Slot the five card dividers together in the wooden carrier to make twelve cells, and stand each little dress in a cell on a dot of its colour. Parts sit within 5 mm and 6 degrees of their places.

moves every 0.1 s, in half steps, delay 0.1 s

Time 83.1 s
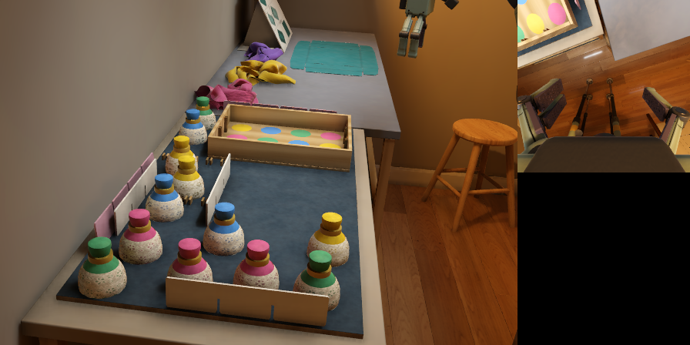C525 R597580597500600500544500590120e677544631

hold
B501502501
B504506505
B509512510
B514519516
B518526520
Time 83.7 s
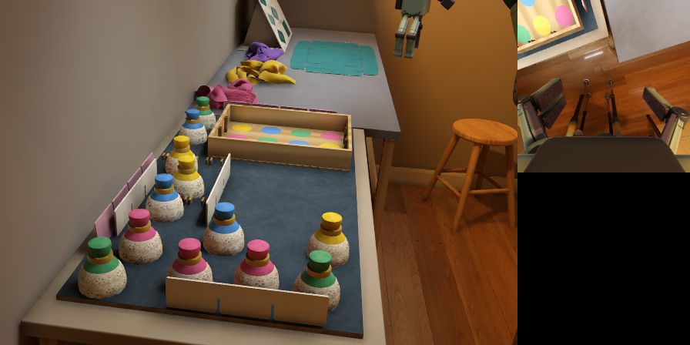C525 R590580591500600500542500591120e669544628

B521531524
B523534527
B525538531
B527540533
B528542534
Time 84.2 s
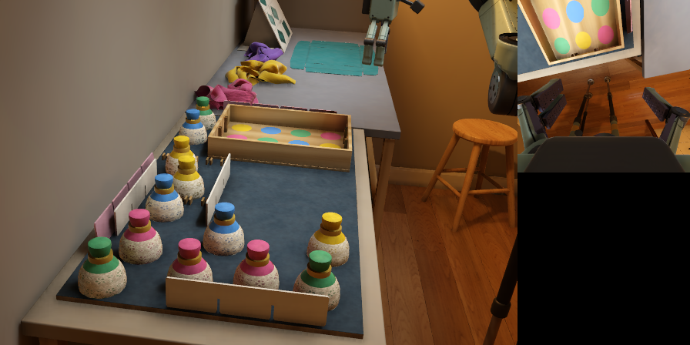C525 R562580563500600500531500595120e639544611

B528543534
B528543534
B527541533
B526539532
B523534527
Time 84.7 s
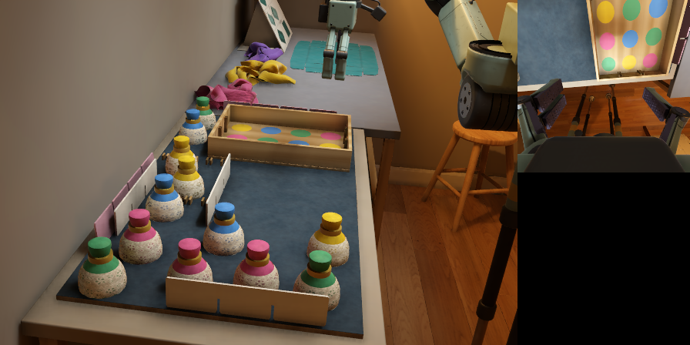C525 R536580530500600500519500598120e606544587

B520530524
B518526521
B514520517
B509513511
B505507506
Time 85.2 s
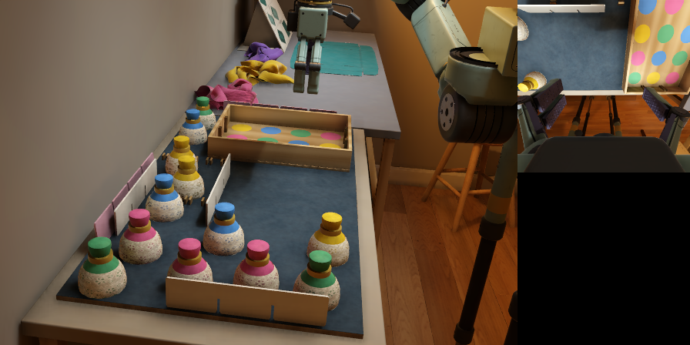C525 R525580513500600500513500599120e589544571

hold
hold
hold
hold
hold
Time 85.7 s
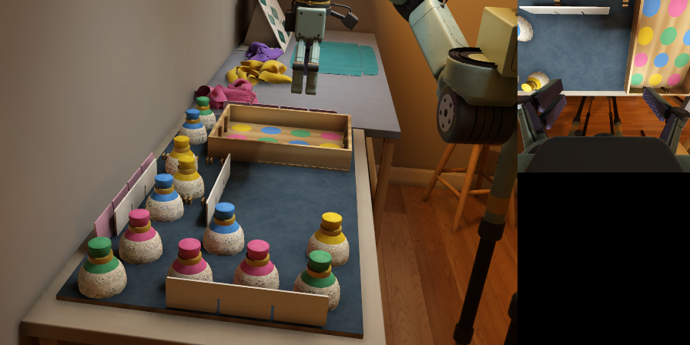C525 R525580513500600500512500599120e589544571

hold
hold
R490500493500506500460
R479500484500512500460
R461500471500520500460
R446500459497530501460e442482477
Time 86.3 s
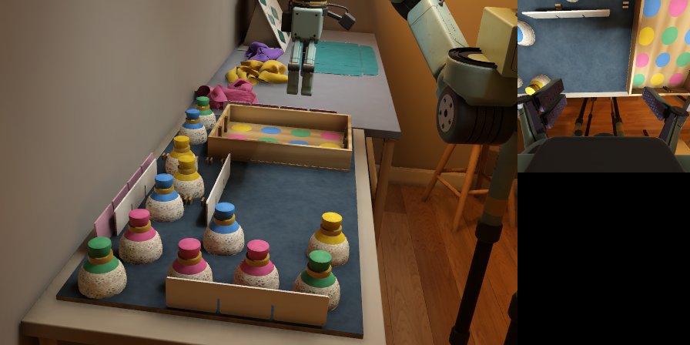C525 R521580510500600500519500598113e584541568

R437500451497534501460e420500478
R435500450499536502460e412510476
R435500450499536502460e422498468
R435500450499536502460e428498466
R432502448499538502460e425506463
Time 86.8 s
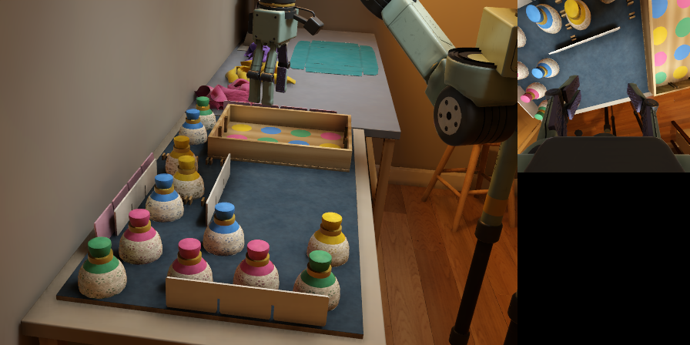C525 R504580497500600499549501587069e563540560

R433508451498536504463e424518464
R433516449498536504500e427522463
R433524449498538504500
R433536449499538502500
R432542448498538504500
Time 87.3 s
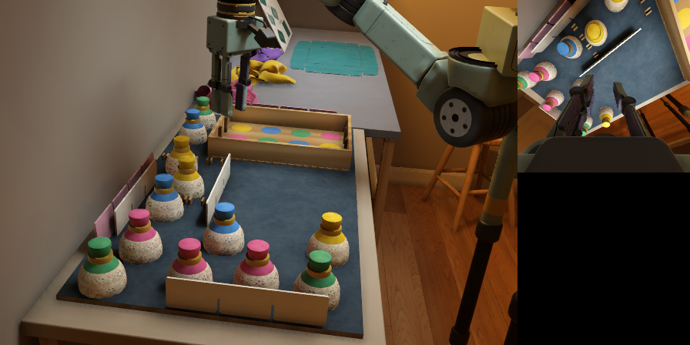C525 R485585482498600498578502563027e544543549

R433544451498536504500e440534459
R434546452498536504500e439542456
R433550449498536504500
R433548449498536504500
R432548448498538504500
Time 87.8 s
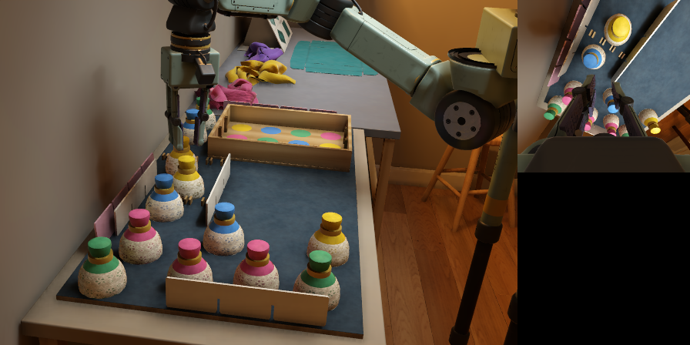C525 R469596470496600499593504537027e529550536

R431550450499538502500
R433548451498536504500
R433546449500536504500
R434538452500536504500
R440530454501532503500
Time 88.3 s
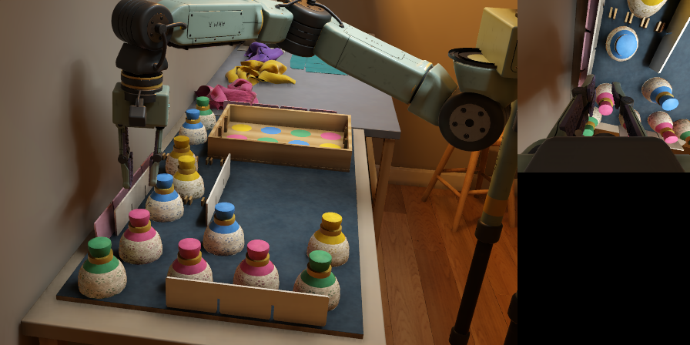C525 R451608456495600500600505504027e518556517

R454520467499526502500
R470512479498516504500
R484506492498508504500
hold
R500500500
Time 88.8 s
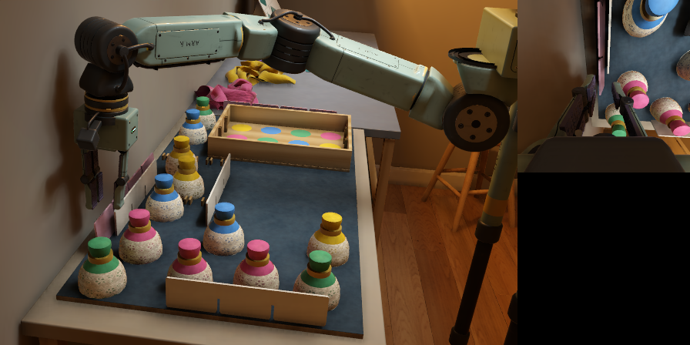C525 R442612450494600501599506487027e515559508

hold
hold
hold
R497516501
R496534503
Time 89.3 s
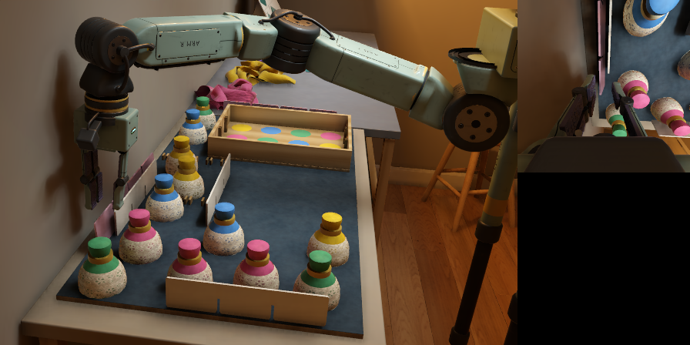C525 R442613450493600500599507487027e515559508

R496544503
R497540501
R498528499
R500516500502500501473
R500506500
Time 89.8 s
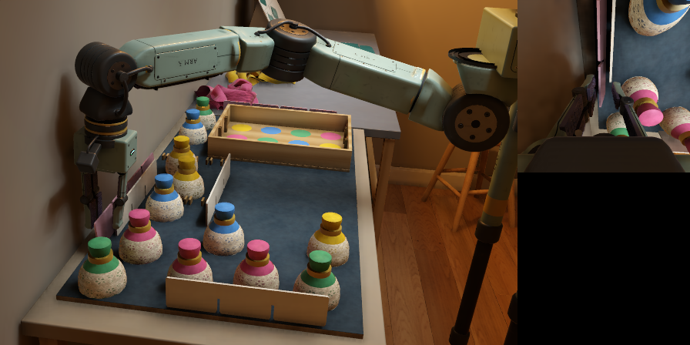C525 R441622450493600501599507487027e514563509

R500502500500500500500
hold
hold
hold
R500498500
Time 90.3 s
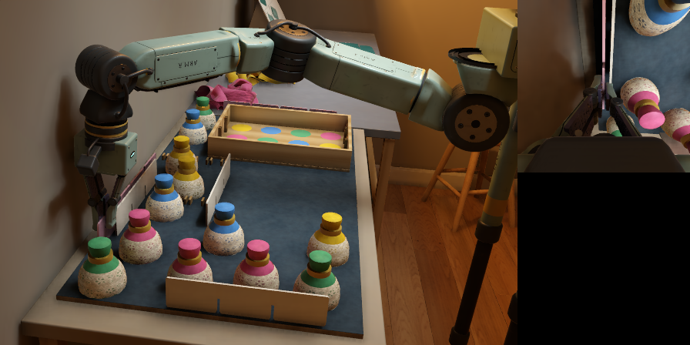C525 R441622450493600501599507487002e514563509

R500490500
R500474500
R500450500
R500434500
R500424500
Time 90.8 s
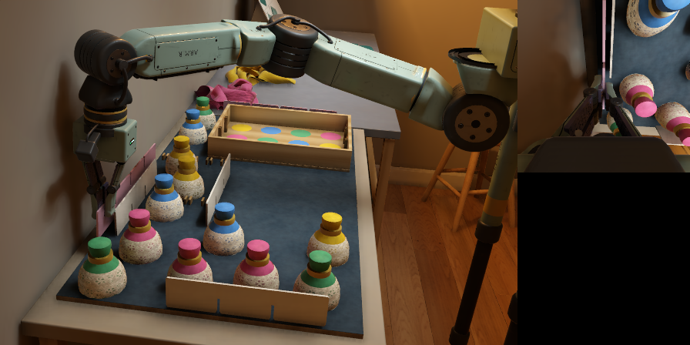C525 R441613450493600501599507487002e515559508

R500426500
R500444500
R501464498
R499484497
hold
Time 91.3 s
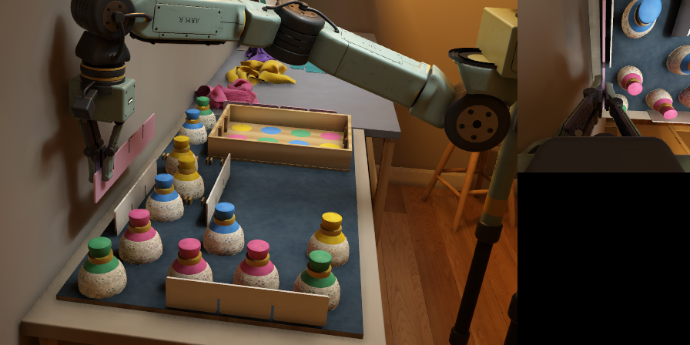C525 R441600450493600501599507487002e516554504

R499500502
hold
hold
hold
R506498516500506500500
R514496535501512498500
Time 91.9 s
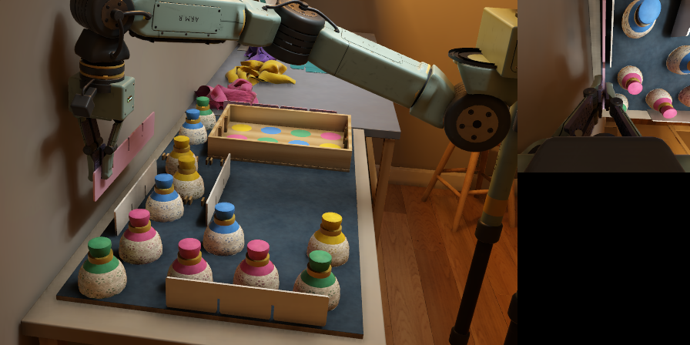C525 R442600451493600501599507485002e516553506

R525496565501522498500
R533498586501530498500
R538498602499536497500
R541498605499536497500
R541500605499536497500
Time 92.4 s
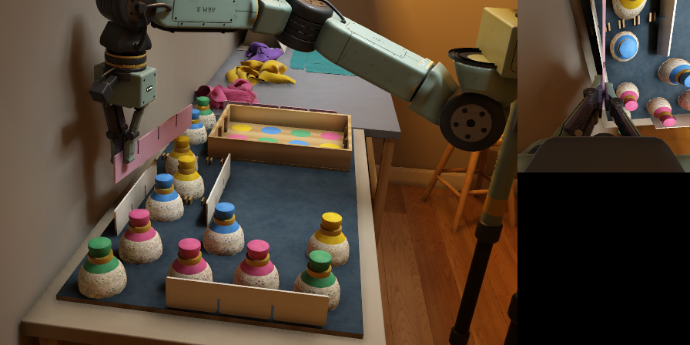C525 R450599474494600502591506459002e525550527

R540500603499536497500
R539500605499538497500e550500577
R541500605499538497500e548514576
R540500607499536497500e552510568
R539500605501536498500e558500560
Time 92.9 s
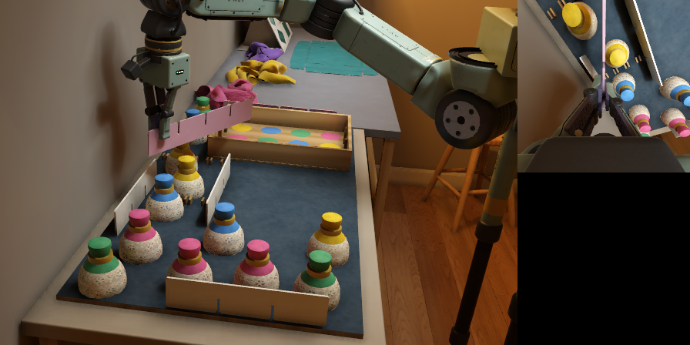C525 R460599499496600502575505434002e539550548

R541498605501538498500
R541500605499536497500
R540502607499536497500
R540502603499536497500
R541504605499536497500
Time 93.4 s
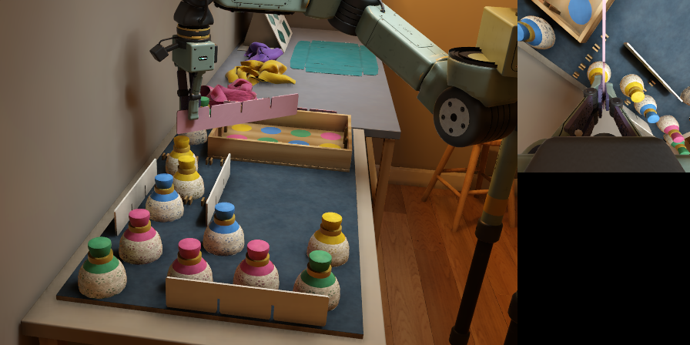C525 R471599527498600503548503413002e556549561

R539508605499536497500
R539514605500536500500
R538518602500536500500
R542520604500536500500
R540520603498536499500
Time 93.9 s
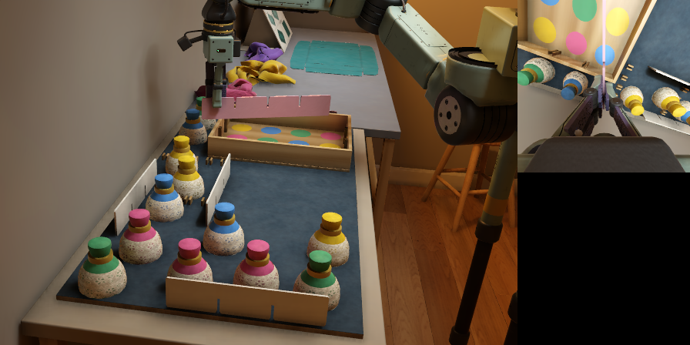C525 R482603555500600502517502401002e572551570

R538516602498536499500
R536512594500532500500
R528510573501524498500
R519506549501518498500
R508506521
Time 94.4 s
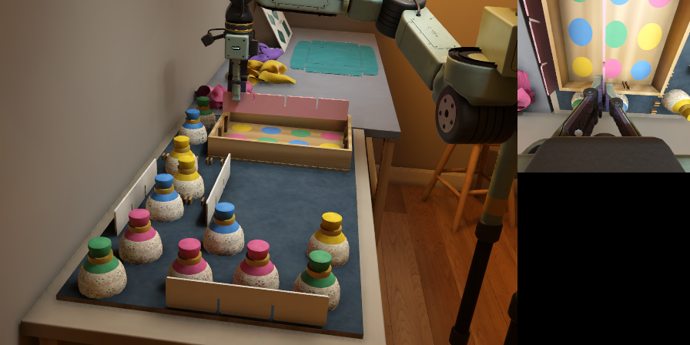C525 R491606579501600500488500401002e580553573

R502506505
R500506500
hold
hold
hold
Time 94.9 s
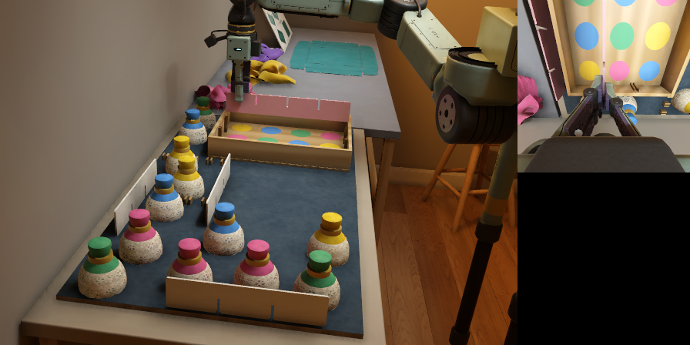C525 R491607580501600501487501401002e581554573

R498502499499500502500
R498506499
R498512499
R498518499
R500524500
R500526500
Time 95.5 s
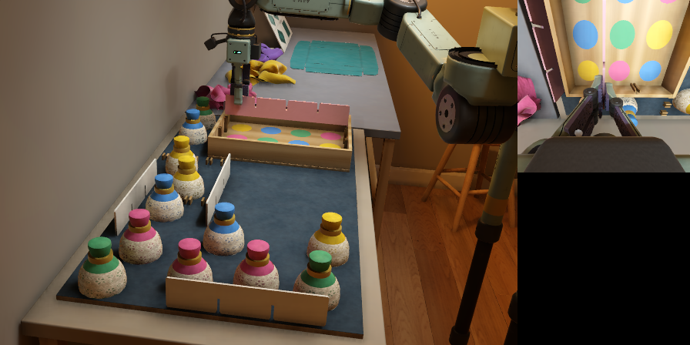C525 R491610580500600500487500401002e581556574

R500530500
R500534500
R500534500
R500528500
R500518500
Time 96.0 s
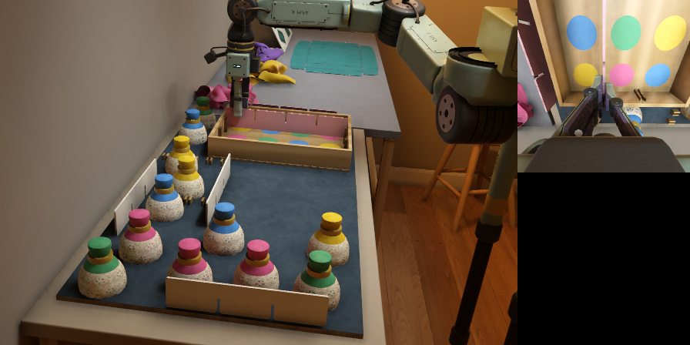C525 R491620580500600500487500401002e581559575

R500510500
hold
R500502500
hold
hold
R500498500500500500510
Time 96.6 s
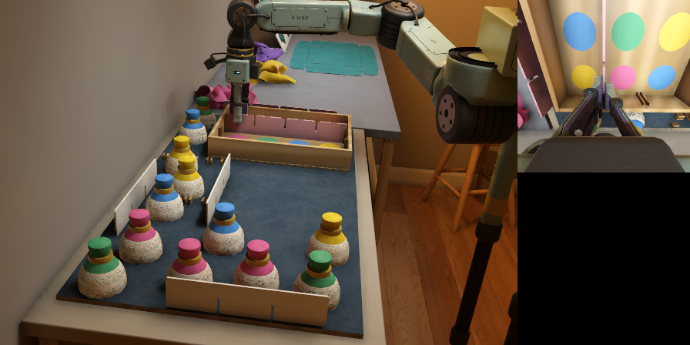C525 R491621580500600500487500401002e581560575

hold
R500496500
R500494500
R500482500
R500468500
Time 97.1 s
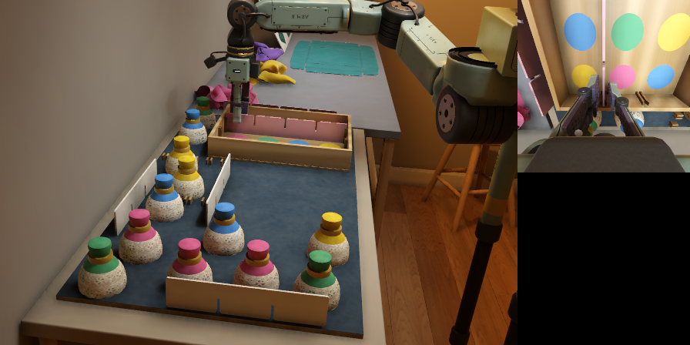C525 R491619580500600500487500401016e581559575

R504460502
R510464507
R528478526
R547492546
R568498563500502500500
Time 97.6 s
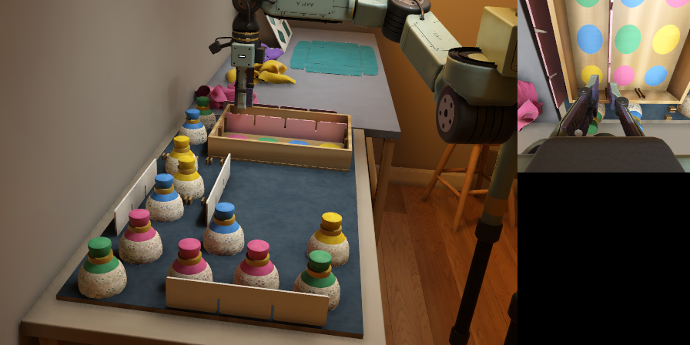C525 R498612586500600501487500401016e586556575

R575500571
R579500572500502500500
R572502567
R557502553
R537502535
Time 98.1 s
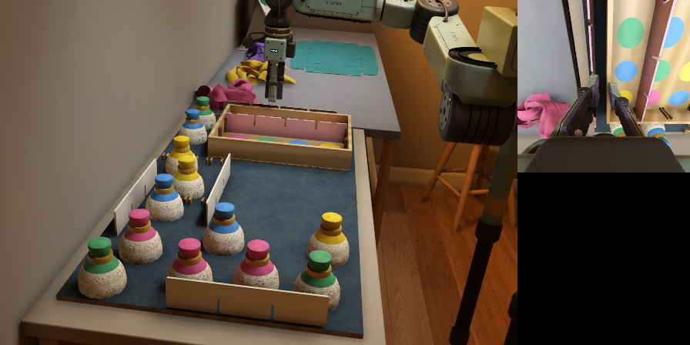C525 R516612603499600500485500401016e602557577

R517502517
hold
hold
hold
R500516500498502499500
R500534500
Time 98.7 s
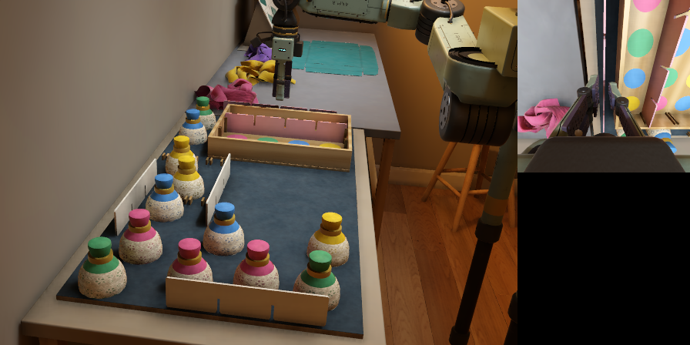C525 R518613604500600500485500401016e603558577

R498544499
R498540499
R500528500
R500516500502500501484
R500508500
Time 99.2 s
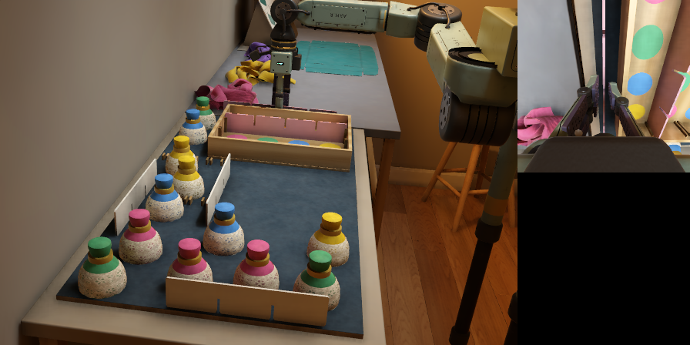C525 R517622604500600500485500401016e604562578

R500504500500500500500
hold
R500498500
R500484500
R500464500
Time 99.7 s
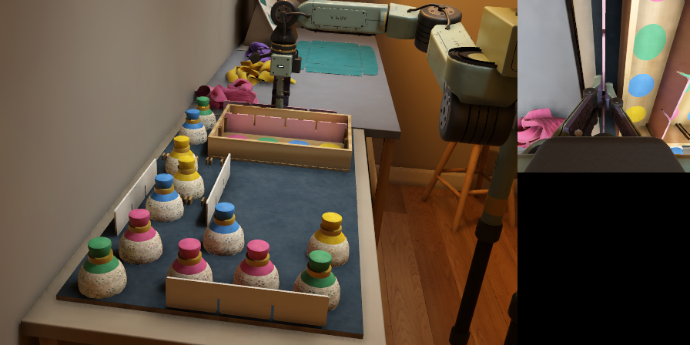C525 R517622604500600500485500401002e604561578

R500438500
R501422498
R500430500
R500452500
R500476500
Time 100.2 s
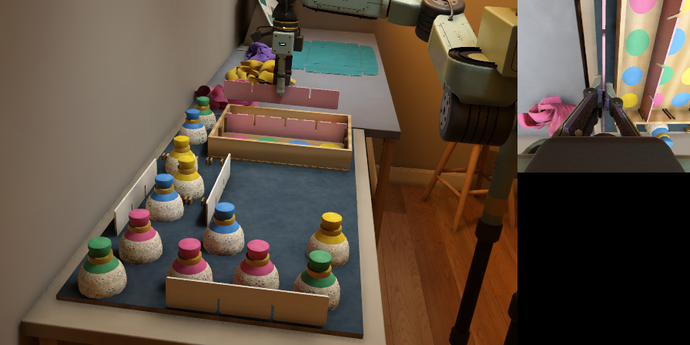C525 R518605604500600500485500401002e603554576

hold
hold
hold
R500500487
R501500470
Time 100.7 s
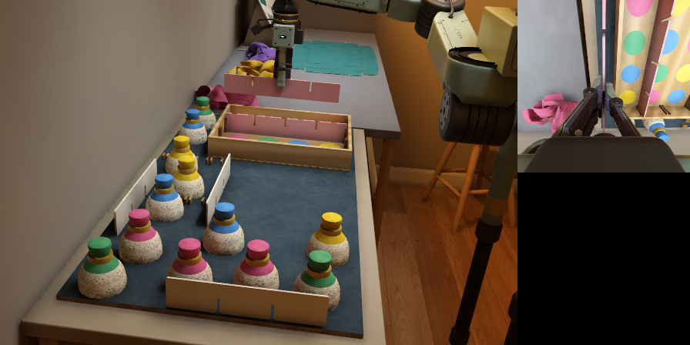C525 R518604603500600500485500401002e603553575

R499500445
R501500423
R499500407498498499500
R500500401
R501500399498498499500
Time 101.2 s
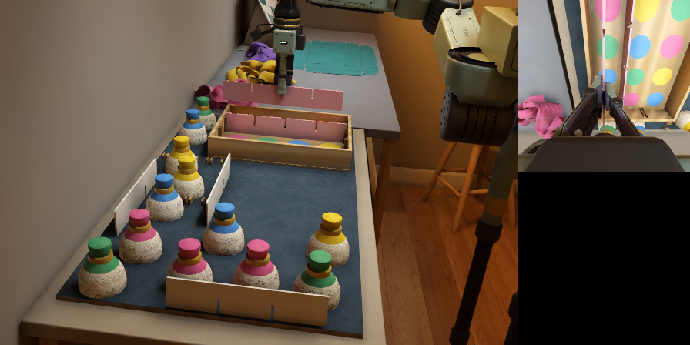C525 R518604583500600500485500401002e607550574

R500500401e502514505
R501500403e494522508
R499504413
R500510434
R500514458
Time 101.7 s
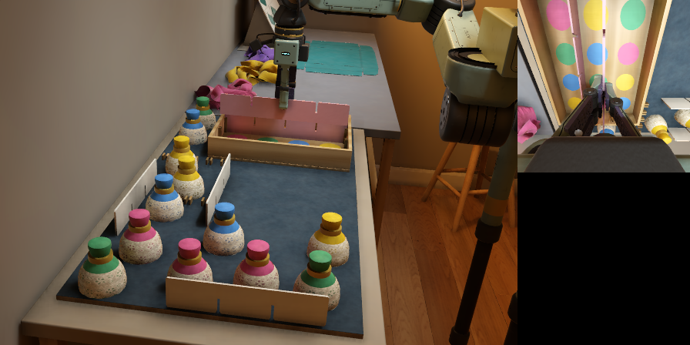C525 R518605559500600500486501401002e606551574

R500514480
R499512493
R500506500
R499502502500498500500
hold
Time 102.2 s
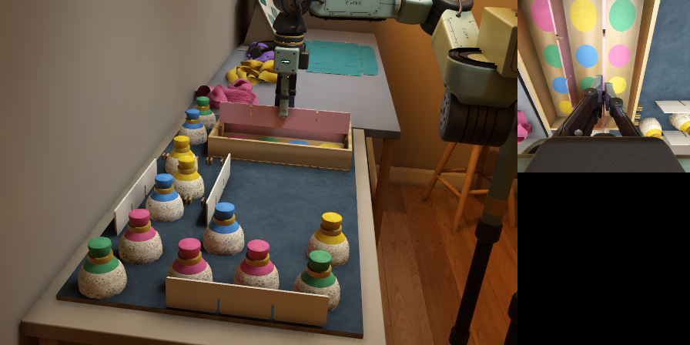C525 R518608557500600500487500401002e606552575

R500500500
hold
R502502501
R502506501
R500512500
R500518500
R500522500
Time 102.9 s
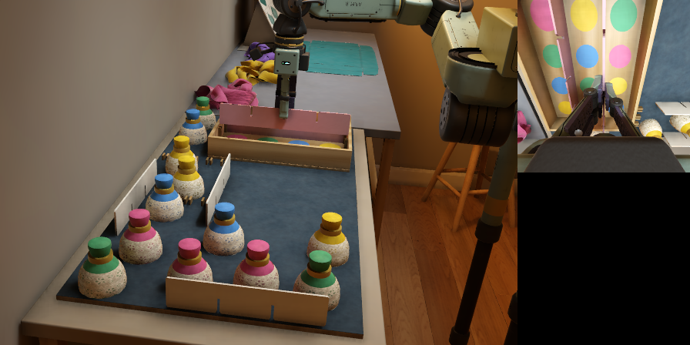C525 R518609557500600500487500401002e606553575

R500526500
R500532500502500501500
R500536500
R500532500
R500526500
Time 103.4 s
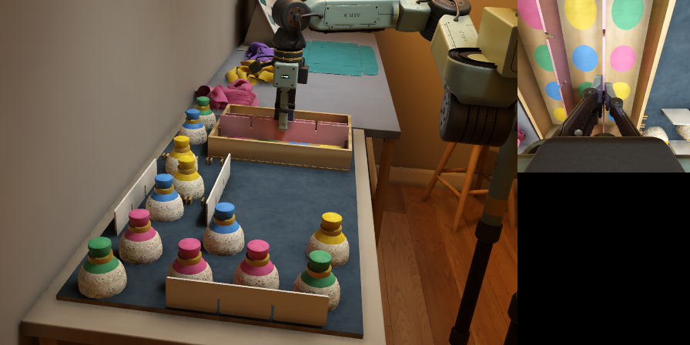C525 R518618557500600500487501401002e606557576

R500518500
R500510500
hold
hold
R500500500500500500510
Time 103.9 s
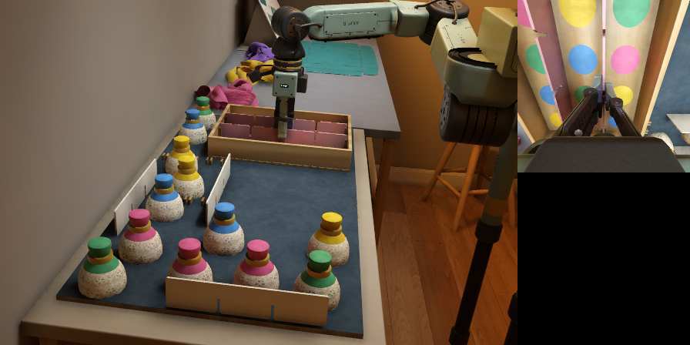C525 R518621557500600501487501401002e606558577

R500498500
hold
R500494500
R500480500
R501464498
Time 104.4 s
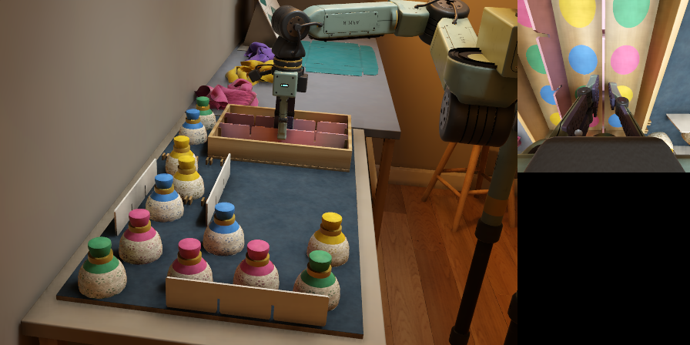C525 R518619557500600501487501401016e606557576

R500444491
R497434479
R491450447
R490476418e462496500
R487494397e448516507
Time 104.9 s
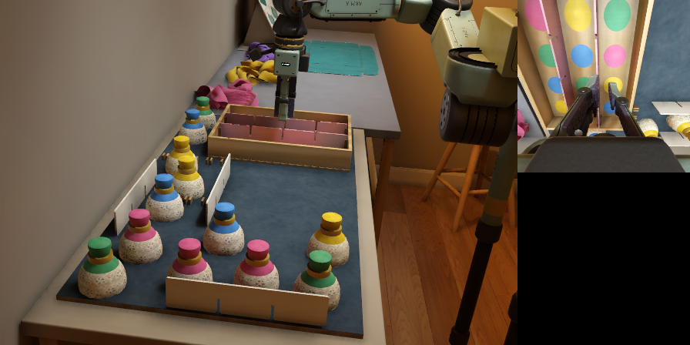C525 R517607546500600501487501401016e602551574

R486500392498500499500e440504501
R486500388e436484490
R486500388e426498492
R488502388e416512491
R486502388e414500482
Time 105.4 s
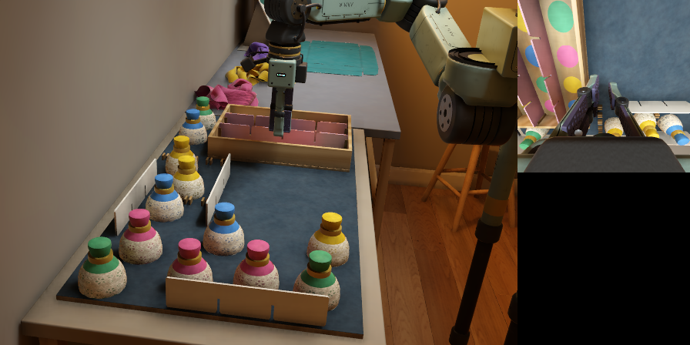C525 R513607517500600501487501401016e583551573

R486500388e412486470
R486500388e402508469
R486500388e401508462
R486500388e406498451
R488498388e402510445
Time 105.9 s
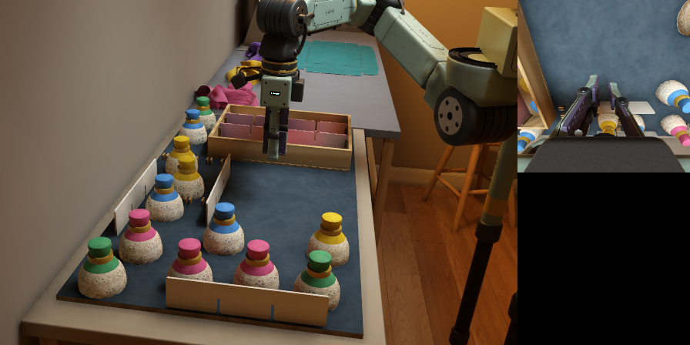C525 R510607490501600501487501401016e557550563

R487500386e402512436
R486502389e415494427
R486500388e421490419
R486500388e417516417
R486500388e423520411
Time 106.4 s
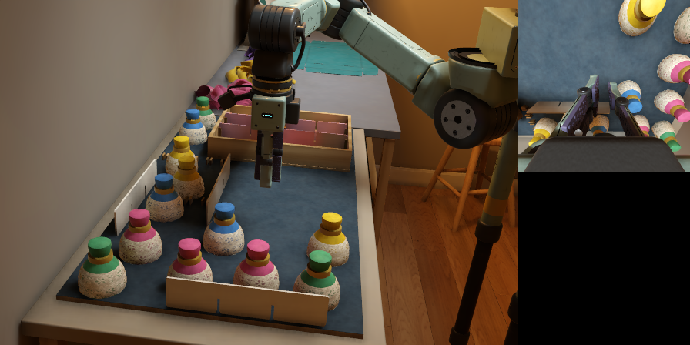C525 R507607460501600501487501401016e533551542

R487500386e434506405
R486500388
R486500389
R486500389
R486500389
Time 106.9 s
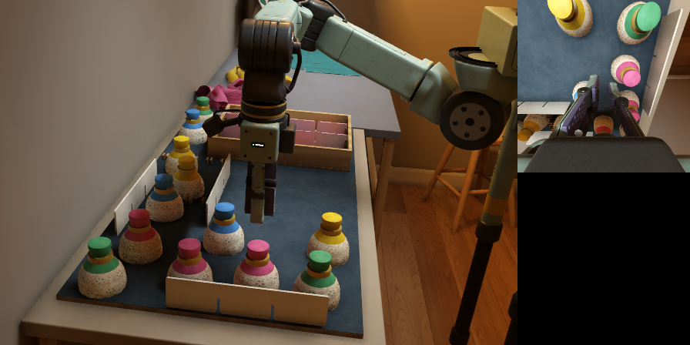C525 R503607430501600501487501401016e519551514

R486502392
R490510409
R492520432
R493524464
R495526487
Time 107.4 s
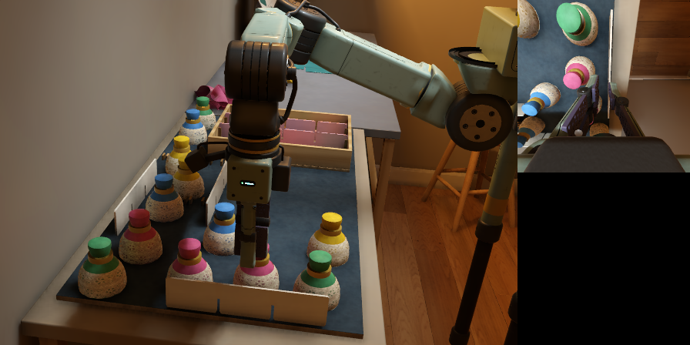C525 R500610406501600501487501401016e515553494

R498516499497498501500
hold
hold
hold
R500516500
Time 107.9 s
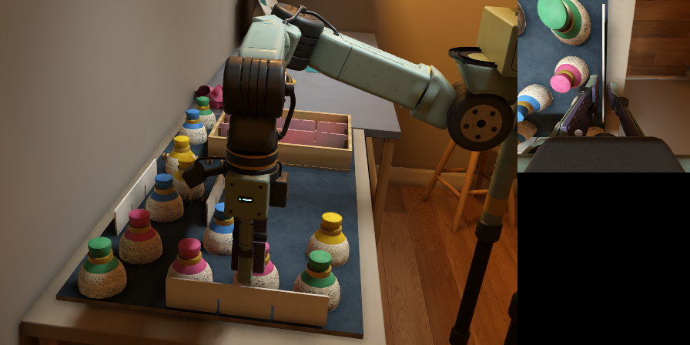C525 R500612405500600500488500401016e515554495

R502532501
R501542503502500501500
R500540500
R500530500
R500514500500500500484
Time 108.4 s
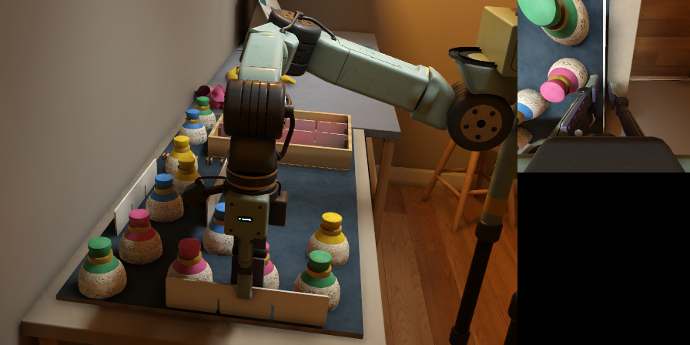C525 R500621405500600501488501401016e513558494

R500506500
R500504500
hold
R500498500
R500488500
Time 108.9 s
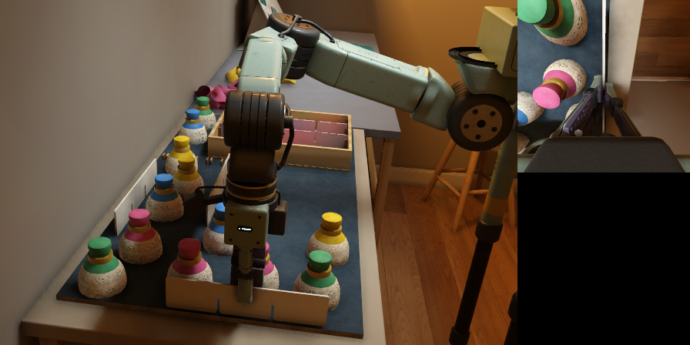C525 R500622406500600501488501401002e513558494

R500474500e503494504
R500450500e505484503
R500428500e509472500
R500420500
R502424501
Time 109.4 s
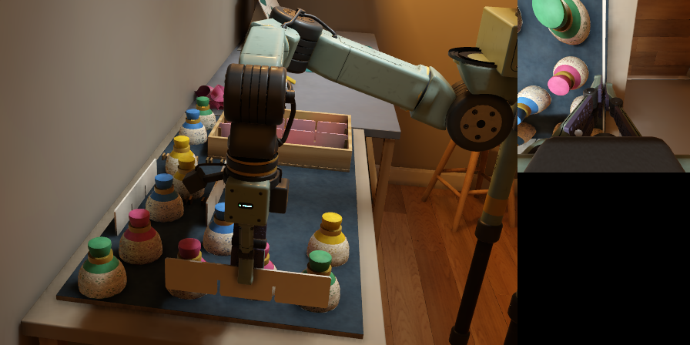C525 R500610406500600500488500401002e515552494

R500442500
R500460500
R500484500
R500494500
hold
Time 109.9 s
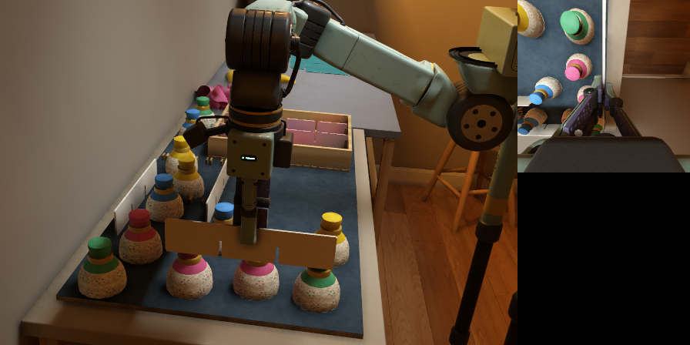C525 R500599406500600501488501401002e517548493

hold
R504500515500496500500
R507502536500490500500
R515500567500482500500
R522500590500476500500
R526500605500470500500
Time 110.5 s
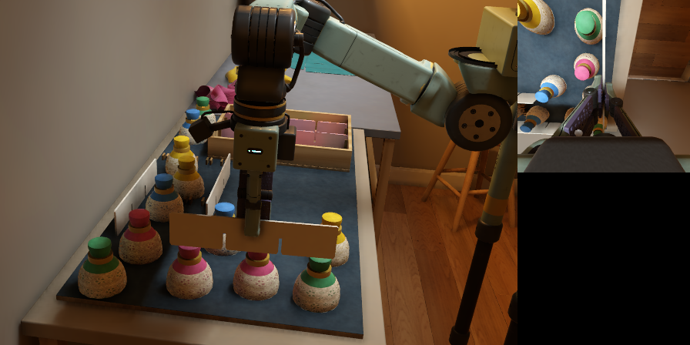C525 R503599416499600500497500400002e518548507

R526500609501468498500
R525500611501468498500e529526604
R527500612501468498500
R526502609501470498500
R528500610503470499500
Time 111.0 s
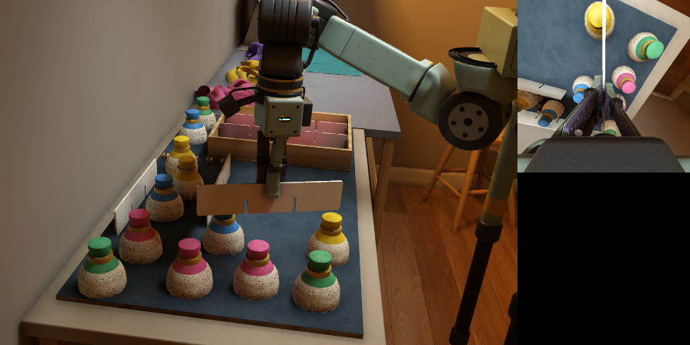C525 R510599447499600499528500404002e527554535

R526500609503468499500
R526500609504468497500e573510589
R526500609502468496500e586504589
R527500608501470498500e599494582
R526500609501470498500e610490576
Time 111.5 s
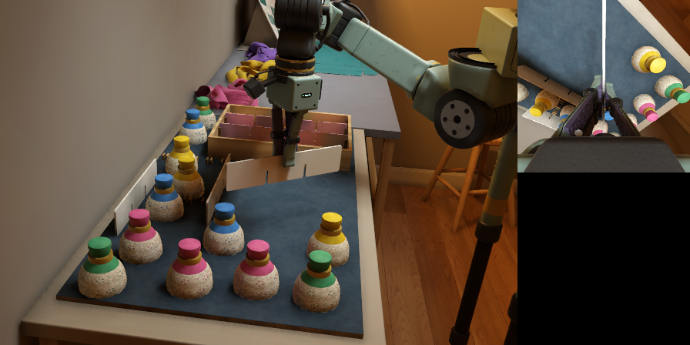C525 R517599476499600500554500416002e548557559

R527500612503468499500e616492568
R525500611502468501500e619498558
R525500607501470498500e619498547
R526500609501468498500e622500537
R528500610503468499500e619498525
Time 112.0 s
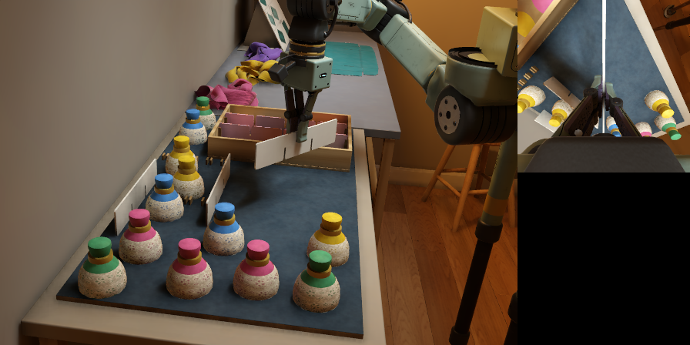C525 R524599503500600500574500433002e581557574

R526500609502468501500e619498516
R525500607500470500500e609500507
R526500609501470498500e604498500
R525502607503468499500e595490491
R524510609503468499500e584500491
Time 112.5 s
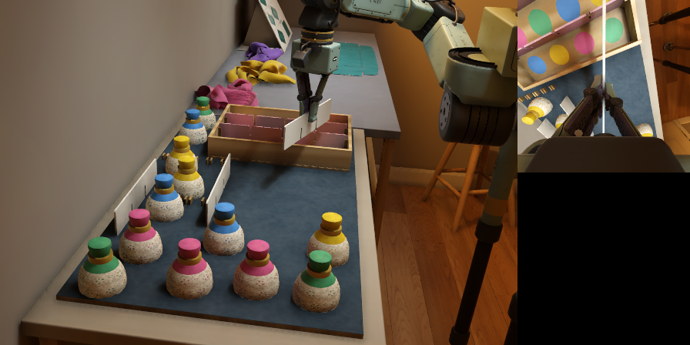C525 R531599532500600499590500456002e610557576

R525518607502470501500e576506489
R526524605502470501500e565512488
R524526600502470501500e552524493
R518520575503478499500e532522497
R510514549503486499500e520500494
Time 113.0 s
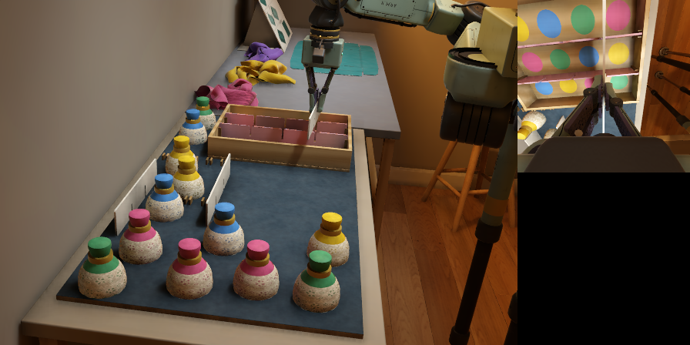C525 R537604559499600500598501482002e626561574

R502510523e511482492
R500508509500498500500e508480493
R500506500e504488495
hold
hold
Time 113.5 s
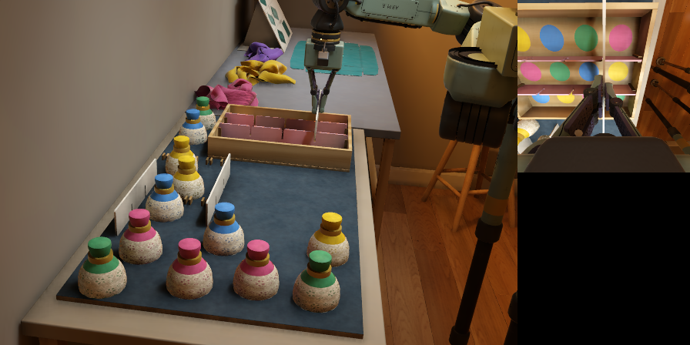C525 R538607564500600500599500486002e628558572

hold
R498502499500498500500
R496506500
R497514501
R500518500
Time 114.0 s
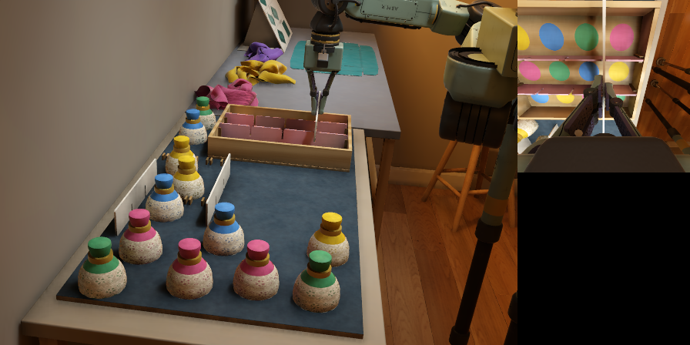C525 R538608564500600500599500487002e627559573

R501524498
R500528500
R500534500
R500536500
R500534500
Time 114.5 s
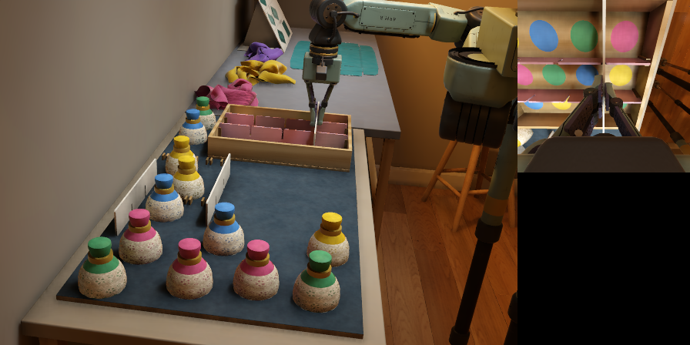C525 R538616564500600500599500487002e627563574

R500530500
R500520500
R500512500
hold
hold
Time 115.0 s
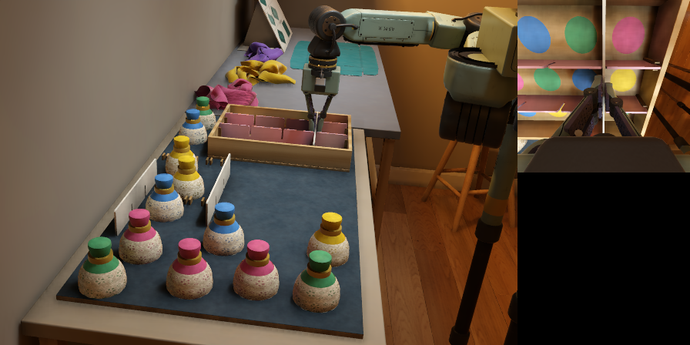C525 R538621564500600500599500487002e628565574

R500500500500500500510
R500498500
R500496500
R500494500
R500482500
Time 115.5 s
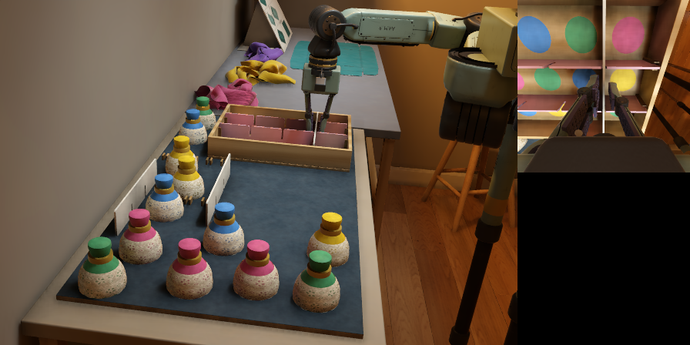C525 R538620564500600500599500487016e628565574

R499466497
R494456493
R488456483
R469472461
R452490438
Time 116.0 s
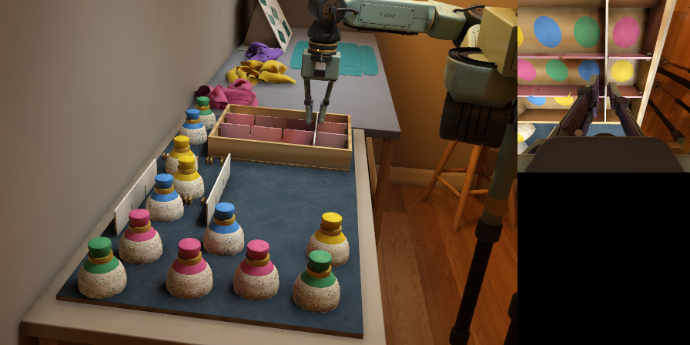C525 R535611559499600500599501487016e624559574

R441500419
R435500412
R434500410500500500500
R431500408
R432502409
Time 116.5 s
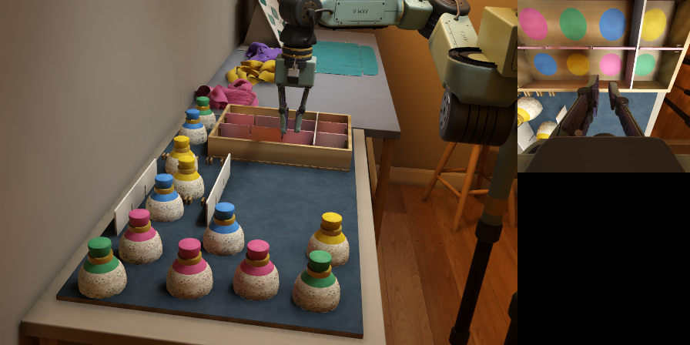C525 R516611534500600501599500487016e599553575

R432500409e391498488
R433500411e388514485
R433500411e390506475
R431500408e393496465
R432500409
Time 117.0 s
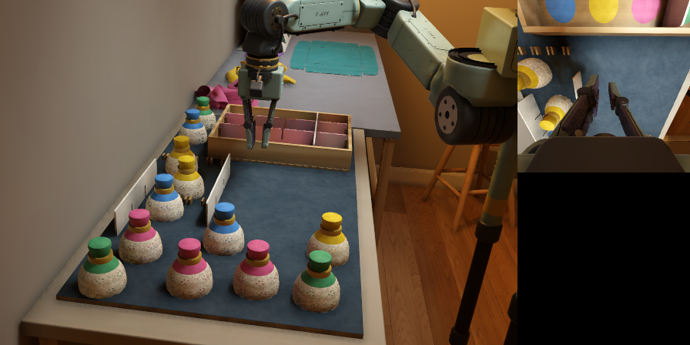C525 R500611512500600500599500487016e569553569

R435500412
R438500416
R454506439
R469512461
R486510482
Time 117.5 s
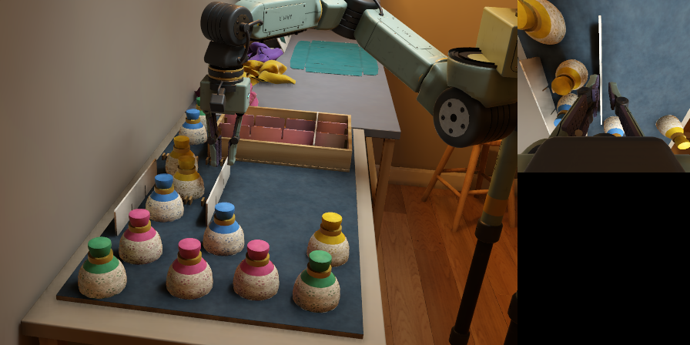C525 R485612493500600501599500487016e549552558

hold
R500500500
hold
R500502500
R500516500
R500532500498500499500
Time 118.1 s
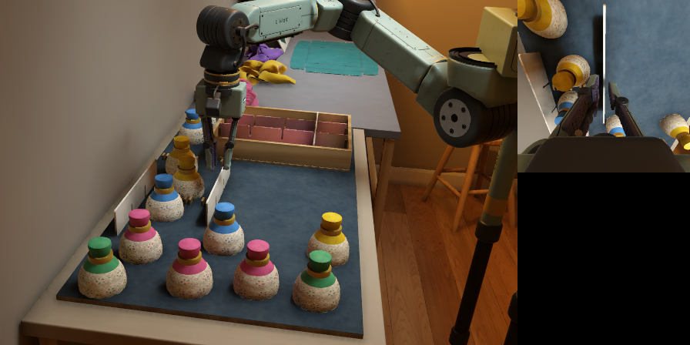C525 R485613493500600500599500487016e548553558

R500540500
R499538502
R500528500
R500516500500500500484
R500506500
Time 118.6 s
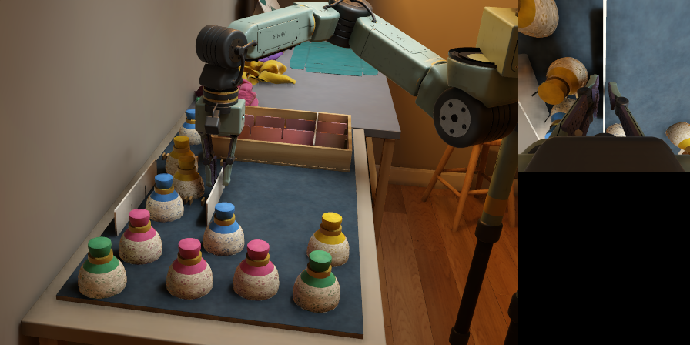C525 R485622493500600499599500487016e547557558

R500504500
hold
R500498500
R500484500
R500466500
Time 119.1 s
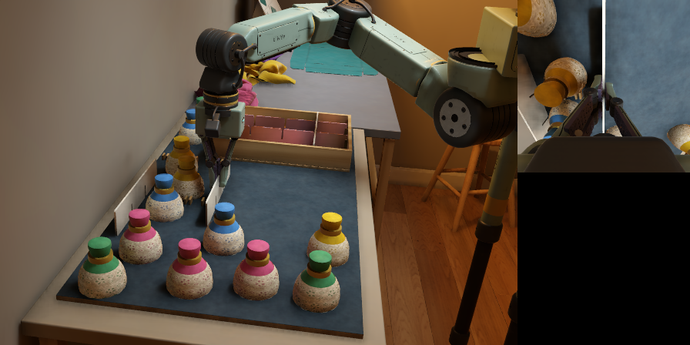C525 R485622493500600499599500487002e547556558

R500440500
R500420500
R500428500
R500450500e502490496
R500478500500500500500e497506501
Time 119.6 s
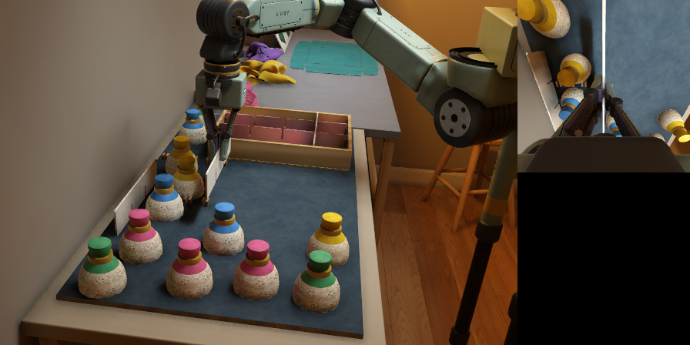C525 R485605493500600499599500487002e549550557

hold
R500500500
hold
R501500503
R503500517
R506500534
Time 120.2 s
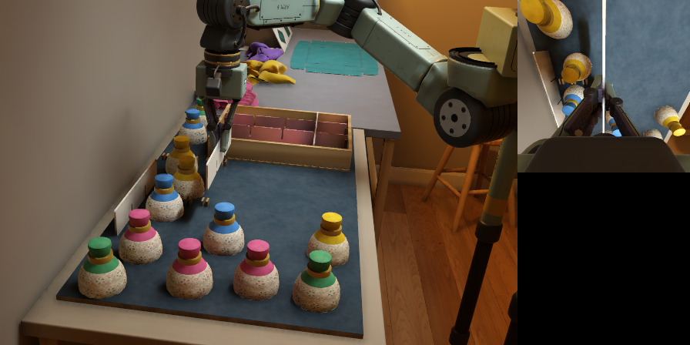C525 R485604493500600499599500487002e549551558

R512500563
R518500588
R521500605
R522500608
R521500607
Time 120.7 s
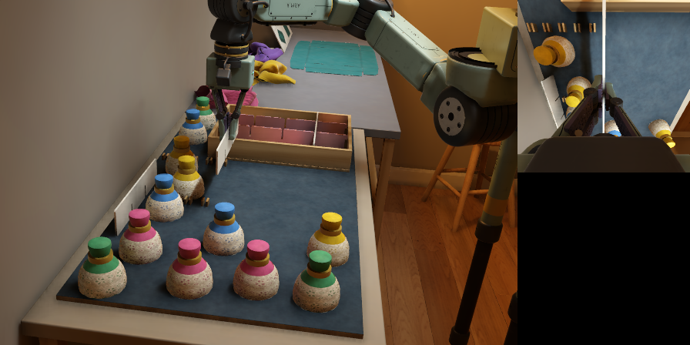C525 R490604514500600499599500487002e564554568

R522502609
R522500609
R522500609502500501500
R522500609
R521500605
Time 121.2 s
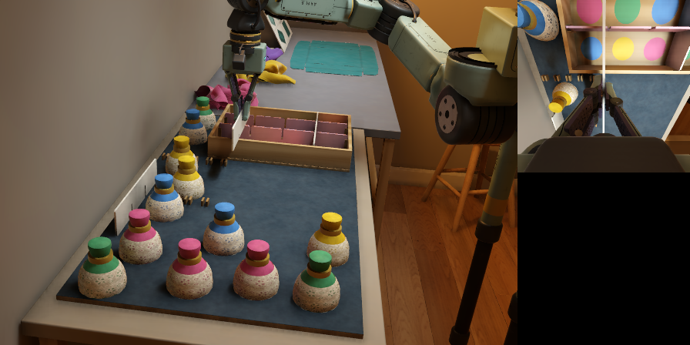C525 R496604546499600499599501487002e581559575

R521502602
R520504600
R514506573
R509508546
R505510522
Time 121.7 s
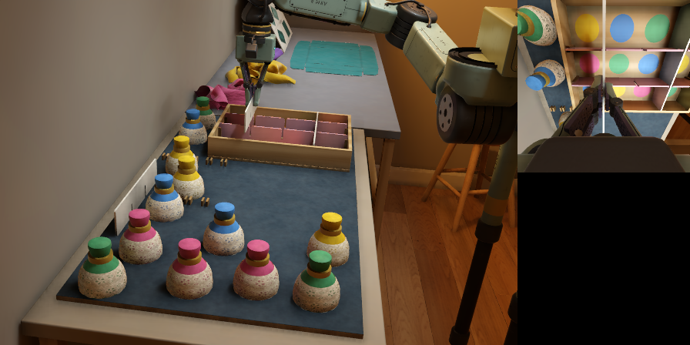C525 R500605568499600499599500487002e589561577

R501508507
R498506499
hold
hold
hold
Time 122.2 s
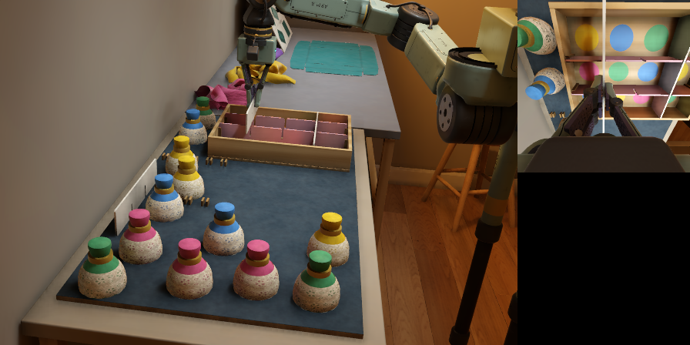C525 R500607569499600500599501487002e589562577

R500502500
R501506498
R501514498
R500518500
R500524500
R500528500
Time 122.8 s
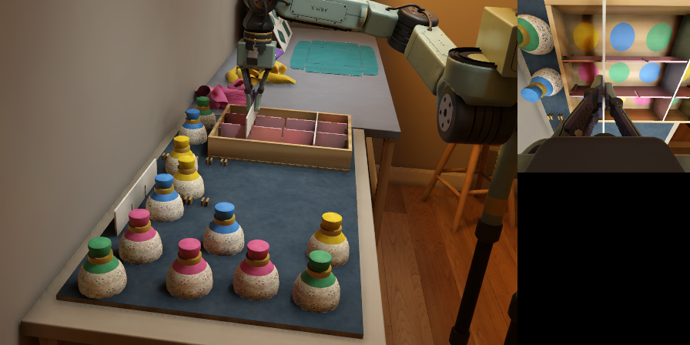C525 R500611569500600500599500487002e589564578

R500534500
R500536500
R500534500
R500530500
R500520500
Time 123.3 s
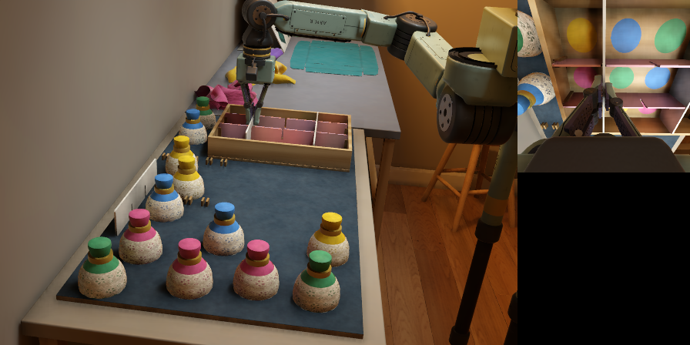C525 R500620569499600500599500487002e590568579

R500512500
hold
hold
hold
R500500500500502500510
R500498500
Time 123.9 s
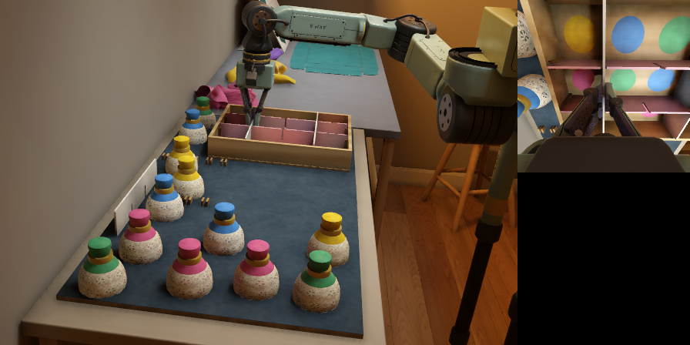C525 R500621569499600500599501486005e590569579

hold
R499494502
R499480502
R500464500
R495446491
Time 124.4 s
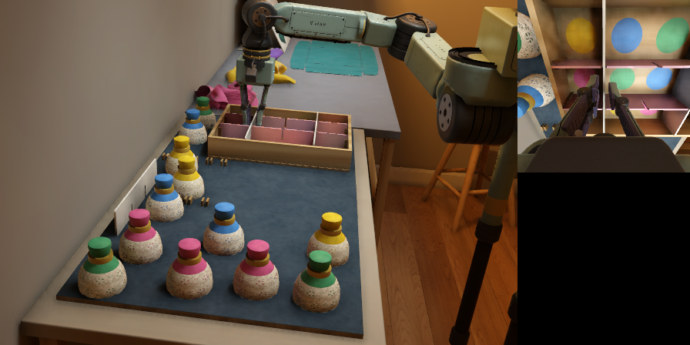C525 R500617569499600500599501486016e590567578

R488436479
R473452454
R458478430
R448496414
R442498407
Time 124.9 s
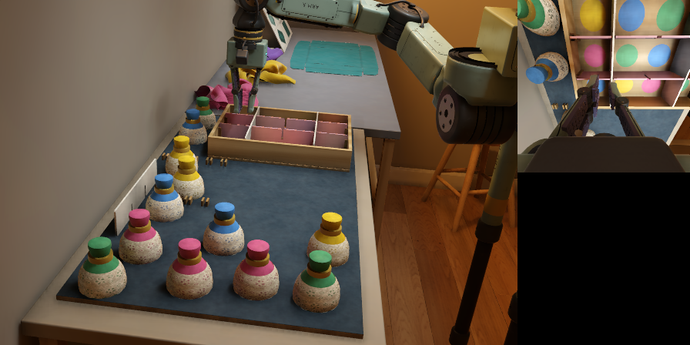C525 R492607555499600500599500486016e579561575

R442500407
R441500404
R441500404
R441500404
R441500404500500500500
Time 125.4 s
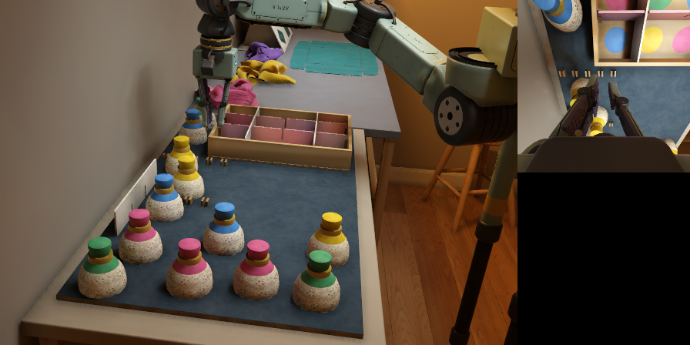C525 R475607527500600500599500486016e558558566

R443500405
R441500404
R441500404
R441500404
R443502405
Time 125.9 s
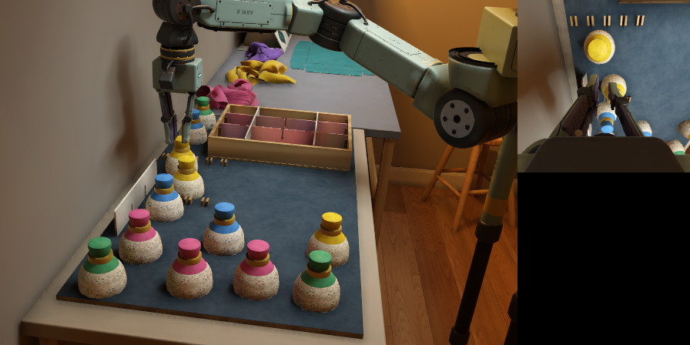C525 R459607501500600500599500486016e537557550

R443512405
R448522414
R458528434
R472526456
R487514481
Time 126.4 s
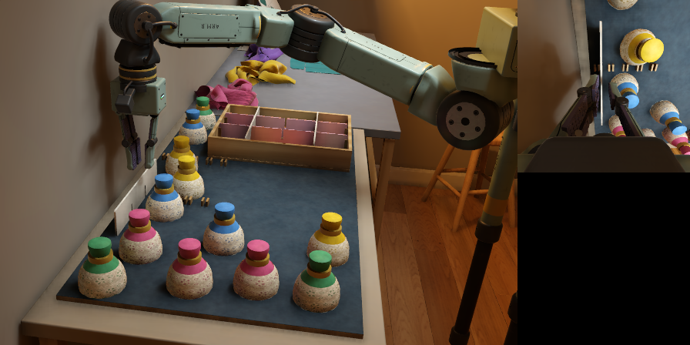C525 R448612483500600500599500486016e524561533

hold
hold
hold
hold
R500518500
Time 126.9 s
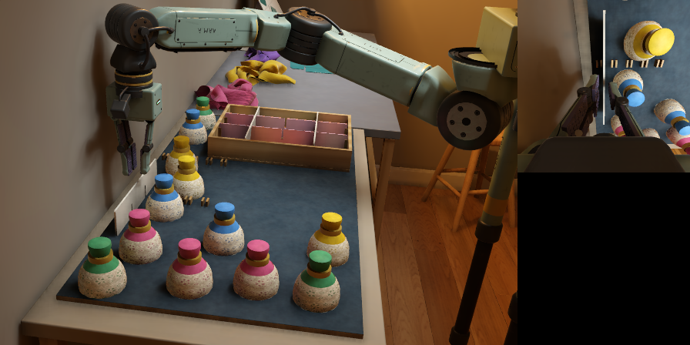C525 R448613483500600500599500486016e523561532

R500534500
R499542502
R500538500
R502528501
R500516500500500500484
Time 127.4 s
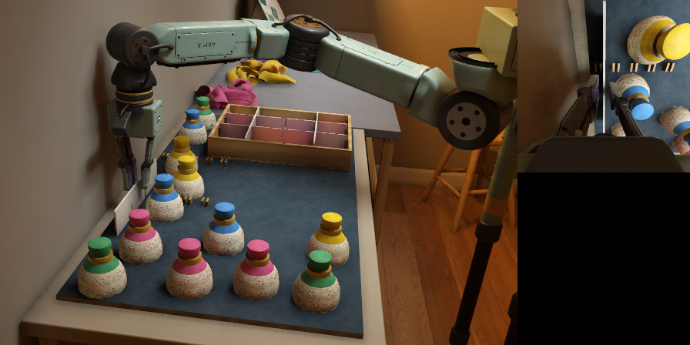C525 R448621483500600500599500486016e523565534

R499508502
R500504500
hold
R500498500
R500486500
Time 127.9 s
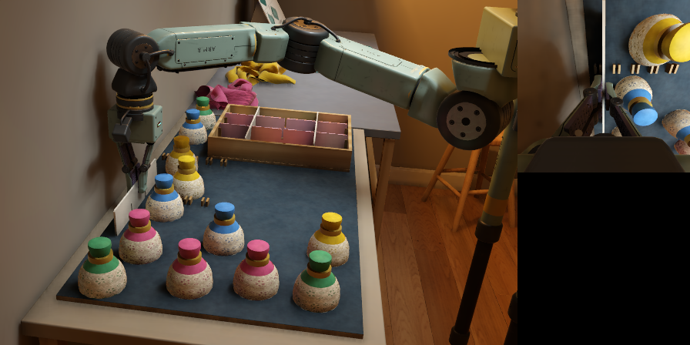C525 R448623483500600500599500486002e523566534

R500470500
R500444500
R500426500
R500416500
R500418500
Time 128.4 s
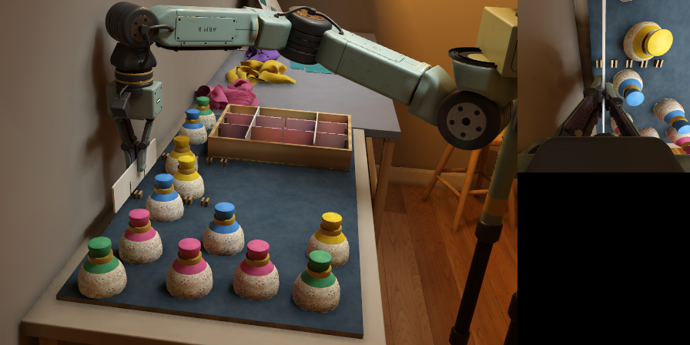C525 R448607483500600500599500486002e524558532

R501436498
R501460498
R500482500
hold
hold
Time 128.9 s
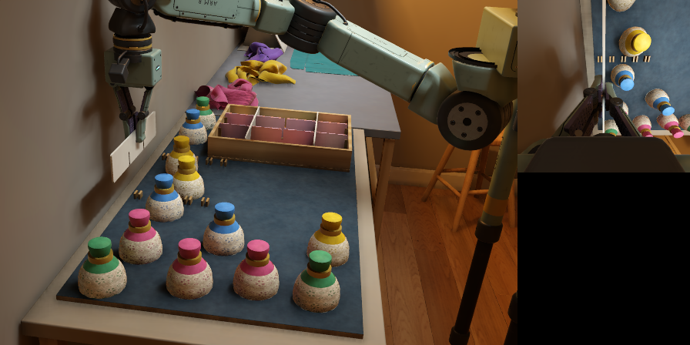C525 R448597483500600500599500486002e524554529

hold
R509500513
R522500528
R541498550
R558500569
R568500581
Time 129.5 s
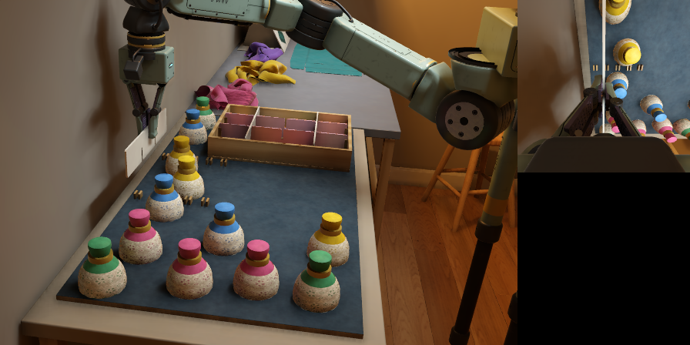C525 R456597493499600500599501486002e532553541

R571500584
R572500587
R572500587
R571500584
R569500583
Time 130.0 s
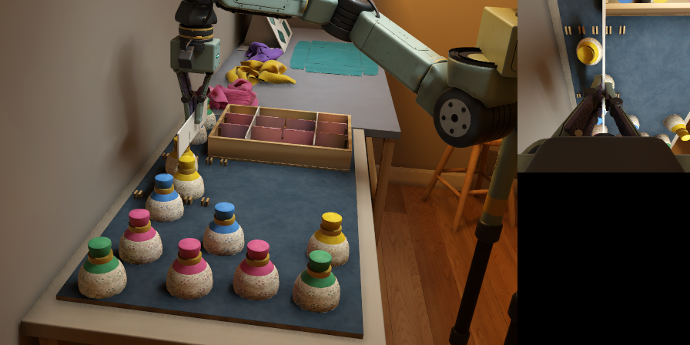C525 R477597517499600500599501486002e552553560

R570500586
R571500584
R571500584
R571500584
R569504583
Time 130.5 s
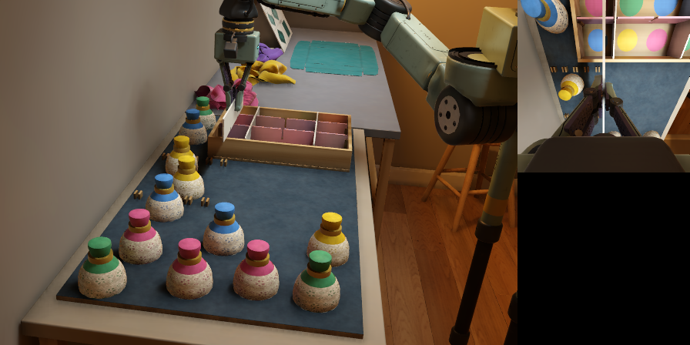C525 R494597538499600500599501486002e576556573

R569512583
R567520582
R567526582503500499500e593496508
R566528577e590490502
R563526574e581506502
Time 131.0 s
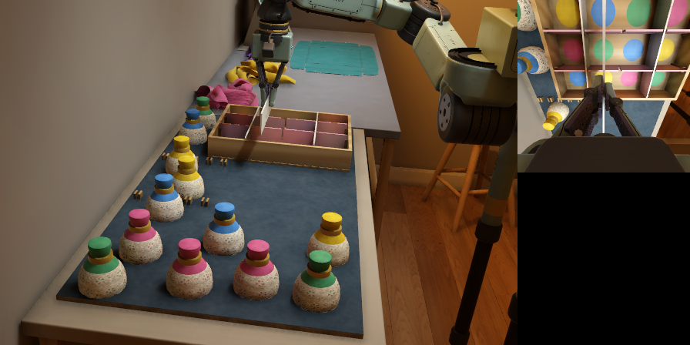C525 R512603559500600501599501486002e599558577

R548522558
R530514536
R513508515
R505508504
R500506500
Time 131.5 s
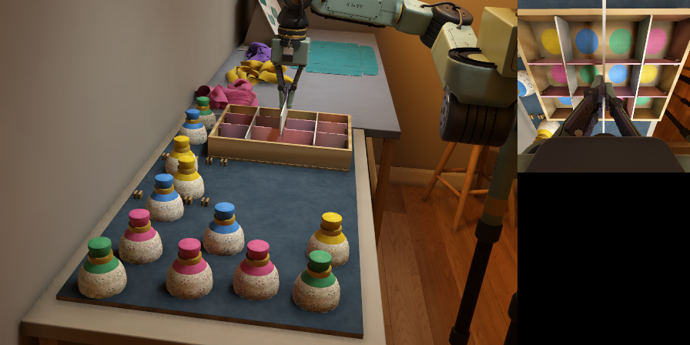C525 R520607568500600501599500486002e608561577

hold
R498500499
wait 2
R500504500499498502500
R498508499
R498512499
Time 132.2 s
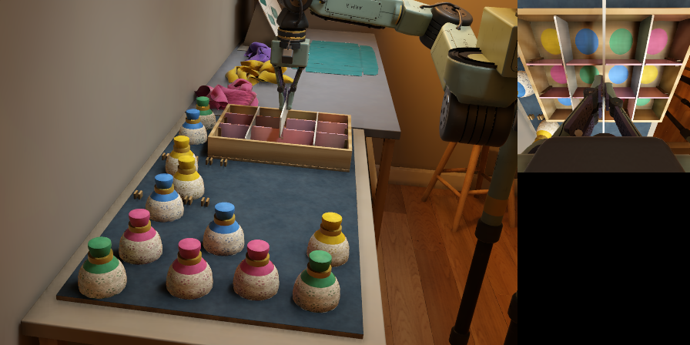C525 R519607568499600500599501487002e608562577

R498518499
R500524500
R500528500
R502534501
R500536500
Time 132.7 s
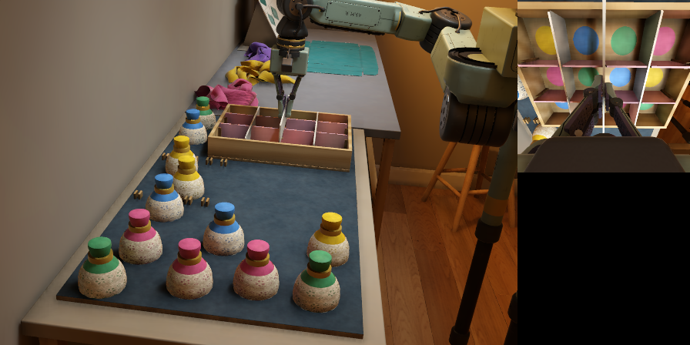C525 R519614568499600500599501487002e609565578

R500534500
R501530498
R500520500
R500512500
hold
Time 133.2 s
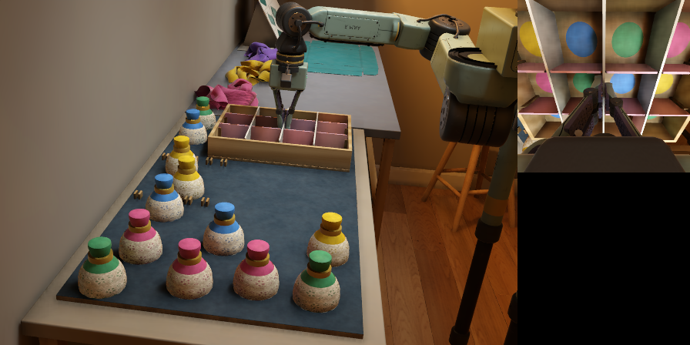C525 R519621568499600500599501487002e609568579

hold
R500500500498500499510
hold
R500498500
R500494500500500500540
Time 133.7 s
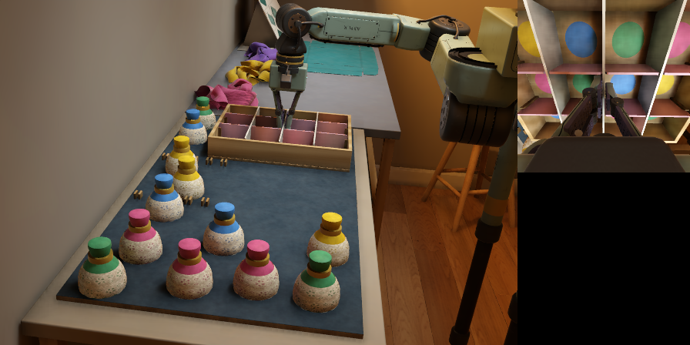C525 R519621568499600499599501487015e609568579

R500480500
R499464497
R493438486
R486422469
R470436442
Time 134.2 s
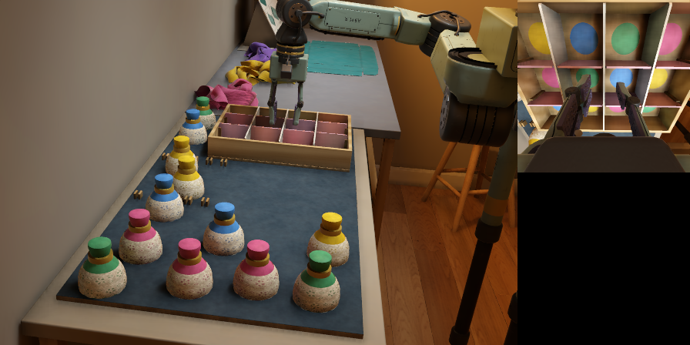C525 R518609565499600500599501487048e607562578

R459462417
R451486402
R450496399
R451500397
R452500400500500500500
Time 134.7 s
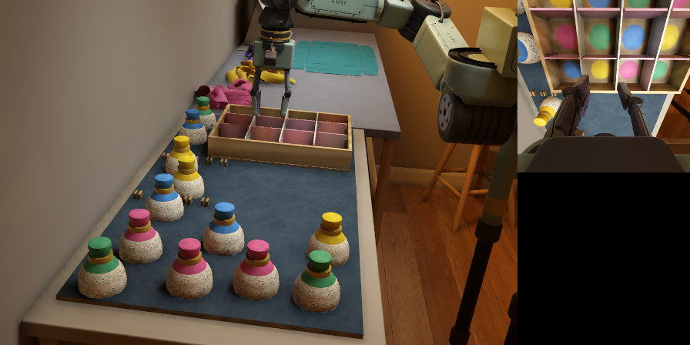C525 R507604543499600500599500487048e588555575

R449500397
R450500399
R451500397
R449500397
R451502397
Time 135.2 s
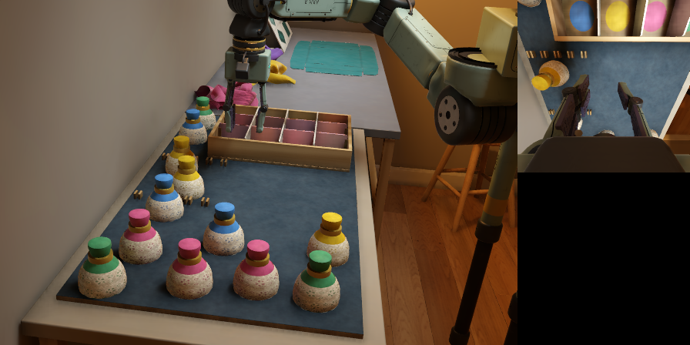C525 R494604515500600500599500487048e564551566

R452500400e412504452
R450500399e409520449
R450500399e411516441
R452500400e421502432
R451500397
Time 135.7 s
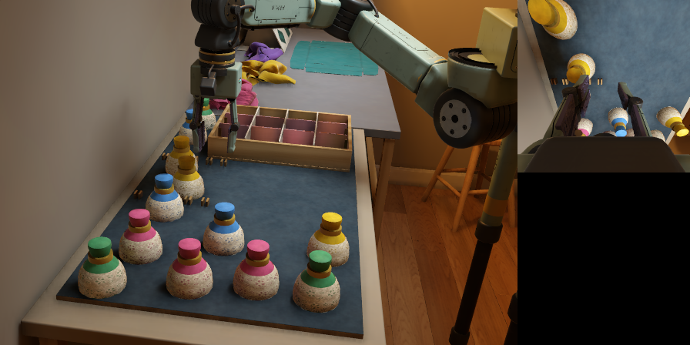C525 R479604485500600500599500487048e541552551

R449500397
R450500399
R450500399
R450500399
R450500399
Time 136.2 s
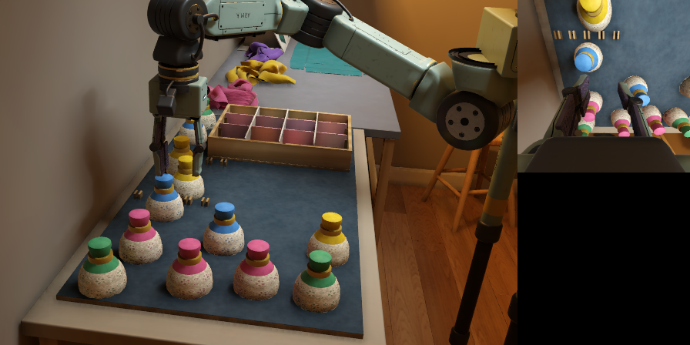C525 R467604461500600500599500487048e523552527

R449500397
R450500399
R450502399
R451504402
R455510408500500500500
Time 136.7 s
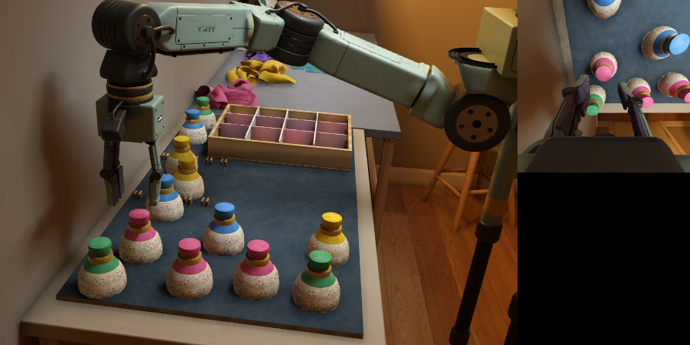C525 R453604430500600500599500487048e514556495

R463516432e498514400
R475520455
R485512480
hold
hold
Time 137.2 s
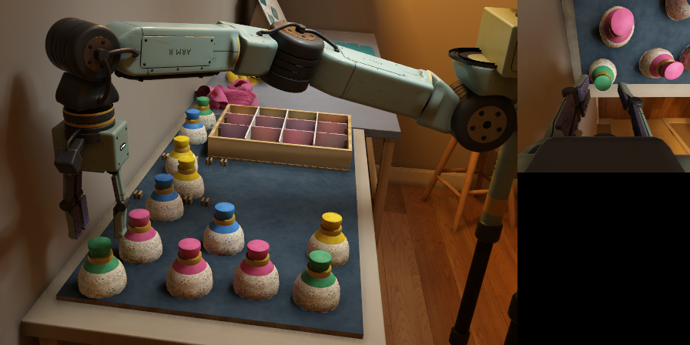C525 R447607419501600500599499487048e514559478

R499500502499500502500
hold
hold
R500520500
R500536500
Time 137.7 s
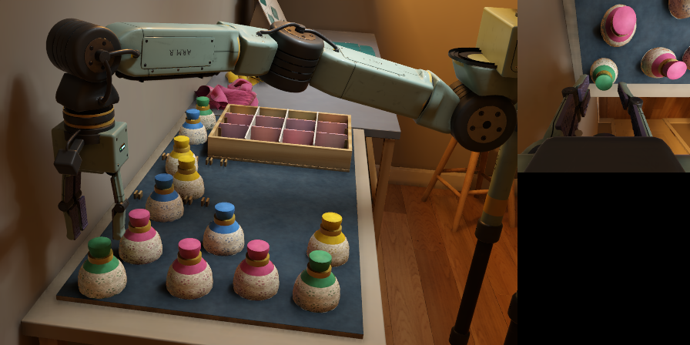C525 R447608419500600500599500487048e513560479

R499538502
R499524502500498500479
R500512500
R500506500
hold
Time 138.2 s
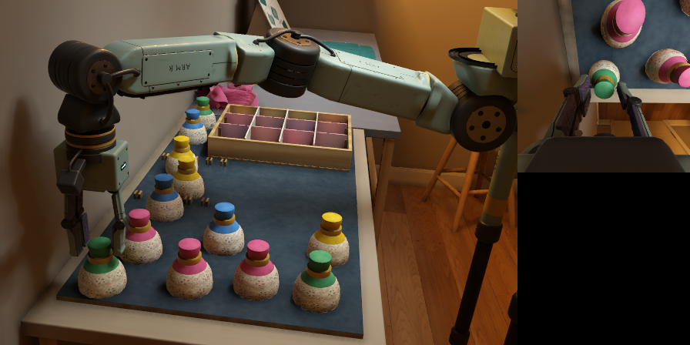C525 R447615419500600500599500488038e513562481

R500498500
R500484500
R502466501
R506440511
R509422519
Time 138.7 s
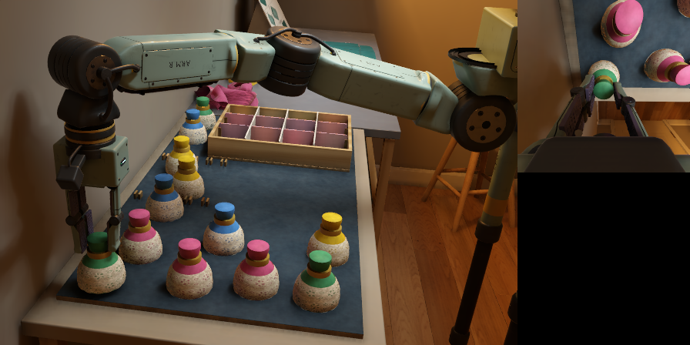C525 R447610420500600500599500488031e513559481

R509430524
R509452519
R506480511500500500500
hold
R500500500
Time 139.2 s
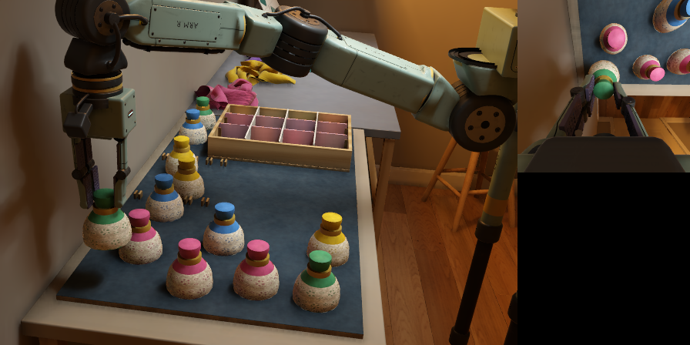C525 R449597425499600500599500488031e515553484

hold
R501498503
R507484514
R513468533
R526460563
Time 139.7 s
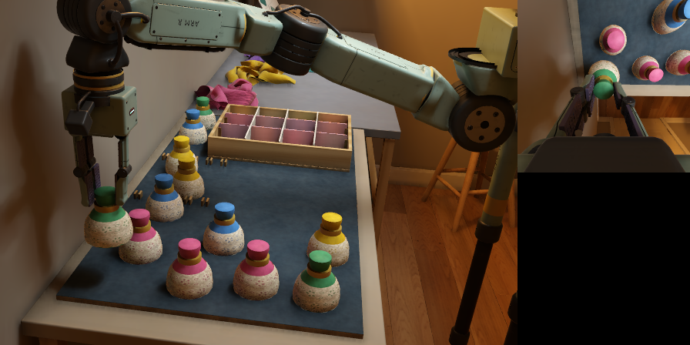C525 R450595426499600500599501488031e515551488

R537462586
R542478599
R544492604
R544500604
R544500604
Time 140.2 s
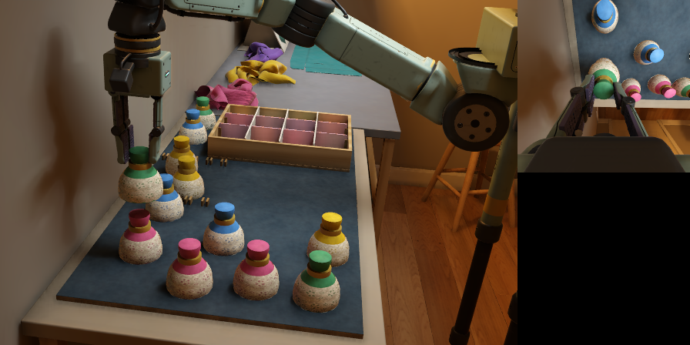C525 R461589453499600500599501488031e523545517

R545500607
R544500604
R544500604
R546500605
R545500607
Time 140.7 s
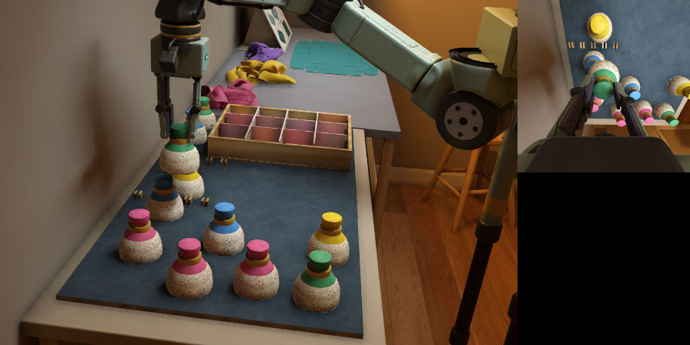C525 R473589481499600500599501488031e537544542

R544500604
R543500606
R545500607e575502562
R544500604
R545500603501502498500
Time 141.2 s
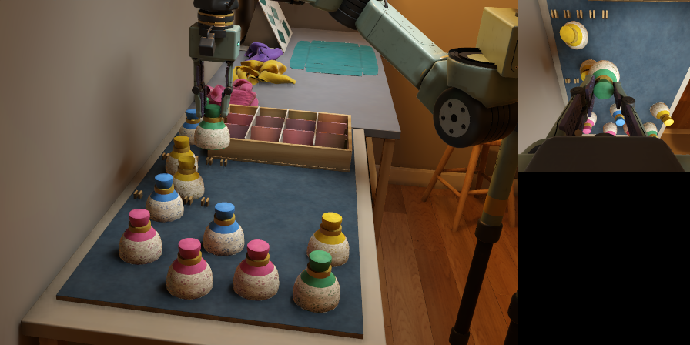C525 R484589506499600499599501488031e557546561

R545500603
R544500604
R543500602
R544500604
R543500602
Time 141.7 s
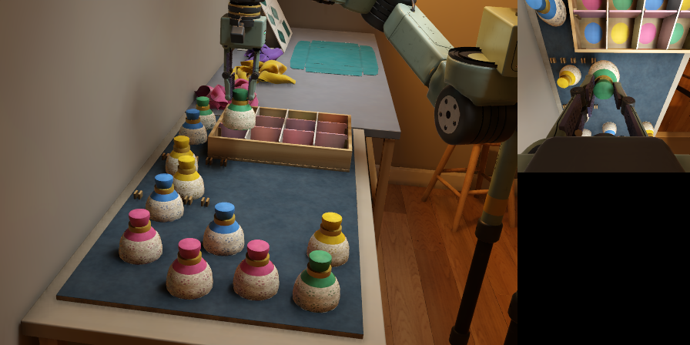C525 R496589534499600499599500487031e577551571

R544500604
R543500602
R541504601
R535518585e554508508
R529536566e548494501
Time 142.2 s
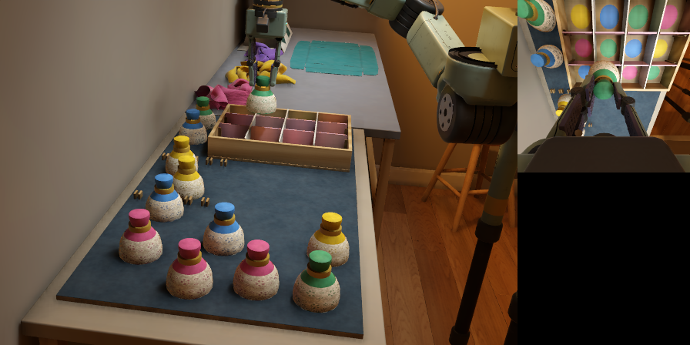C525 R508591563500600499599500487031e594555576

R517556539e532502502
R506570516
R501578503
R500574500
R501554498
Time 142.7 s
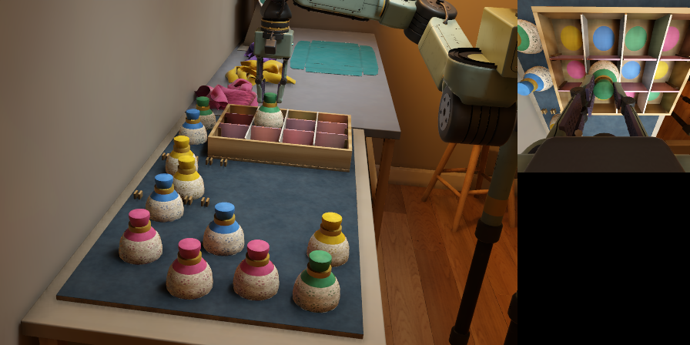C525 R510607568500600500599500487031e599561578

R501534498500500500500
R500518500
R500508500500500500512
hold
R498502499
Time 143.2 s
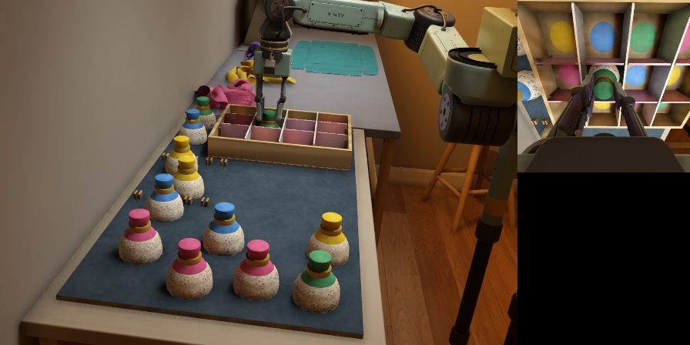C525 R510613568500600500599500487032e599563578

hold
R500500500
hold
hold
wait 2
R500484500500500500505
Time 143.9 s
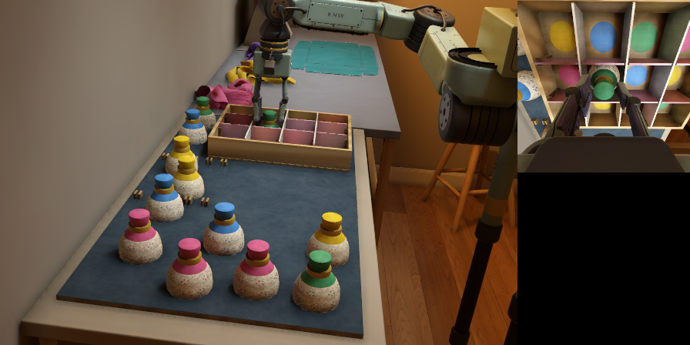C525 R510614568500600500599500487043e599563578

R500470500
R497462496
R493464490
R483476470
R469490448
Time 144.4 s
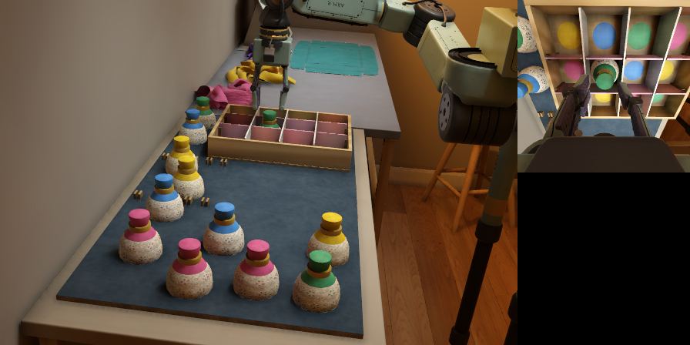C525 R507605563500600500599500487048e597559577

R455500426
R449502412
R447500407
R447500407
R445500406
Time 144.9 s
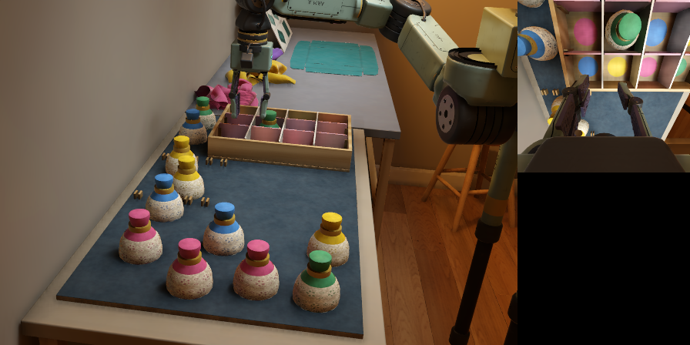C525 R495605542500600500599500487048e579556573

R445500406
R446500408
R447500407
R445500406
R445500406
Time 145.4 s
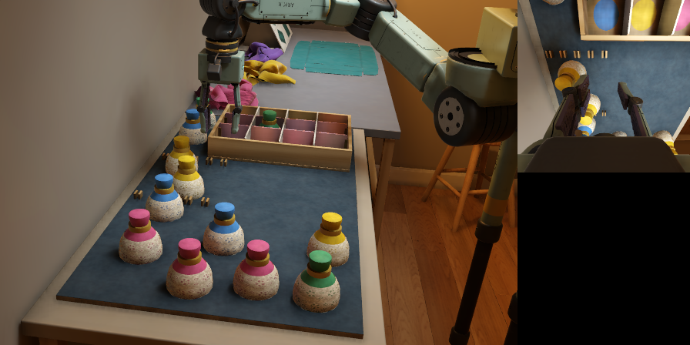C525 R480605517501600500599499487048e557553564

R447500411
R451502415
R463508437
R477514460
R489510481
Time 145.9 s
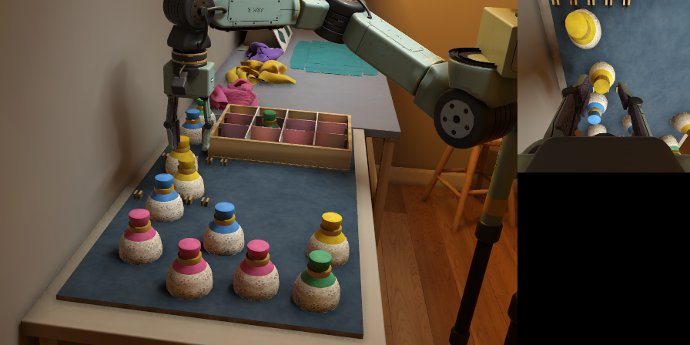C525 R469607498501600500599499487048e541553552

R496504494
hold
hold
hold
R500518500
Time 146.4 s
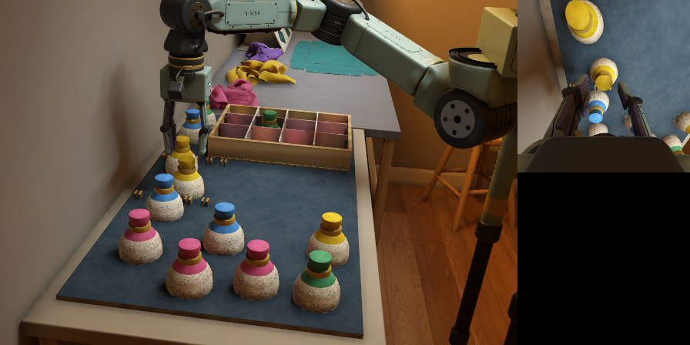C525 R469607497500600500599500487048e541554552

R500536500
R500538500
R500526500499500502479
R500512500
hold
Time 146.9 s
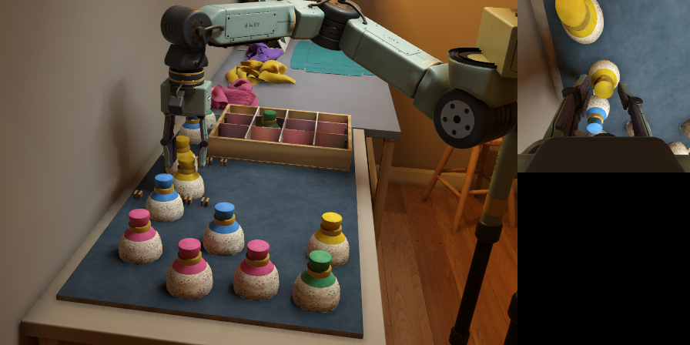C525 R469615497499600500599501487044e541557553

R500502500
R500498500
R500484500
R501464503
R511440514
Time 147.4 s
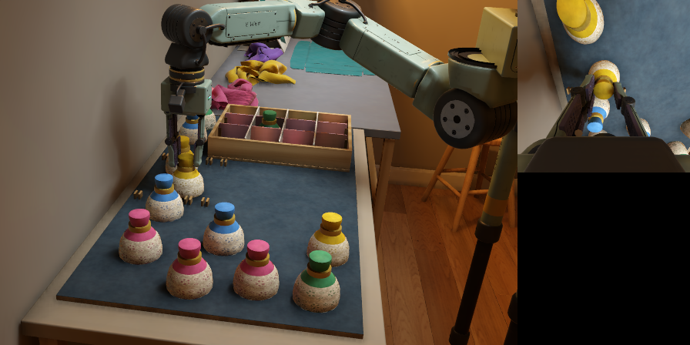C525 R469610498499600500599501487031e541556553

R520430527
R525444532
R522472528
R513490519
hold
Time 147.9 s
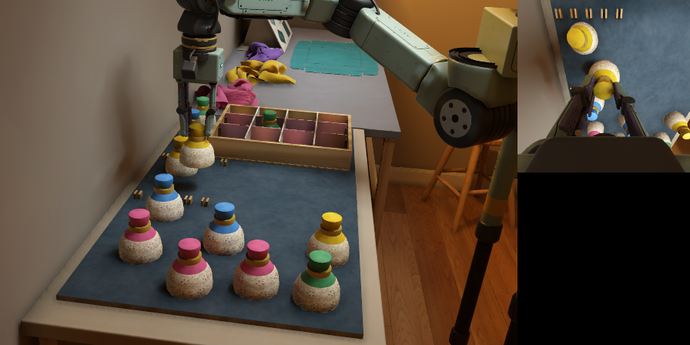C525 R474600504499600500599501487031e548550556

R500500500501500498500
hold
hold
R509484513
R521470530
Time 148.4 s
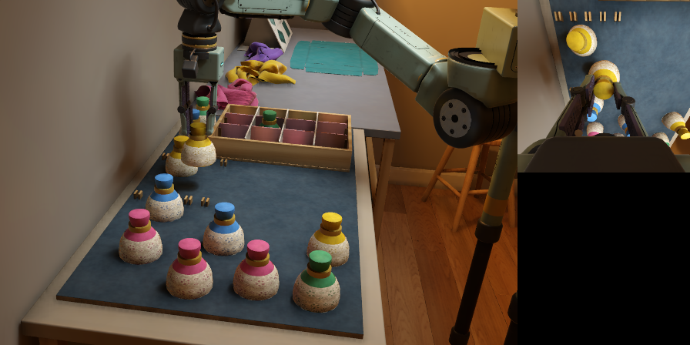C525 R475598506500600500599500487031e548550556

R542470553
R555480572
R562490584
R565496588
R567500589
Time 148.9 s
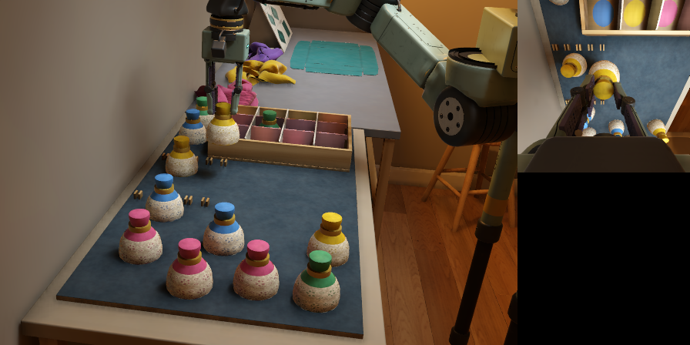C525 R489594524499600500599501487031e567550567

R567500589
R564500585
R560502583
R548506567
R537516548
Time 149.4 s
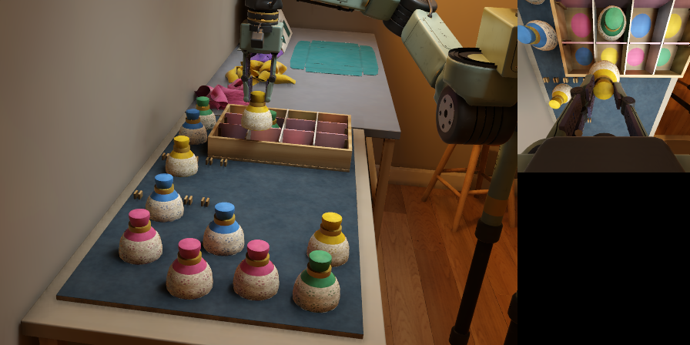C525 R505594546499600499599501487031e588554575

R519536525e527514508
R505554509
R500566500
R500566500
R500550500
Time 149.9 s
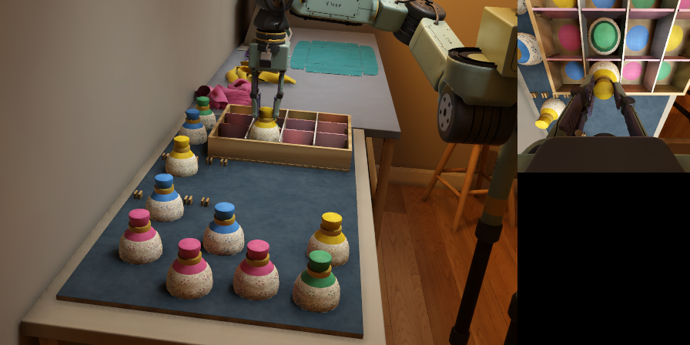C525 R507608549500600500599500487031e592560577

R500532500
R498516499
R500506500500500500512
R500502500
R500502500
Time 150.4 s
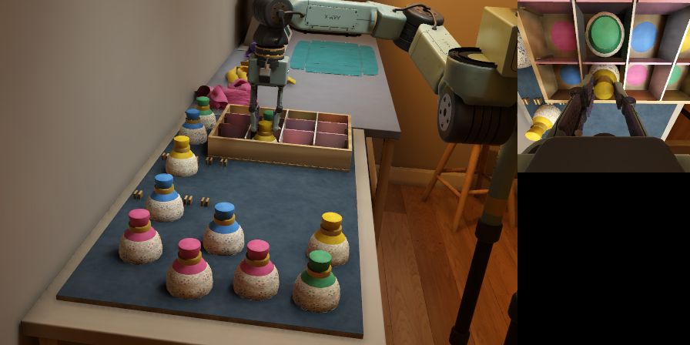C525 R507613549500600500599500487039e592563578

R500502500
hold
hold
R500482500500500500505
R500466500
R498458495
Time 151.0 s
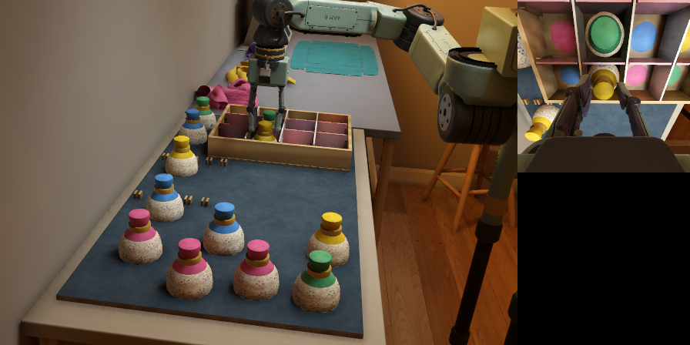C525 R507610549500600500599500487048e592561577

R498464486
R493478459
R488492431
R482500406
R480500391
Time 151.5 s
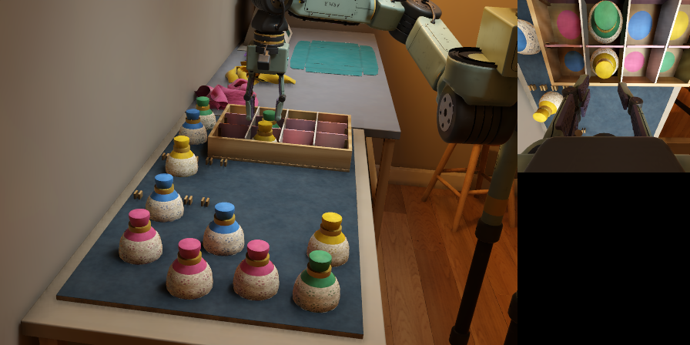C525 R505605538500600500599500487048e585556575

R480500387
R480500387
R480500387
R479500384
R481500390e418496459
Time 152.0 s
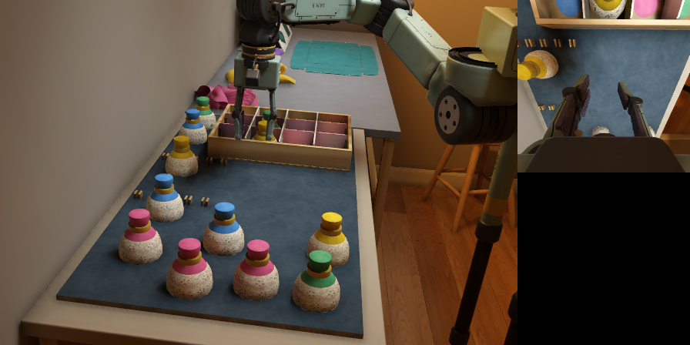C525 R499605505500600501599500487048e565551567

R482500388e410512456
R480500387e412508448
R479500389
R481500390
R479500389
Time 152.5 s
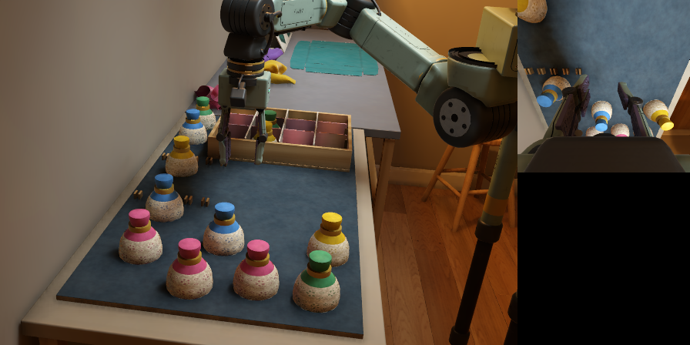C525 R494605475500600501599500487048e542550551

R480502391e423520424
R482504397e429526425
R486512421e450520441
R491516447e470508460
R496512476
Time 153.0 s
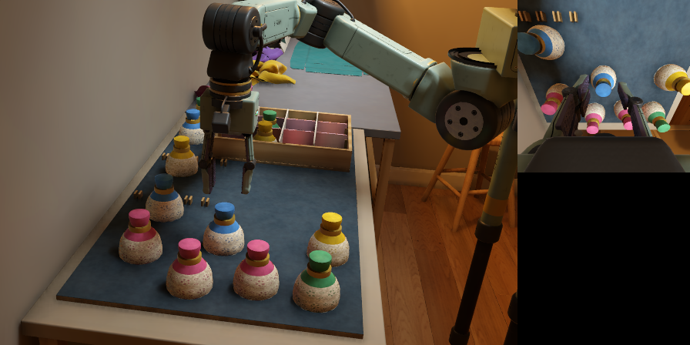C525 R490606452500600501599500487048e527554534

hold
R500500500
hold
R500504500
R500520500
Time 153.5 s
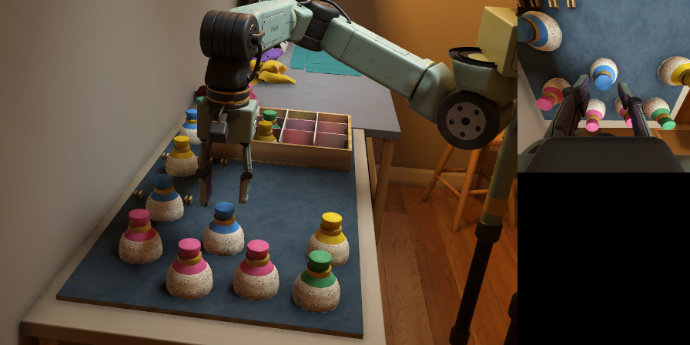C525 R490607450500600500599500487048e526554533

R500534500
R500534500
R500522500500500500479
R500512500
R498506499
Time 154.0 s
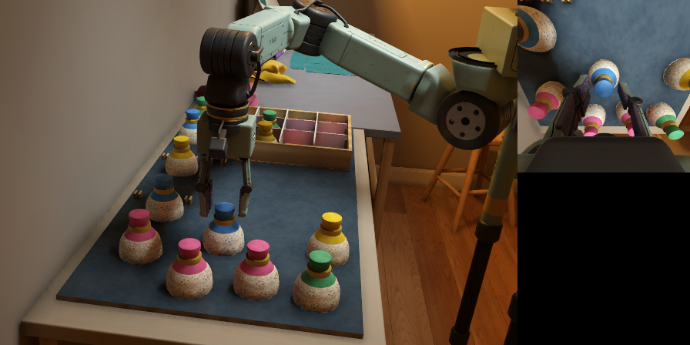C525 R490614451500600500599500487046e525557534

hold
R500498500
R500484500
R501466503
R506442516
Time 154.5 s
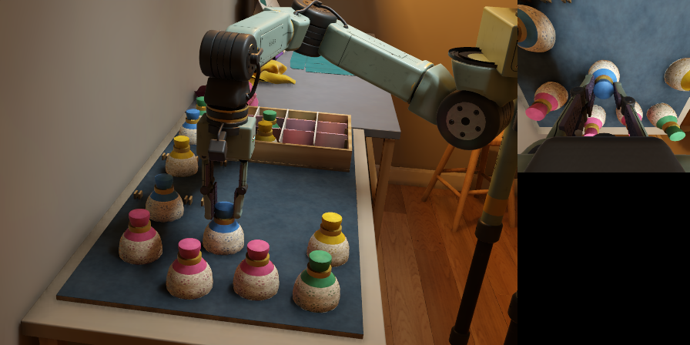C525 R490612450500600500599500487031e526555533

R510428531
R513442537
R512468536
R508490521
hold
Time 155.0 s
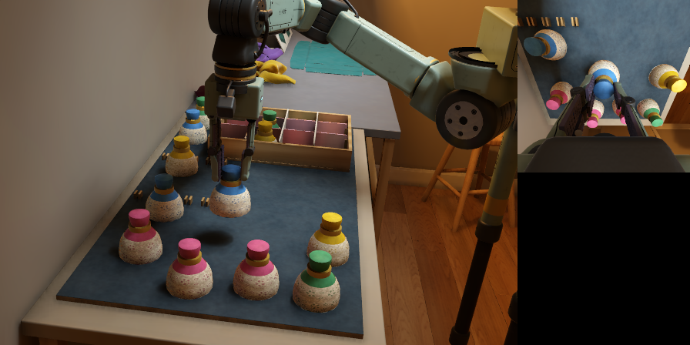C525 R493600458500600500599500487031e532550539

R500500500
hold
R501498503
R504488515
R512480532
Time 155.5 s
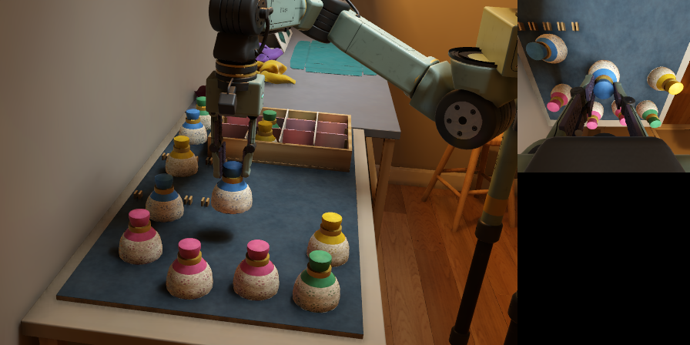C525 R493599460500600500599500487031e532550540

R522484561
R530492587
R534498602
R534500606
R534500602
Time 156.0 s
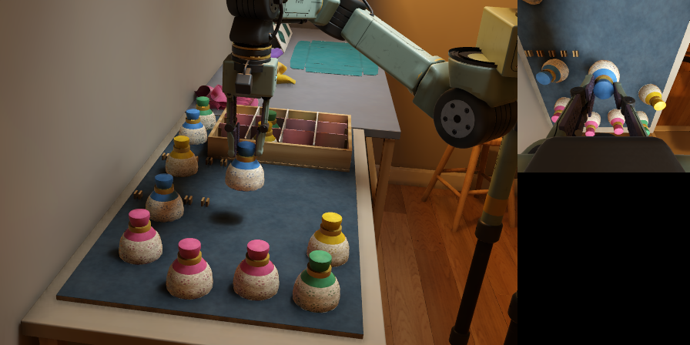C525 R500596482499600499599501487031e548553557

R535500605
R537500606
R537500606e603498548
R535500605e605494540
R535500605e597504532
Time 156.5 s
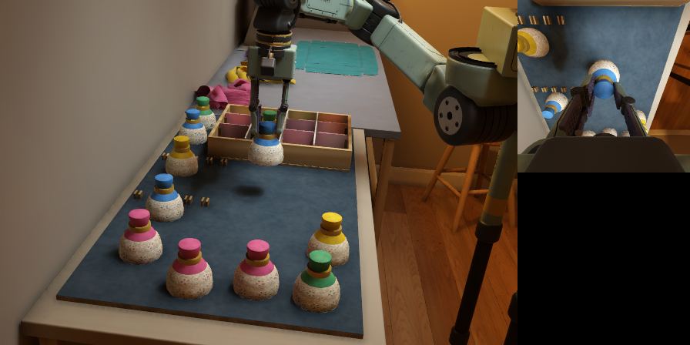C525 R510596510500600499599500487031e573556572

R535500605e602496523
R534500602e596496516
R535498605e597492510
R534500602e590490502
R535500605e581500501
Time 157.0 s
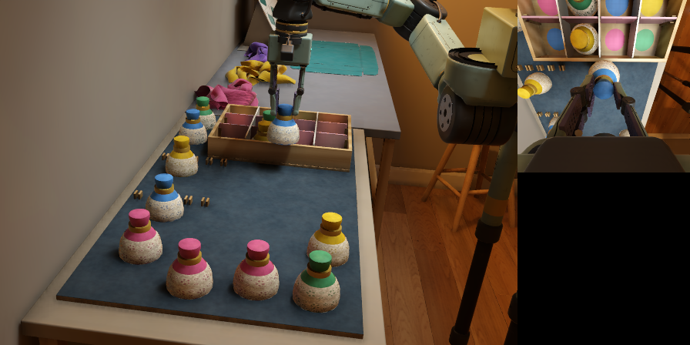C525 R518596535500600499599500487031e599555576

R537500606e572510501
R534500602e568492492
R531500594e556488489
R524502571e538498494
R514508542
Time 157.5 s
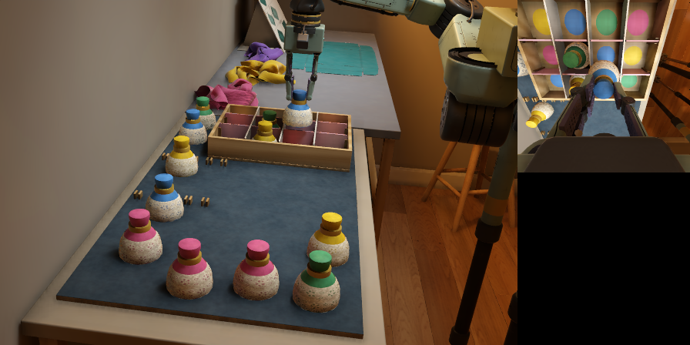C525 R528597563500600499599500487031e615556575

R504524520
R502542505
R500560500
R498564499
R498552499
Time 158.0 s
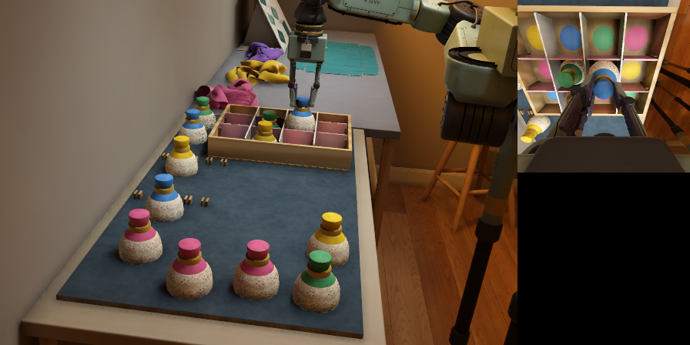C525 R529608565500600500599500487031e617562576

R501534498
R503516499
R500506500500500500512
hold
R498504499
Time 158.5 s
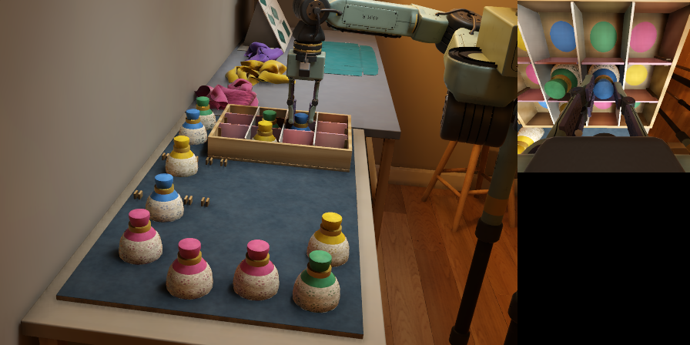C525 R529613565500600500599500487035e617564577

R500502500
R500500500
hold
hold
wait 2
R500484500500500500505
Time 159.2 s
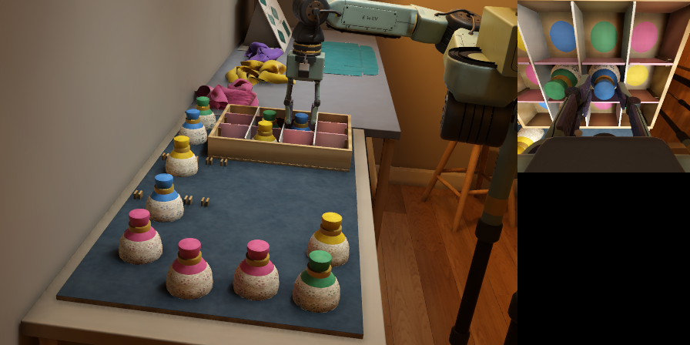C525 R529613565500600500599500487043e617564577

R500468500
R497460496
R494464489
R480478467
R467492443
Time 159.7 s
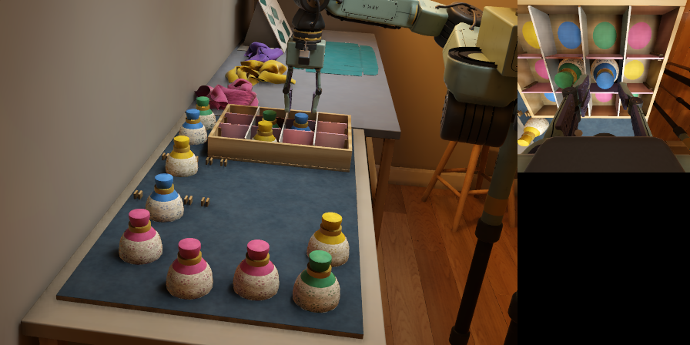C525 R527605562500600500599500487048e615560576

R454500423
R448500409
R446500404
R445500406
R444500403
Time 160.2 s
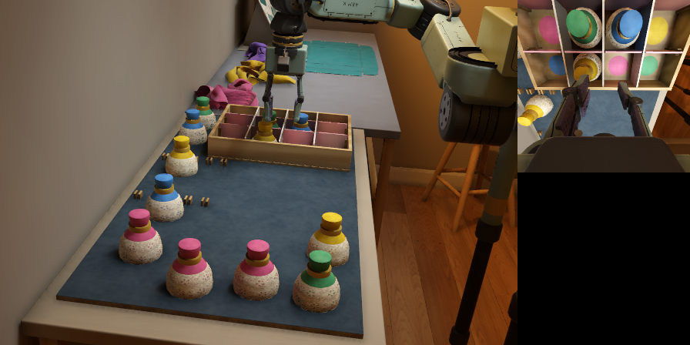C525 R513605539500600500599500487048e595554576

R445500406
R445500406
R445500406
R444500403e399512470
R444500407e404518468
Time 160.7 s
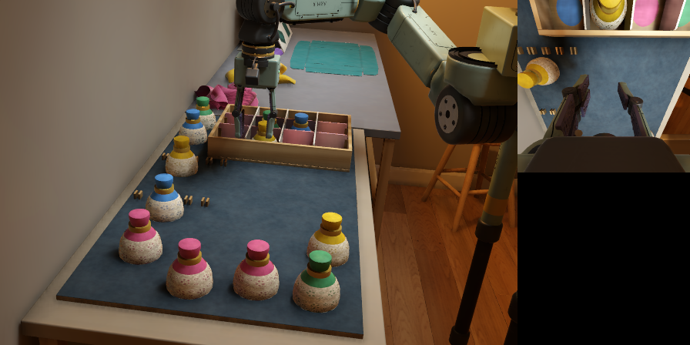C525 R498605513501600500599499487048e568551569

R446500408
R447498407
R446500404
R445502406
R445500406
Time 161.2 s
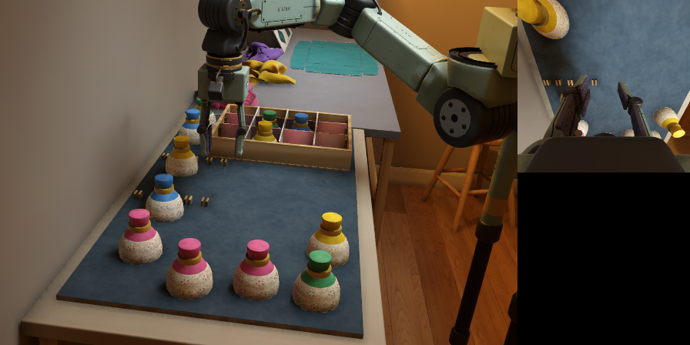C525 R484605488501600500599499487048e545551554

R444498403
R444500403
R444500407
R443500405
R445500406
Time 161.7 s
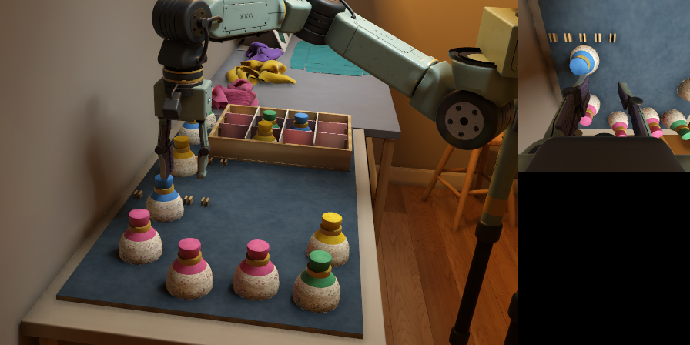C525 R469605462501600500599499487048e526551531

R444502407
R448502414
R461508433
R475514459
R486512482
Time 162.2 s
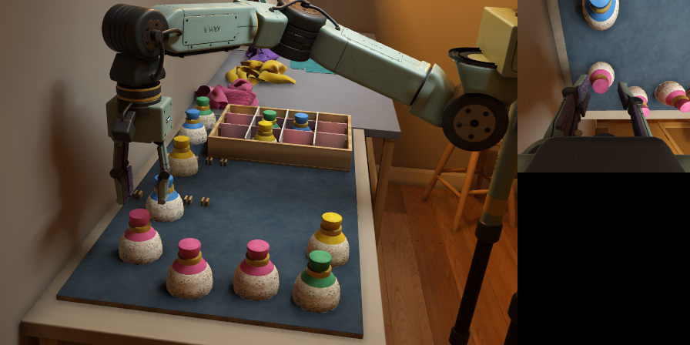C525 R458607442501600500599499487048e517554510

hold
hold
hold
hold
R500518500
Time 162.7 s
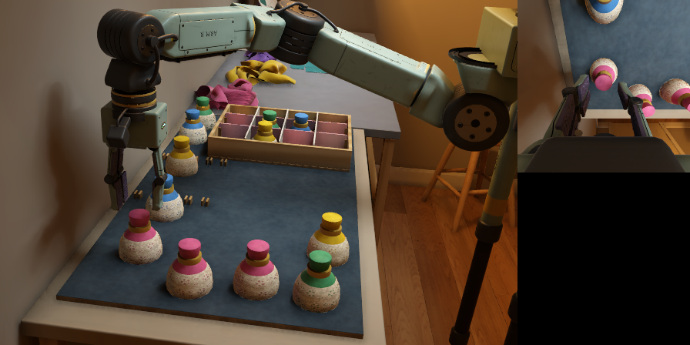C525 R457608442500600500599500487048e516555509

R500536500
R499538502
R497524501499500502479
R500512500
hold
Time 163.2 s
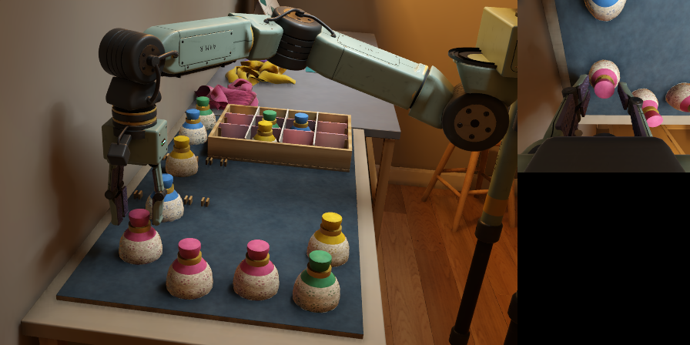C525 R457614442499600500599501487044e516558511

R500502500
R500498500
R500488500
R499474502
R502452510
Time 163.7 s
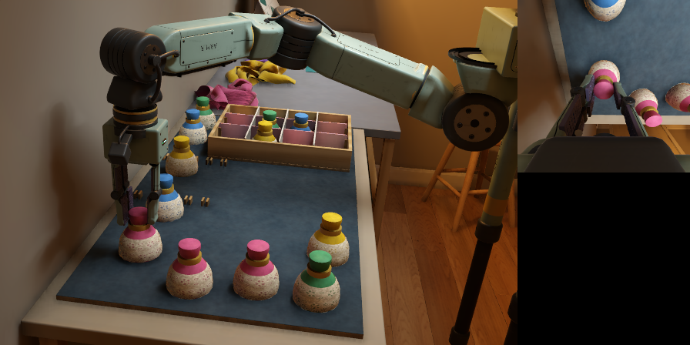C525 R457612442499600500599501487031e516557511

R506440516
R506448520
R504464520
R503484512
hold
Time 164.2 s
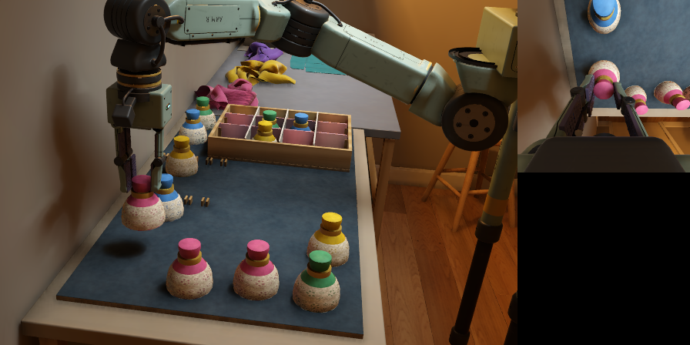C525 R458601446499600500599501487031e519552513

hold
hold
R503482517
R509466537
R517456563
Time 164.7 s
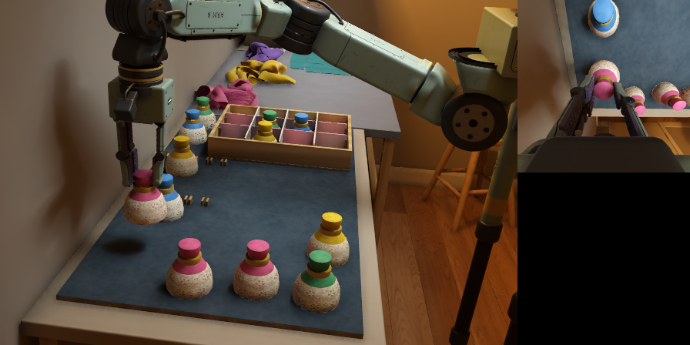C525 R459597450499600500599501487031e520550516

R524460586
R527474603
R528490610
R529500608
R529502608
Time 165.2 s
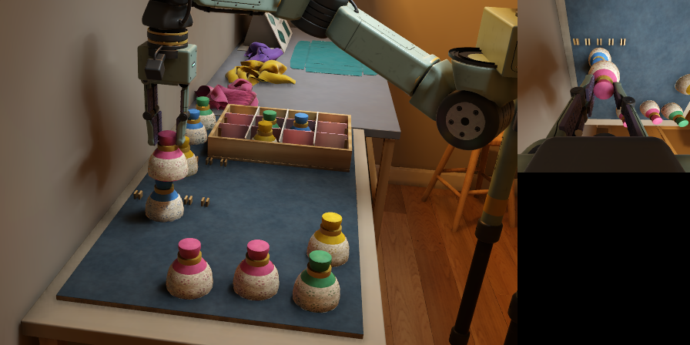C525 R466592476499600499599501487031e532547537

R529500608
R528500610
R530500611
R528500610
R530500611501500498500
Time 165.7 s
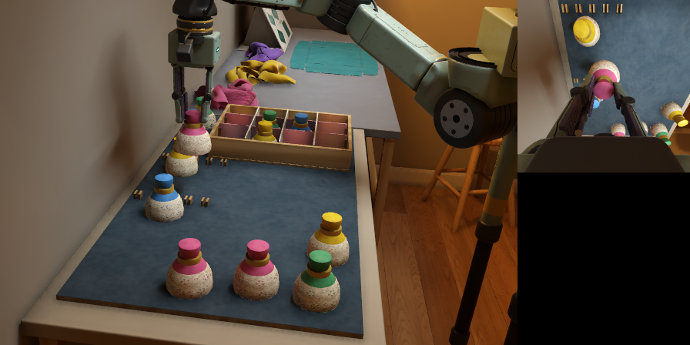C525 R474592505499600499599501487031e548548555

R531500609
R529500608
R528500610
R529500608
R529500608
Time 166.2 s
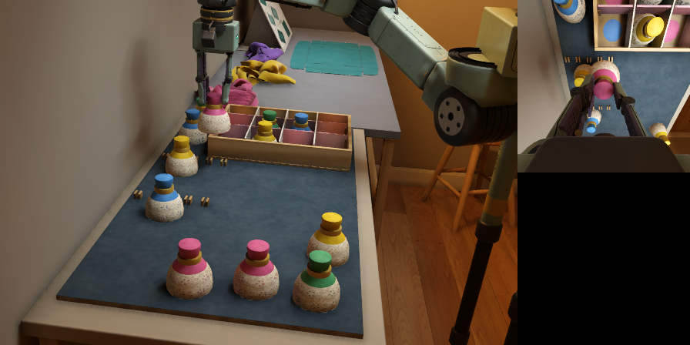C525 R482592538500600499599500487031e564552567

R529500608
R528500606
R529500608
R526502600
R521510578
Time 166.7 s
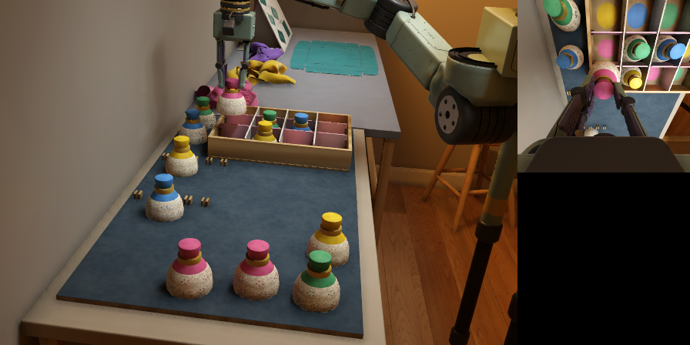C525 R489592563500600499599500487031e576555572

R515520553503500499500
R506542525
R501562507
R500574500
R500570500
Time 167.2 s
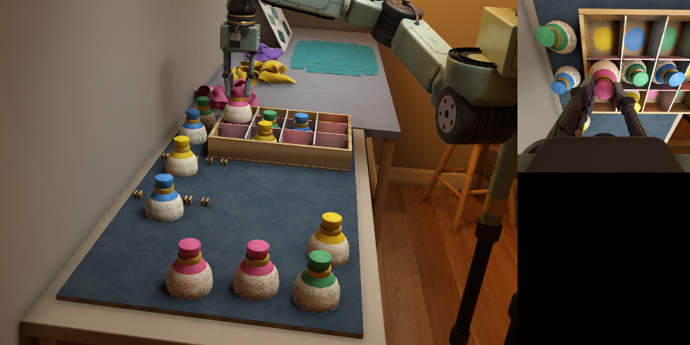C525 R491604570500600500599500488031e579561575

R500554500
R498534499
R500518500
R500508500500500500512
hold
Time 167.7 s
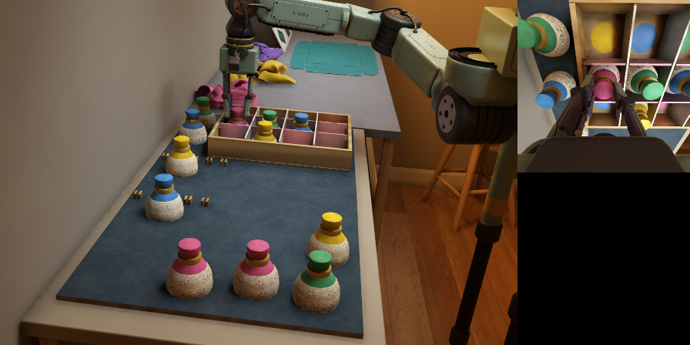C525 R491613570500600500599500487033e580565576

R501504498
hold
R500500500
hold
hold
hold
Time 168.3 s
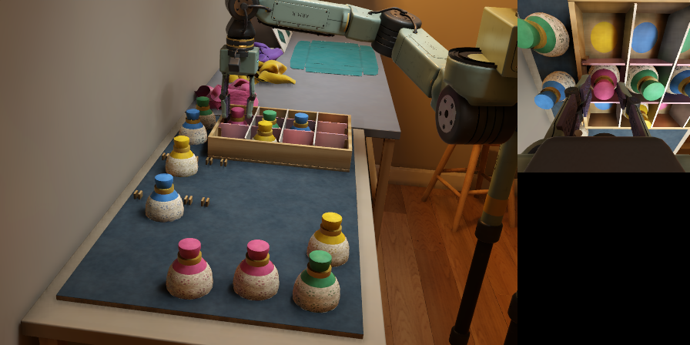C525 R491614570500600500599500487043e580565576

hold
R500484500500500500505
R498466499
R492454498
R483456499
R453472496
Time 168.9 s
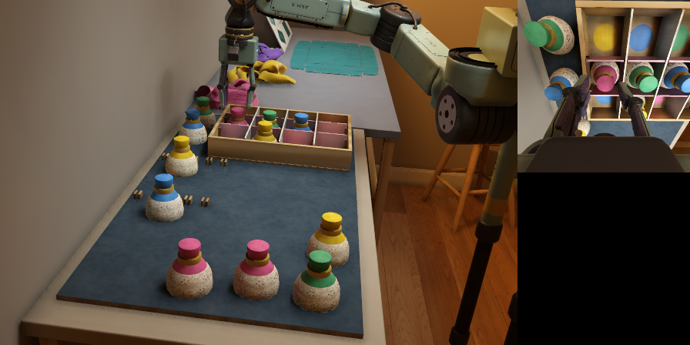C525 R489605570500600500599500487048e578561575

R425490491
R406504489
R403510490
R422516492
R450520494
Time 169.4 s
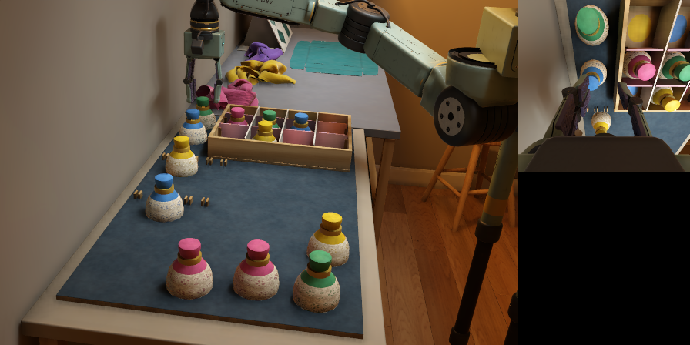C525 R467606568501600500599499487048e556562566

R477514498
R491506500
hold
hold
R500520500
R500536500499500502500
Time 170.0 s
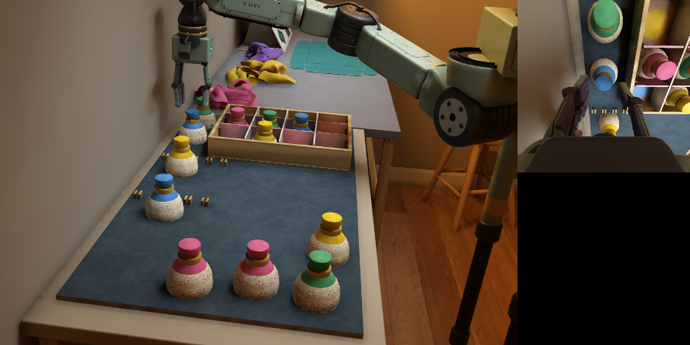C525 R464608567500600500599500487048e553563565

R500536500
R500524500499500502479
R500512500
R502506501500500500500
hold
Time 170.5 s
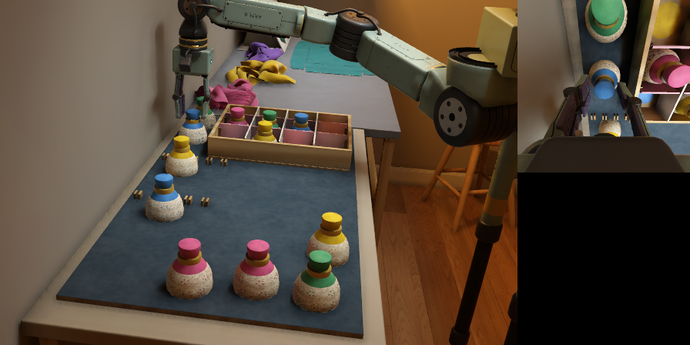C525 R464615567499600500599501487034e554566566

R500498500
R500484500
R502464501
R512436503
R521418508
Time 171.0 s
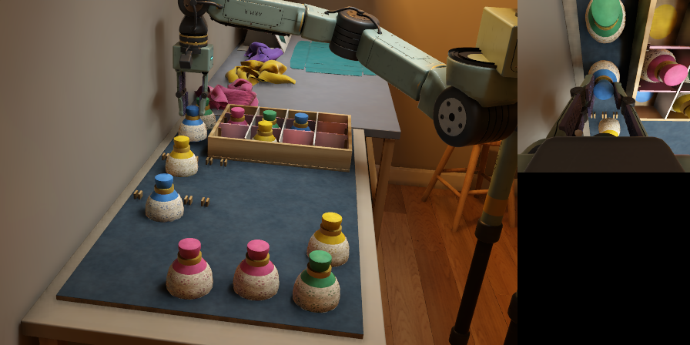C525 R465610568499600500599501488031e555563565

R524428509
R519452507
R509478504
hold
hold
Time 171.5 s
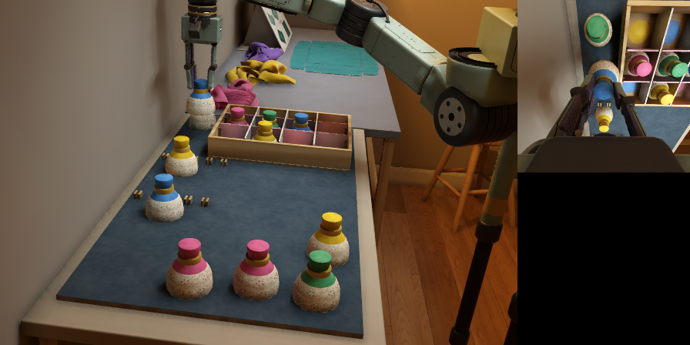C525 R469596569499600500599501488031e557557565

hold
hold
R514484507
R533468513
R563464525
R586472534
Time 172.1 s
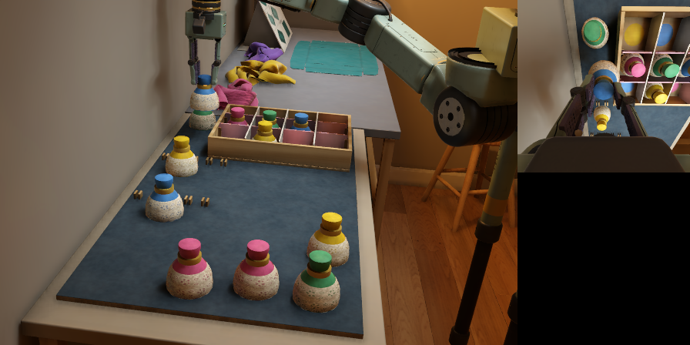C525 R474592571499600500599501488031e563555568

R600484540
R602496541499500497500
R604502542
R602506541
R588518534
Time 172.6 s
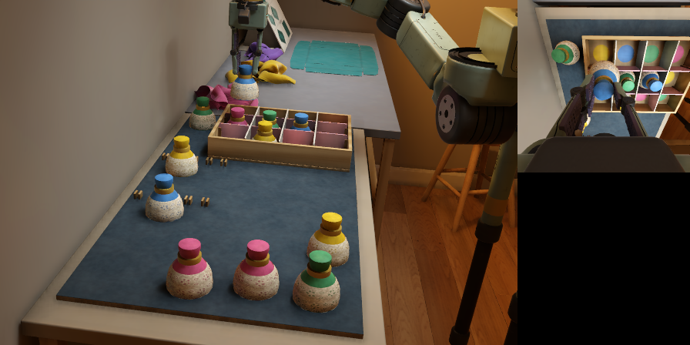C525 R500589582499600500599501488031e589555575

R567534527
R537556515
R514572507
R502576501
R500572500
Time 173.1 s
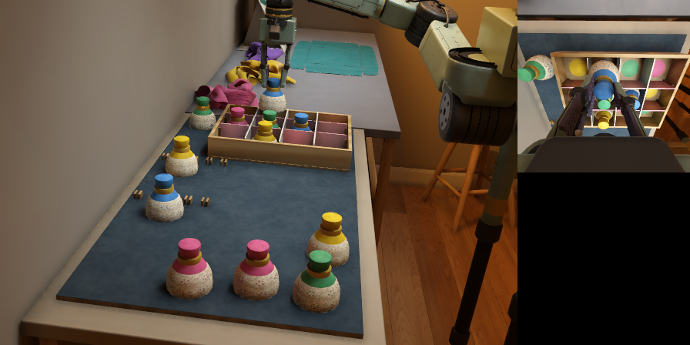C525 R512603587500600500599500487031e600563578

R500554500
R500534500
R500516500
R500508500500500500512
hold
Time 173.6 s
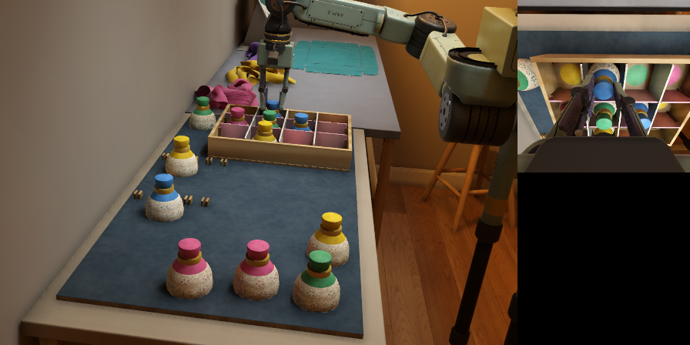C525 R512613587500600500599500488031e601567579

R500504500
hold
hold
hold
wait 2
R500482500500500500505
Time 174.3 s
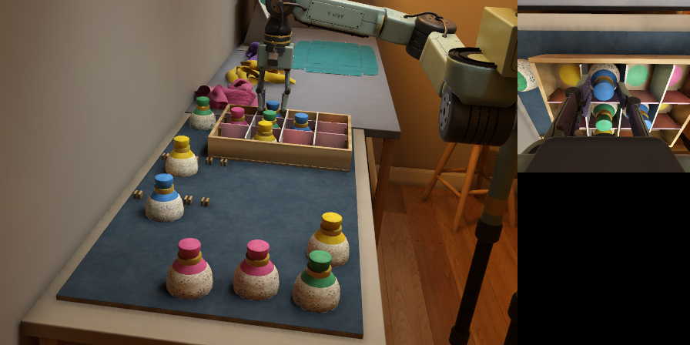C525 R512614587500600500599500488043e601568579

R500466500
R498460495
R495464487
R482478463
R470492437
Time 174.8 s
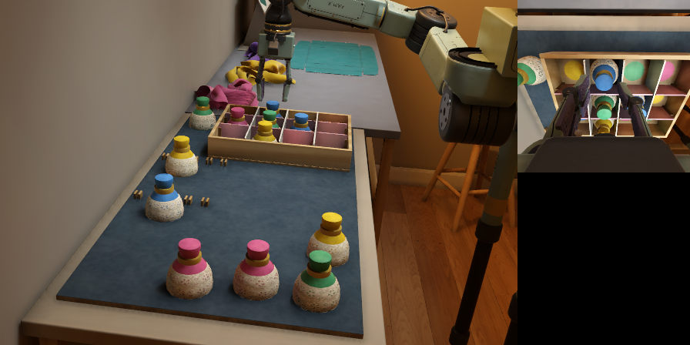C525 R512606585500600500599500487048e599563578

R458500414
R455500402
R455500397
R454500399
R453500398
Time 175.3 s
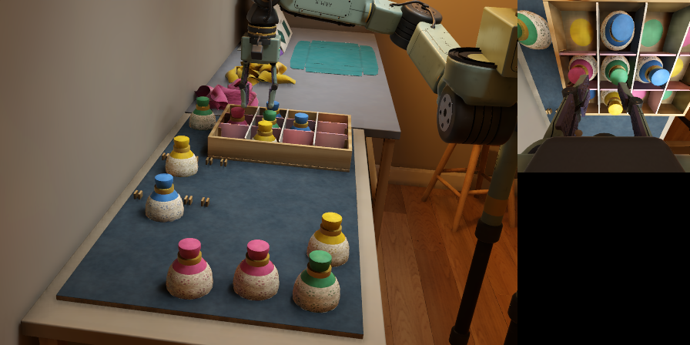C525 R499605558500600500599500487048e586560576

R452500396
R454500397
R453500398
R453500398
R454500399
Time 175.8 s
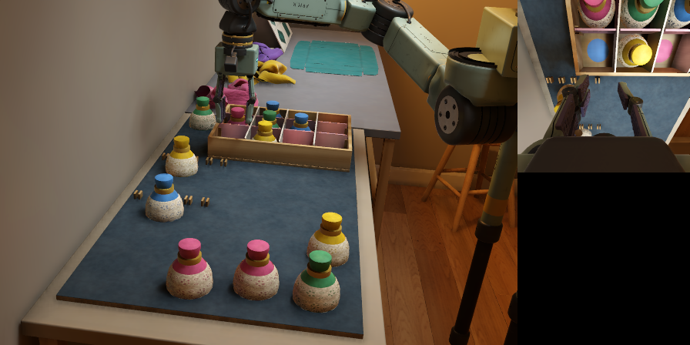C525 R486605530500600500599500487048e567557570

R453500398
R453500398
R452500396
R454500399
R454500397
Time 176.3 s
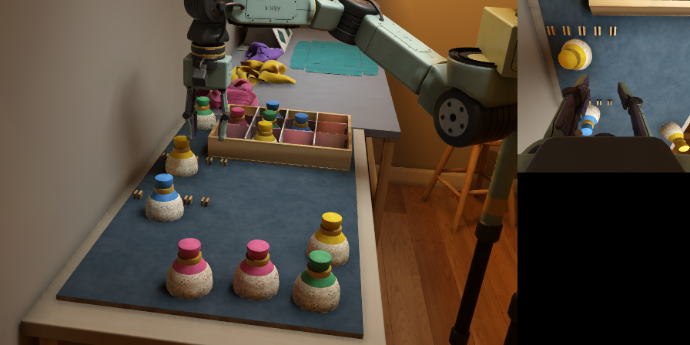C525 R474605503500600500599500487048e546555557

R454500397
R455500404
R457502407
R468508427
R478514452
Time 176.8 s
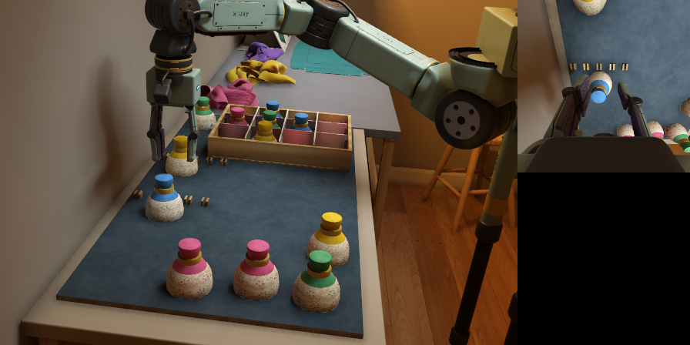C525 R463606480500600500599500488048e529555538

R490510480
hold
hold
hold
hold
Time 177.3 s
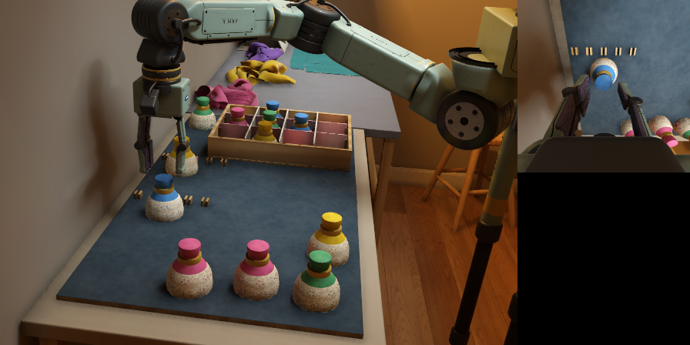C525 R461607475500600500599500488048e528556536

R499520502
R499538502
R500536500
R500524500500500500479
R500512500
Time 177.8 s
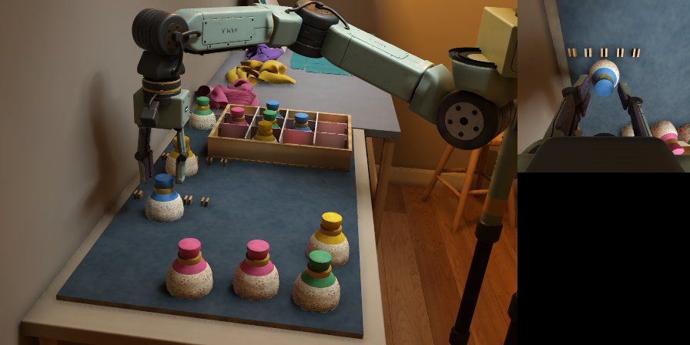C525 R461614476500600500599500487048e527559537

hold
R500502500
R500498500
R500488500
R501472503
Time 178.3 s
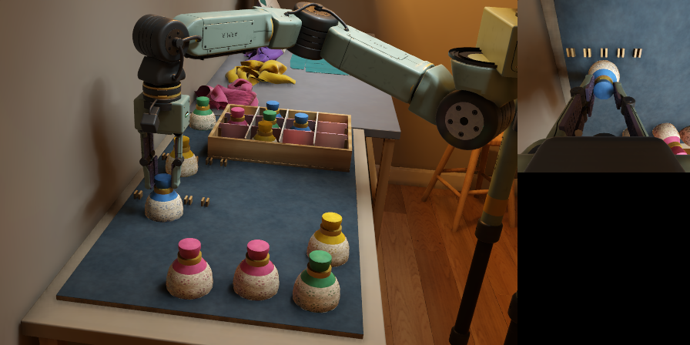C525 R461614476500600500599500487031e527559537

R505450509
R507436519
R509442524
R509462524
R506482516
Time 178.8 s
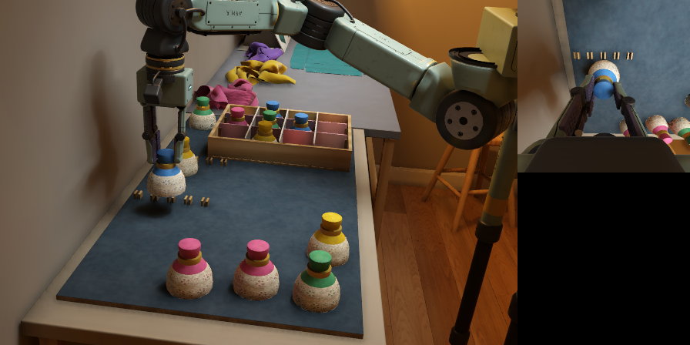C525 R463601480500600500599500488031e531553539

hold
hold
hold
R504484515
R511468534
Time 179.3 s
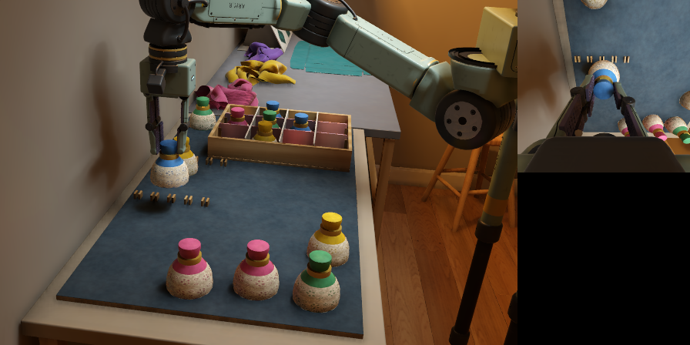C525 R463600481500600500599500488031e531552540

R522462561
R531468581
R535480596
R537492601
R537500601
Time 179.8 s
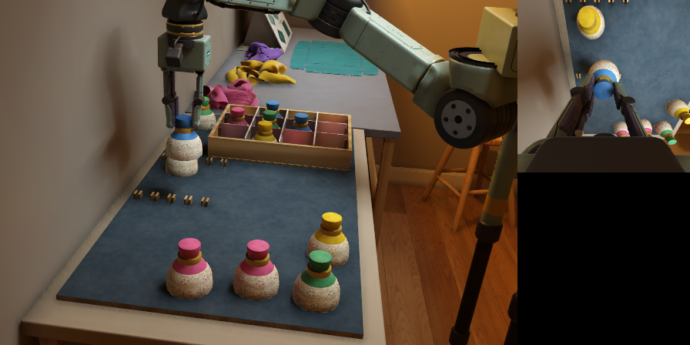C525 R470592501499600500599501488031e545550553

R536500598
R535500600
R536502603
R538502604
R536500598
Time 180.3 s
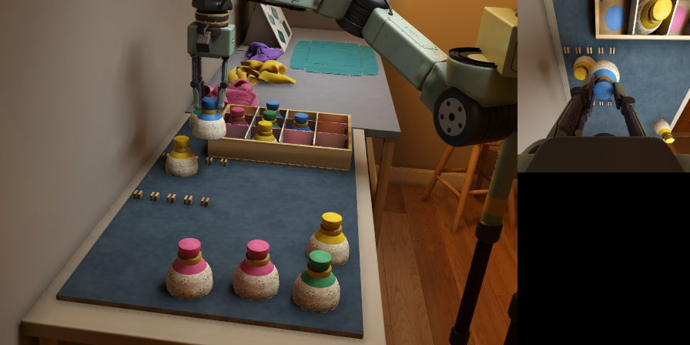C525 R480593528499600500599500487031e562553566

R535498596
R531502590
R525510569
R516524545
R506544520
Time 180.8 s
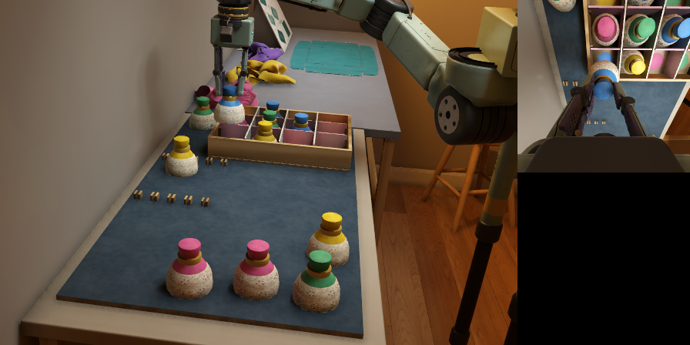C525 R488594550500600499599500487031e574556572

R500560504
R500570500
R501568498
R501548498
R500532500
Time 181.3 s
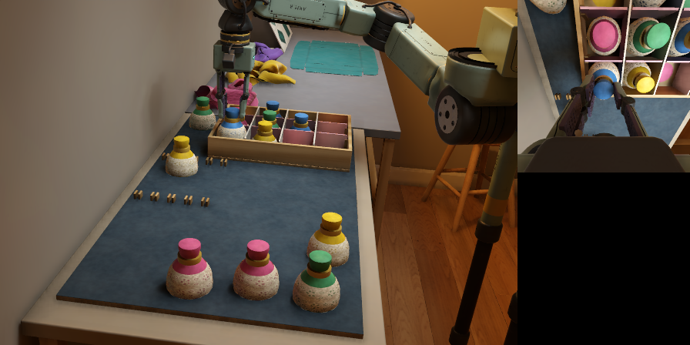C525 R489611551500600500599500488031e575564575

R500516500
R500506500500500500512
R500502500
R500502500
R500502500
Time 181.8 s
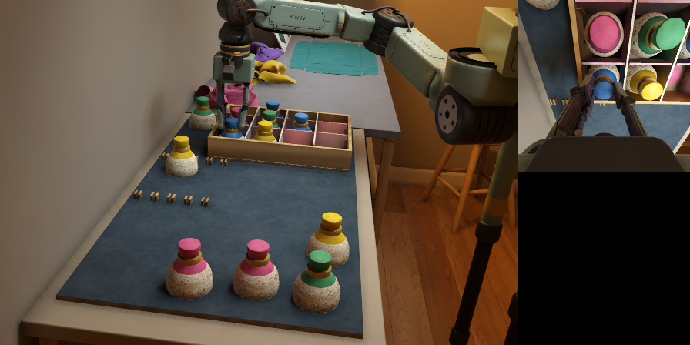C525 R489613551500600500599500488041e575565575

hold
hold
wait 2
R500482500500500500505
R500466500
R497460496
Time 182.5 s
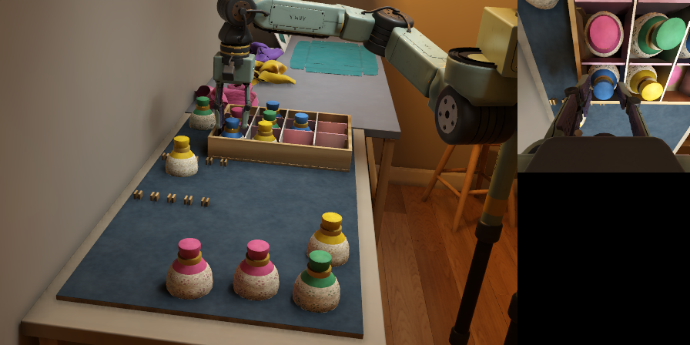C525 R489610551500600500599500487048e575563575

R490466489
R472478469
R452492447
R436500428
R429502420
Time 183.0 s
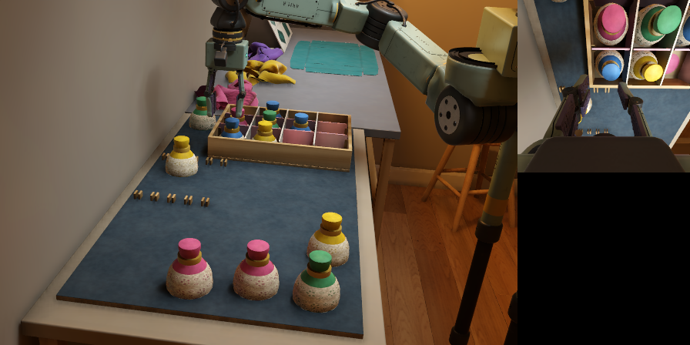C525 R481605543500600500599500488048e563560569

R427500420
R432502424
R448510442
R467514462
R483510483
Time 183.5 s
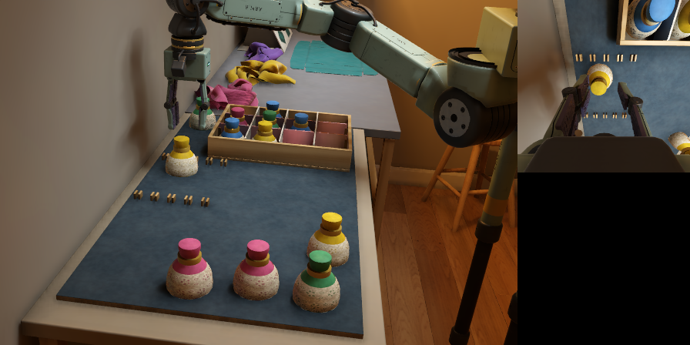C525 R464607524500600500599500488048e546560559

hold
hold
hold
R500500500
R500504500
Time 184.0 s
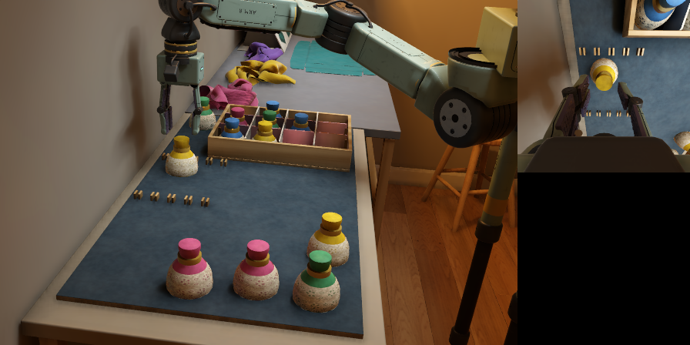C525 R463607523500600500599500488048e545560558

R500520500
R502536501
R500534500
R501522498500500500479
R501512498
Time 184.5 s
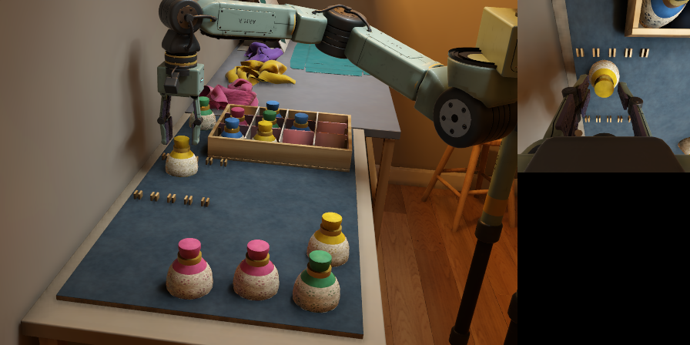C525 R463614523500600500599500487047e545563559

R500506500
hold
R500498500
R500486500
R501468503
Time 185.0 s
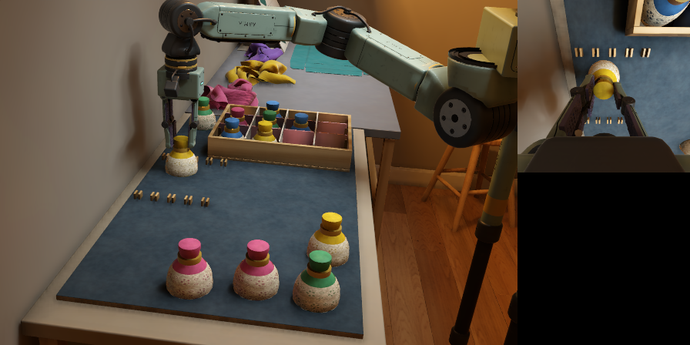C525 R463614523500600500599500487031e545563559

R506444511
R510428520
R513440528
R512462530
R509482519
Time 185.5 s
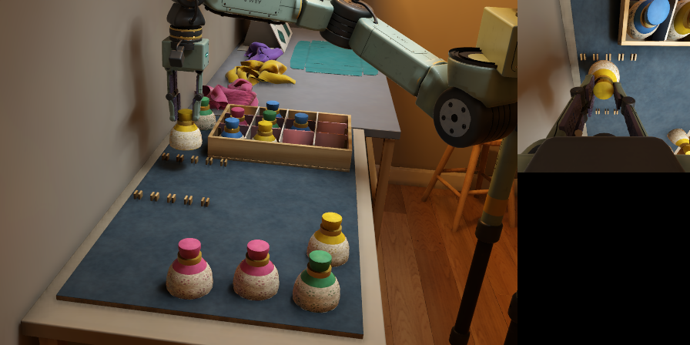C525 R466599529500600500599500487031e549557560

hold
hold
hold
R507486514
R514468531
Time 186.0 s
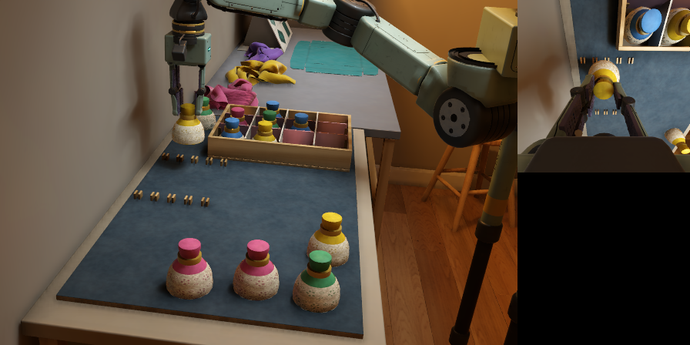C525 R467598530500600500599500488031e550556560

R527456557
R535454576
R542470590
R542488595
R545498598
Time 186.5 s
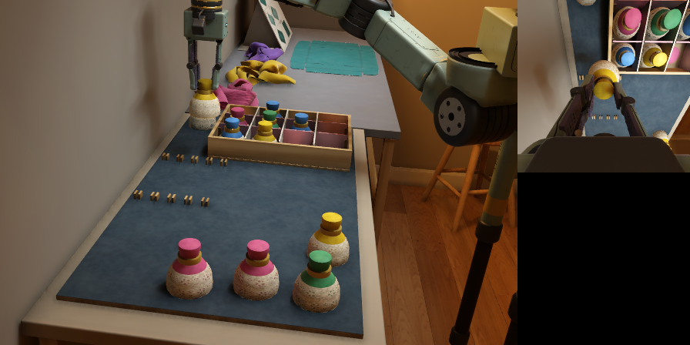C525 R477589553500600500599500488031e561553566

R545500596
R545500596
R544502596
R544502596
R543506593
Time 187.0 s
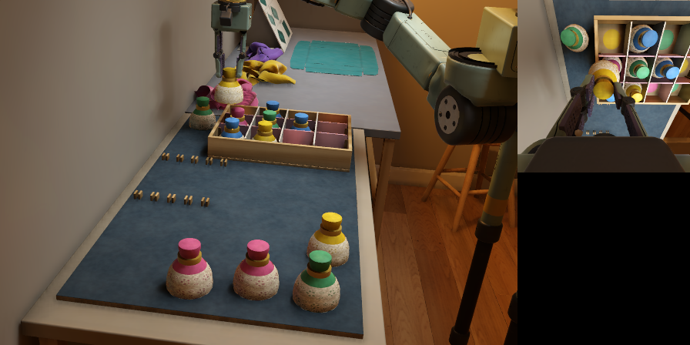C525 R489590579500600500599500488031e574555572

R535522576
R526540554
R512558530
R504570511
R502574501
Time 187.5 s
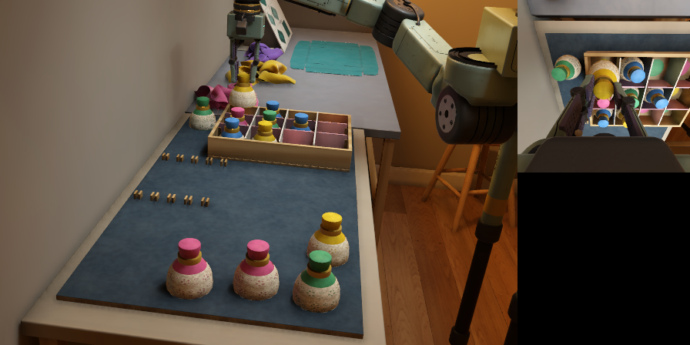C525 R494603589500600500599500487031e580562576

R500568500
R498552499
R499532497
R500514500
R502506501500500500512
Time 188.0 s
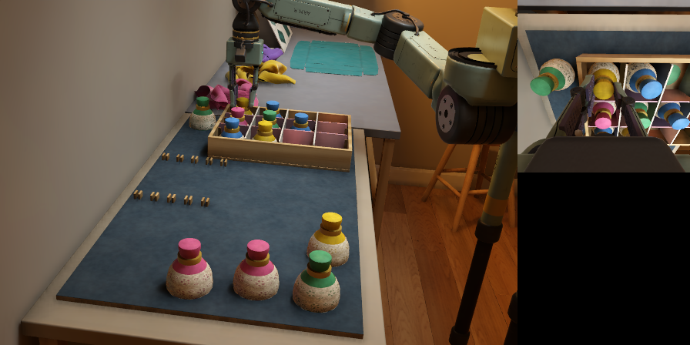C525 R493613589500600500599500488031e582567577

hold
R500504500
hold
hold
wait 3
R500482500500500500505
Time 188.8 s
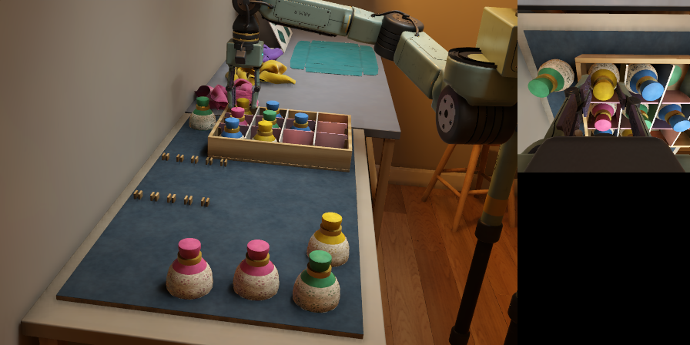C525 R494614589500600500599500488043e582568577

R500466500
R496458500
R486464502
R458480505
R430492509
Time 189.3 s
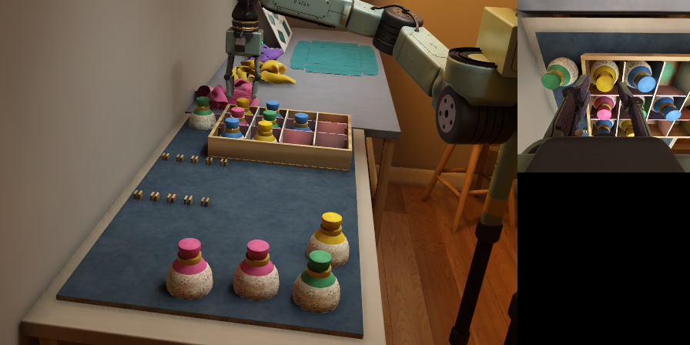C525 R491606589500600500599500487048e577563575

R408502512
R401504513
R420510511
R448514507
R473512505
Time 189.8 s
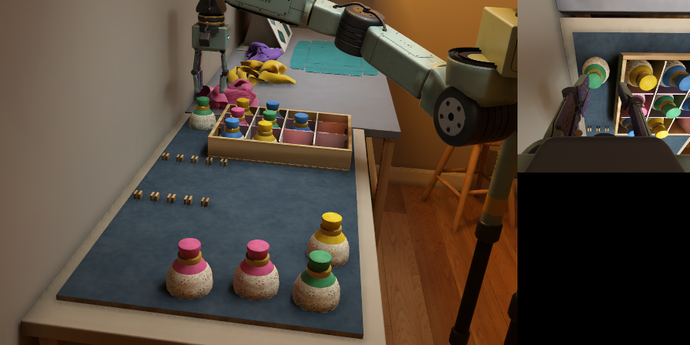C525 R470607592501600499599499487048e553564565

hold
hold
hold
hold
R500518500
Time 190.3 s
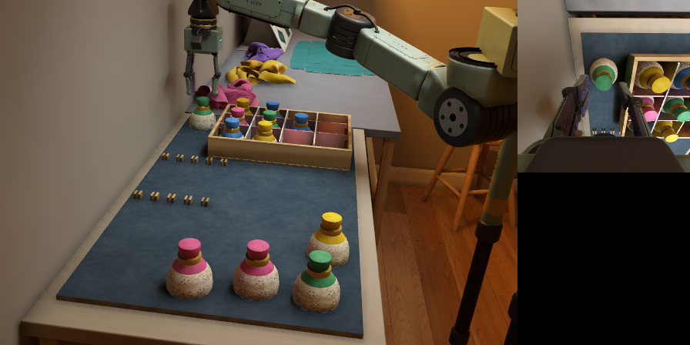C525 R468608593500600500599500488048e552564564

R500536500
R500536500
R500524500500500500479
R500512500
R500506500
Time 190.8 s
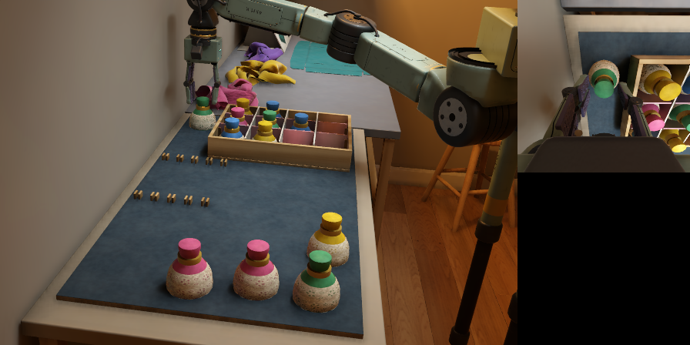C525 R468614593500600500599500487044e553568566

hold
R500498500
R500484500
R503466499
R511440496
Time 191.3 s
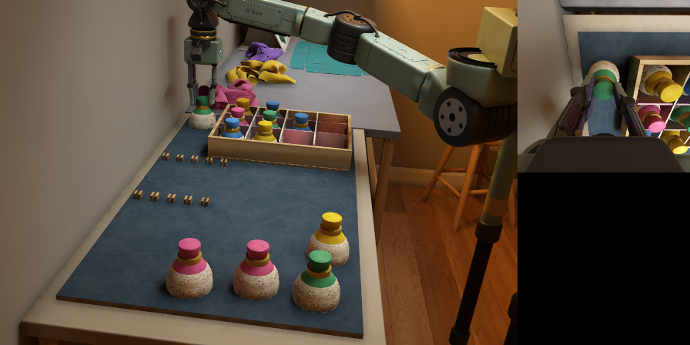C525 R468611593500600500599500487031e553566565

R520422496
R521432499
R513452500
R505478498
R501494498
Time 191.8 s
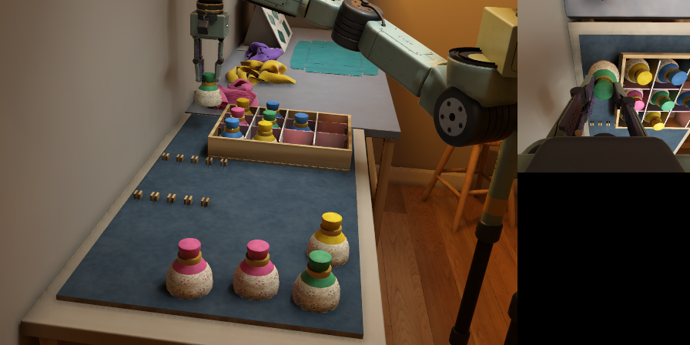C525 R472597592500600500599500488031e555559564

hold
hold
hold
R509486500
R521470499
R546462495
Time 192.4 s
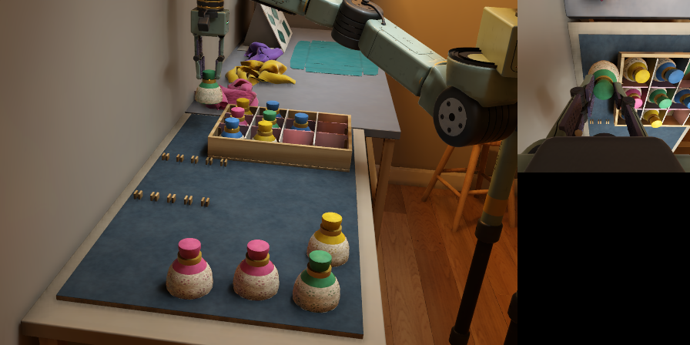C525 R473595592500600500599500487031e557557565

R570466491
R589480489
R602492486
R604498485
R606500486
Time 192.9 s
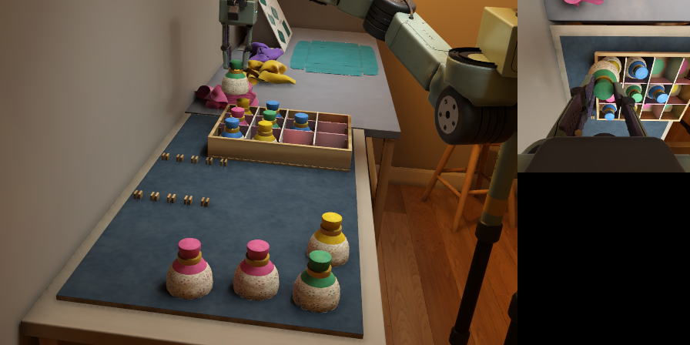C525 R494589589499600501599501487031e582555574

R608500486
R603500487e608482500
R603504487e608476491
R599510487
R578526490
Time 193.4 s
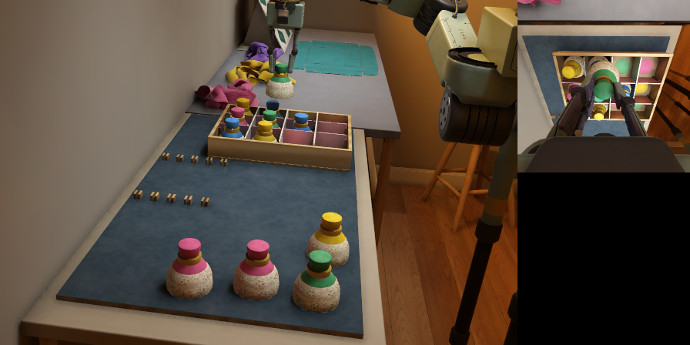C525 R524590585499600501599501487031e611553574

R552544493
R527562495
R510570498
R502572501
R500564500
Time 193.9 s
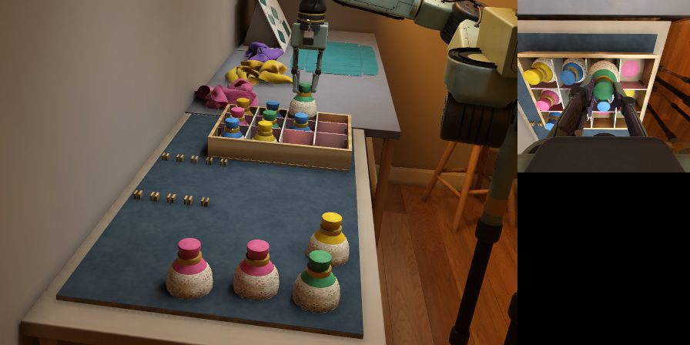C525 R531604584500600500599500487031e620561575

R500548500
R500530500
R500514500
R500506500500500500512
R500504500
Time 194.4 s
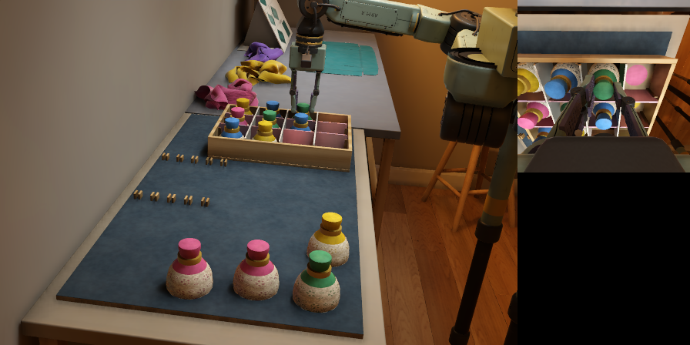C525 R531613584500600500599500487031e620565576

hold
hold
hold
hold
hold
R500484500500500500505
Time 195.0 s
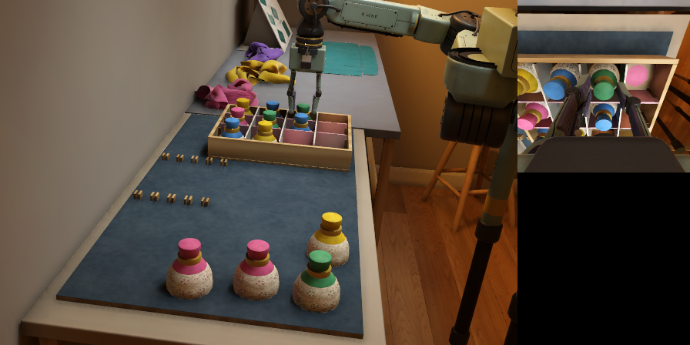C525 R531614584500600500599500487043e620565576

R500468500
R500458496
R495464487
R487478461
R479494433
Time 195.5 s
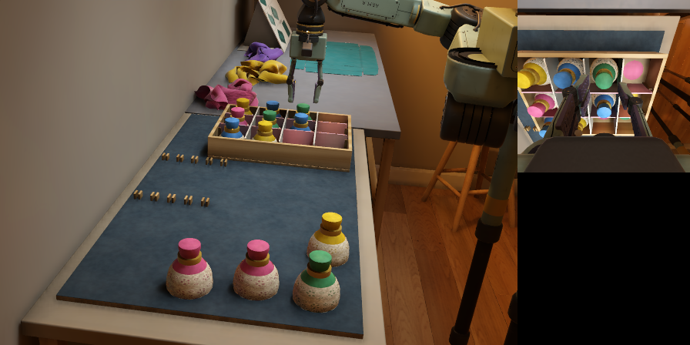C525 R530605580500600500599500487048e619561576

R469500410
R468500399
R465500391
R465500391
R466500394
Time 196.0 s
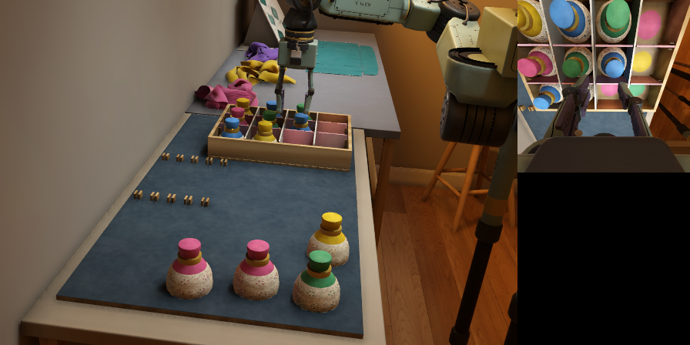C525 R522605554500600501599500487048e608556576

R466500394e436474494
R464500393e431474492
R463500390e425472487
R465500391e414496491
R466498394e405512491
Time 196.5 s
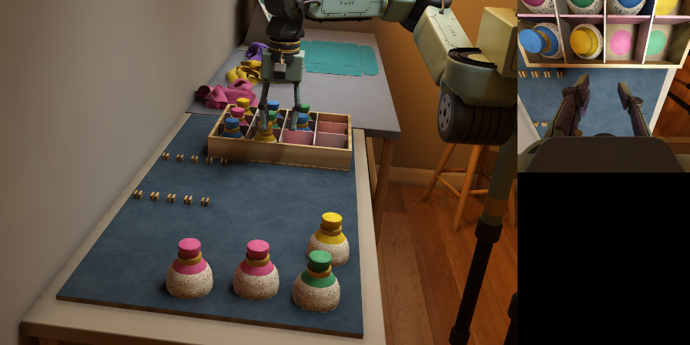C525 R511605522500600501599500487048e588550573

R464500393e405504482
R464500393e406492469
R466500394e399510466
R466500394e401512462
R464500393e405498449
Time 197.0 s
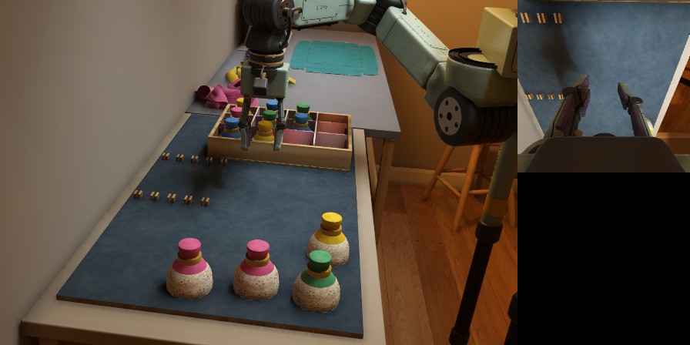C525 R502605494501600500599499487048e561552565

R466498394
R467500392e409504435
R466500394e408522433
R466500394
R465500391
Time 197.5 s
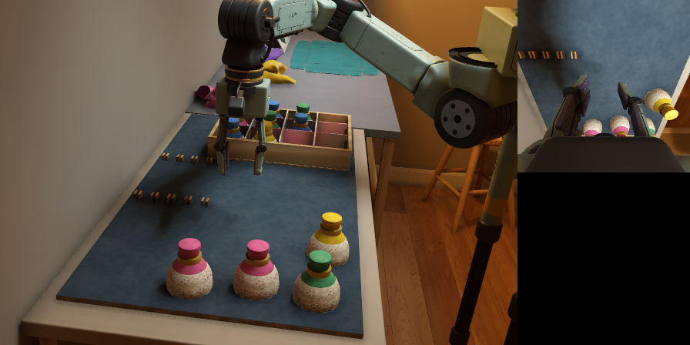C525 R493605464501600501599499487048e536552546

R465500395
R466500394
R466500394
R465500391
R466500394
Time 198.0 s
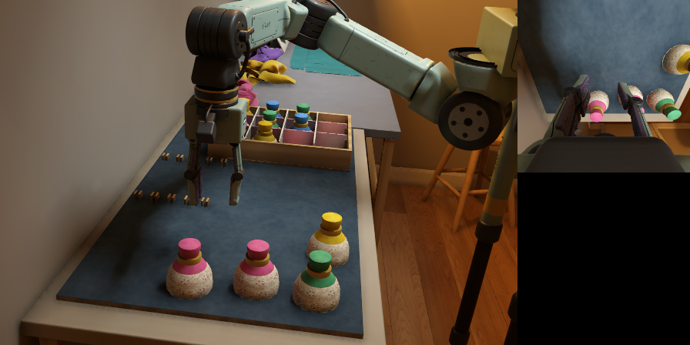C525 R485605438501600501599499487048e521551520

R468502403
R475508426
R484514455
R490510480
R496504494
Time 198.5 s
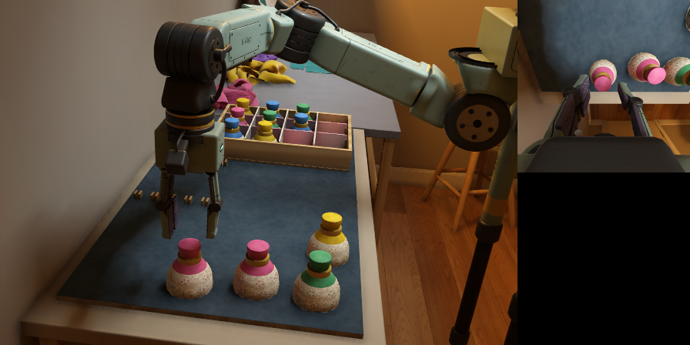C525 R479607421501600500599499487048e516553503

hold
hold
hold
hold
R499518502
R499536502499500502500
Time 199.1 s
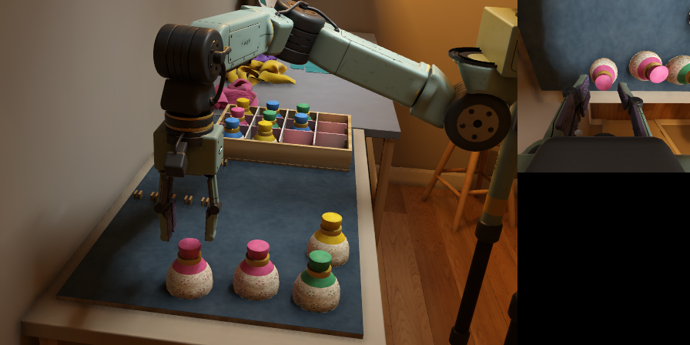C525 R479609421500600500599500488048e516554504

R498538499
R500524500498500499479
R500512500
R500504500500500500500
R500502500
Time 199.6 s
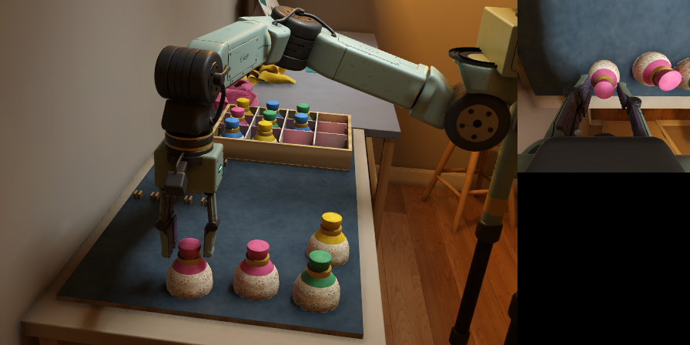C525 R479615421500600499599500487038e515557505

R500498500
R499484502
R501464503
R507440514
R511426527
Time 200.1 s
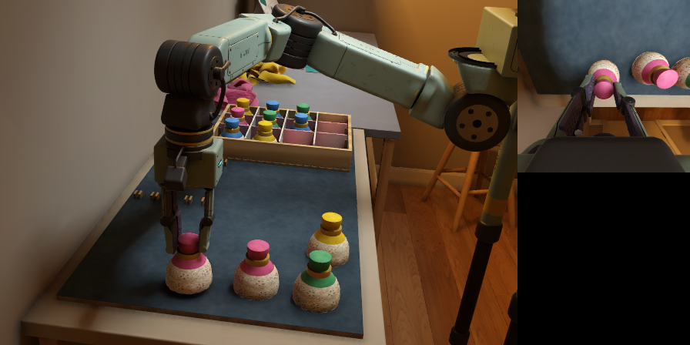C525 R479608423500600499599500487031e516553505

R513442537
R514466535
R508488521
hold
hold
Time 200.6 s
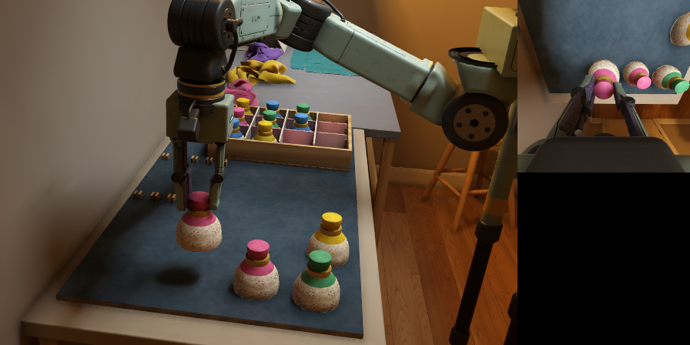C525 R482599429500600499599500487031e519549511

hold
R506492516
R514486535
R524486566
R532494588
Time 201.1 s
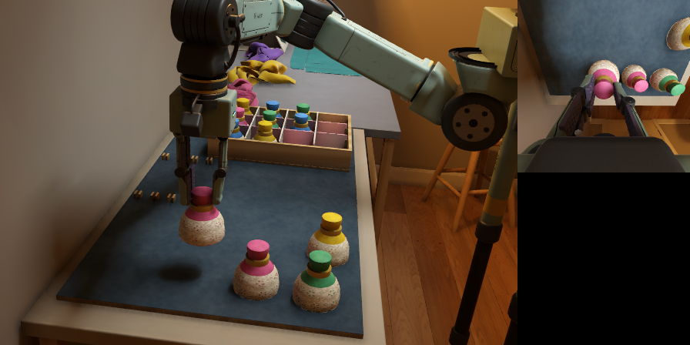C525 R484597434499600499599500487031e522548519

R538500602
R541500605
R542500608
R539500609
R539500606
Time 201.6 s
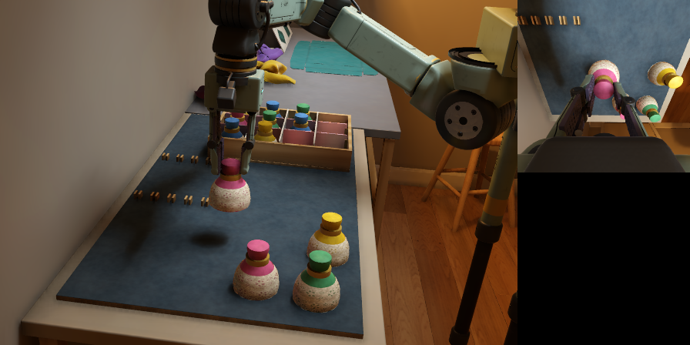C525 R494597461499600499599501487031e537549544

R540500607
R542500608
R540502607
R539500609
R540500607
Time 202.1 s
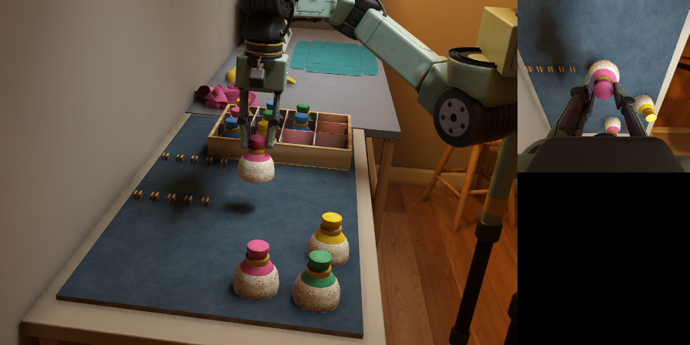C525 R506597493499600499599501487031e558554565

R540500607e601512549
R540500607e607500539
R540500607e604508533
R541500605e604502522
R539500605503500499500e604494513
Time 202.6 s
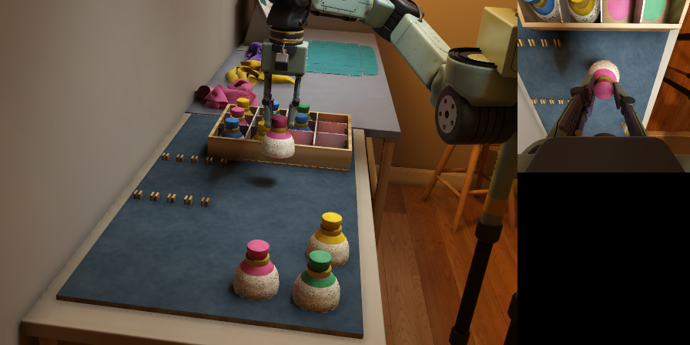C525 R517597521499600499599500488031e587557575

R539500606e598498508
R537500601e593490499
R533500586e578490494
R523500559
R512504532
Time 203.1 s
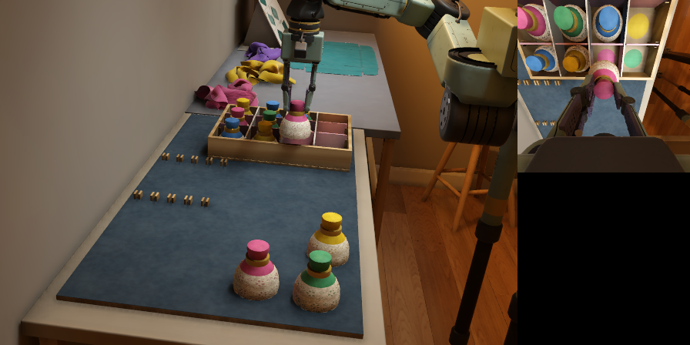C525 R526597545499600499599500487031e608556576

R504520511
R501538503
R500554500
R500564500
R500554500
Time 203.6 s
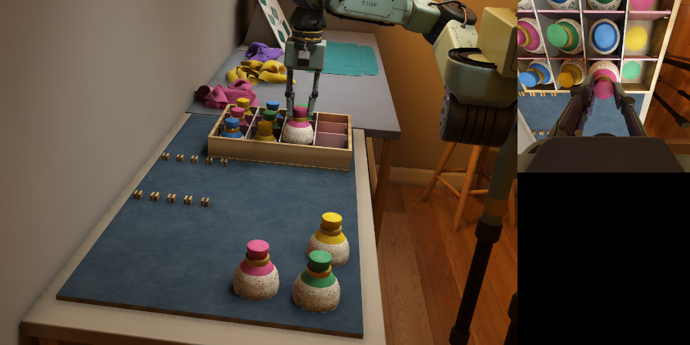C525 R526606546500600500599500487031e610562577

R498534499
R500516500
R500508500500500500512
hold
R500504500
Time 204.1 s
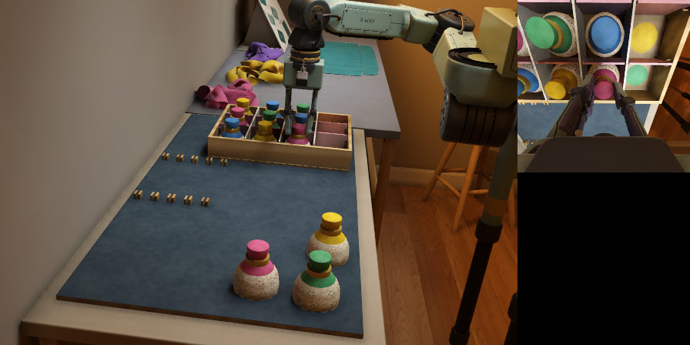C525 R526613546500600500599500487032e610564578

hold
hold
hold
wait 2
R500484500500500500505
R501468498
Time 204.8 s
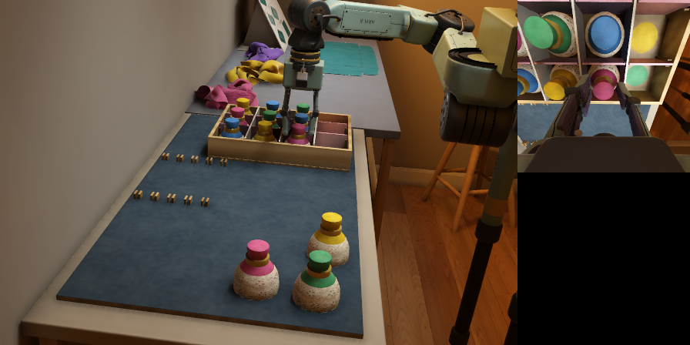C525 R526612546500600500599500487043e610564578

R500460496
R499464488
R500480462
R499492436
R500500411
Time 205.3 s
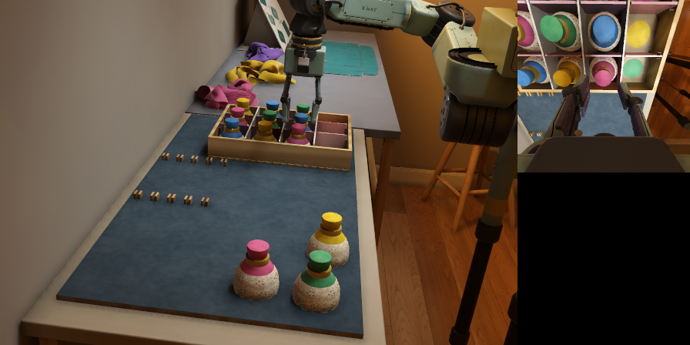C525 R526605539500600500599500487048e607559577

R499500398
R500500392e443466491
R501500390e436460486
R500500392e428468484
R499500389e406494485
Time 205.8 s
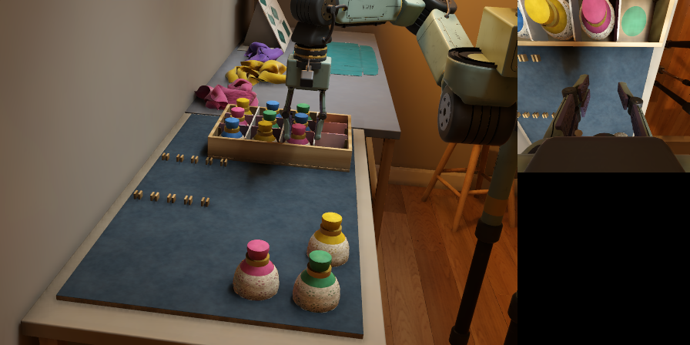C525 R526605510500600501599500487048e590550573

R500500392e403498481
R501500390e394500472
R500500392e390498462
R498500391e385506453
R498500391e388506443
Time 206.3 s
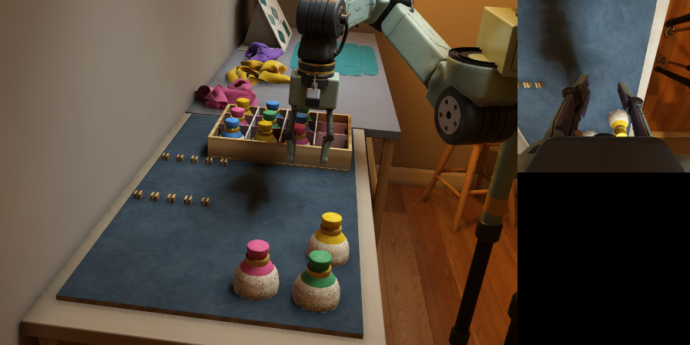C525 R526605481500600501599500487048e561549564

R499500389e387510430
R500500392e395508422
R500500392e406500412
R501500390e411508407
R499500389e421508401
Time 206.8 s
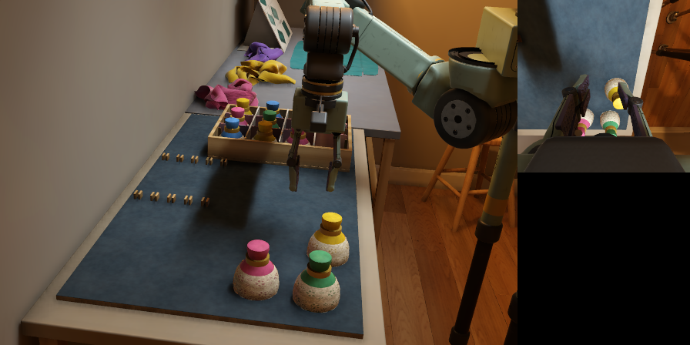C525 R526605455500600501599500487048e533550541

R499500394e439494399
R500500392497500501500e444504394
R499500394e446520393
R498504400e458516401
R498510424
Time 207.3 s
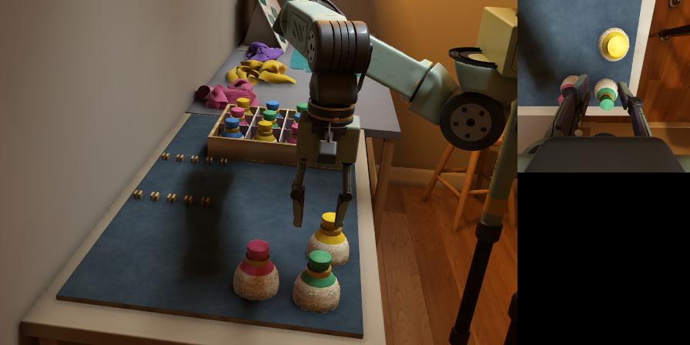C525 R526606423500600500599500487048e518552513

R500512453
R499508479
R499504493
hold
hold
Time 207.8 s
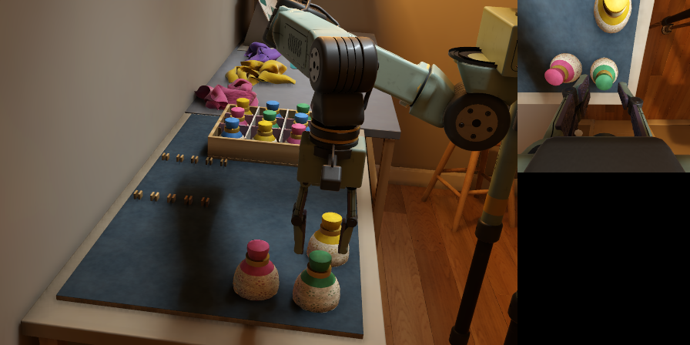C525 R526607417500600500599500487048e517552506

R501518503
R501536503
R499536502
R500524500500500500479
R500512500
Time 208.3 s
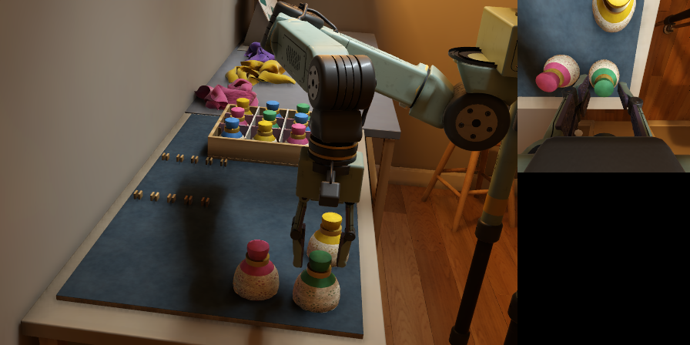C525 R526614417500600500599500487047e516555507

hold
hold
R500498500
R500488500
R501472503
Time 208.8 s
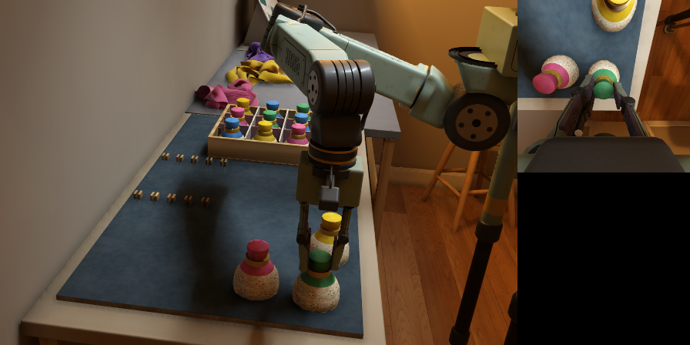C525 R526613417500600500599500487031e516555507

R501450512
R502436519
R504442524
R504462524
R502482514
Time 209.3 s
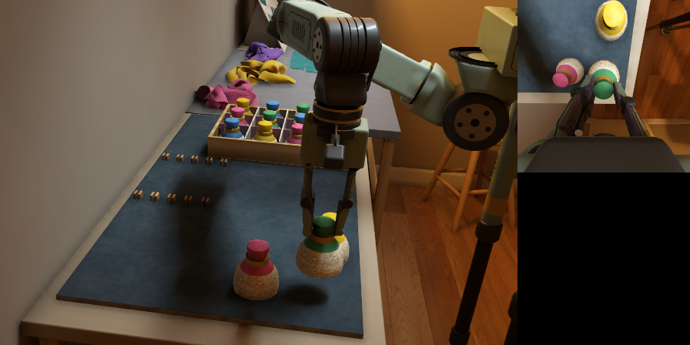C525 R527600422500600500599500487031e519549512

hold
R500500500
hold
hold
hold
R502484510
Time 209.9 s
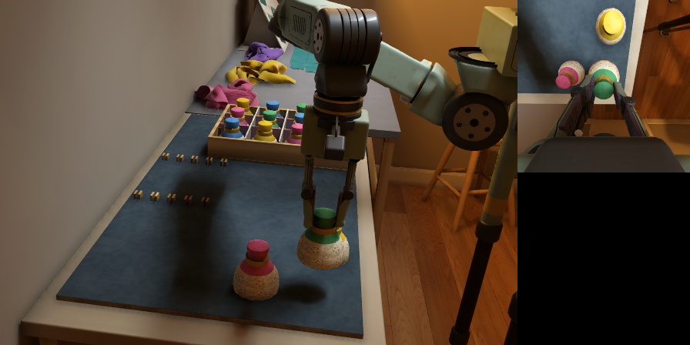C525 R527600423500600500599500487031e519549512

R504468524
R507460552
R512464578
R514478597
R516492607e538528597
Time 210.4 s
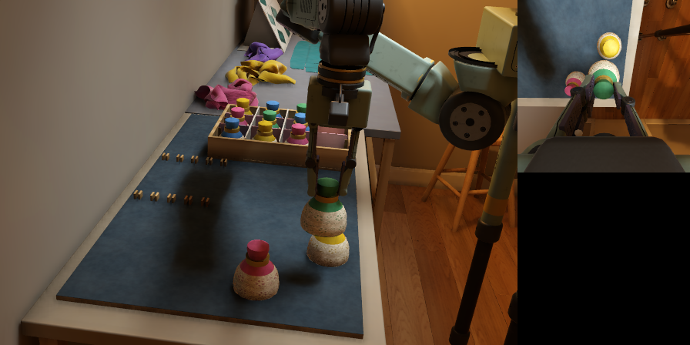C525 R530592441499600499599501487031e525548527

R515500609
R516502611
R516502611e581510604
R518500612e607492606
R517500610e617492595
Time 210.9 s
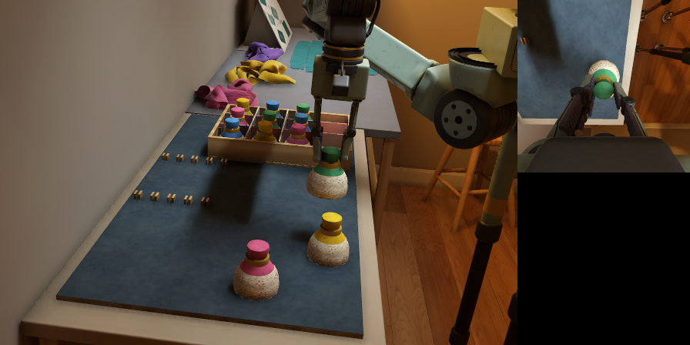C525 R534592468499600499599500487031e544554555

R515500609e624500585
R516500611e634502576
R517500614e638508563
R517500610e643502547
R516502611e648498532
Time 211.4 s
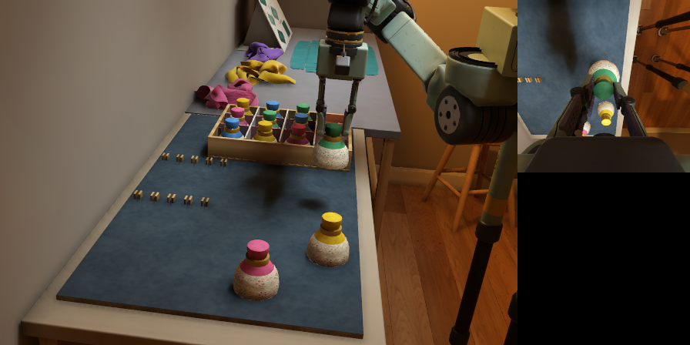C525 R539592500500600499599500488031e580555574

R516500611e642498518
R515500609e636492502
R516500611e628492491
R517500610e614492483
R514500606e597490477
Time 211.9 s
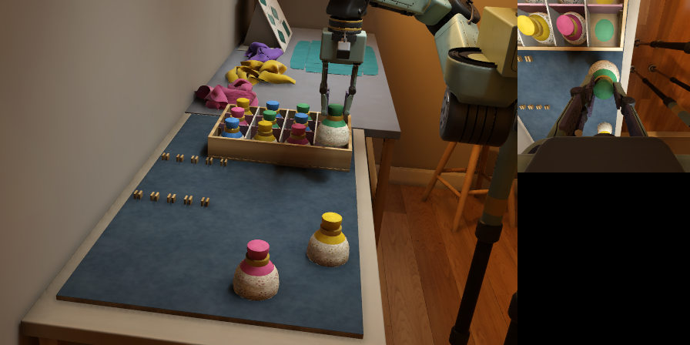C525 R543592526500600499599500488031e615555574

R513500603e579492477
R512508578e550506488
R508522550
R502546525
R498564508
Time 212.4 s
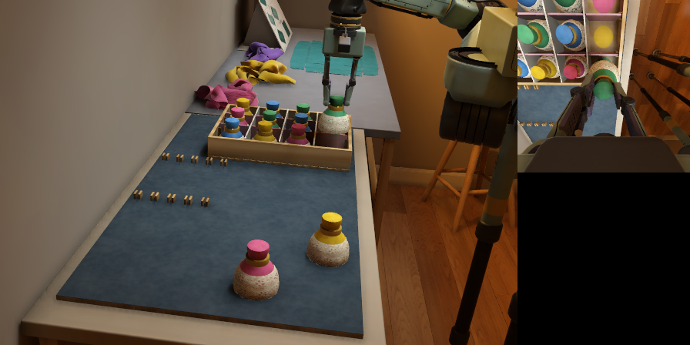C525 R545599544500600499599500487031e628558572

R498572499
R499570497
R500554500
R500534500
R500514500
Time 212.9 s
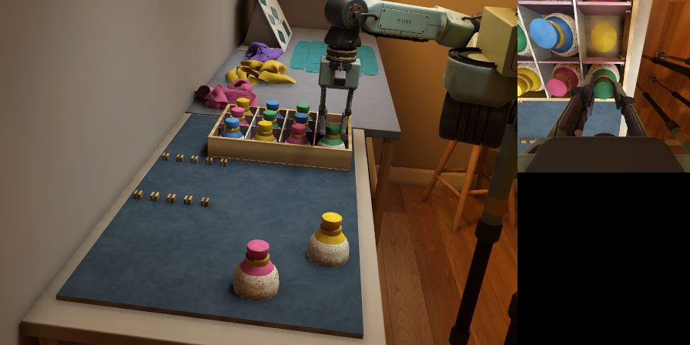C525 R545613544500600500599500488031e629566574

R500506500500500500512
R500502500
R500504500
hold
hold
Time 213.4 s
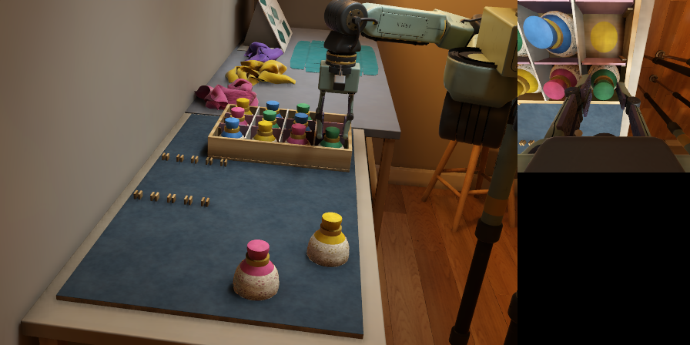C525 R545614544500600500599500488043e629566574

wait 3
R500482500500500500505
R500466500
R500460496
R498466486
R495480458e483470499
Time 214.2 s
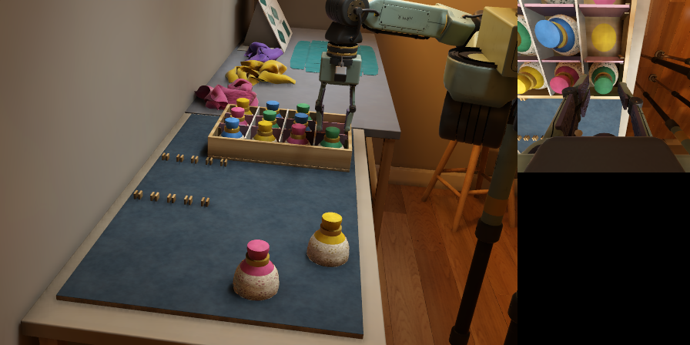C525 R545606543500600500599500487048e628563573

R491492430
R489500406
R487500395
R486500388
R485500385e399464499
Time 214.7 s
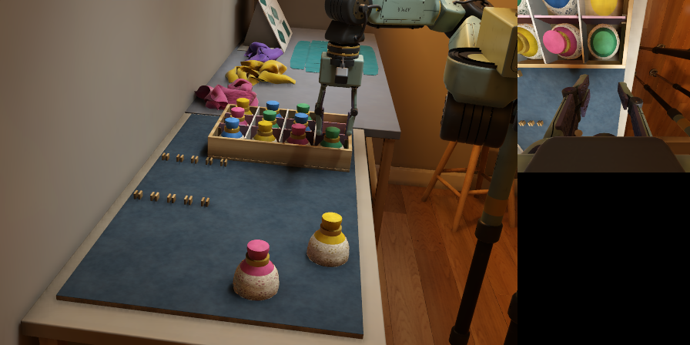C525 R542605522500600500599500488048e613552574

R485500385e381480499
R487502386e363496495
R487500386e350502485
R486500388e351500470
R485500385e343506453
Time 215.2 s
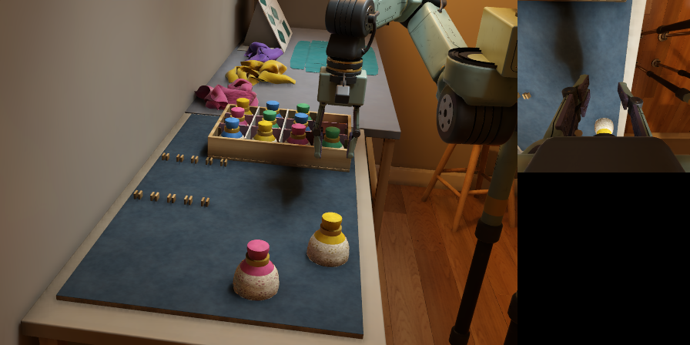C525 R539605492500600501599500488048e577548570

R485500385e344516438
R486500388e352520424
R486500388e369510412
R487500390e386508405
R487502395e402510403
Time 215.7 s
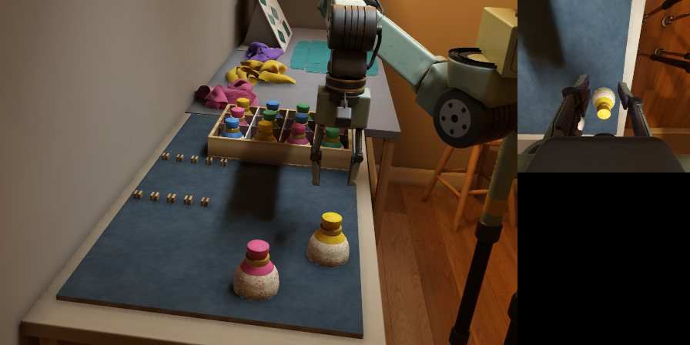C525 R535605461500600501599500488048e539550548

R491510421e435506426
R492514450e467500453
R495510478
hold
hold
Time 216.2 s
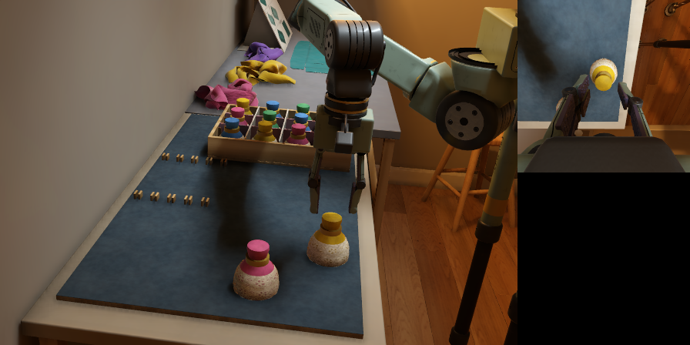C525 R534607446500600500599500487048e530550536

R500500500
R500504500
R500518500
R500534500
R500534500
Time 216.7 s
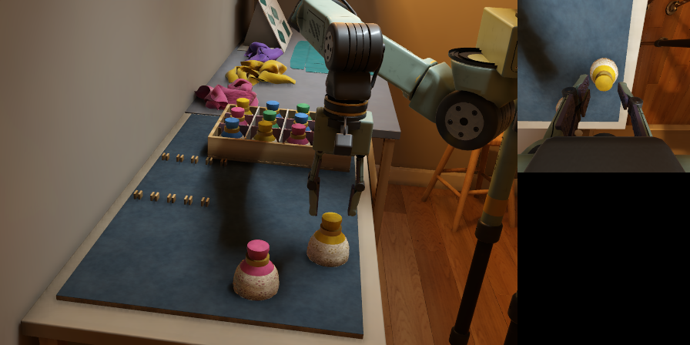C525 R534610446500600500599500487048e529552536

R500524500500500500479
R500512500
hold
hold
R500498500
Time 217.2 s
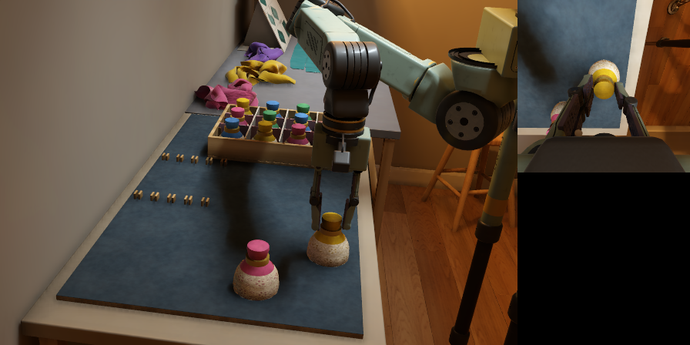C525 R534615446500600500599500488031e528553536

R500488500
R499472502
R501450512
R502436519
R503444521
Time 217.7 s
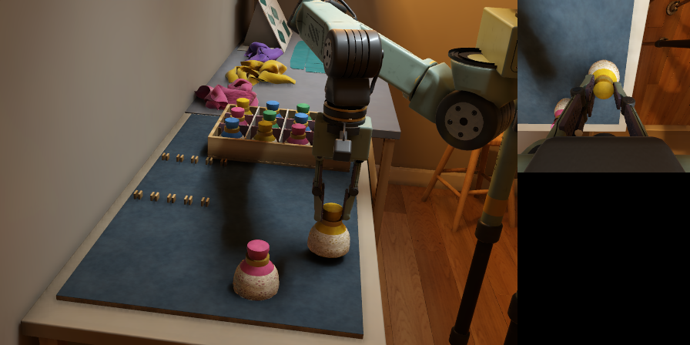C525 R534607448500600500599500487031e531550539

R502462519
R501482512500500500500
hold
hold
hold
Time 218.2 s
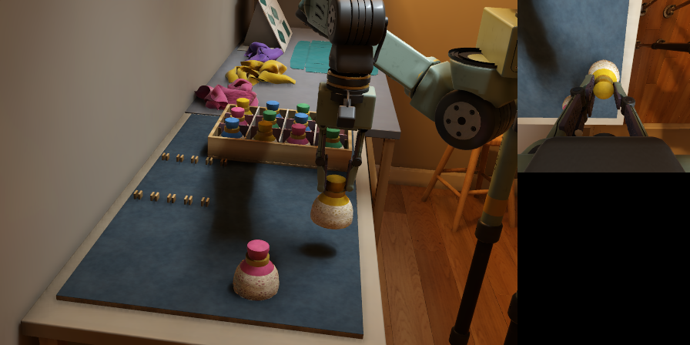C525 R534600451500600500599500488031e534549541

R501484516
R504468535
R508454559
R509450579
R511464598
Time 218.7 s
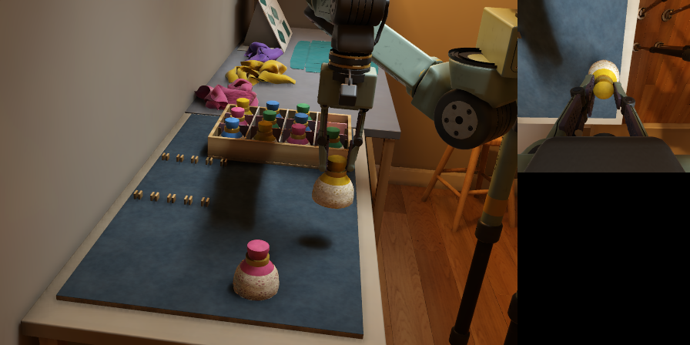C525 R535591462499600499599501487031e542550551

R513484605e590520582
R514496608e615508580
R514500608e627506573
R514502608e638504560
R513500610e652492547
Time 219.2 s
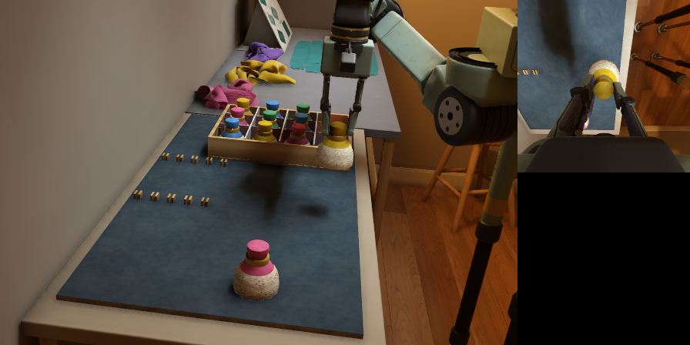C525 R539589494500600499599500487031e572555571

R514500608e647492529
R514500606e636498515
R512500607503500499500e632494502
R513500610e625494492
R513500610e611494486
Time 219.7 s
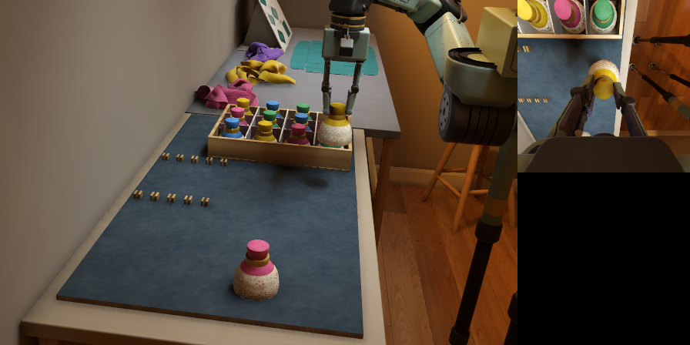C525 R543589523500600499599500488031e609554575

R514500608e598492480
R512500607e580496480
R513500610e568494477
R511502609e556494480
R511506604e540502486
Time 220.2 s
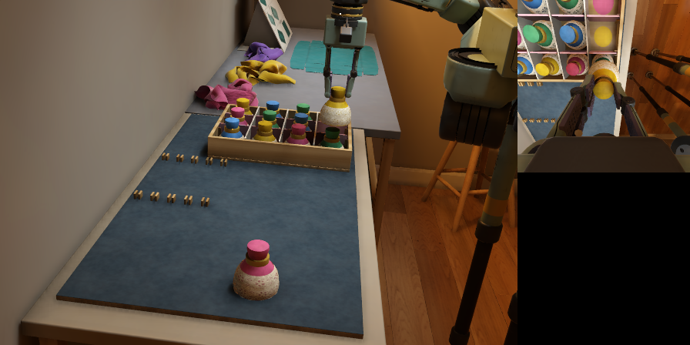C525 R546590551500600499599500488031e630553570

R508520586e531496486
R506538562e523498489
R502556534e516514499
R499570513e510530507
R499576502
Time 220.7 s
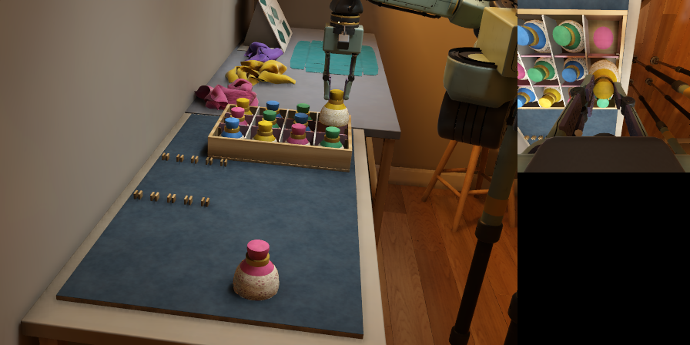C525 R548603563500600500599500488031e636557569

R498570499
R499550497
R499530497
R500514500
R500506500500500500512
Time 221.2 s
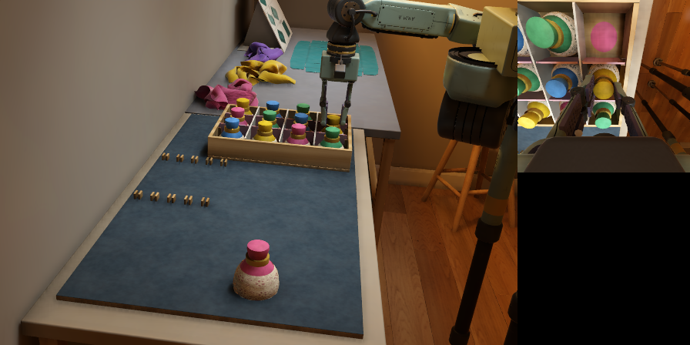C525 R548613563500600500599500488031e637562570

R500504500
hold
R500502500
hold
hold
hold
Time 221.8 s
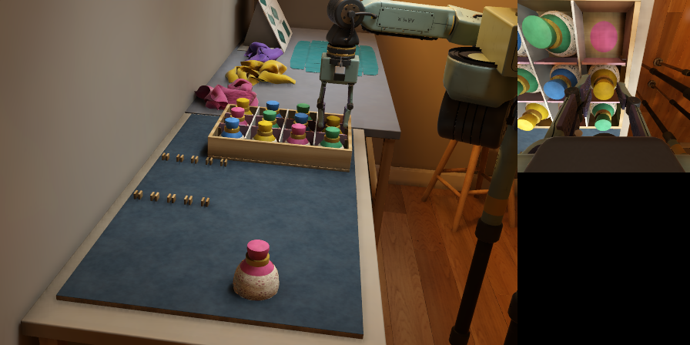C525 R548614563500600500599500488043e637563570

R500482500500500500505
R500466500
R498460495
R495466487
R487480461
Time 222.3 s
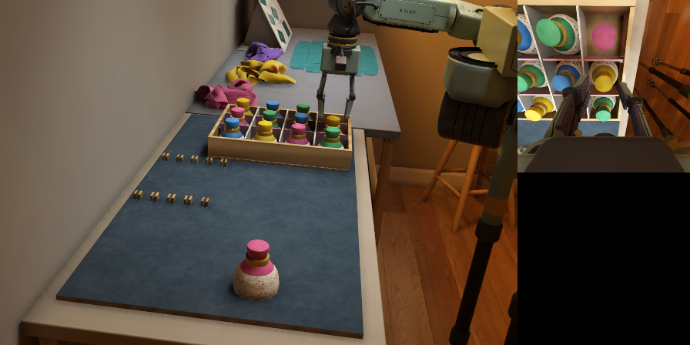C525 R547606561500600500599500488048e636559569

R480494433
R472498409
R467500396e444464507
R466500394e436458505
R467500392e418480515
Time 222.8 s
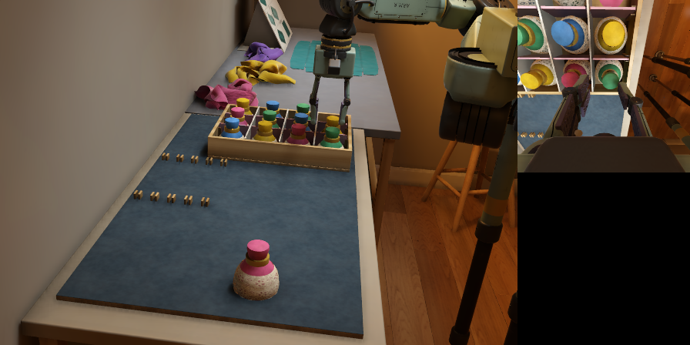C525 R540605538500600500599500487048e623551571

R465500391e405494519
R467502392e392506518
R465500391e380504510
R467500392e374504501
R467500392e371500488
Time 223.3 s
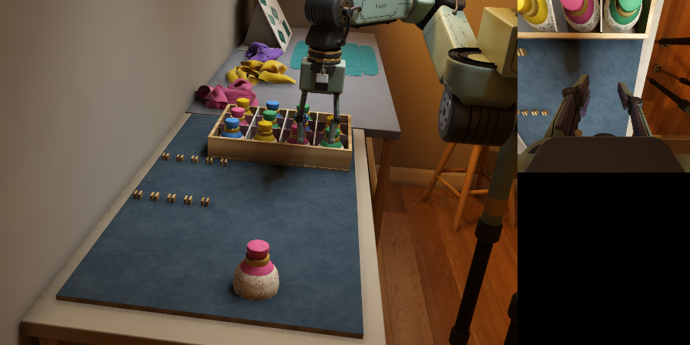C525 R531605509500600501599500487048e593550574

R467500392e365504477
R466500394e368504465
R466500394e369508454
R465500391e372508442
R465500391e385498430
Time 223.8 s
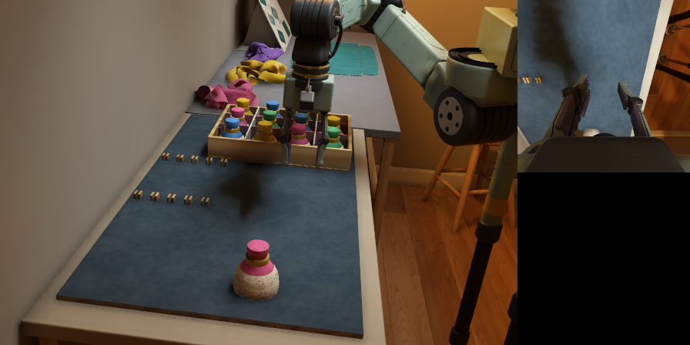C525 R522605480501600500599500487048e558550563

R465500391e386512422
R465498391e396512416
R467500392
R466500394
R466500394e425518405
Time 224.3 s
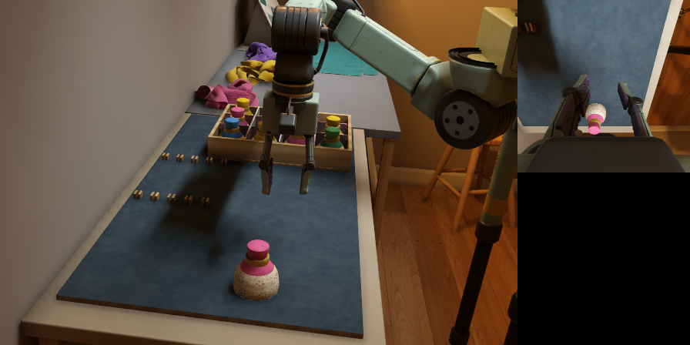C525 R512605448501600501599499487048e532550539

R466500394e430526403
R466502394e446512399
R467500401
R473506426
R483514452
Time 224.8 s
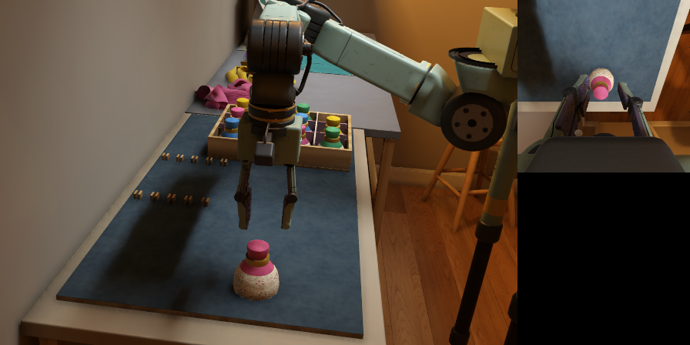C525 R505606425501600501599499487048e518553514

R490512478
hold
hold
hold
hold
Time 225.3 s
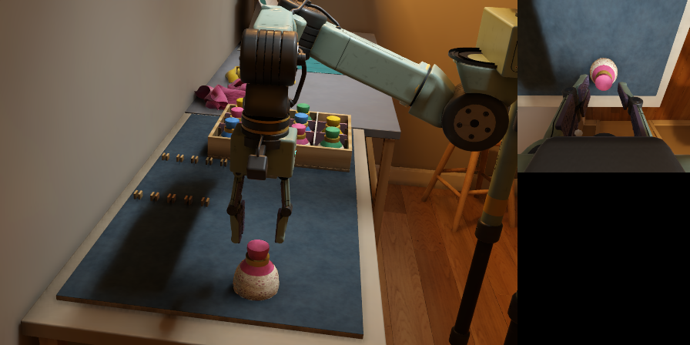C525 R504607422500600500599500487048e517553511

hold
R500518500
R500536500
R498536499
R499522502499500502479
R500512500
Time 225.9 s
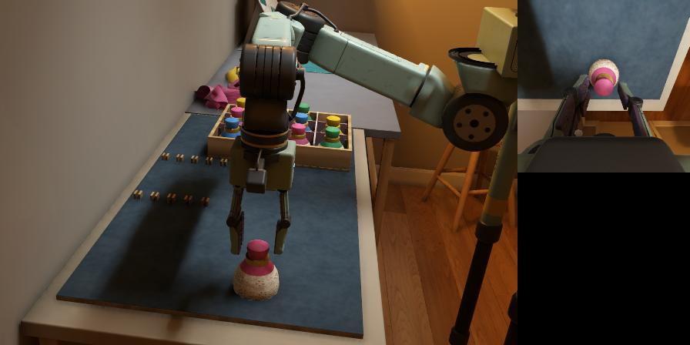C525 R504613422500600500599500488048e517556512

R500506500
hold
R499498502
R500486500
R499472502
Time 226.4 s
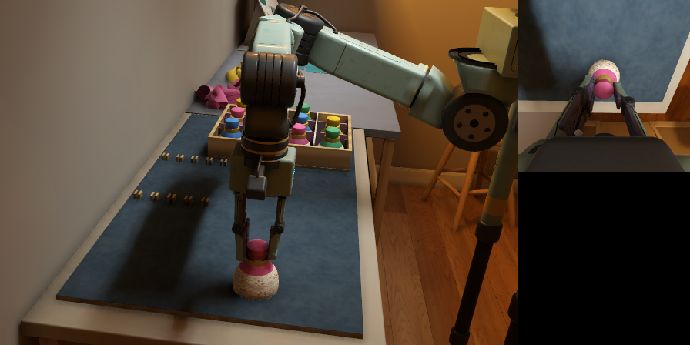C525 R504614423499600500599501488031e517556512

R503450508
R507436519
R507444523
R506462520
R505482513
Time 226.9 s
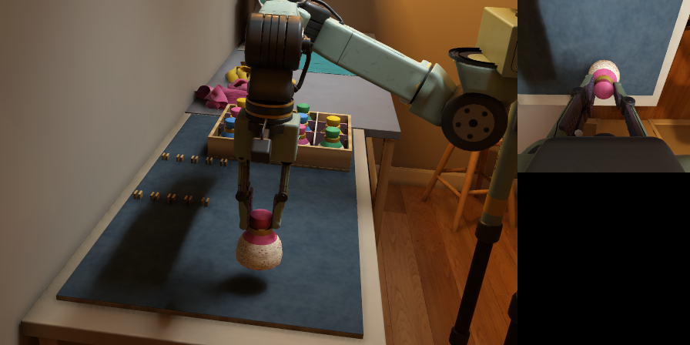C525 R505601426499600499599501488031e520550516

R502494505
hold
hold
R504486515
R509468533
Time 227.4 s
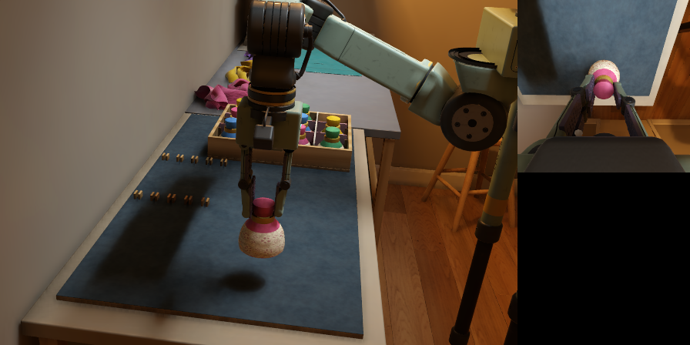C525 R506598429499600500599501488031e521549517

R517452559
R523450579
R528466595501500498500
R529484602
R529496602
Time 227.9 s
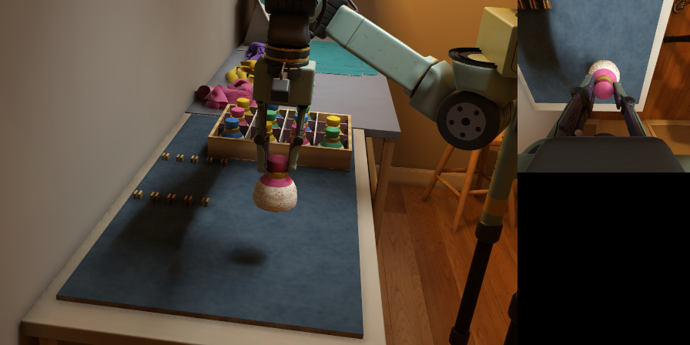C525 R512589450499600499599501487031e531547536

R530500605
R531500607
R531502607e577520585
R531502607e593508579
R531500607e600510573
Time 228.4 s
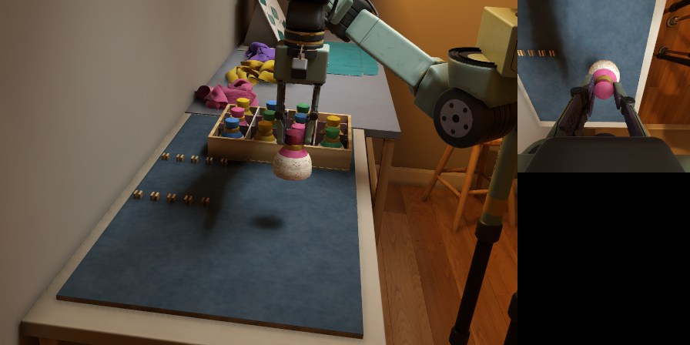C525 R520589477499600499599501487031e551553559

R531500607e611504565
R530500605e622494555
R529500604e621498543
R530500605e621502534
R530500605e621502526
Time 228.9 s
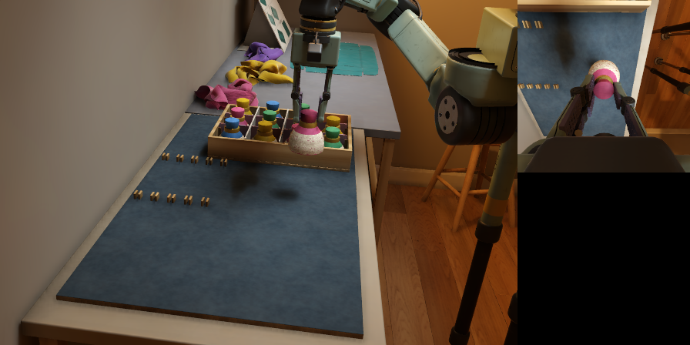C525 R528589505499600499599500488031e582554574

R531500607e626494513
R530500605e621492501
R529500604e606496495
R530500605e598498489
R530500605e586500485
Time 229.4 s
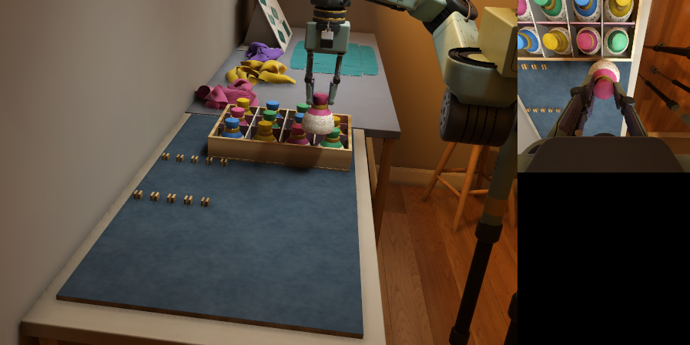C525 R536589534500600499599500488031e613554574

R529500604e577494481
R530500607e570492478
R530500605503500499500e557500482
R530500605e550490479
R529502602e539494483
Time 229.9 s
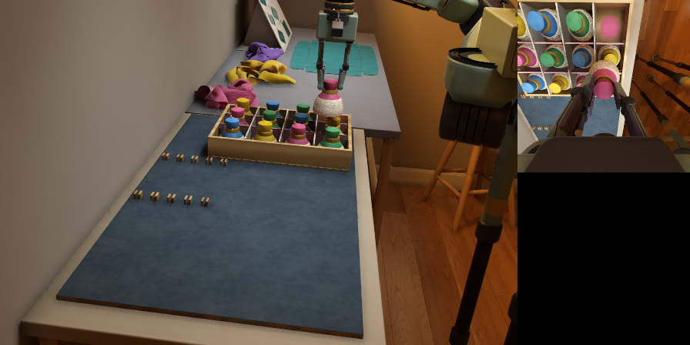C525 R545589565500600499599500488031e631553569

R528504601e528508491
R523520584e518522500
R516538560e518508495
R508558535e518496491
R503570512
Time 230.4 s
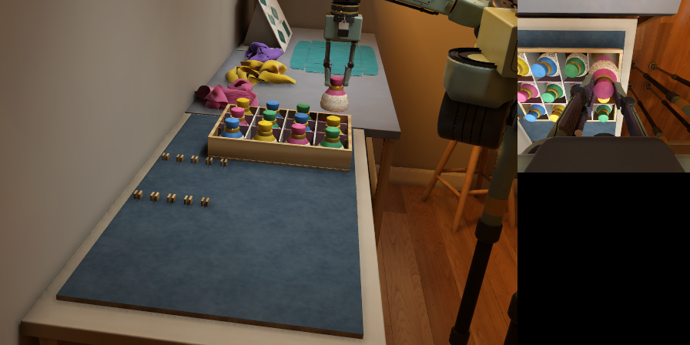C525 R550599582500600500599500488031e637555567

R500574500
R498570499
R498552499
R499532497
R500516500
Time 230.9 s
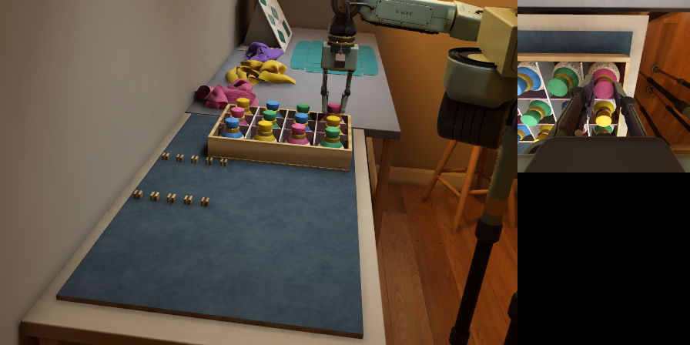C525 R550613581500600500599500488031e639561569

R502506501500500500512
R500504500
hold
hold
hold
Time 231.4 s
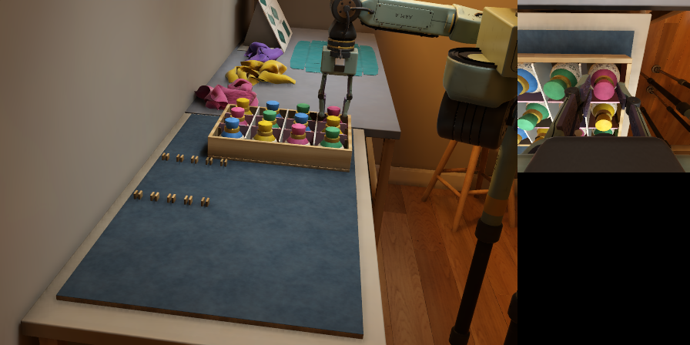C525 R550614581500600500599500488043e639562569

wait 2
R500484500
R500462500
R500434500
R500412500500500500537
R500400500
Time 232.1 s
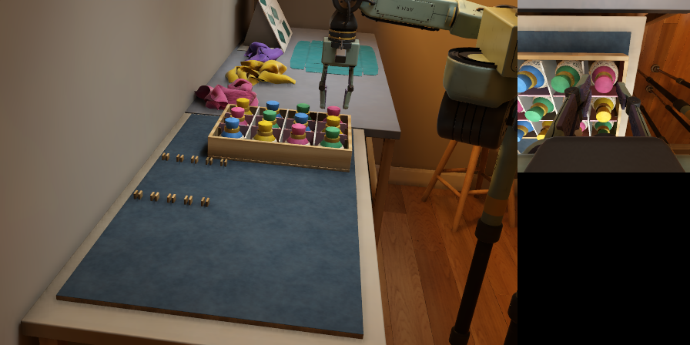C525 R550604581500600500599500488043e638556568

R500402500
R500426500
R500452500e489486499
R500476500e492500503
R500494500
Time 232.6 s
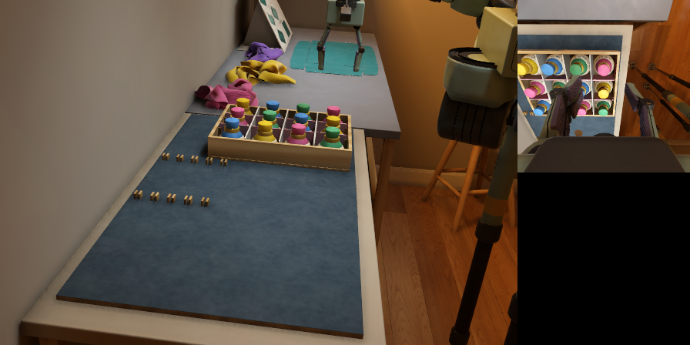C525 R550584581500600500599500488079e635550566

hold
hold
hold
hold
hold
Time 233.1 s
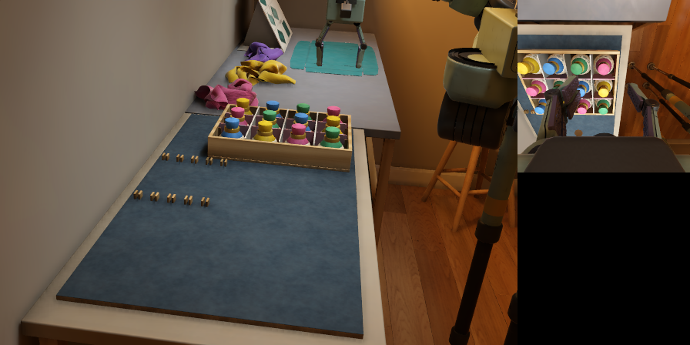C525 R550584581500600500599500488080e635550567

hold
hold
hold
hold
hold
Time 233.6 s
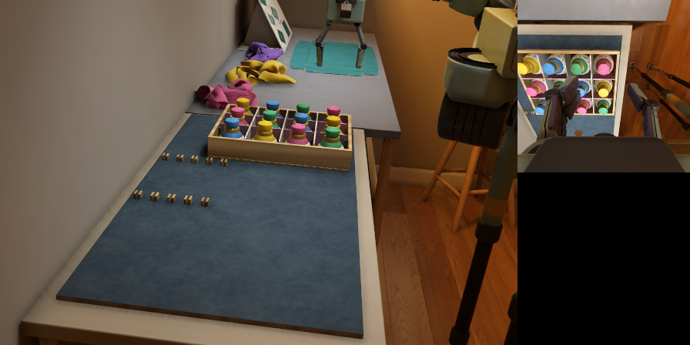C525 R550584581500600500599500488080e635550567

done
